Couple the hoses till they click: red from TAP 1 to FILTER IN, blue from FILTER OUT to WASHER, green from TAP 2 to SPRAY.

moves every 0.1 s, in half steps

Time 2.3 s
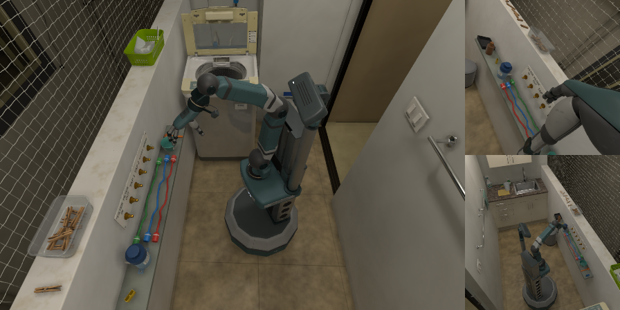C553 R450681410500600499407500462096t515488623i521606624m504606625e542681452

hold
Rm500498500
Ri498500500m500481499
Ri496500500m500456485
Ri495500500m501445462
Rm502459456
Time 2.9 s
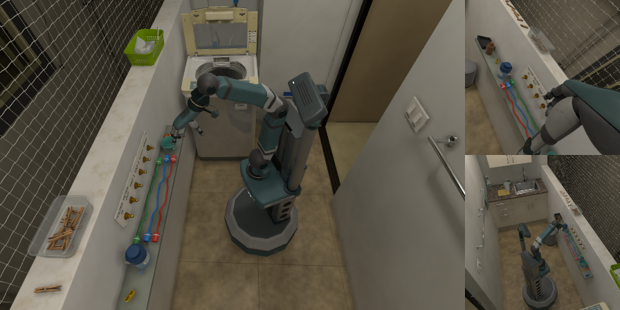C553 R450681410500600499407500462076t515488623i517605624m505553599e542681452

Ri498500500m502482469
Rm501496487
Rm500499494
Rm500500495
R500498500
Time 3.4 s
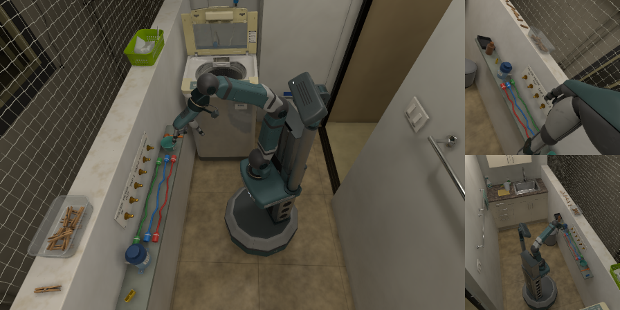C553 R450681410500600499407500462072t515488623i516605624m506543575e542681452

R500494500e500494500
R500486500e500486500
R500480500e500478500
R500474500e500472500
R500468500e502466500
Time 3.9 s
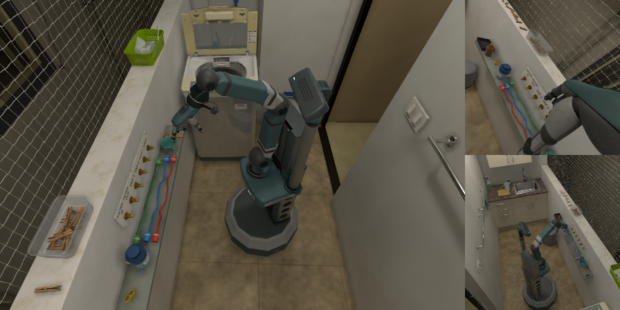C553 R450676410500600499407500462072t515488623i516605624m506543574e542677452

R500460500e500460500
R500456500e498458500
R500450500e496456498
R500446500e494456497
R500454500e498458498
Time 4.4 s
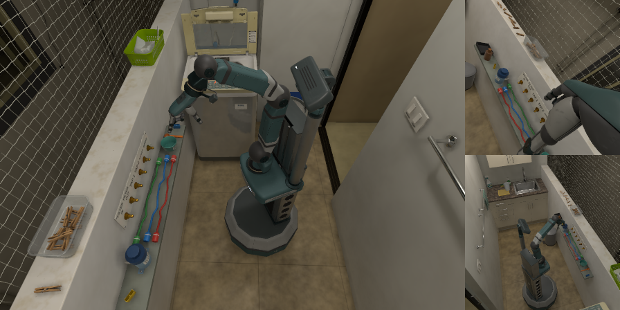C553 R451663410500600499407500462072t515488623i516605624m506543574e541666452

R498460500e500458500
R500458500e500458500
R500456500e500458500
R500460500e502458500
R500460500e502458500
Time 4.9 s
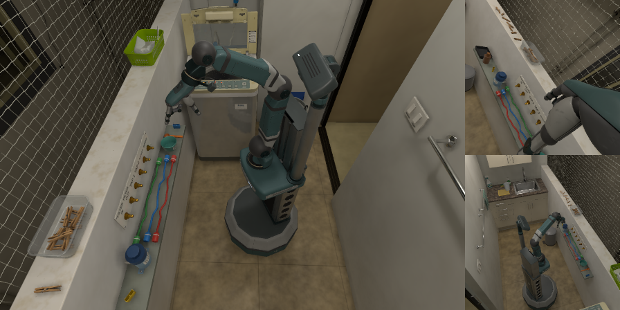C553 R450652410500600499407500462072t515488623i516605624m506543574e541655452

R500456500e500458500
R500456500e500458500
R500462500e502458500
R500458500e500458500
R500456500e500458500
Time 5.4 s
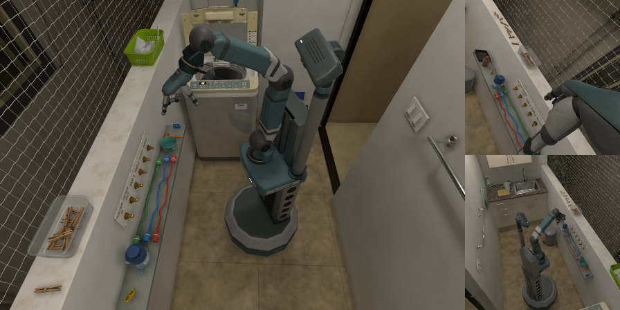C553 R451641410500600499407500462072t515488623i516605624m506543574e541643452

R498458500e500458500
R500460500e502458500
R500456502e500458500
R500456500e500458500
R500460500e500458500
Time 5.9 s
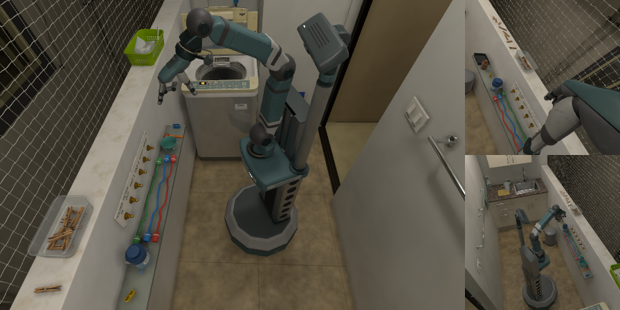C553 R450629410500600499407500462072t515488623i516605624m506543574e541632452

R500460500e502458500
R500460500e502458500
R500456500e500458500
R500456500e500458500
R500458500e500458500
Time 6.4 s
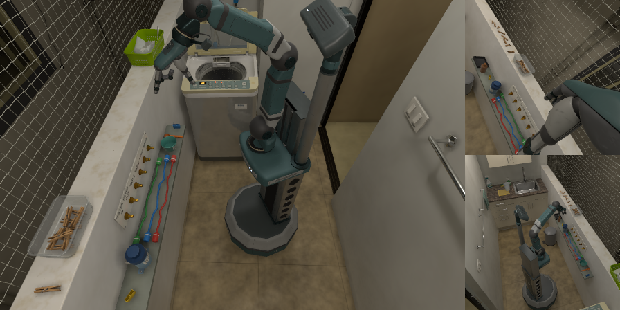C553 R450618410500600499407500462072t515488623i516605624m506543574e541621452

R500458500e500458500
R500460500e500458500
R500458500e500458500
R500460500e502458500
R500458500e500458500
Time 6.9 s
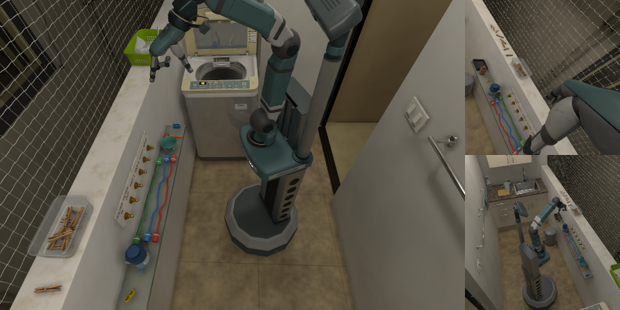C553 R451608410500600499407500462072t515488623i516605624m506543574e541610452

R500458500e500458500
R498456500e500458500
R498458500e500458500
R500458502e500458500
R500460502e502458500
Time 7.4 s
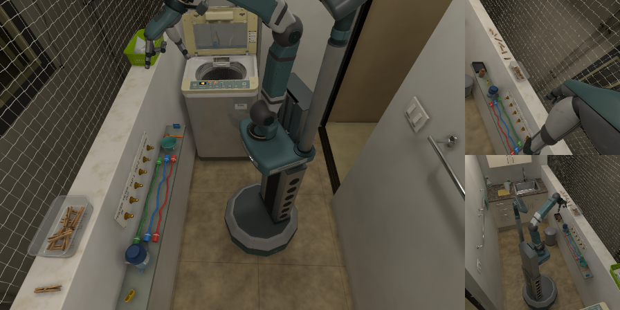C553 R450596410500600499407500462072t515488623i516605624m506543574e541599452

R500458500e502458500
R500458500e500458500
R500456500e500458500
R500458500e500458500
R500464500e504458502
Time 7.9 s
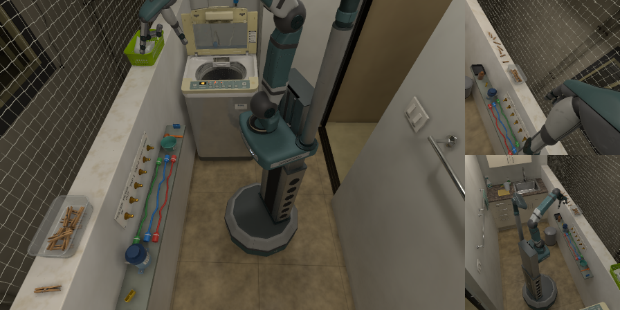C553 R450585410500600499407500462072t515488623i516605624m506543574e541588452

R500472500e508460503
R500478500e506470501
R500484500e502484500
R500490500e500494500
hold
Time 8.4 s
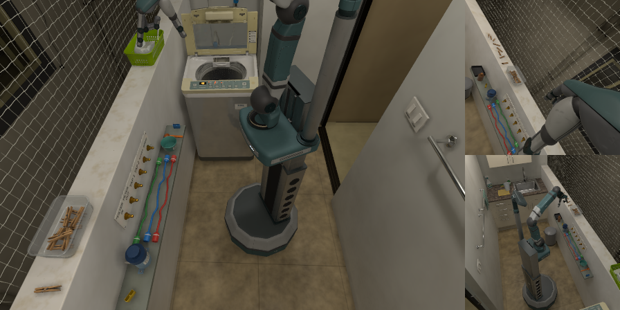C553 R450581410500600499407500462072t515488623i516605624m506543574e542581453

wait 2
B500500503
B500500508
B500500514
B500500520
B500500526
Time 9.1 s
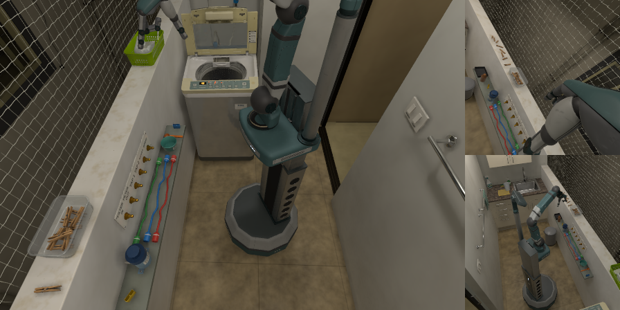C553 R452581407500600499409500459072t515488623i516605624m506543574e542581453

B500500532
B500500538
B500500542
B500500547
R502500500 B500500552
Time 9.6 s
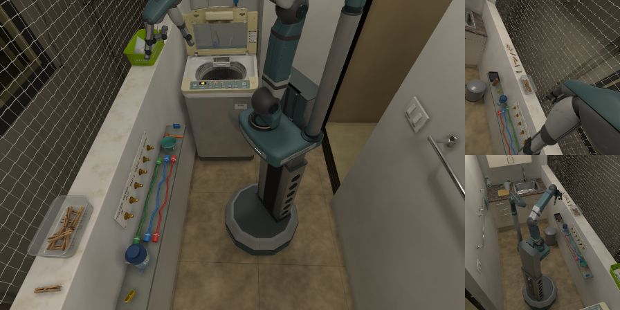C553 R459581395500600499415500447072t515488623i516605624m506543574e542581453

B500500557
B500500562
R500498498 B500500566
B500500569
B500500572
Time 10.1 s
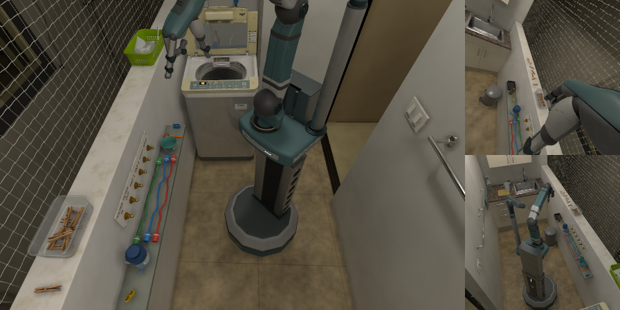C553 R475581377501600499430500428072t515488623i516605624m506543574e542581453

B500500576
B500500579
B500500582
B500500584
B500500586
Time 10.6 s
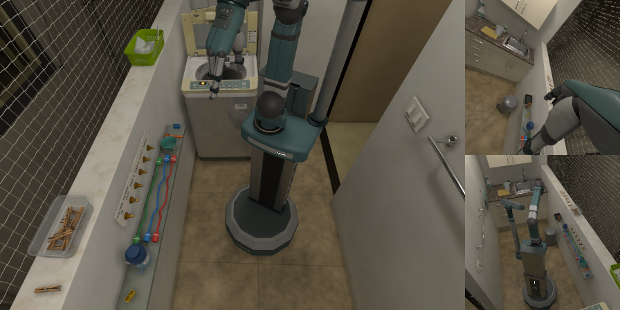C553 R499581361501600500454500411072t515488623i516605624m506543574e541581453

B500500587
B500500588
B500500588
B500500588
B500500589
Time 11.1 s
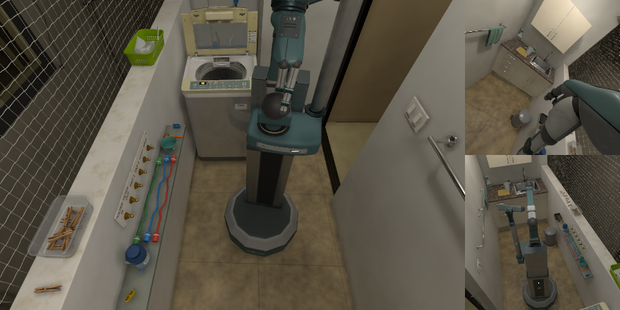C553 R530581353501600500484500401072t515488623i516605624m506543574e540581453

B500500588
B500500587
B500500585
B500500584
B500500582
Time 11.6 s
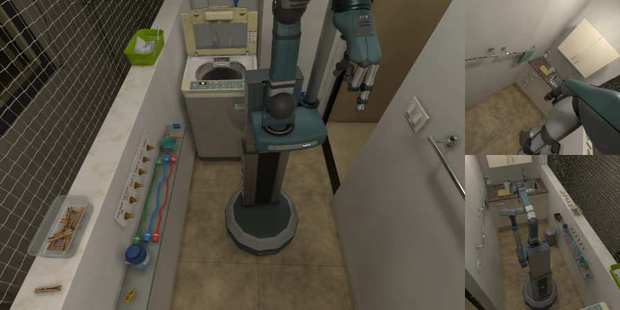C553 R561581354501600500516500401072t515488623i516605624m506543574e540581453

B500500579
B500500575
B500500572
B500500569
B500500566
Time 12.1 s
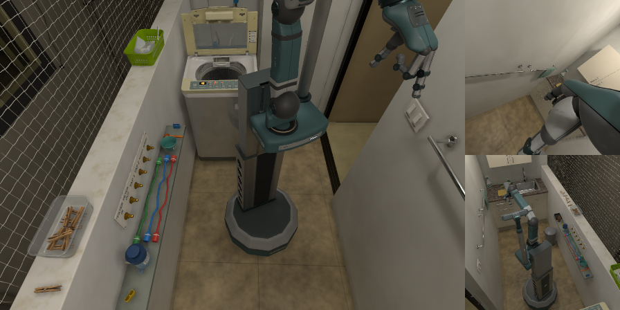C553 R587581364501600500542500409072t515488623i516605624m506543574e539581453

B500500561
B500500556
B500500552
B500500547
B500500542
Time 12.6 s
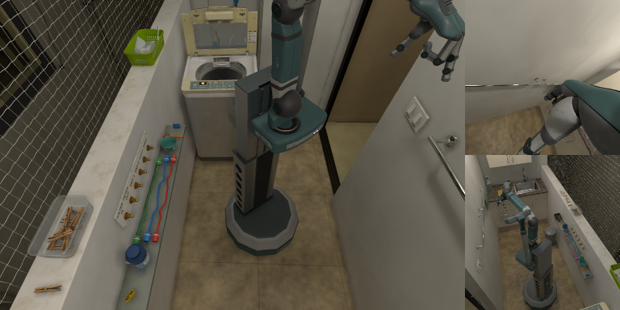C553 R604581375501600500560500420072t515488623i516605624m506543574e539581453

B500500537
R498500500 B500500531
B500500525
B500500520
B500500514
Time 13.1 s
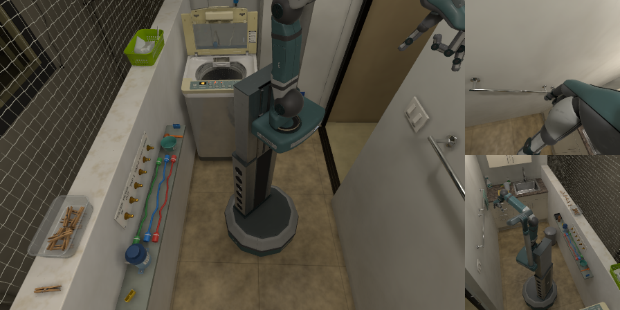C553 R611581382501600500568500427072t515488623i516605624m506543574e539581453

R500500498 B500500508
B500500502
B502500495
B504500486
B506500477
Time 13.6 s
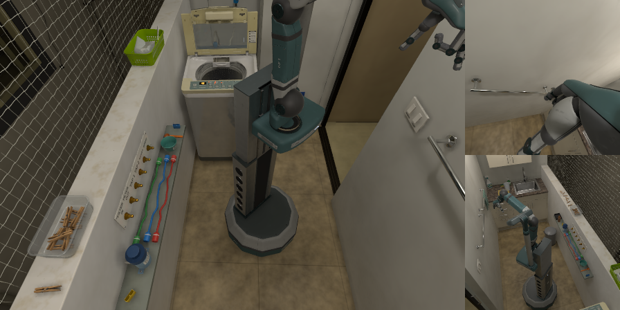C553 R612581382501600500568500427072t515488623i516605624m506543574e539581452

B508500469
B511500462
R500500498 B513499455
B515499448
B516499442
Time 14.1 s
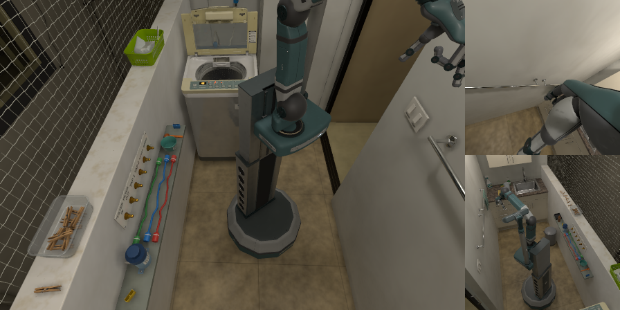C553 R605581367501600500557500418072t515488623i516605624m506543574e543581448

R498500498 B518499437
B520499431
B521499427
B522498422
B523498419
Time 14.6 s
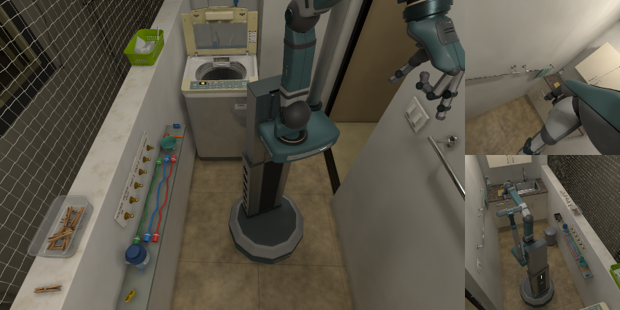C553 R587581345500600500534500406072t515488623i516605624m506543574e549581439

B524498418
B524498417
B524498415
B524498415
B524498415
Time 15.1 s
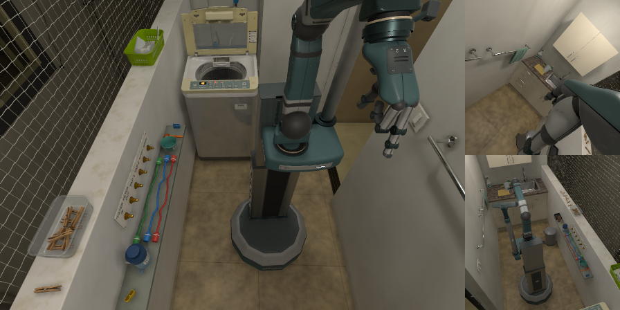C553 R560581326500600500503500400072t515488623i516605624m506543574e552581426

B524498416
R498500500 B523498418
B522498423
B521498426
B520498431
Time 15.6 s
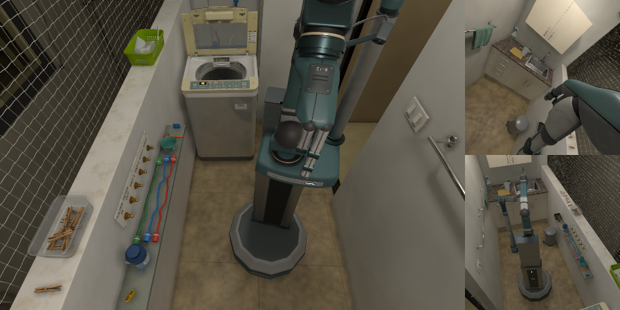C553 R529581316500600500474500404072t515488623i516605624m506543574e551581414

B519498435
B517498441
B515499447
R500500502 B513499455
B511499461
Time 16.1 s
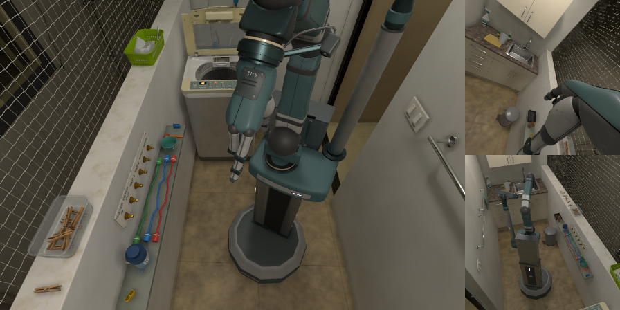C553 R506581314501600500454500411072t515488623i516605624m506543574e548581406

B509499467
B507499475
B505499483
R502498500 B502499491
hold
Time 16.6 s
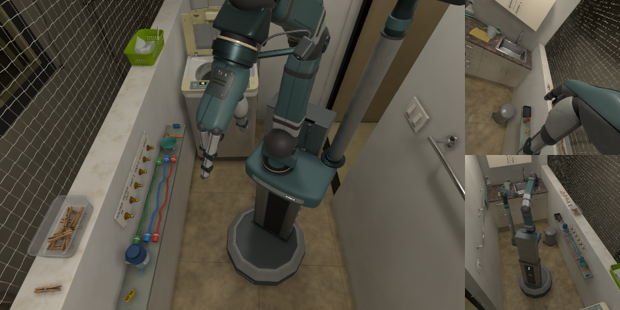C553 R497581315501600500447500415072t515488623i516605624m506543574e546581403

R502500502
hold
hold
R496502498t500501500i500499500 B500500500
R486510497500504500500t500512501i500489501
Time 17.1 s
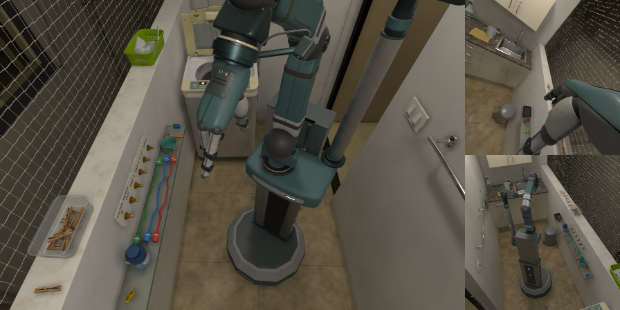C553 R497581315501600500447500415071t515488623i516605624m506543574e546581403

R472522497502508500500t500512501i500488501
R451536497504510500500t500515501i500485501
R436550498508512497500t500513500i500486500
R422566505514514495500t500513500i500487500
R413578518518514494500t500513500i500488500
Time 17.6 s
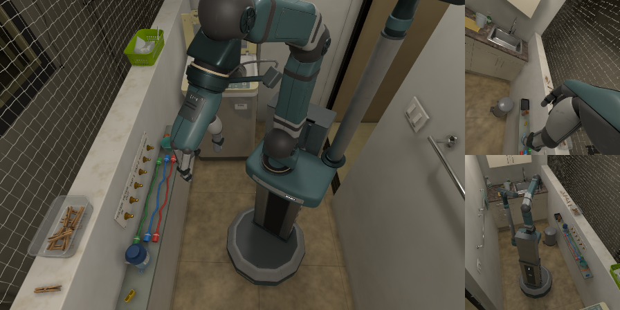C553 R484592315503600505439506421039t515509624i516583625m506543574e545580399

R411586531516514494500t500512500i500489500
R414590544514514497500t500509500i500495500
R423590554512512499500t500502500i500496500
R430592561510512499500t500502500
R434594565508512501500t500503499i500495499
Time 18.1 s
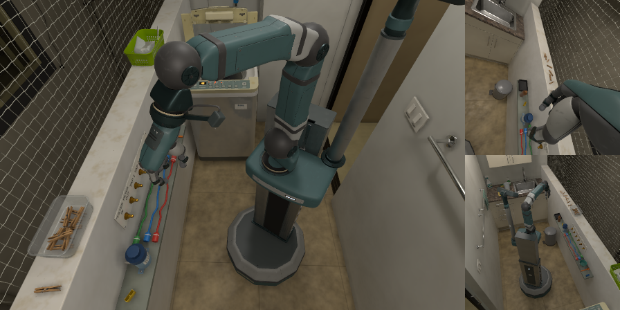C553 R464615326508598517431518430023t515520625i516573625m506543574e544580394

R438594568506510503500t501516496i501483496m500500498
R443594572507510505500t500506499i500494499m500500499
R447594575505510506500t500497501i499505501m500500501
R449594577505510508500
R451594577503510510500
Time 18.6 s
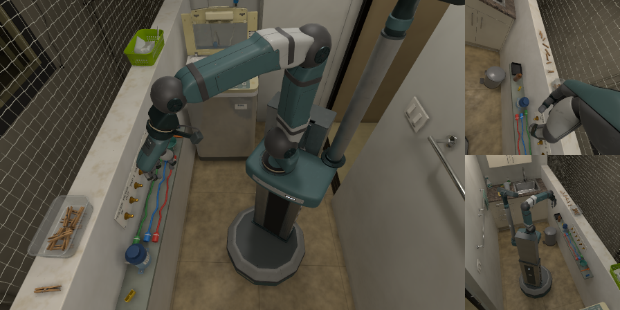C553 R450640343507597521423519438017t515524624i515569625m506543574e545580393

R453596579503510512500
R456596581503510512500
R458596582505510512500
R459594580505510512500
R462596582505510514500
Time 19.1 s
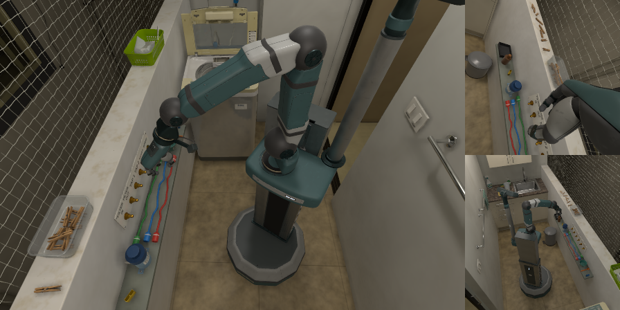C553 R439666363501597524416514447020t515522624i515571625m506543574e541579390

R464596582506510516500
R464594582506510516500
R466594582508510515500
R466596584508508515500
R466596584509508515500
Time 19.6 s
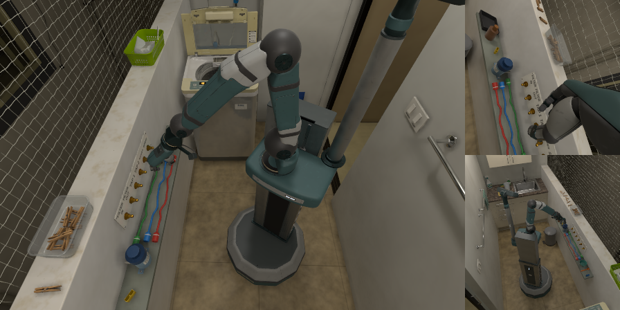C553 R429691383491595529411506455020t515522624i515571625m506543574e524580388

R468596583509508515500
R470596581509508515500
R472598581512508517500
R474598581512508519500
R476598583514508519500
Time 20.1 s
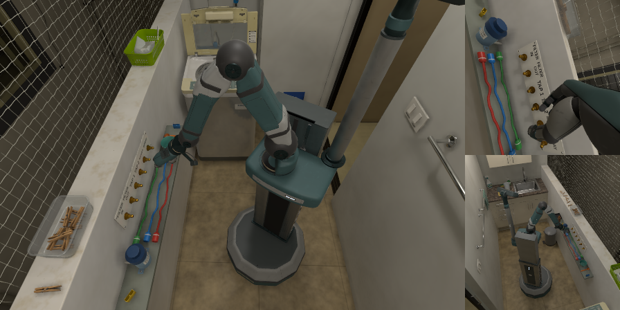C553 R421716404481590539408497462020t515522624i515571625m506543574e497590393

R476598583514508519500
R478598583516506519500
R480600580518506520500
R482600580518508520500
R484600580518508520500
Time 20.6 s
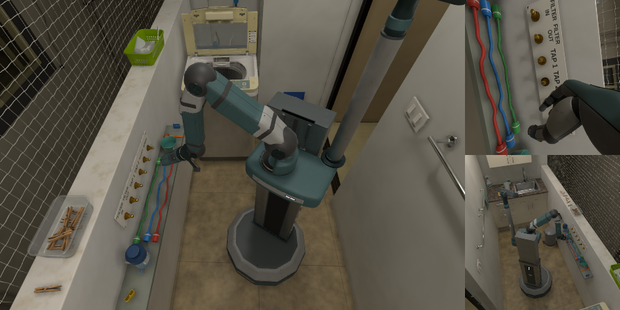C553 R415742425470580552406487467020t515522624i515571625m506543574e471614407

R484600580520508518500
R483600578520506518500
R483594570520506516500
R482584560517506514500
R482566546513504513500
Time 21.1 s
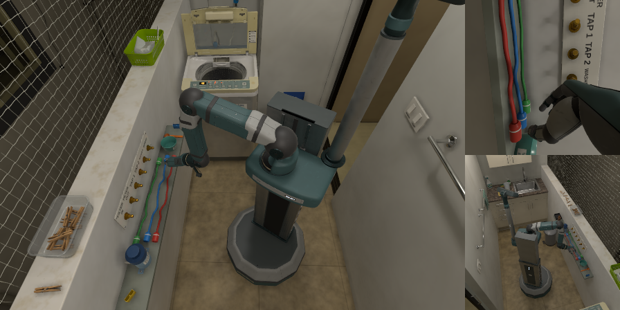C553 R411766445464566566407478470020t515522624i515571625m506543574e460647420

R483546528509502509500
R489524513
hold
hold
hold
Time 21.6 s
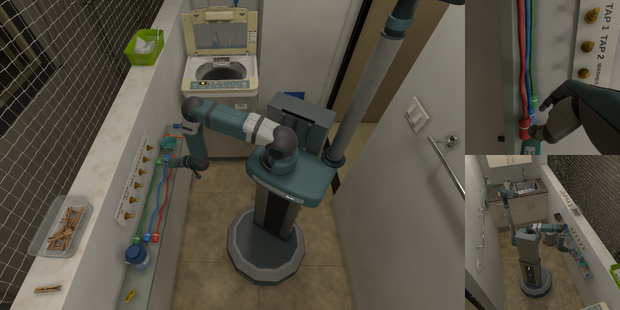C553 R409772449462562569408476470020t515522624i515571625m506543574e460656422

R498514496
R497530494
R500534496
R500526498500500500500
R500514498
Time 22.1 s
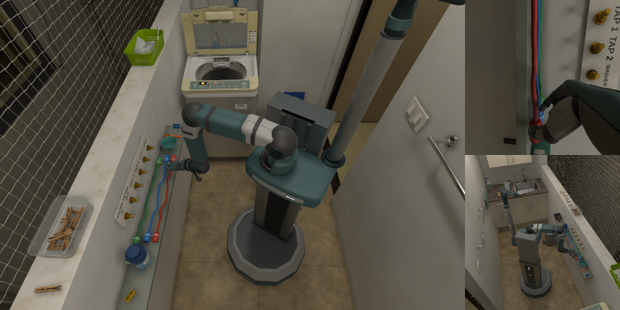C553 R408779448461562568408476470020t515522624i515571625m506543574e459661422

hold
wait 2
R500500500t500506500i500496500
hold
Ri500496500
Rt500504500i500496500
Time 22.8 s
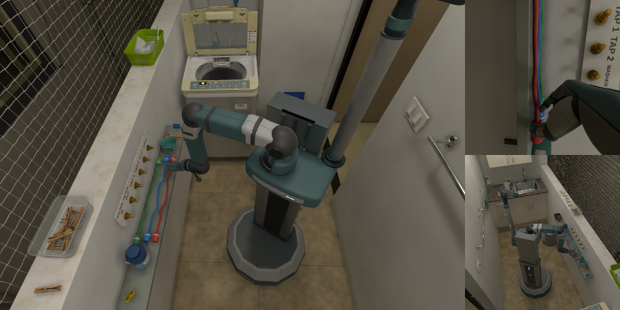C553 R408779448461562568408476470013t516528624i515568625m506543574e459662422

Rt500504500i500496500
Rt500504500i500496500
Rt499504500i500496500
Rt499504500i500496500
Rt499504500i500495500
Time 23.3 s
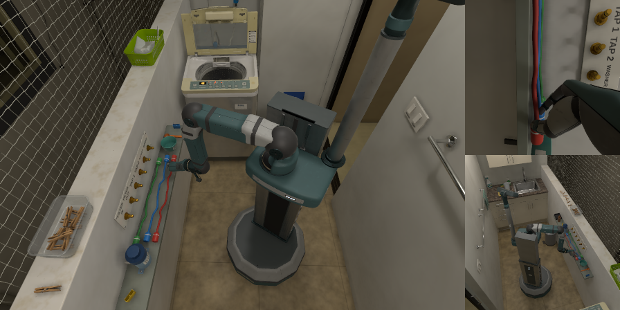C553 R408779448461562568408476470005t515533624i515563625m506543574e459662422

Rt500504500i500495500
Rt500504500i500495500
Rt501504500i501495500
Rt501505500i501494500
Rt501507500i501493500
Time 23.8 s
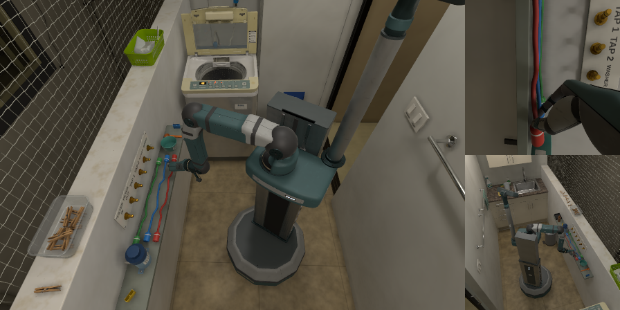C553 R408779448461562568408476470000t515536625i516558626m506543574e459662422

Rt501508499i501494499
hold
Rt503525490i504476490m500500498
Rt506542477i509459476m500500497
Rt509553463i512449461m500500497
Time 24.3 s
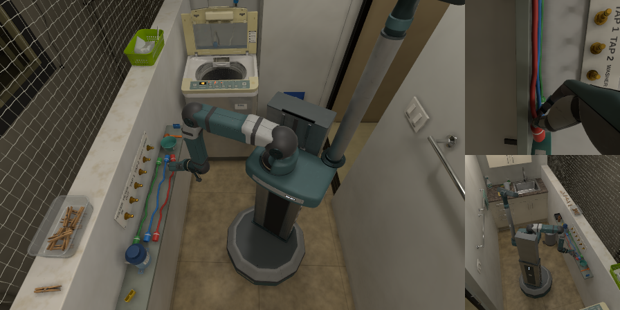C553 R408779448461562568408476470000t515538626i516556627m506543573e459662422

Rt509552464m500500497
Rm500500497
Rm500500497
Rm500500497
Rm500500497
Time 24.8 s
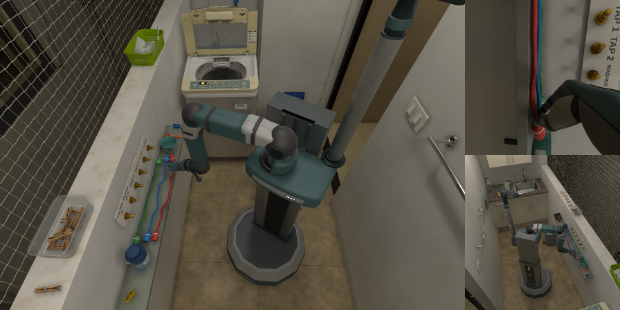C553 R408779448461562568408476470000t514540625i516557627m506544568e459662422

Rm500500497
R500490500m500500497
R500470498m500500497
R503450490503496494500m500501498
R505436473509490487500
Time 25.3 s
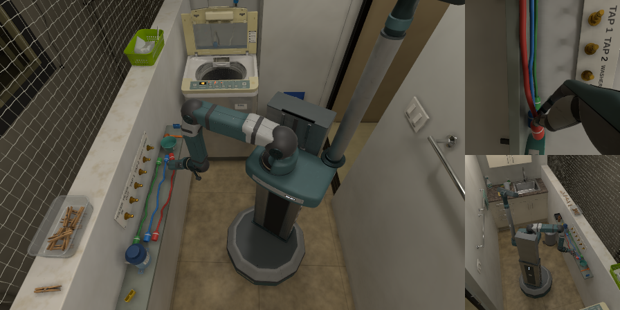C553 R409773447462562568408478469000t514540625i516557627m506544564e459656421

R511430451518480478500m500501499
R517432424527468467500
R521440406534456459500
R526450395538450456500
R528456395538446458500
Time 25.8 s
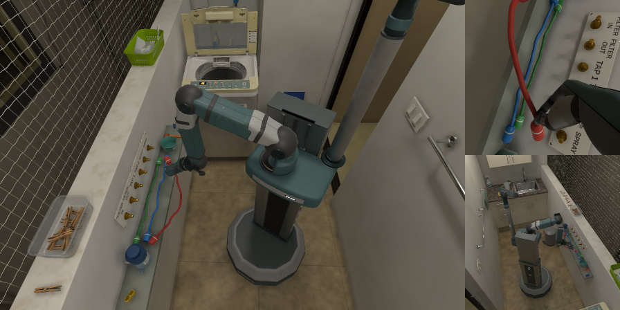C553 R413757427457556571421515440000t514543624i516557627m506545563e461631408

R526460395536442460500t509547466
R522462397537440462500
R520462398537438464500
R513464406533440467500
R500470418527446471500
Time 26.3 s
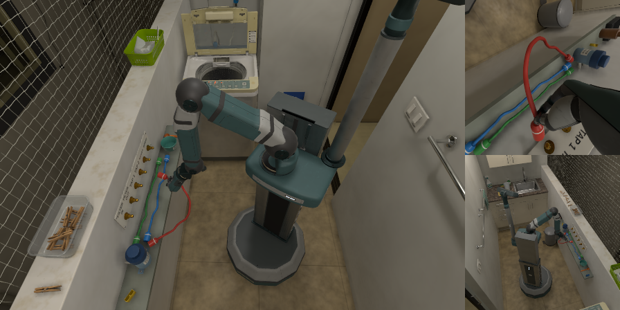C553 R418746401439551560472557423000t514543624i516557627m506545563e469613391

R484476433522456478500
R463482453515470487500
R453490472507482491500
R454496486
R467498495
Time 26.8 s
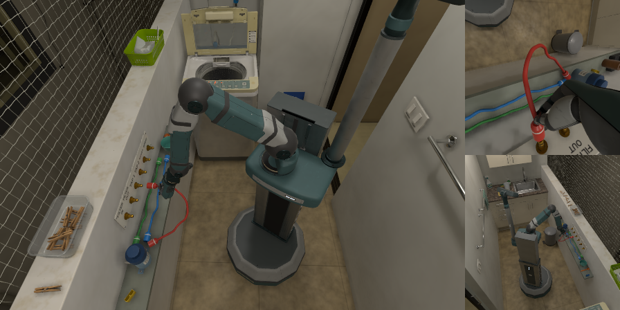C553 R409743391432552551499569427000t514543624i516557627m506545563e472610385

R484500498
R496500498
hold
hold
R496500500500500500500
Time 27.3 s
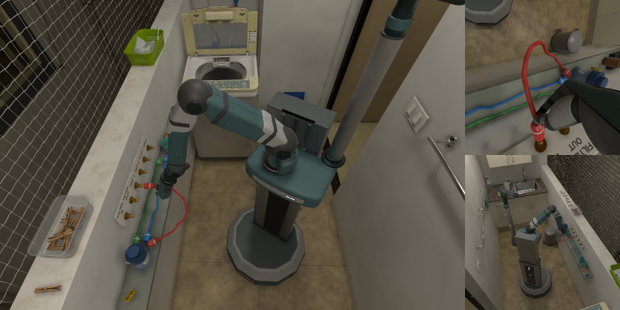C553 R407743390432553551498568427000t514543624i516557627m506545563e472611385

R490500501
R486500501
R482500502
R484500502
R490500499
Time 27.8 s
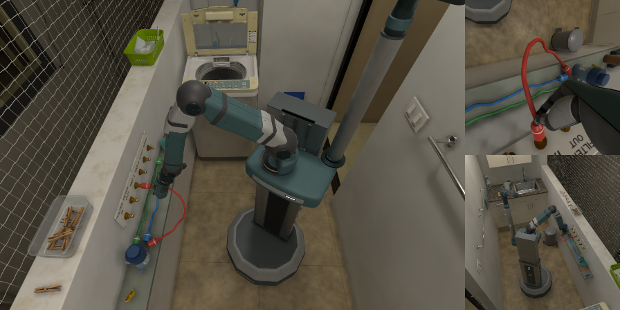C553 R403743391432552551498569427000t514543624i516557627m506545563e471612385

R494498499i513448461
hold
hold
hold
R492496501501498494500
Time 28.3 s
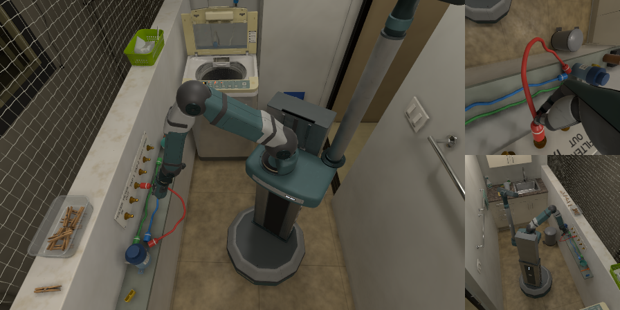C553 R403742390432553551499569427000t514543624i516557627m506545563e471612385

R482494502503496490500
R474494502
R470496501502498498500
R466498501
R466498499
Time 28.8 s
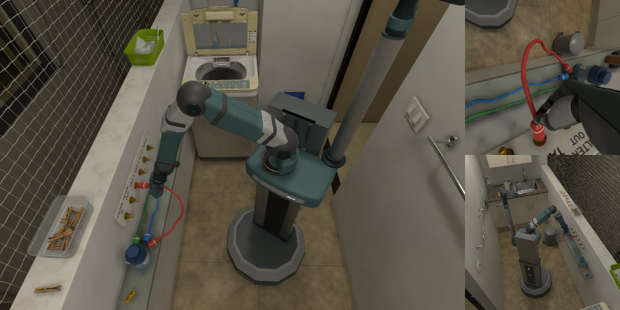C553 R399742391434556551504570429000t514543624i516557627m506545563e470613385

R462498500
R458498500
R462500502
hold
R468498499
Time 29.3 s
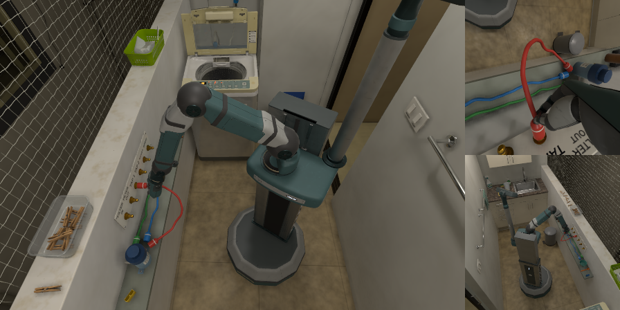C553 R398742391435556551504570429000t515544624i516557627m506545563e469614385

hold
hold
R484498502500500502500t508542472i511452467m500500501
R498498502t504521489i505472486m500500502
R502500502500500502500t501492499i500501497m500500506
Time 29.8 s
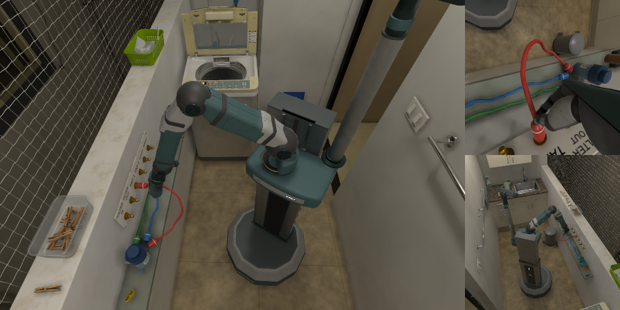C553 R399742391435556551504570428000t514542624i516557627m506545564e470613385

R506498499t501481501i499512499m500499506
R515490492500498500500t501479501i499514499
R528480481498498500500t500483501i499513500m500500502
R539472464492506501500t500495500i500504500m500500502
R542474452484516502500m500500502
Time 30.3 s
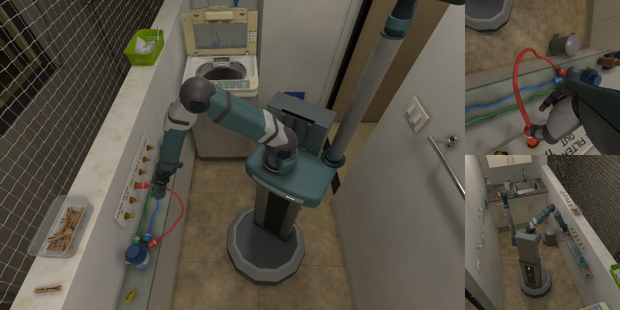C553 R405737386436558550502567426020t515522624i515571625m506544571e474608383

R533486449474532502500t500502500i500498500m500500502
R521500452464548501500m500500502
R512512455458558502500m500500502
R506518455452564503500
R502524458450568501500m500500502
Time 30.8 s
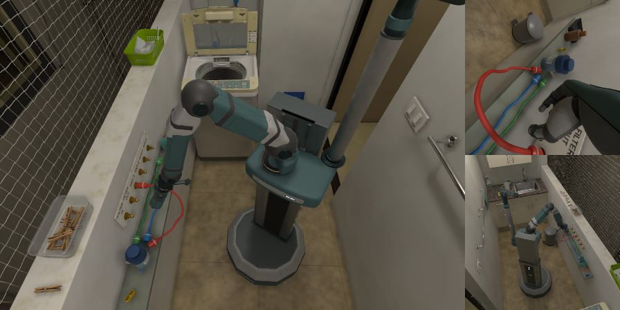C553 R410740374460576552461537416018t515524624i515570625m506544573e476607378

R498526462448568499500
R497526466448566499500
R497528468448566499500
R497528470448566499500
R497530472446564499500
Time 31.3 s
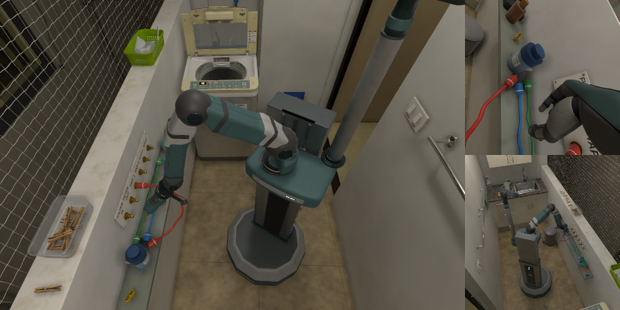C553 R410748365486595527417503445018t515524624i515570625m506544574e471612376

R500530474446564499500
R500532474444564499500
R500532476444562499500
R500536476442562498500
R500536476440560498500
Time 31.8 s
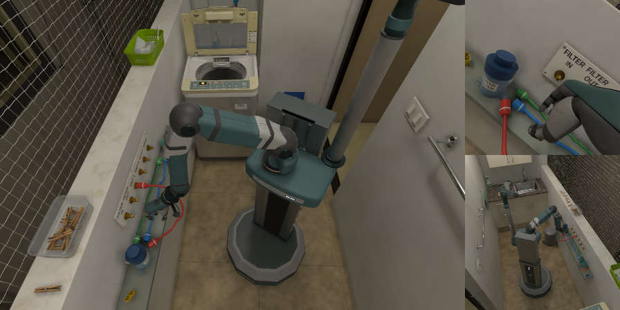C553 R410757357490598481400490502018t515524624i515570625m506544574e465622374

R502538478440560498500
R504542478437558496500
R504544476437556496500
R500542478441550496500
R498538480447542495500
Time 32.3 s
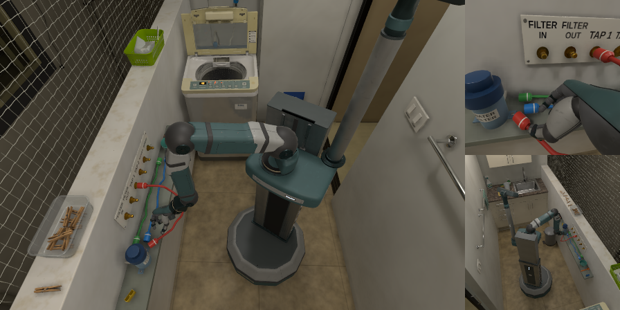C553 R410767349474576441414509550018t515524624i515570625m506544574e459637370

R494534484461532496500
R489530491474520499500
R492518497486510499500
hold
R500500500
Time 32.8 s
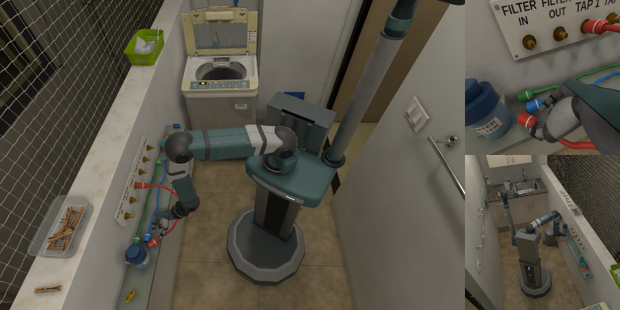C553 R408771347466566433421520558018t515524624i515570625m506544574e457646368

hold
R498504500
R498518502502500498500
R500532502502500496500
R500536500502500496500
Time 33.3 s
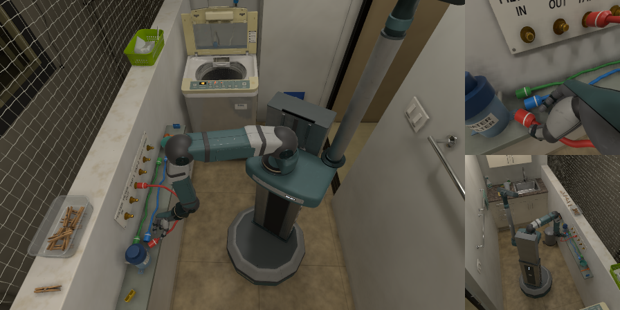C553 R408776347468567433421520558018t515524624i515570625m506544574e456649368

R500532500
R500518502
hold
hold
hold
Rt500505500i500496500
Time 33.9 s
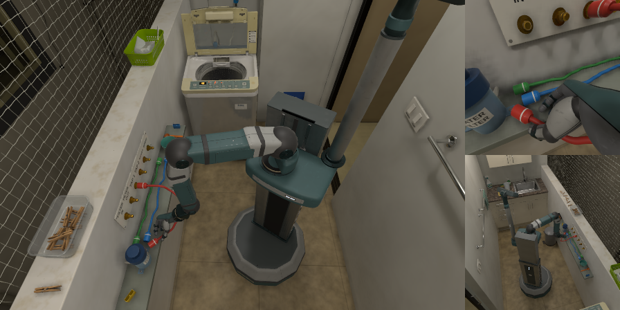C553 R408779347468567433422521558017t515524624i515569625m506544574e456653368

hold
Rt500505500i500496500
Rt500504500i500496500
Rt500504500i500496500
Rt500504500i500496500
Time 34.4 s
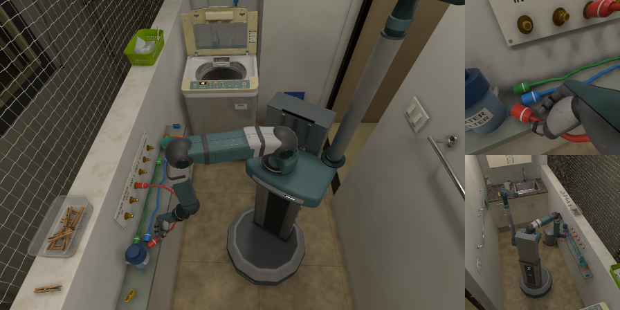C553 R408779347468567433422521558007t515531624i516563625m506544574e456652368

Rt500504500i500496500
Rt499504500i500496500
Rt499504500i500495500
Rt500505500i501495500
Rt500505500i501495500
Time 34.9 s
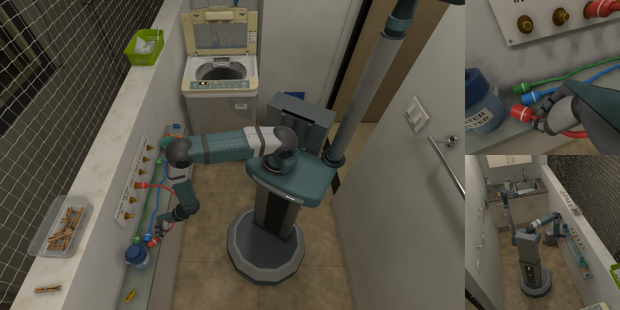C553 R408779347468567433422521558001t515535625i516558626m506544574e456652368

Rt500506500i501494500
Rt500508499i501493499
Rt500505499i501492499
Rt501516495i502487495m500500499
Rt504535484i506468484m500500497
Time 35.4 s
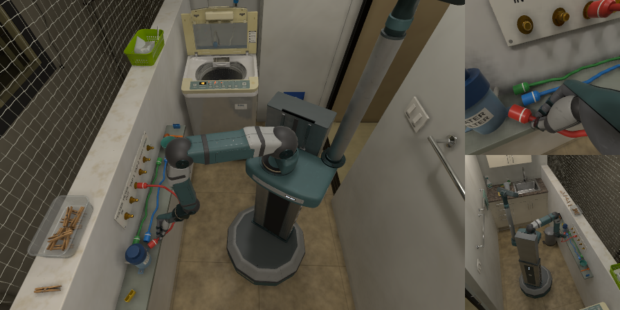C553 R408779347468567433422521558000t515535626i517553626m506544574e456652368

Rt507552469i510455468
Rt508556463i512452462m500500497
Rm500500497
Ri512449461m500500497
Ri513448461m500500497
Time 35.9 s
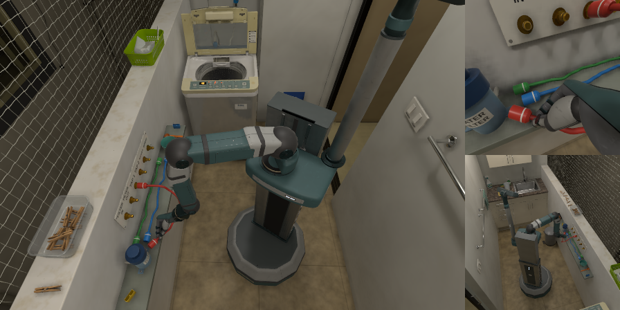C553 R408779347468567433422521558000t515539625i516557627m507544569e456652368

Rm500500497
Rm500500497
R500496500m500500497
R500480500m500500497
R500460502498502498500m500500497
R507438507491510493500m500501498
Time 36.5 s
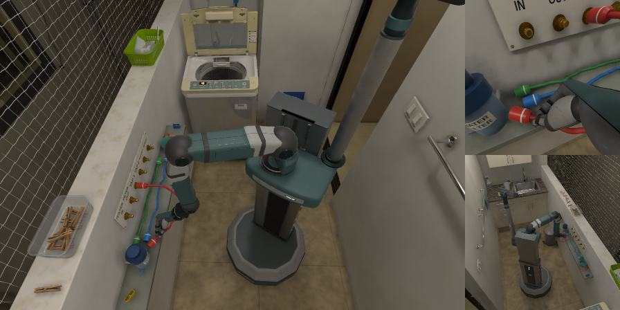C553 R408775347468567433422521559000t515539625i516557627m507544564e456648369

R511424515481522488500
R518424518470534481500
R524436518461544474500
R528444517457552470500
R528448517457556468500
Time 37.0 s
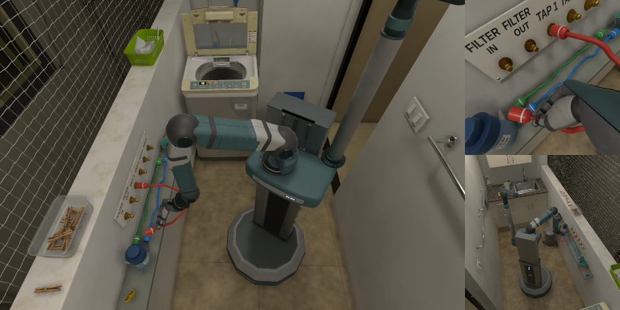C553 R413757352456554428451552570000t515539625i516557627m507545563e462628371

R526450516457560468500
R521454512461560468500
R511460511467552473500
R497466508476546478500
R473476507482536484500
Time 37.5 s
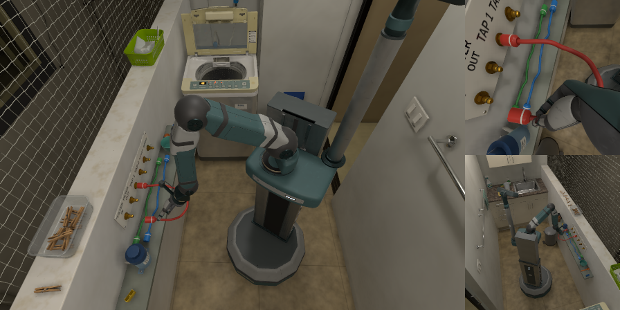C553 R416745355435546439501580560000t515539625i516557627m507545563e471613373

R454484502489524489500
R450492501495514494500
R458496502498506498500
R476498502500502500500
hold
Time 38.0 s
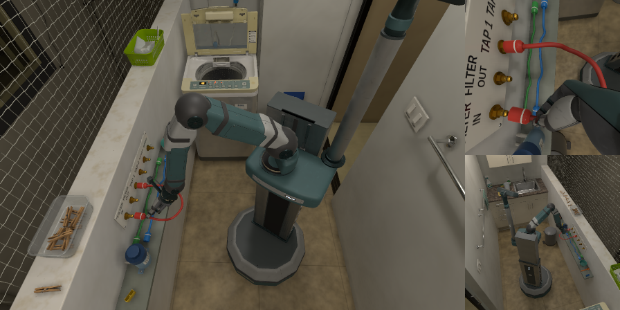C553 R406743356430546445513583554000t515539625i516557627m507545563e471613374

hold
hold
R498504496
R495506494
R493504495
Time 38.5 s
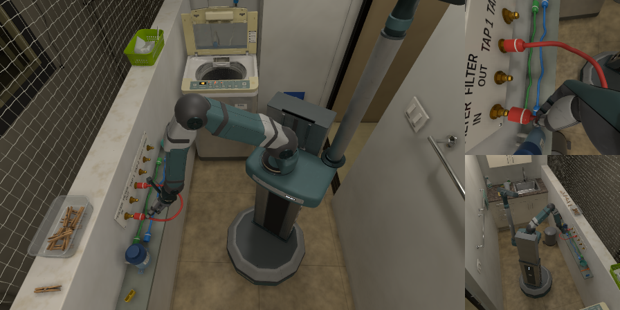C553 R405744356430546445513583554000t515539625i516557627m507545563e471614373

R490502497
R488500499
R490500501i513447461
R490498503504498496500
R490494503505496493500
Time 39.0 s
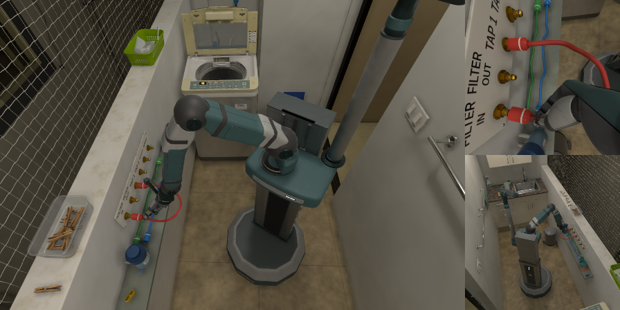C553 R403744355431548445513582555000t515539625i516557627m507545563e470615373

R492494503503496494500
hold
hold
R488494503505494493500
R478490506509490487500
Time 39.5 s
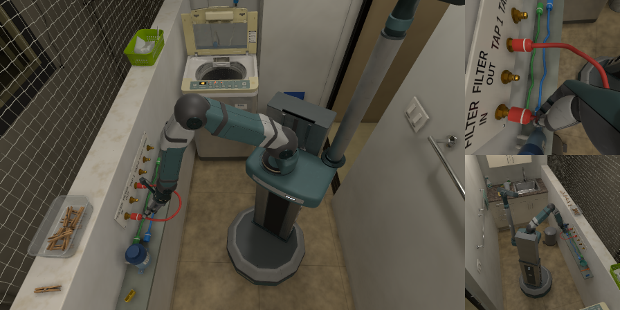C553 R401743356435553445515580558000t515539625i516557627m507545563e471614374

R473490507507492489500
R470494503504496496500
R470498501
R464498501
R460500502t509550465
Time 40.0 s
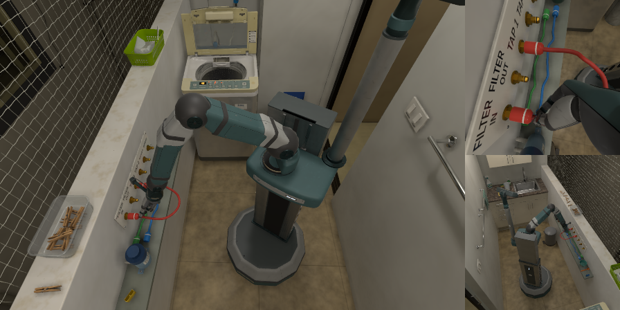C553 R397742357441558444517577562000t514542625i515559627m507545563e470615375

R462500502
R464500501
hold
hold
R466500501498502504500
hold
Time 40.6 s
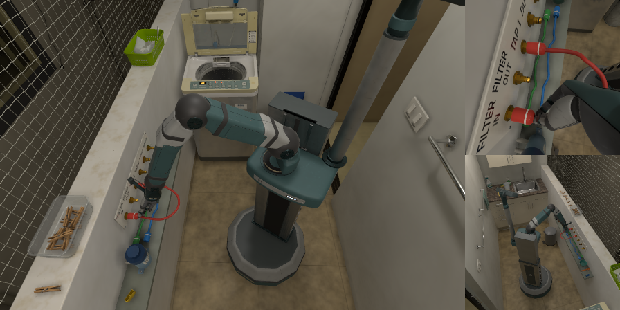C553 R396742357442559444518576562000t514542624i515559627m507545563e469615375

R476500500t508544470i512449466m500500501
R492500501498500502500t504521488i506471485m500501503
R502500502t501491499i501501497m500497507
R504502502500500500500t501481500i500513498m500498510
R509496507t501479500i499515498
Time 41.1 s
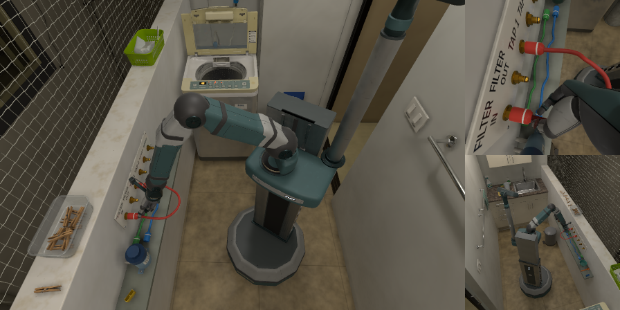C553 R398742357442559444518576562008t515530624i516565625m507543572e470614375

R520484518500502500500t501485500i499513500
R529472531502500502500t500495500i500504500
R535466547505494506500i500500501
R533468569513480511500
R527472594524464520500t500501500
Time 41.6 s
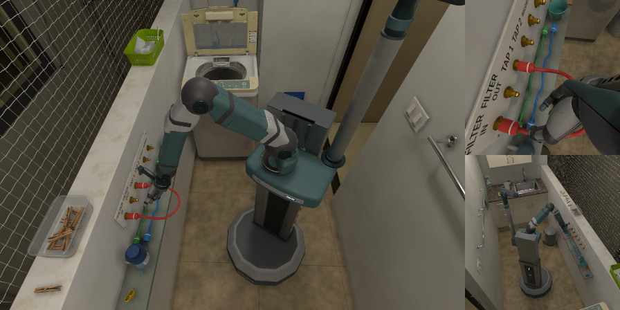C553 R406735369444560443507573568022t515521624i515573626m507543574e476606381

R516482607535452525500i500499500
R506496606542446524500
R497508599548444521500
R495516591554444521500
R494524587556446519500
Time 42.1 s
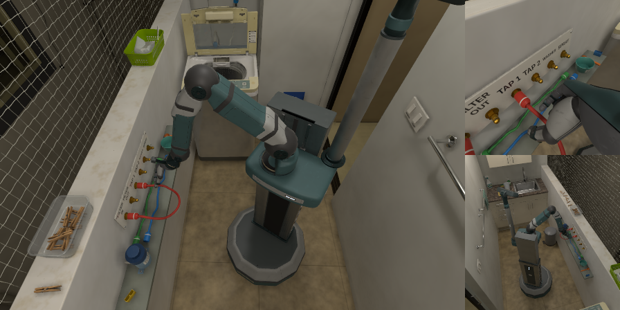C553 R407736395459573446456536583021t515521624i515572626m507543574e476606395

R494530583558448515500
R491532577559448512500
R491534571561450510500
R493538569563452508500
R492540567565454506500
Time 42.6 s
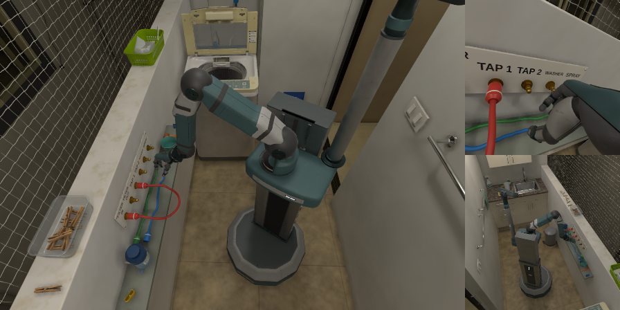C553 R405746415470593477421489561021t515521624i515572626m507543574e470615405

R492540565567456504500
R492542563568458501500
R494544563568460501500
R494546561570462499500
R494546559570464497500
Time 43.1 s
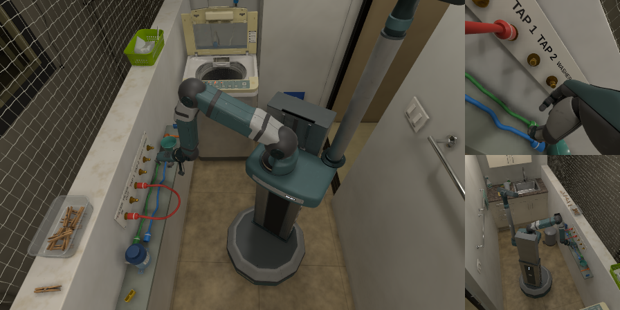C553 R403757433469592525407466512021t515521624i515572626m507543574e464630413

R494548559572466497500
R493548557570470495500
R493548551564476494500
R490542541550482495500
R487536529536488497500
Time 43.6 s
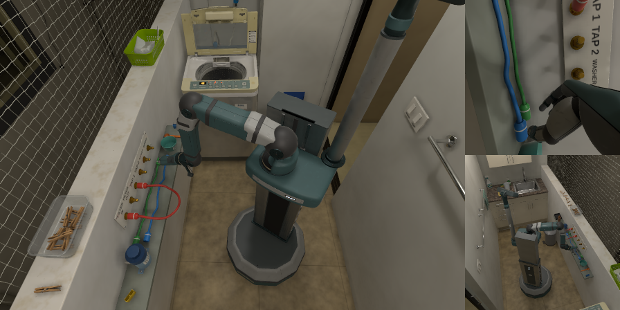C553 R400768447463569562407474473021t515521624i515572626m507543574e460648420

R488524517522492498500
R493512507
R498502500
hold
hold
R500518498500500504500
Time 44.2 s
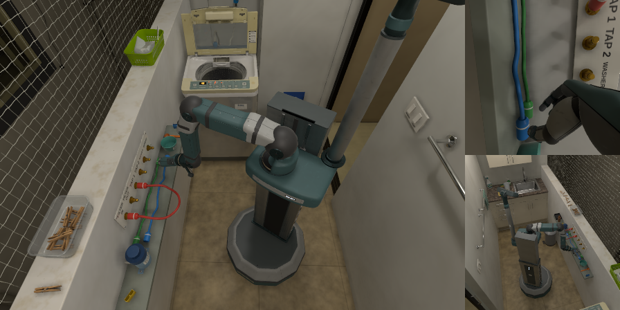C553 R399771449462565566408477470021t515521624i515572626m507543574e459653420

R500538496501500506500
R502542496
R500534496502500502500
R500520498
R500508498500500500500
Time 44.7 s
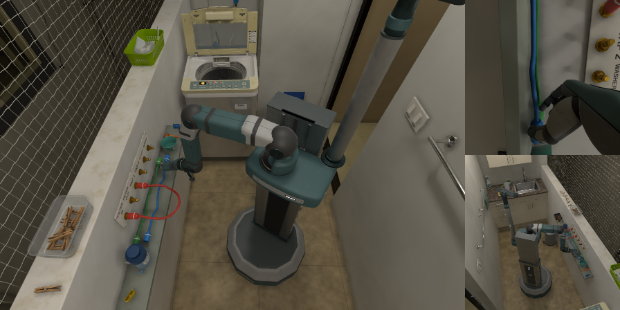C553 R399779448460563567408474469021t515521624i515572626m507543574e458663420

R500500500
hold
Rt500504500i500495500
hold
Rt500504500i500494500
Rt500503500i500494500
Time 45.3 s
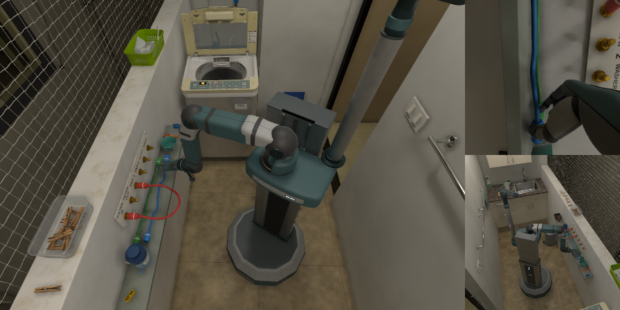C553 R399779448460563566408474469015t515525624i515567626m507543574e458663420

Rt500503500i500494500
Rt499503500i500494500
Rt500504500i501494500
Rt500504500i501494500
Rt500504500i501493499
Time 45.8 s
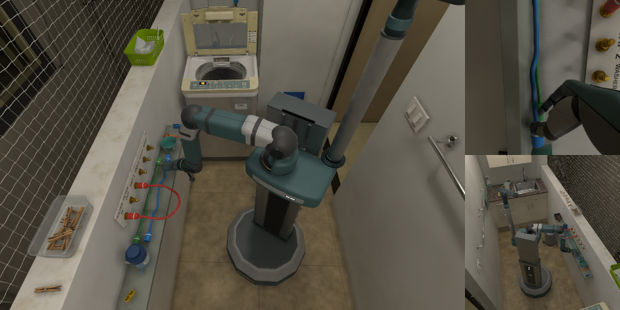C553 R399779448460563566408474469006t515530624i516559626m507543574e458663420

R500500500t500504500i501493499
Rt500504500
Rt500504500i501496500
Rt500505500i501495500
Rt500506500i501494499
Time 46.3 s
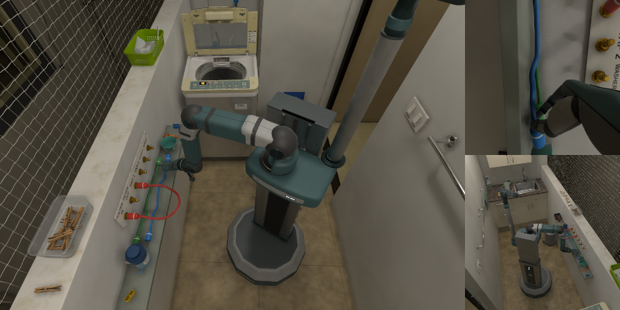C553 R399779448460563566408474469000t515533625i517554626m507543574e458663420

Rt500507500i501493498
Rt500508499i500497499
Rt501513496i502487496
Rt503532485i506466483m500500498
Rt507546471i511452466m500500497
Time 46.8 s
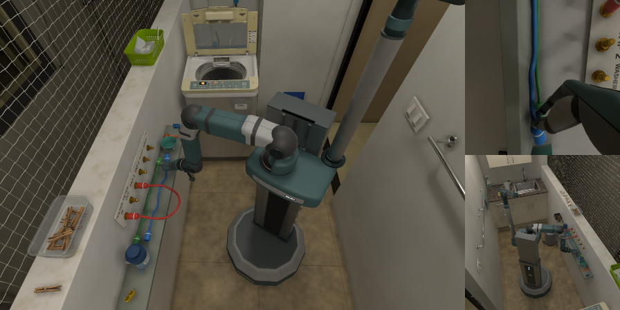C553 R399779448460563566408474469000t515537625i517553626m507543573e458663420

Rt508550466i511450460m500500497
Rm500500497
Rm500500497
Rm500500497
Ri513449460m500500497
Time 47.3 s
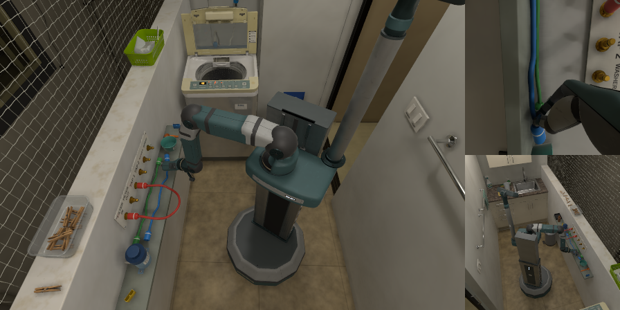C553 R399779448460563566408474469000t514540624i516554626m507544568e458663420

Rm500500497
Rt508546469i512450461
Rt505534481i508462476m500500501
Rt502506496i502489493m500500505
Rt501484500i499515499m500499507
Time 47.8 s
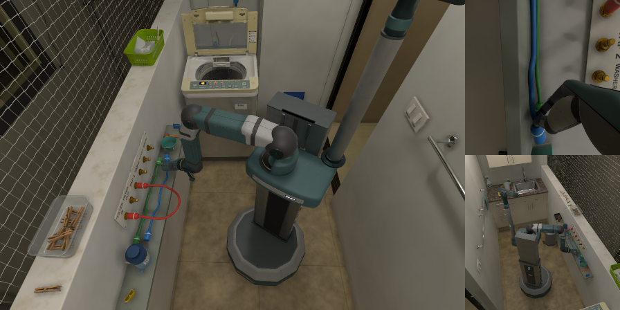C553 R399779448460563566408474469000t514540624i516554626m507543568e458663420

Rt501481501i499519499m500500506
Rt501479501i499522500m500500502
Rt500490500i499510500m499501502
Rt500498500i500501500
Rm500500501
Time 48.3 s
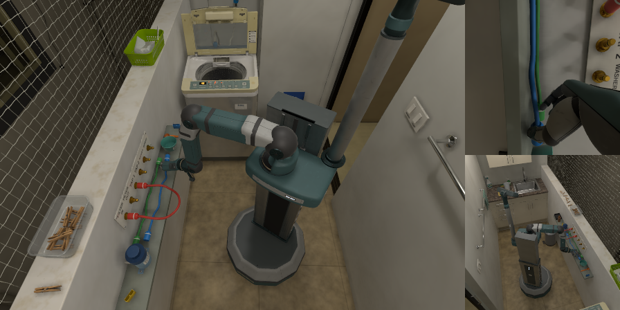C553 R399779448460563566408474469024t515520624i515574625m506544574e458663420

hold
R500498500t500501500
R500488500
R500476500
R500470500
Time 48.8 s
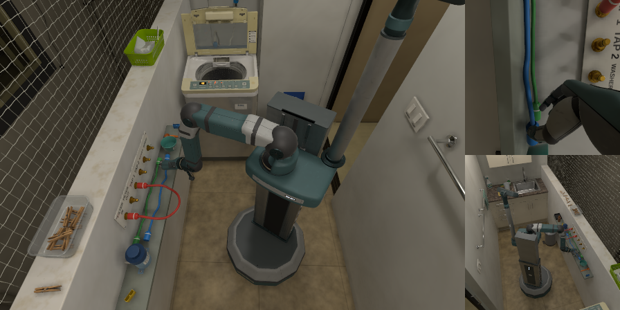C553 R399776448460563566408474469022t516521624i515572625m506543574e458660420

R500470500
R500476500
R500480500
hold
R500496500
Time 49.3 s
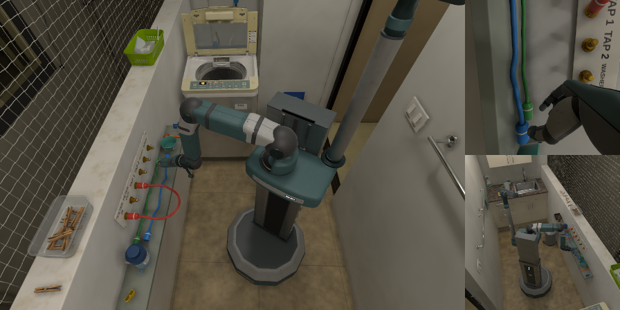C553 R399771448460563566408474469021t516521624i515572625m506543574e459655420

hold
hold
R503518506502500500500
R503536512504500500500
R503542510504500498500
R500534504
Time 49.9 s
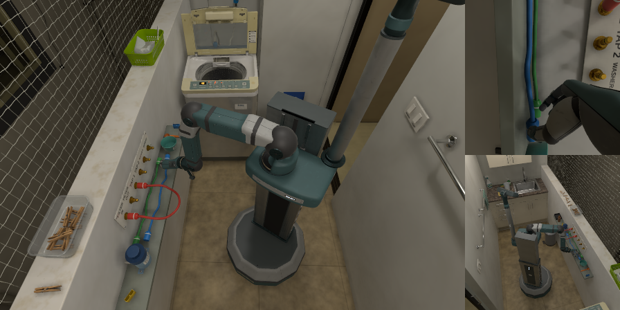C553 R399777450461562568408476469021t515521624i515572625m506543574e459660421

R502520502
hold
R500500500
hold
Rt500504500i500497500
hold
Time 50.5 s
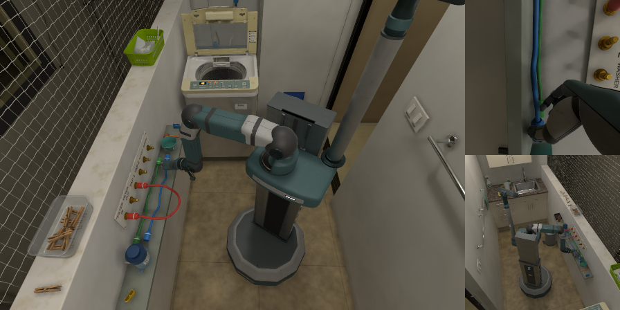C553 R399779450461562568408476469019t516523624i515571625m506543574e459663421

Rt500504500i500497500
Rt500504500i500497500
Ri500497500
Rt500503500i500496500
Rt499504500
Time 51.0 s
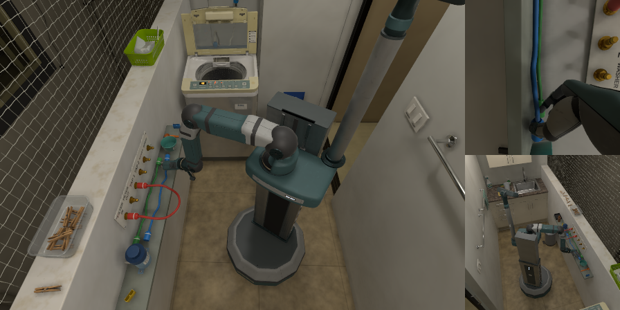C553 R399779450461562568408476469012t516528624i516566625m506543574e459663421

Ri499496500
Rt500504500i500496500
Rt500504500i500496500
Rt500504500i500496500
Rt500504500i500496500
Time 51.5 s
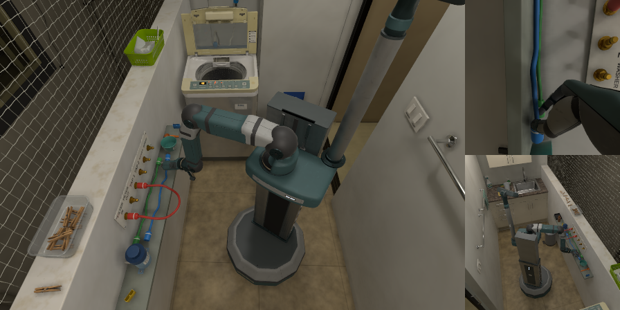C553 R399779450461562568408476469003t515534624i515561625m506543574e459663421

Rt500504500i501496500
Rt500504500i501495500
Rt500504500i501495500
Rt500505500i501494500
Rt500506500i501493500
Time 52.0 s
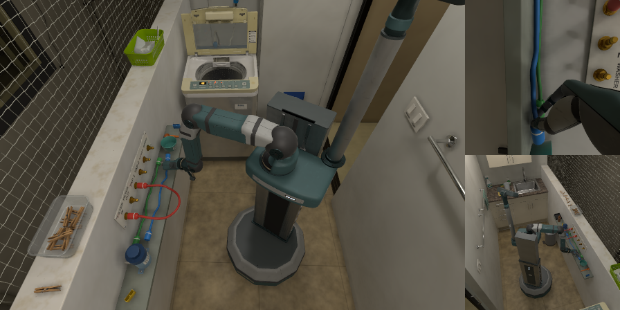C553 R399779450461562568408476469000t515536625i516558627m506543574e459663421

Rt500508499i500498499
Rt500510499
Rt502524491i504476491m500500499
Rt505539478i509457477m500500497
Rt509550464i513446461
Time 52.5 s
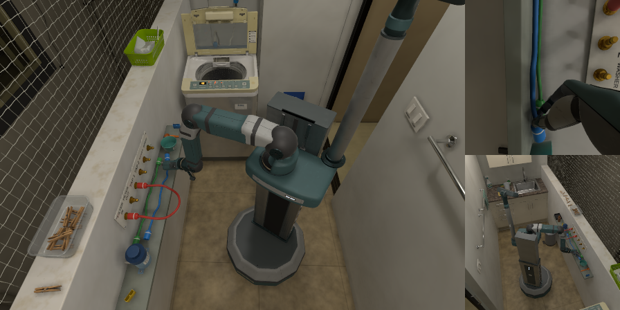C553 R399779450461562568408476469000t515538626i516557627m506543572e459663421

Ri513448461m500500497
Rm500500497
Rm500500497
Rm500500497
Rm500500497
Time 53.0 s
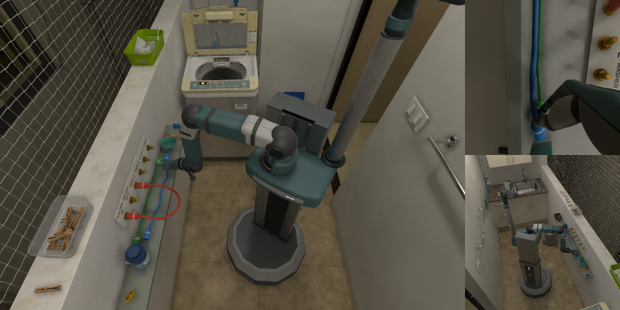C553 R399779450461562568408476469000t515539625i516558627m507543568e459663421

R500496500m500500497
R500480500m500500497
R500460500502500500500m500500497
R502440502508498499500m500501498
R505432510512496497500
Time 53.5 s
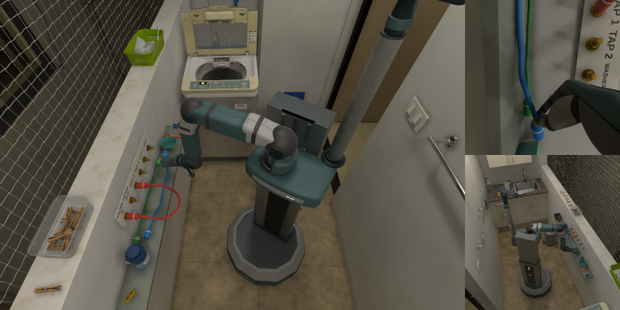C553 R400769450460560569408478467000t515539625i516558627m507544563e459656421

R507442529516498494500m500501499
R511460549517502492500
R512474563517504492500
R514482565513506493500
R517470549510506495500
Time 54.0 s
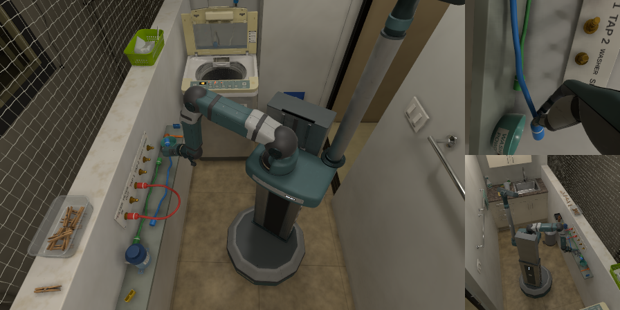C553 R403760464466553578406488467000t515539625i516558627m507545563e463647426

R521456526506504495500
R522446500507498491500
R524446482512492483500
R527458463521482472500
R527472449528472461500
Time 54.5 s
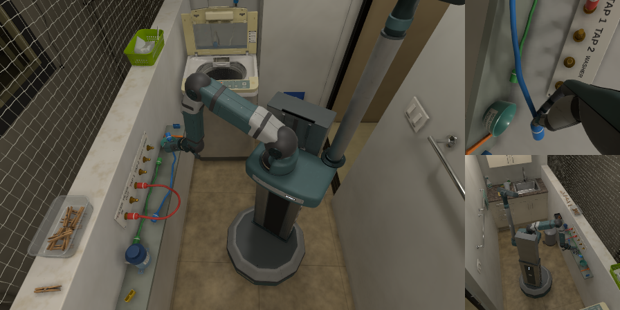C553 R409748460467548581409508458000t515539625i516558627m507545563e467632424

R528482437534464453500
R530486433537456448500
R530490431537452450500
R530492431535448450500
R528492431534446453500i513447461
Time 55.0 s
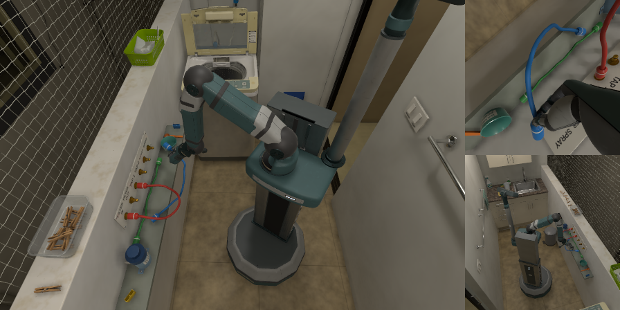C553 R416744442451539578448559438000t515540625i516558627m507545563e470619414

R522492436532444457500
R511492443528448461500t508551464
R497494452523454468500
R477496466516464476500
R458496478511474485500
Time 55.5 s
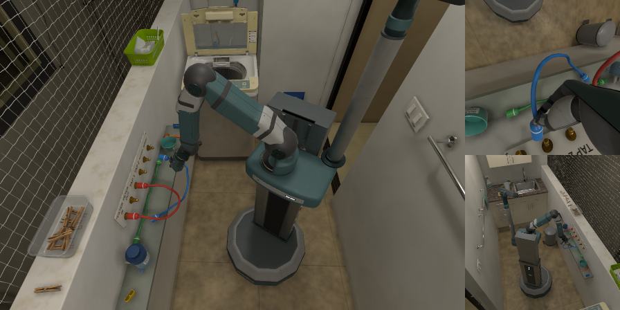C553 R415743429433540562494581441000t515540625i516558627m507545563e473612406

R453498488505486491500
R459500494502494498500
R476500498500498500500
R490498499
hold
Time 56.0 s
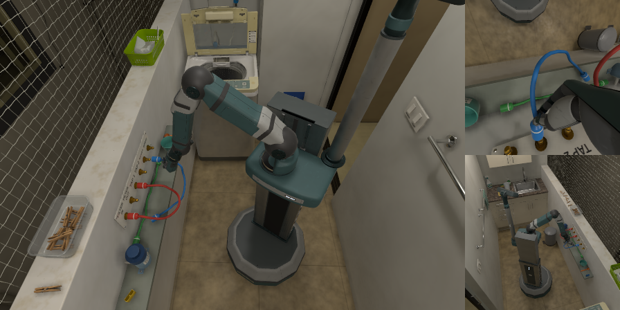C553 R407743428431541560499582442000t515541625i516558627m507545563e471613404

hold
hold
R498500496500498500500
R493500495
R490500497
R488500499
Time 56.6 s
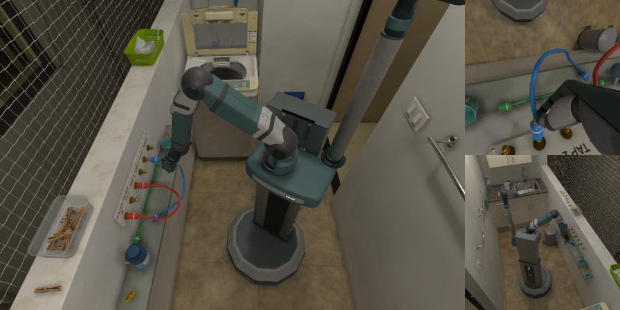C553 R406743428431541559499582442000t515541625i516558627m507545563e471614404

R484500500
R484500500
R488500499
hold
hold
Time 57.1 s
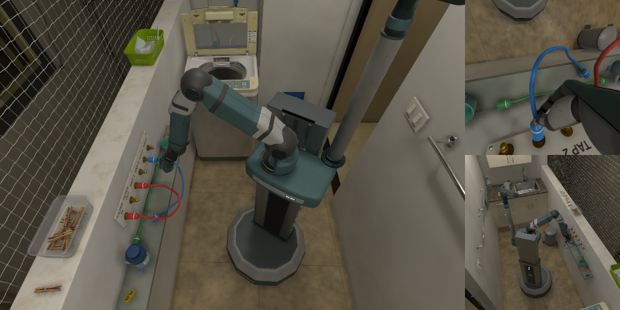C553 R403743428431541559499582442000t515541625i516558627m507545563e470615404

R490496503504494496500
R482494504505490491500
R474494504
R470498503500498498500
R468500501
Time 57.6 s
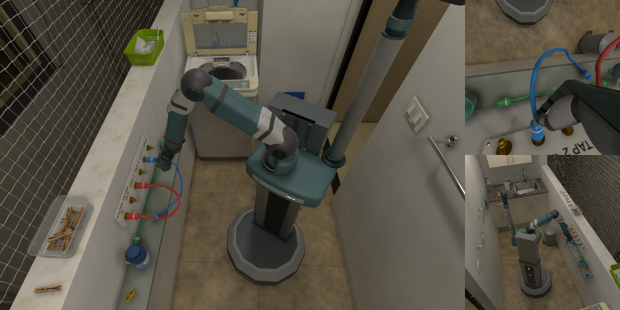C553 R400742428430544557506582444000t515541625i516558627m507545563e470615404

R464498499
R460498500
R462498500
R462498502
Rt508549465
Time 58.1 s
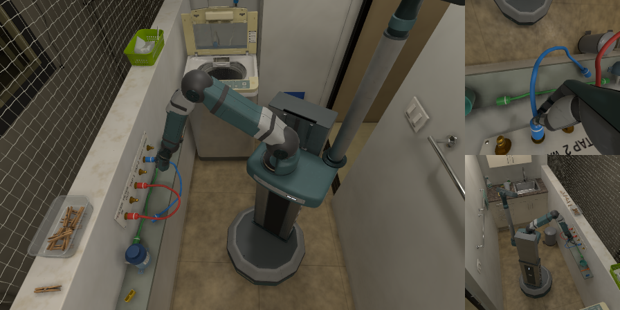C553 R398742428431545557506582443000t515541625i516559627m507545563e469616404

hold
hold
hold
R484500500500500502500t507546469i511450466
R500500500t504526486i506468484m500500503
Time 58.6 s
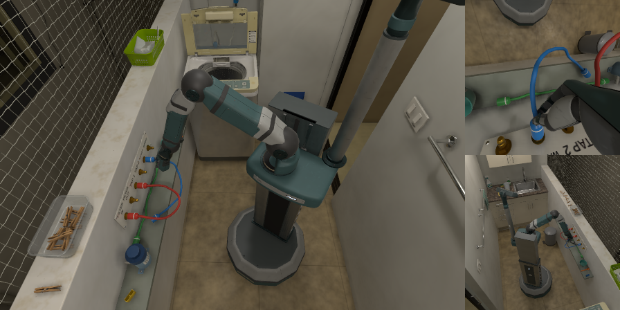C553 R399742428431545557506582443000t515541625i516559627m507545563e469616404

R502500502t501496498i501497497m500499508
R506498499500500500500t500484500i499511499m500499507
R517492490t500483500i499513499
R530484479498500500500i499512499m500500502
R543480466492506505500t500495500i500504500m500500502
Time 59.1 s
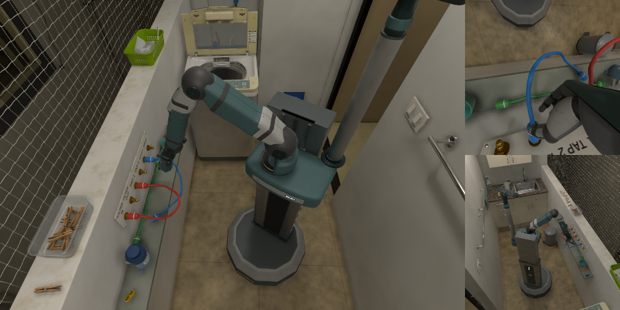C553 R403740425431545557505582442018t515524624i515571625m507544571e471612403

R550482457487516509500
R550494455475532516500t500501500i500498500m500500502
R542506460466544519500
R533516467458554522500m499500502
R527522471454558525500
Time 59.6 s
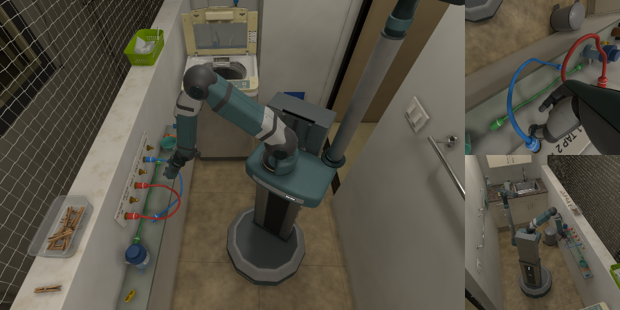C553 R415741416446552566469561427017t515524624i515569625m506544574e474608398

R524526474450558525500m500500501
R522526478450556525500
R520526480448556523500
R518526480446554523500
R518528480444554525500
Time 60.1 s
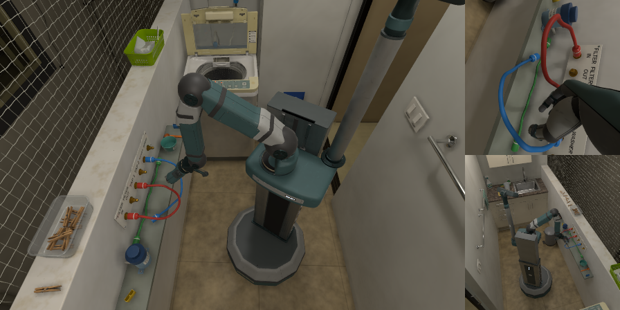C553 R422748410466573559423515438017t515524624i515569625m506544574e469615398

R516530482444552525500
R516530482442550526500
R516532482440548526500
R514536479438546526500
R510538475438542526500
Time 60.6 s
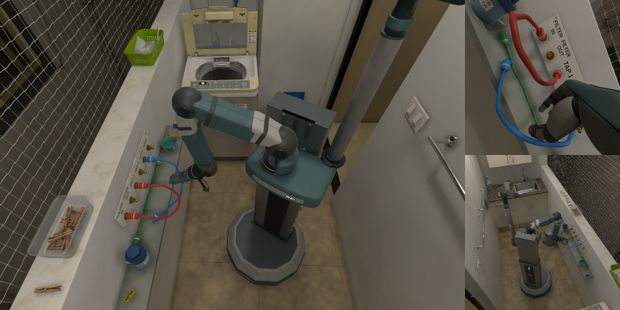C553 R426758404466590528406471481017t515524624i515569625m507544574e461628399

R507542469434540526500
R503546466432536525500
R494550456430532525500
R481552450430526523500
R462548441432520521500
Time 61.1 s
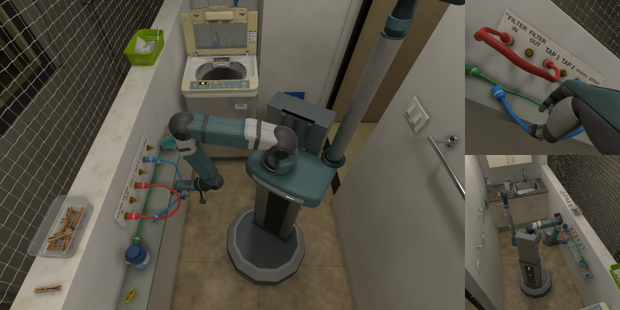C553 R423770391449585484416456532017t515524624i515569625m507544574e454651396

R446538435439512516500
R436522438453506509500
R431506446466502503500
R438496464482500500500
R452496481492500499500
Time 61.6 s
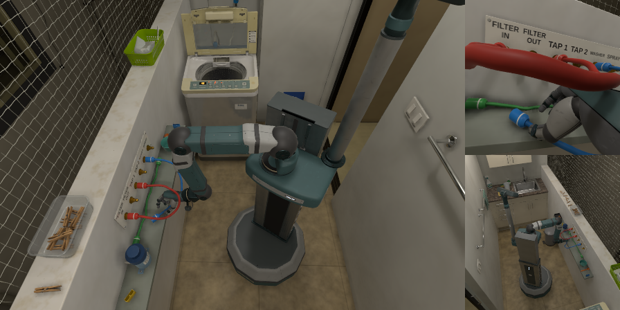C553 R406773377444573460420465549017t515524624i515569625m507544574e452659387

R473498493496500498500
R492500497
hold
hold
R502514502498502500500
R502526502494504499500
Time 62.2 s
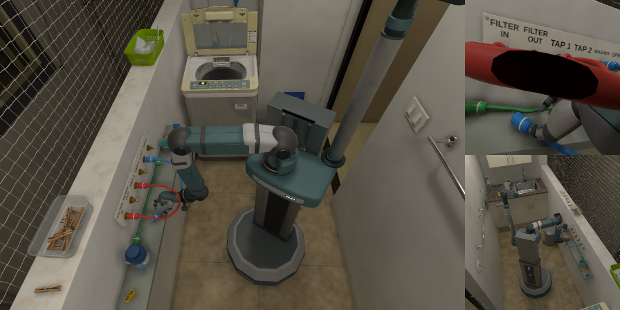C553 R404774377444572459420466550017t515524624i515569625m507544574e452660386

R502528500494502499500
R500522500496502500500
R502514500
hold
hold
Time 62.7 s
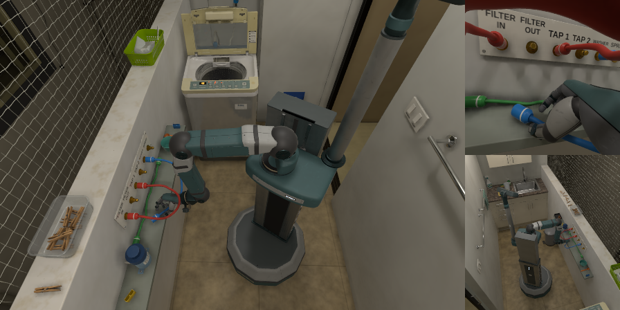C553 R404779377444571458421468552016t516526624i515569625m507544574e452665386

hold
Rt499503500i500496500
hold
Rt499503500i500496500
Rt499503500i500496500
Rt499503500i500496500
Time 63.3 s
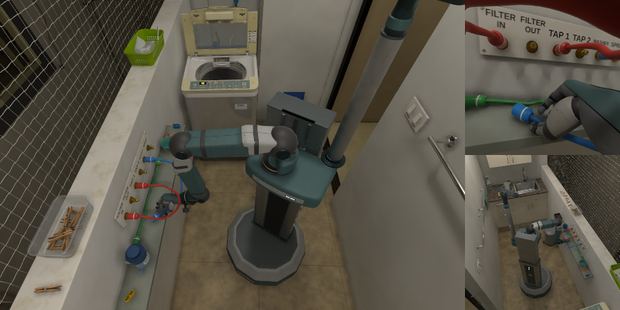C553 R404779377444571458421468552009t516529624i515564625m507544574e452665386

Rt499503500i500496500
Rt499503500i500496500
Rt500503500i500496500
Rt500504500i500496500
Rt500504500i500495500
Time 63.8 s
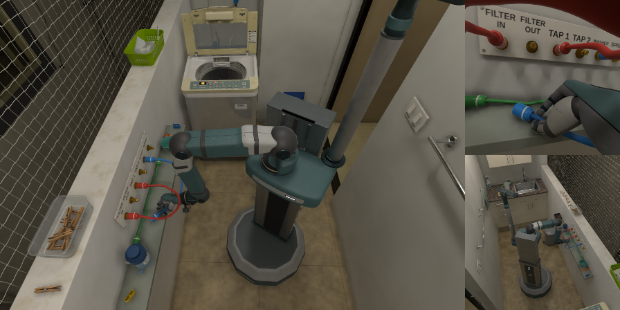C553 R404779377444571458421468552002t515534624i516559626m507544574e452665387

Rt500504500i501495500
Rt500505500i501494500
Rt500506500i501494500
Rt500504499i500497499
Rt502521493i503481492m500500498
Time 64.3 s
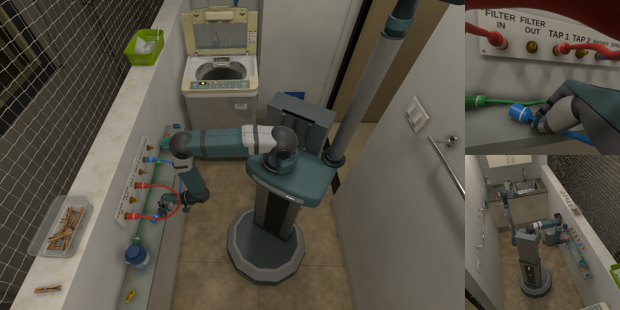C553 R404779377443571458421468552001t515533626i516554626m506544574e452665387

Rt504536484i506467483m500500497
Rt507550471i510456469m500500497
Rt509555465i512452462m500500497
Rt507549471i510455468m500500497
Rt506542478i509459475m500500497
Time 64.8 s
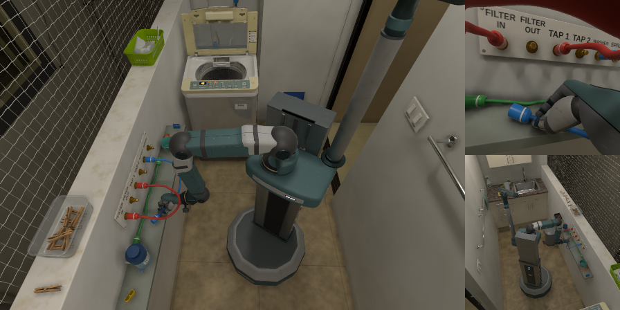C553 R404779377444571458421468552000t515536625i516556627m507544569e452665387

Rm500500497
Rt506542477i509457474m500500497
Rt506543476i509456473m500500497
R500492500t507544474i510455471m500500497
R500474502t507545474i510454470
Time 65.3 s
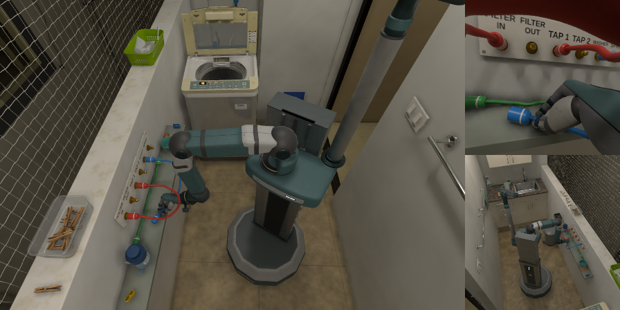C553 R404778377444571458421468552000t515536625i516555627m507544564e452664387

R505470510494504505500t507546473i511453469m500501498
R514478523485510511500t507547472i511453468
R524488538473518513500t507547471i511452467
R531492553463526510500t508549470i512451466
R534482565452532505500t508551467i512449462
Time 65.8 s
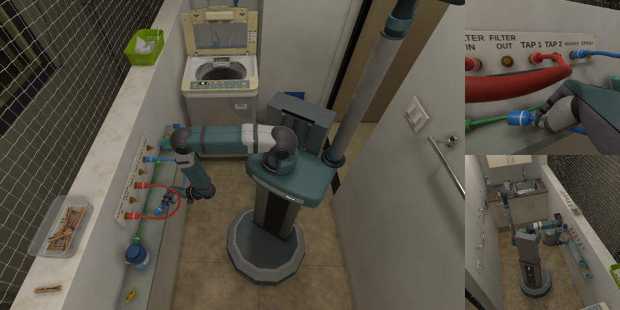C553 R409772386432556453432476570000t515537625i516556627m507545563e452665392

R533468573443536497500t509552465i513448460
R527452574439538492500i513447460
R521442570438540486500
R518436561436540484500
R515430549438540482500
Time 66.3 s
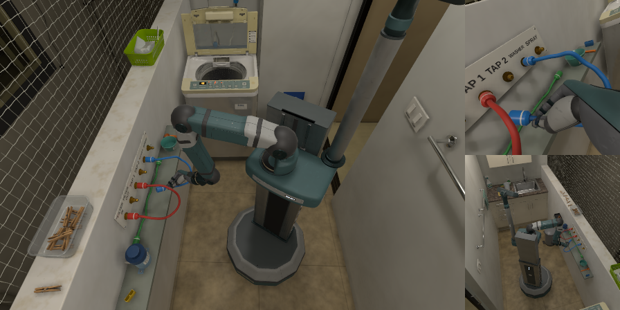C553 R415758403419537454462528588000t514537625i516556627m507545563e455649403

R513426531440538480500
R513426509446532479500
R510430483450526477500
R508438455455520474500
R503452429459516472500
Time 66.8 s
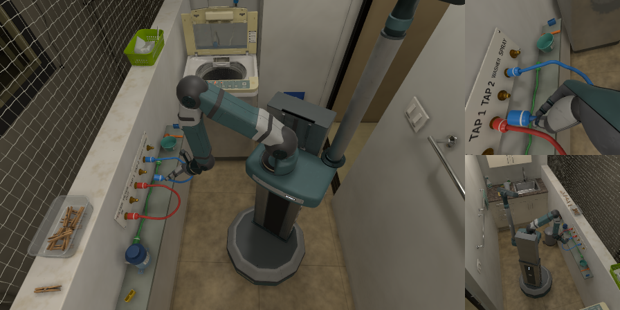C553 R418740400415534459494571571000t514537625i516556627m507545563e467618400

R497468408463512467500
R490488398469508467500
R480508401475506470500
R470522418484504475500
R460526444490504483500t509551465
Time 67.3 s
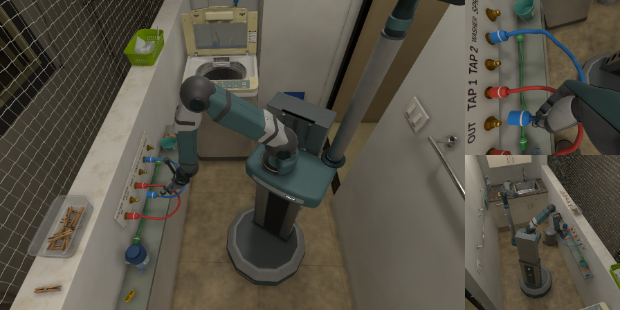C553 R414740378422545457519583552000t514538625i516557627m507545563e474608385

R457522468495504490500
R460512486498502496500
R471504495
R486500499500500500500i513446459
hold
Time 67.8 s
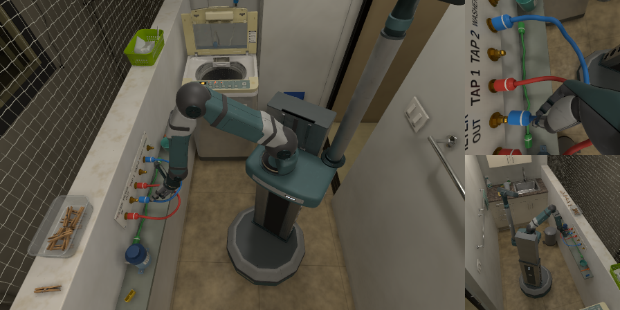C553 R406743375423546457522584550000t514538625i516557627m507545563e471612383

hold
hold
hold
R500500496
R497498492
R493498493
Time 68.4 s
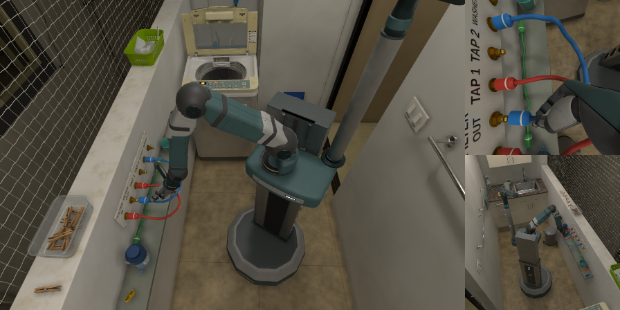C553 R406743374423546457522584550000t514538625i516557627m507545563e471612382

R490500497
R486500499
R484500502i513446459
R488500501
hold
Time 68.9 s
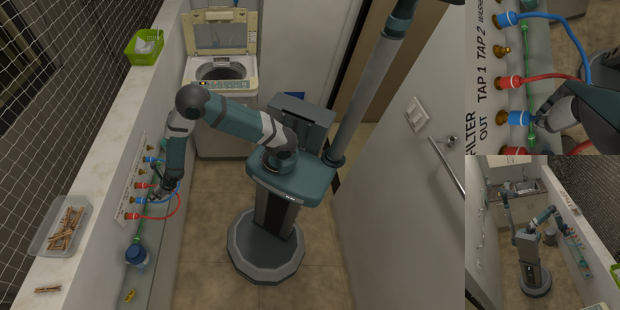C553 R403743374423546457522584550000t514538625i516557627m507545563e470613382

hold
R500498500
R498498500502498500500
R490496505506494497500
R481494508508490495500
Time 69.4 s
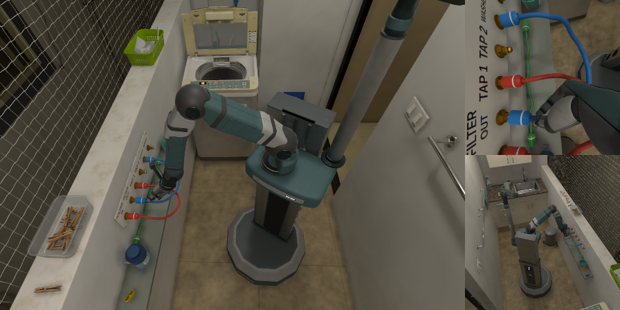C553 R402743374424547456522583552000t514538625i516557627m507545563e470613383

R475496506506492495500
R470498503
R464498501
R466500501
R464498501
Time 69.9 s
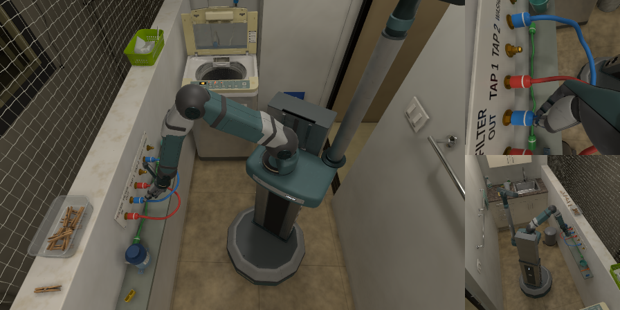C553 R398742375427551454522581555000t514539625i515559627m507545563e469614383

R462498502
R462498502t509549466
Rt509548468i513445462
Rt508546470i512446464
Rt509546469i513446463
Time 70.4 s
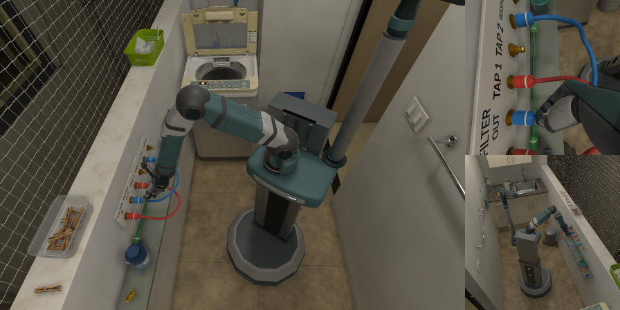C553 R397742375428552454522580555000t514540624i515560627m507545563e469614383

R472498501t508546470i512448466
R484500502t505531483i508461480m500500502
R494500501500500502500t502497498i502490495m500499504
R498500500500500500500t501471500i500524499m500497508
R502498502t501467499i499530498m500499508
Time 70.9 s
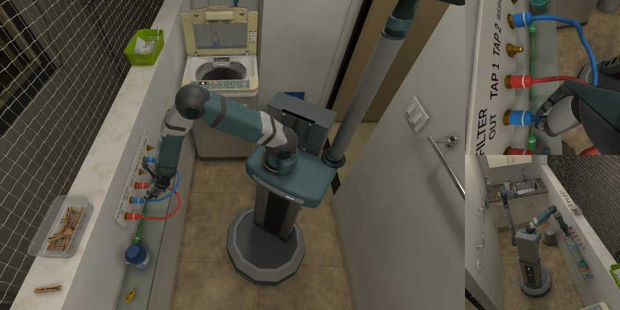C553 R398742375428552454522580555004t514533624i516561626m507543568e469613383

R517490510t501471500i500531498
R532478519t500488500i500512499m500501504
R545460530504496502500t500498500i500501500
R552450541510488503500
R552452561522474504500
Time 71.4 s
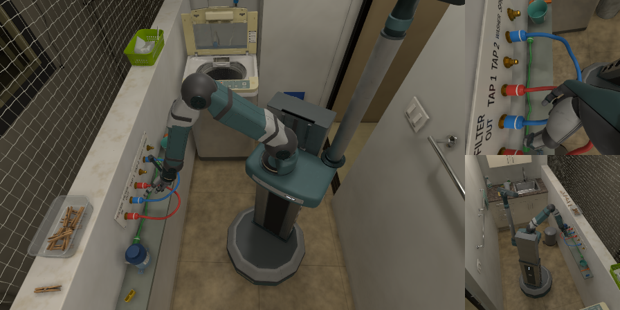C553 R407735381429552454519578559043t515507624i515587625m507543574e476605387

R546462582533460505500
R536480599545448506500
R529496610553440505500
R521510613557438503500
R515520609558438500500
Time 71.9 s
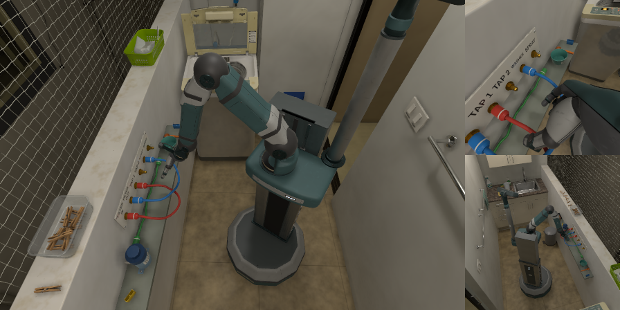C553 R417731406450570449481548585043t515507624i515587625m507543574e483600400

R508528600558438498500
R501536594560438494500
R494544587560438492500
R488550580557438490500
R481558570557438488500
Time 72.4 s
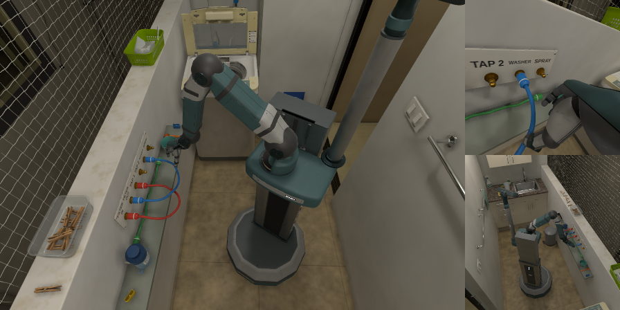C553 R417742430478594472435507575043t515507624i515587625m507543574e477609413

R474564561557436488500
R469568553557438488500
R464570546557438486500
R457572536557438486500
R450572525555438487500
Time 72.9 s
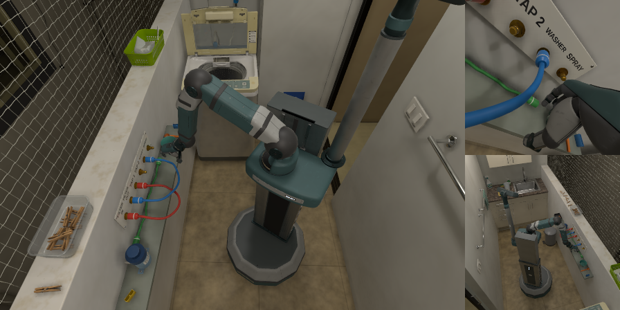C553 R409760445494599516404490526043t515507624i515587625m507543574e467628420

R444566507551440487500
R443556491543446488500
R448540481531460491500
R458526480518474494500
R475512486508486497500
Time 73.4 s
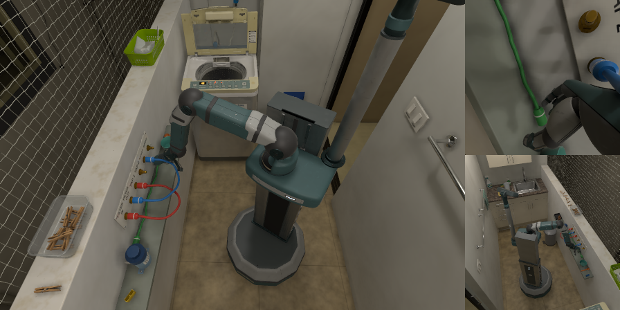C553 R395773445490589545402498482043t515507624i515587625m507543574e460644418

hold
R498500498
R500500500500500500500
hold
hold
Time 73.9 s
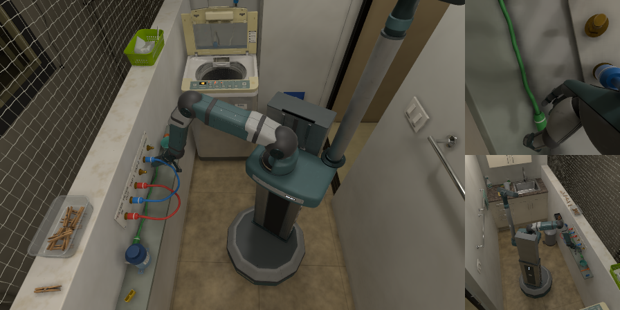C553 R394774444490588546402499480043t515507624i515587625m507543574e459645417

R496512504
R492524505
R494528505500500498500
R499522506
R503514506
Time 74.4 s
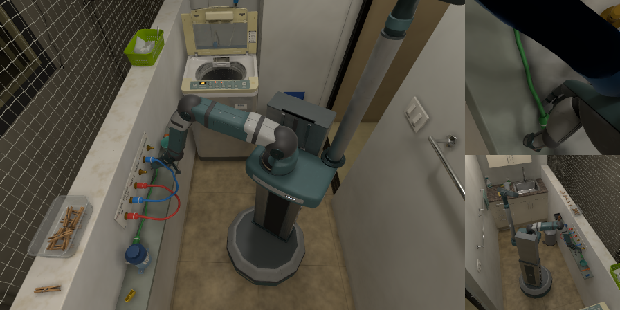C553 R392779443490589545402499480043t515507624i515586625m507543574e458650417

hold
hold
hold
hold
Rt500505500i500494500
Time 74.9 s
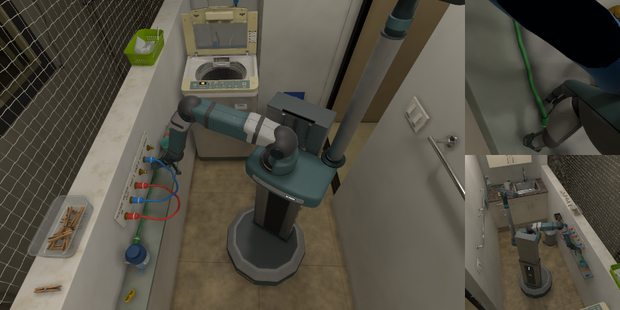C553 R392779443490589545402499480042t515507624i515586625m507543574e458650417

hold
Rt500505500i500494500
Rt500504500i500495500
Rt500503500i500495500
Rt500503500i500495500
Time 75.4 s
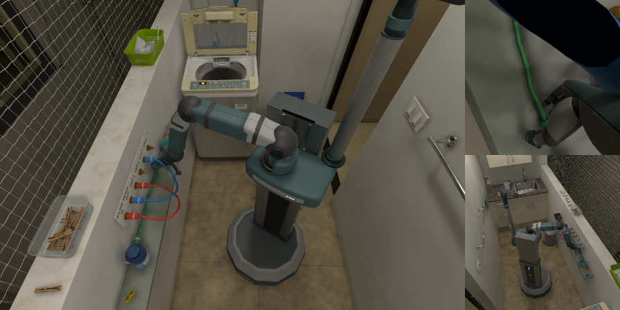C553 R392779443490589545402499480032t515514624i515578625m507543574e458650417

Rt500504500i500495500
Rt500504500i500495500
Rt500504500i500495500
Rt500504500i500495500
Rt500504500i500495500
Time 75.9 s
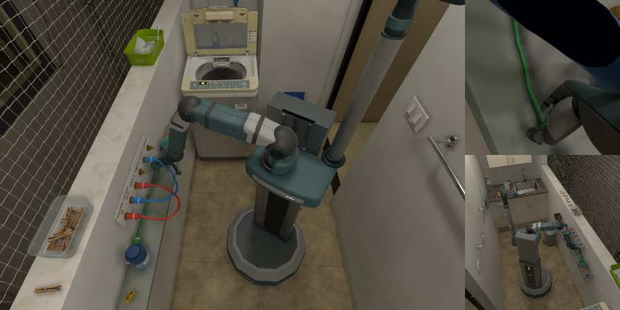C553 R392779443490589545402499480023t515519624i515571625m507543574e458650417

Rt500504500i500495500
Rt500504500i500495500
Rt500504500i500495500
Rt500504500i500495500
Rt500504500i501495500
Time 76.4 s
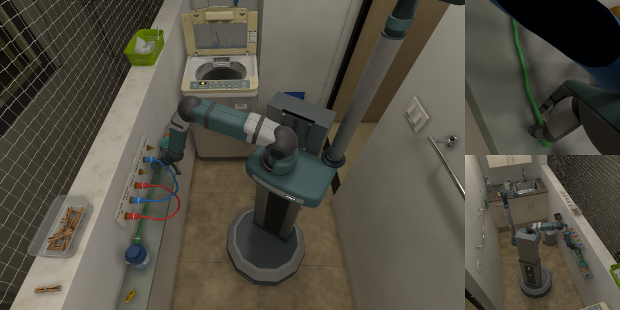C553 R392779443490589545402499480014t515525624i515564626m507543574e458650417

Rt500505500i501494500
Rt500505500i501494500
Rt499505500i500494500
Rt499505500i500494500
Rt500505500i501494500
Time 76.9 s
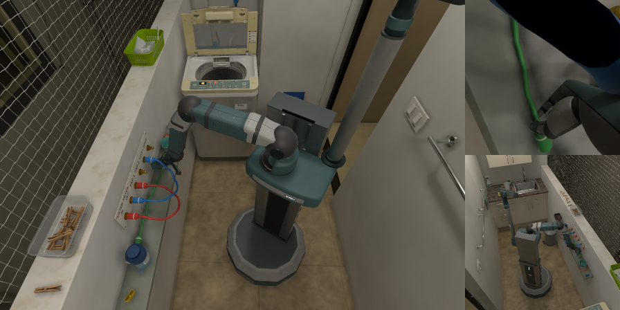C553 R392779443490589545402499480004t515531625i516556626m507543574e458650417

Rt500506500i501493499
Rt500508499i501492498
Rt500505499i500496499
Rt502523491i504477490m500500498
Rt506541480i509460476m500500497
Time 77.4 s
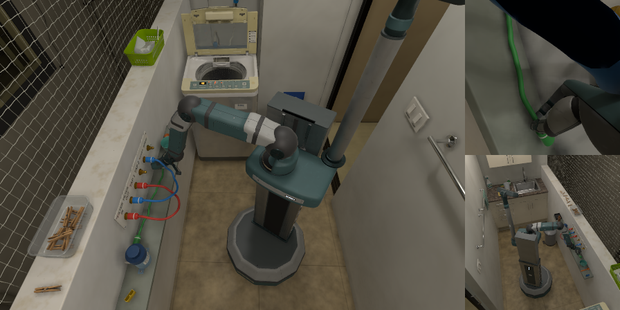C553 R392779443490589545402499480001t515533625i516553626m507543574e458650417

Rt508551467i512450461m500500497
Rt508551467m500500497
Rm500500497
Rm500500497
Rm500500497
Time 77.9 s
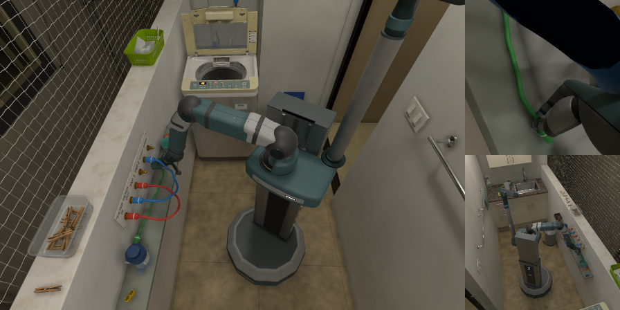C553 R392779443490589545402499480000t515535624i516554626m507544569e458650417

Rt508550467i513449460m500500497
Rm500500497
Rm500500497
Rm500500497
Rm500501498
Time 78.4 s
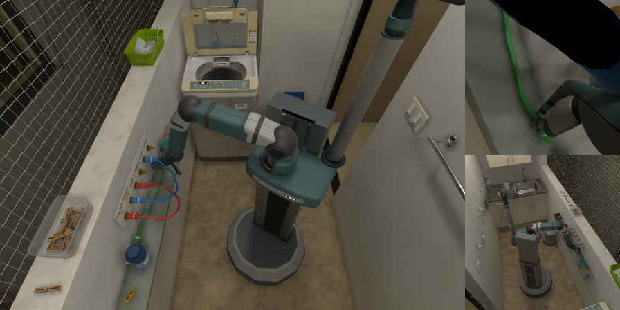C553 R392779443490589545402499480000t515535624i516554626m507544564e458650417

hold
Rt508550468m500501499
hold
hold
hold
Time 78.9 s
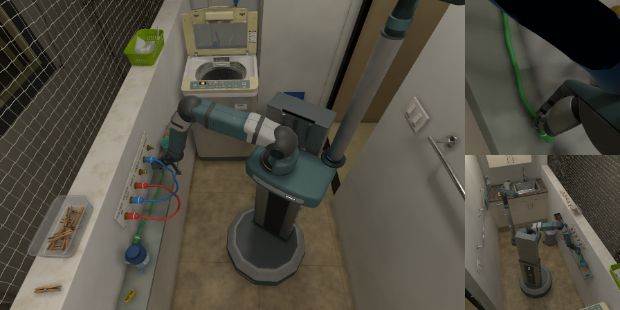C553 R392779443490589545402499480000t515535624i516555626m507545563e458650417

hold
hold
R503484510
R507468513i513448460
R518464524502504504500
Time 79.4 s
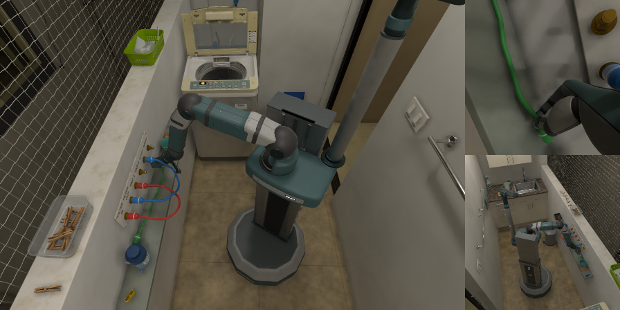C553 R393775444490588546402499480000t515536624i516555626m507545563e459647417

R534472535505506506500
R545468534507506507500
R549460529509502507500
R539456530510500503500
R524456542510500497500
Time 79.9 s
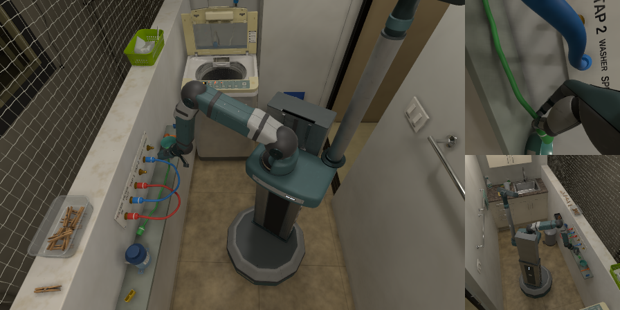C553 R403765452487584552402495482000t515536624i516555626m507545563e463638421

R507466568509502493500
R496478589509504491500
R492490603507506489500
R490496603505508487500
R493496591503506490500i513448460
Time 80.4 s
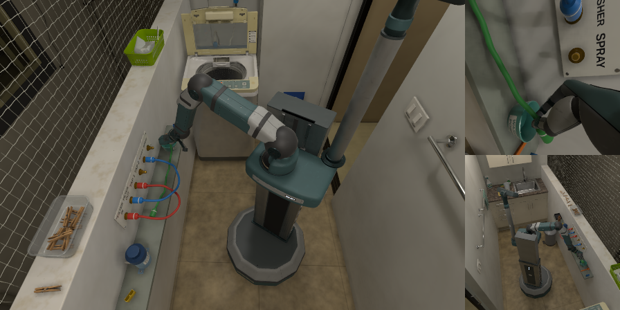C553 R402761476497582557401505487000t515536624i516555626m507545563e468637430

R499490570501506492500
R508472543
R514454517502502498500
R520444496503494494500
R524446480507484485500
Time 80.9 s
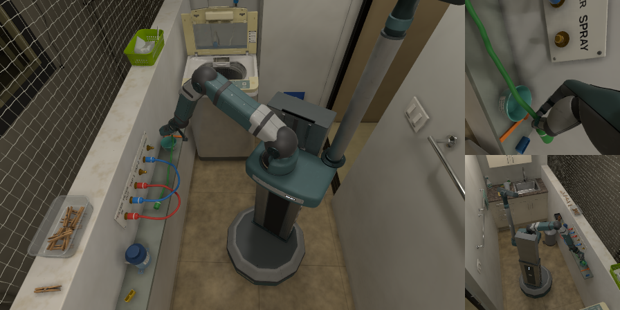C553 R405751482501581559402511486000t515536624i516555626m507545563e472631432

R526458461512470475500
R529472447515458466500
R530484437518448460500
R532488431518440458500
R531490429518436458500i513448460
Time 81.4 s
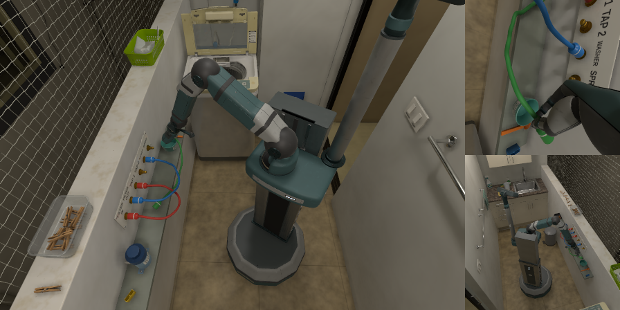C553 R413745467496571570426545451000t515536624i516555626m507545563e475619424

R530492431516434460500
R526494431514434462500
R522494434513434465500
R513492443509440469500
R498492454506450475500
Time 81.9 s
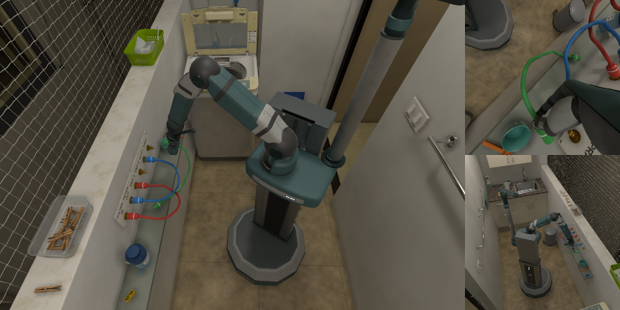C553 R417743451476567570479567429000t515536624i516555626m507545563e476613416

R475494466504460482500
R458498478503470488500
R455500488501484494500
R461500496500494498500
R478500500i513448460
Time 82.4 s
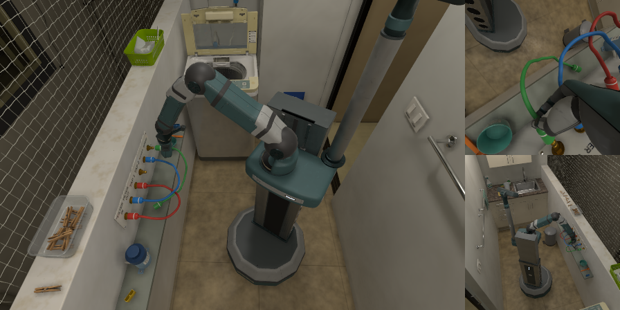C553 R407742447468568566498570428000t515536624i516555626m507545563e472616413

hold
hold
R500500498
hold
hold
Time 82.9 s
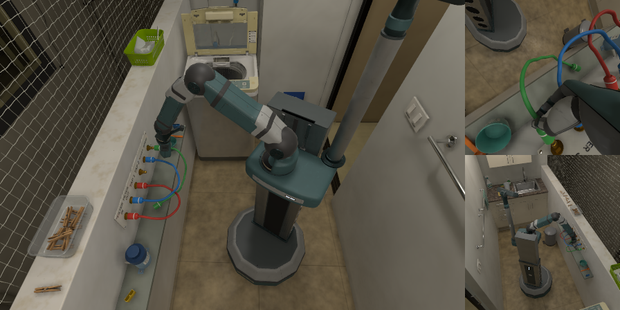C553 R407742447468568566498570428000t515536624i516555626m507545563e472616413

R498500500500498500500
R496500500
R490500499
R484500500i513448460
R484500502
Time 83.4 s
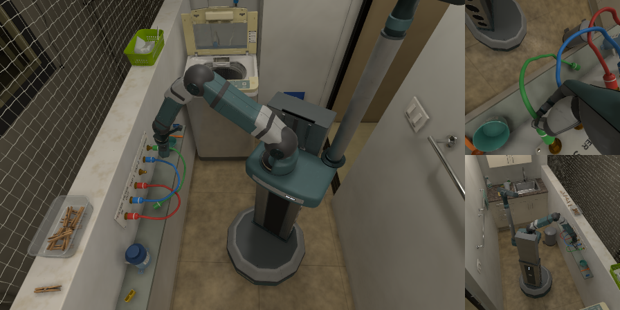C553 R404742447468568566499570428000t515536624i516555626m507545563e471617413

R490500501
R494498501
hold
hold
hold
R492504501502496504500
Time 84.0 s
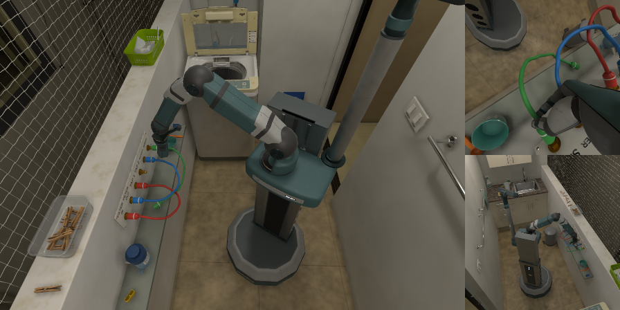C553 R403742447468568566499570428000t515536624i516555626m507545563e470618413

R484506504505494508500i513448460
R476504502
R468500501
R468500501
R464498501
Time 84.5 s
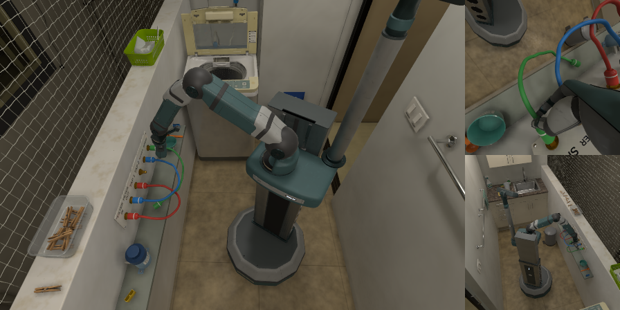C553 R400743447465566566498570429000t515536624i516555626m507545563e469620413

R460498502
R462500502
R464498501
Ri512448460
hold
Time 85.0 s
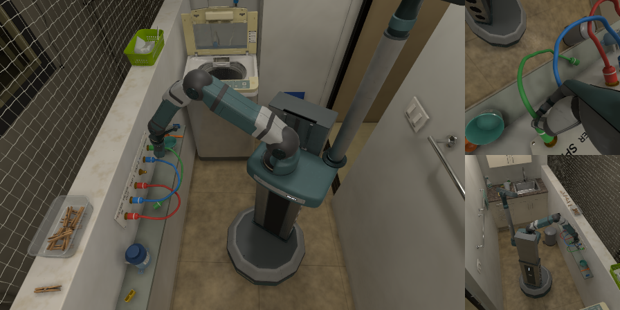C553 R398743447465567566499570429000t516536624i517555626m507545563e468622413

hold
R484500504502500502500t506545473i510452466m500500501
R500500502500500500500t503525488i505473485m500499505
R504500502t500499498i499503497m500499509
R506498499500500500500t500489500i499515499m499501508
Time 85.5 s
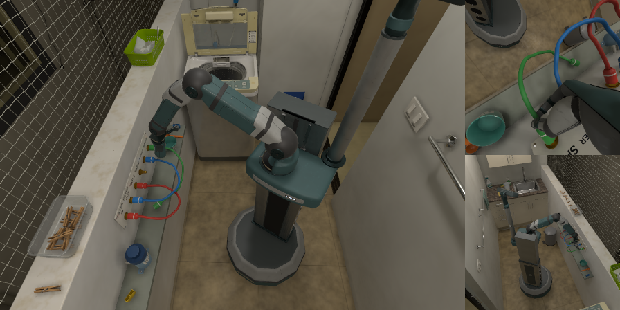C553 R400743447466567566498570429000t515535623i516556626m507544568e469620413

R511486487t500487501i499516499m499501504
R520474474500500502500t499488501i499514500m500500502
R529468465499508506500t499496500i499504500
R539466462495520513500
R541478468490536521500t500501500m500499501
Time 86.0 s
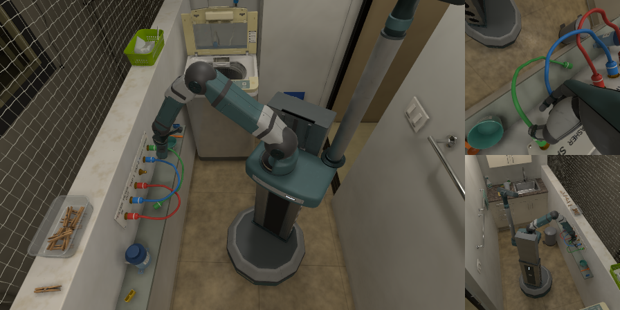C553 R405737441467566567490569428019t515523624i515571625m506544573e474611409

R542492476487550529500i500498500
R543506484481558534500m500500501
R541514488478562538500m500500501
R539520490474564541500
R537524492470564543500t500501500
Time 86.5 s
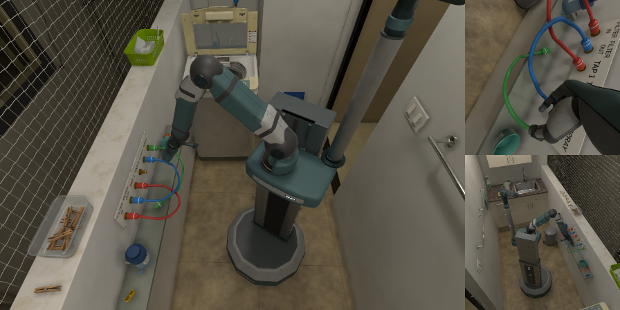C553 R417738436481570569435544438018t515524624i515569625m507543574e478607408

R535528493466560543500
R533530493464558546500
R533534491462556546500
R531538489460552548500
R531542483457548550500
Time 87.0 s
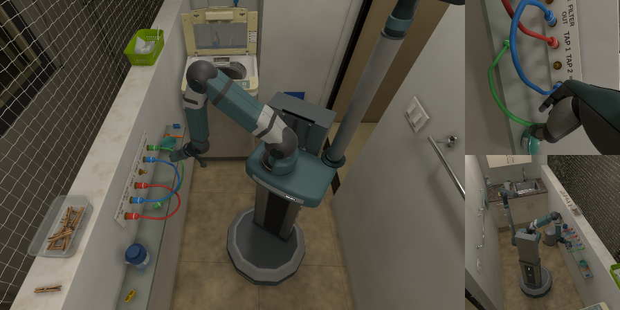C553 R426747433482584552403494476017t515524624i515569625m507543574e472615413

R528544479455544553500
R524548474453540553500
R519554466449534553500
R512558453445528554500
R502562442443520554500
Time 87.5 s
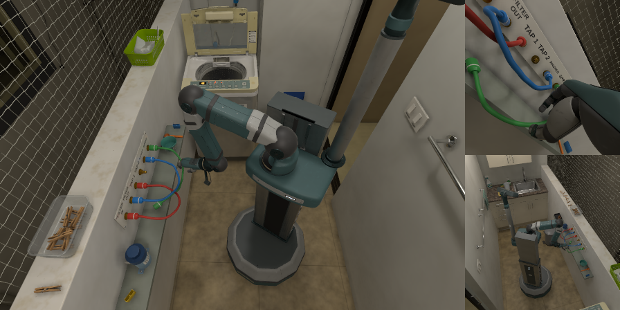C553 R431760424454586522417450523017t515525624i515569625m507543574e460643417

R485562427439510550500
R468560419436502544500
R444548415441494530500
R428536417449490513500
R421512427464488497500
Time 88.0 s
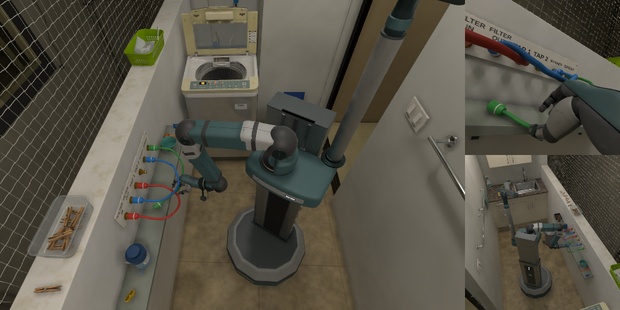C553 R419773402429568481434447553017t515525624i515569625m507543574e454669404

R422492443479490488500
R434486464489492485500
R450490479495496488500
R471496491499498492500i500500501
hold
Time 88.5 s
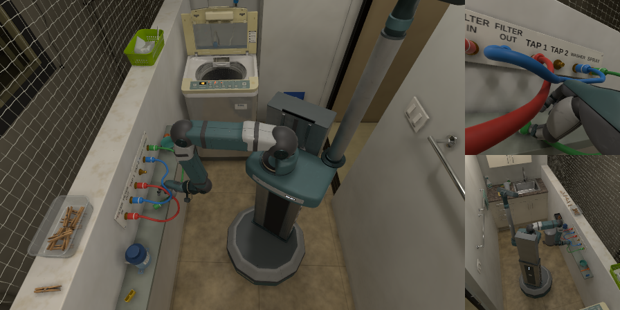C553 R405772393437571469427459555017t515525624i515570625m507543574e453660397

hold
hold
hold
R508488503
R519478508500502500500
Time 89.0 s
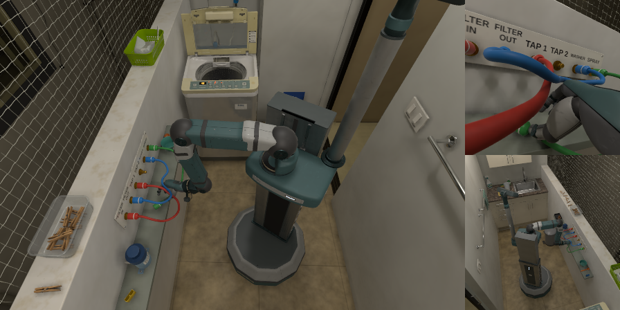C553 R406771394437571470427459555017t515525624i515570626m507543574e453659397

R519482508498502502500i500499499
R508494503498502502500
R492512497496500502500
R481524492
R487520491
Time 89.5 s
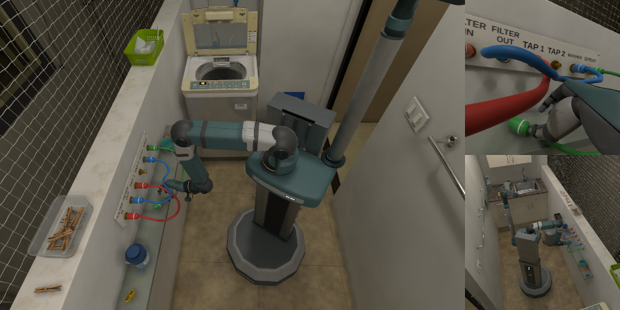C553 R405772393435569469429458557016t515525624i515569625m506543574e453661397

hold
R500500498500500500500
hold
Ri499501500
R498502500500500498500
R498514498493502495500
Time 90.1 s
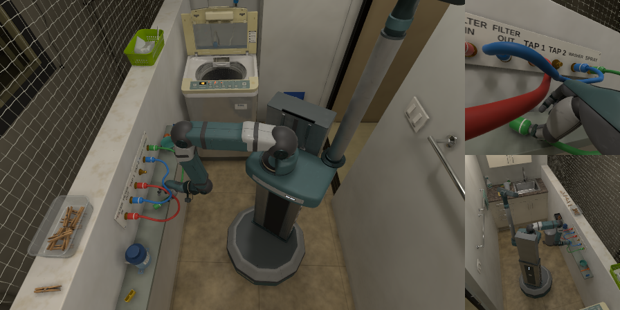C553 R405772393435569468429458557017t515524624i515569625m507543574e453662397

R498528496487504491500
R498534496489504491500
R498530498493502495500i500500501
R500518500
R498506500500500498500
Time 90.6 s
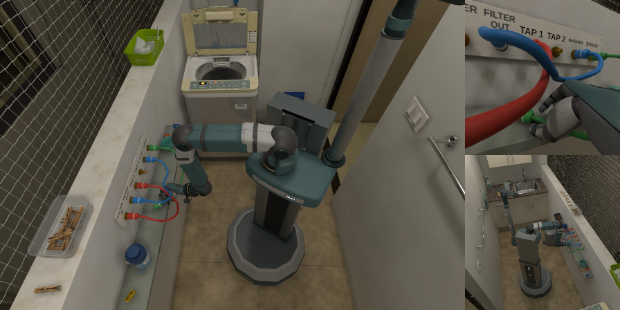C553 R405779393437569464429466561016t516526624i515570626m507543574e453666397

hold
Rt499498501i501500500
Rt499502501i501492500
Rt498503500i500492499
Rt498504500i500492499
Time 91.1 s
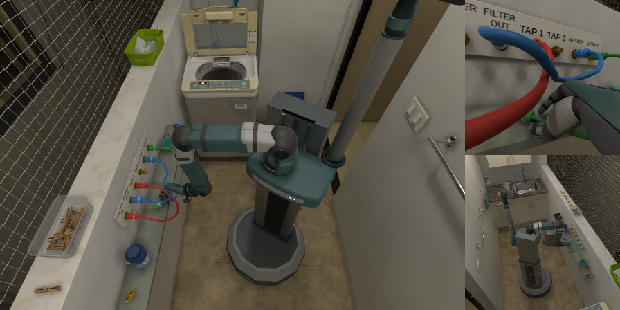C553 R405779392437569464428467561010t517528624i515563626m507543574e453666397

Rt498504500i500493500
Rt499503500
Rt499504500i501494500
Rt499504500i501493499
Rt499504500i501493499
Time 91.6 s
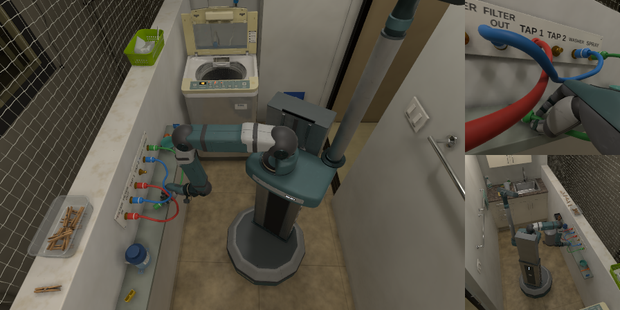C553 R405779393437569465428467561002t516532625i516556626m506543574e453666397

Rt499506500i501493499
Rt499502500
Rt501522492i504478491m500500499
Rt504541479i508460476m500500497
Rt507553466i512450461
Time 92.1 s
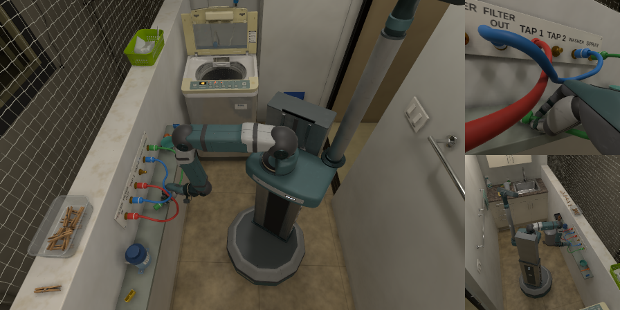C553 R405779393437569465428467561000t516533625i516554626m507544572e453666397

Rt507550469i512452465m500500497
Ri511452464m500500497
Rt507551466i512449461m500500497
Rm500500497
R500498500m500500497
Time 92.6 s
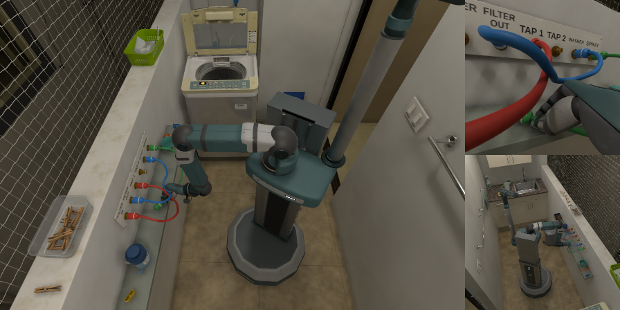C553 R405779393437569465428467561000t516535625i516555626m507544568e453666397

R502484500m500500497
R505470506498502500500m500500497
R512470519488508503500t506547471i511452466m500500497
R526480536478516506500t507551467i513449461m500501498
R537486555468526505500m500501498
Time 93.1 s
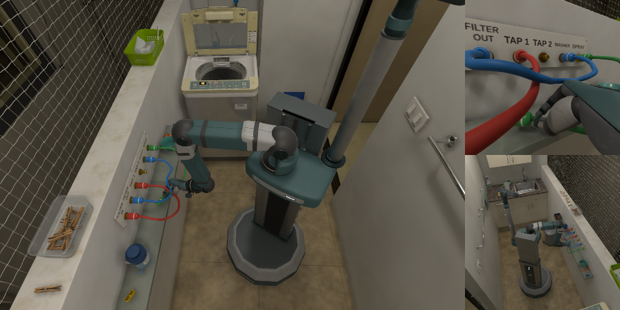C553 R409773398432563463435472571000t516535625i516555626m507544564e453663400

R545486572460532500500m500501499
R547474588451540495500
R546464600445546489500
R540454603443550487500
R536448599442552485500
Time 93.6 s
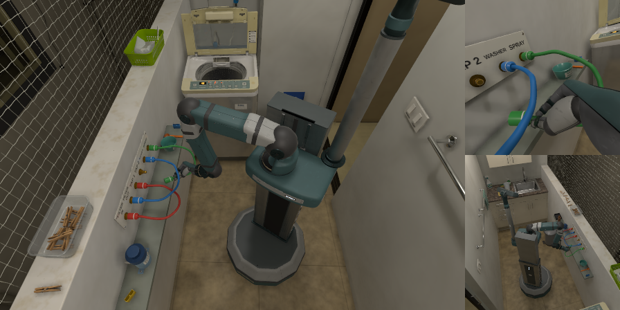C553 R420764421421551466469515594000t516536625i516555627m507545563e458651416

R529440592444552485500
R524434582446550485500
R514430561450544485500
R505428536456538486500
R496428504463528488500i513448461
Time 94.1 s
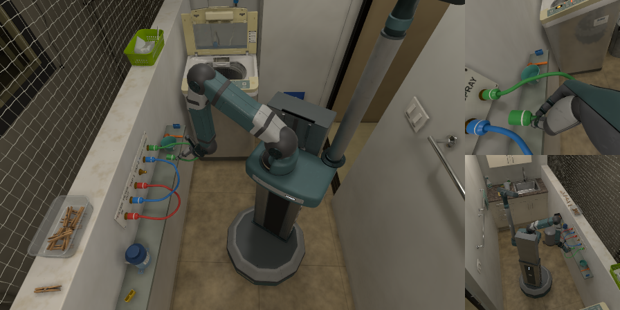C553 R423746437415548476510557582000t516536625i516556627m507545563e471622421

R490434479469518487500
R485448453475508486500
R479466432479502486500
R474492416483496486500
R466512413485492487500
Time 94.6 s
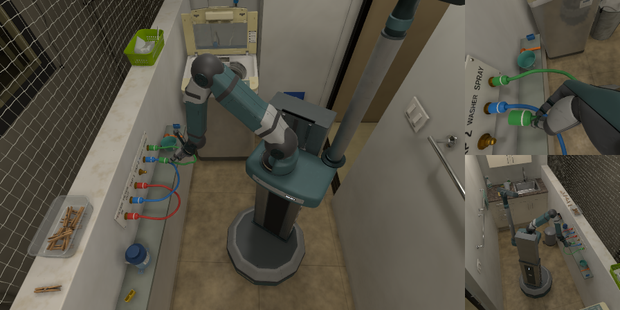C553 R418738421420552470521571568000t516536625i516556627m507545563e478606409

R457524430489492489500
R451526452493494493500
R454518476498496496500
R461508490500496498500
R478502496500498500500t507548470i512450464
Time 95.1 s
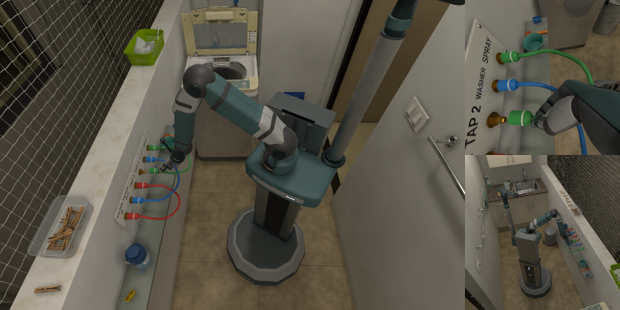C553 R407743413425555464521572566000t516536625i516556627m507545563e473611404

Rt505543476i510454471m500501499
Rt504537482i509460478m500501498
Rt503530487i507466484m500501498
Rt502528489i506470486m500500499
Rt502529488m500500501
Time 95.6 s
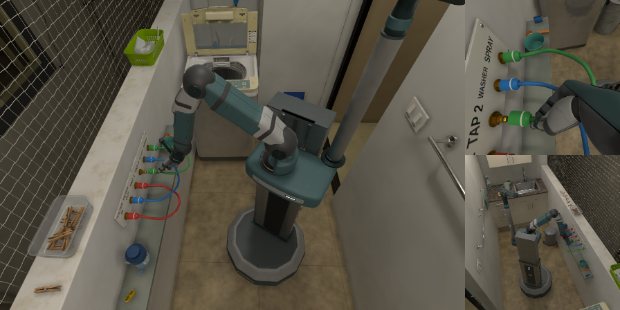C553 R407743413424555464521573565001t516534625i516554626m507546561e472612403

Rm500499501
R496502496
R491504495500498500500
R487504495m500500501
R486500499
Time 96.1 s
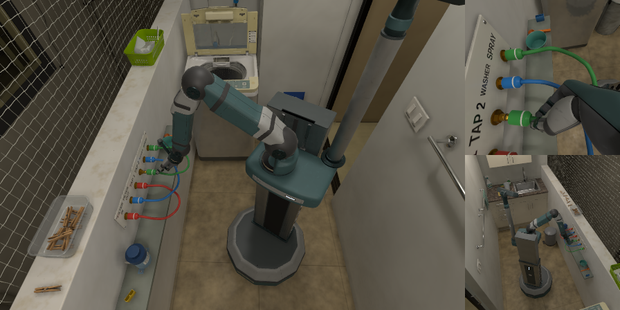C553 R405743412425555463521573566001t516534625i516554626m507545562e471612403

R484500502
R486500501
R490500501
hold
hold
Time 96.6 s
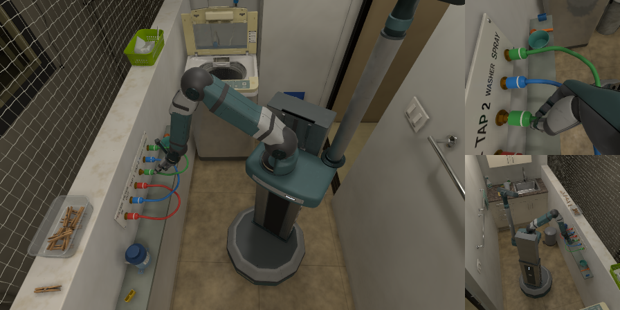C553 R403743412425555463521573566001t516534625i516554626m507545563e471613403

R490496503502496496500
R480494504503494494500
R474494504502496496500
R470498503t503535484i507466482
R468500501t504539481i508462478
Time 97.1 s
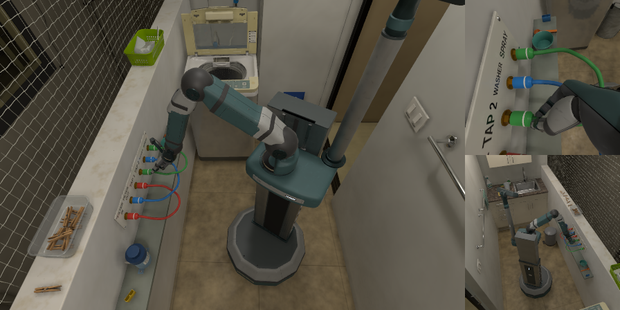C553 R399743412428558461521571567001t516534625i516554626m507545563e470614403

R468498501t505543477i510458473
R464498501500500502500t506547472i511454468
R462500502t507551468i512451463
R466498503t508552466i513449461
Ri513448460
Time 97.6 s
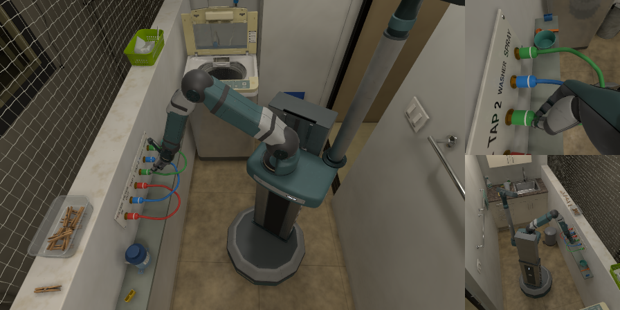C553 R397743412429558461522571567000t516536625i516556627m507545563e469615403

Rt508550466
hold
R470500505t507549468i512449463
R484500504500500502500t505538479i509459475m500500502
R498500502t501511495i503486493m500499507
R504500502500502500500t500490499i500510498
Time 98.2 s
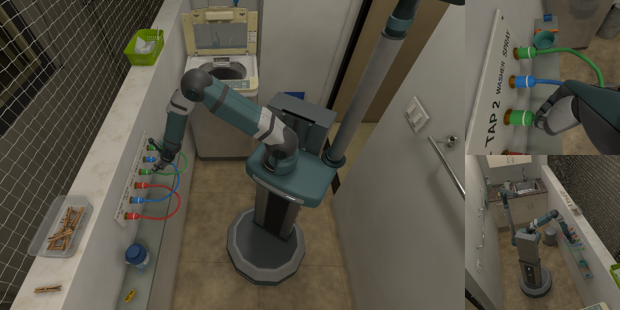C553 R398743412429558461521571567000t516536624i516558626m507544567e470614403

R508498501t499487500i499513499
R519490506500502500500t500485500i499513498m500500502
R529478513500504500500t500493500i499507500m500500502
R540466520500506500500t500498500i500501500
R550456521500508500500i500499501m500500502
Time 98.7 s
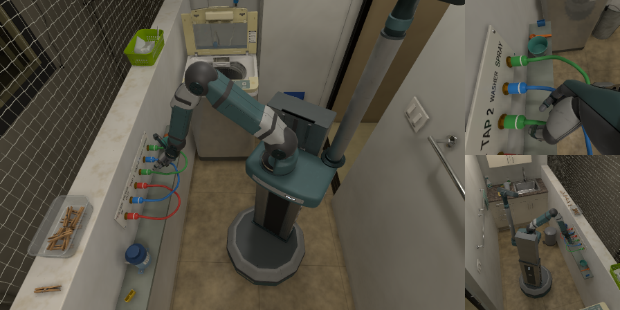C553 R405737415427558464524571566019t515523624i515570625m507544571e474609404

R560442518500506500500t500501501m500500502
R563430512500506500500
R556428501t500501500m500500502
R548434493
R535446491
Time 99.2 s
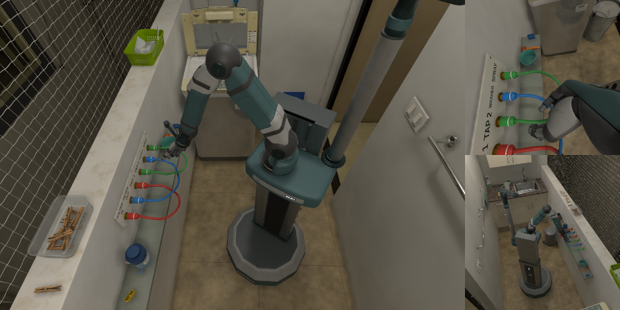C553 R420720417426558466526571565017t515524624i515570626m507544574e491594402

R525460494
R514478497
hold
hold
hold
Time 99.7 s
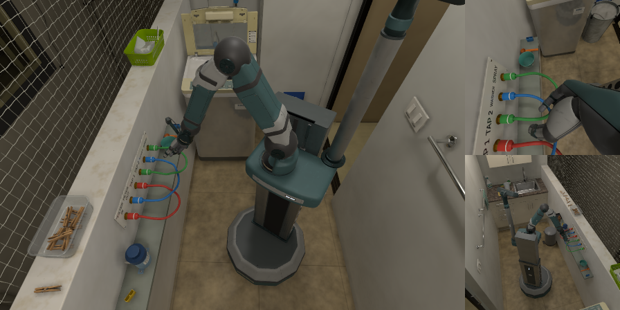C553 R422716416426558466526571565017t515524624i515570626m507544574e498590400

hold
hold
hold
hold
hold
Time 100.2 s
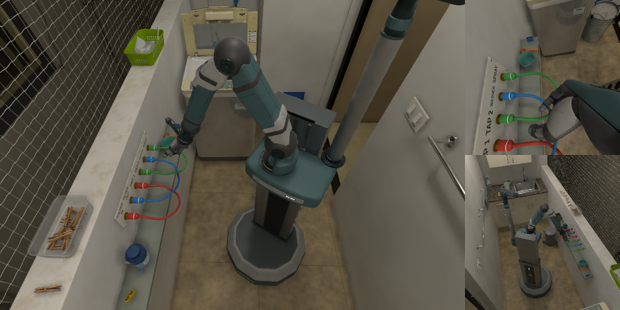C553 R422716416426558466526571565017t515524624i515570626m507544574e498590400

hold
hold
hold
hold
hold
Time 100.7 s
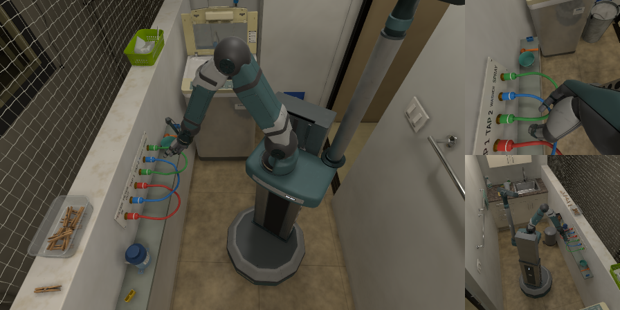C553 R422716416426558466526571565017t515524624i515570626m507544574e498590400

done
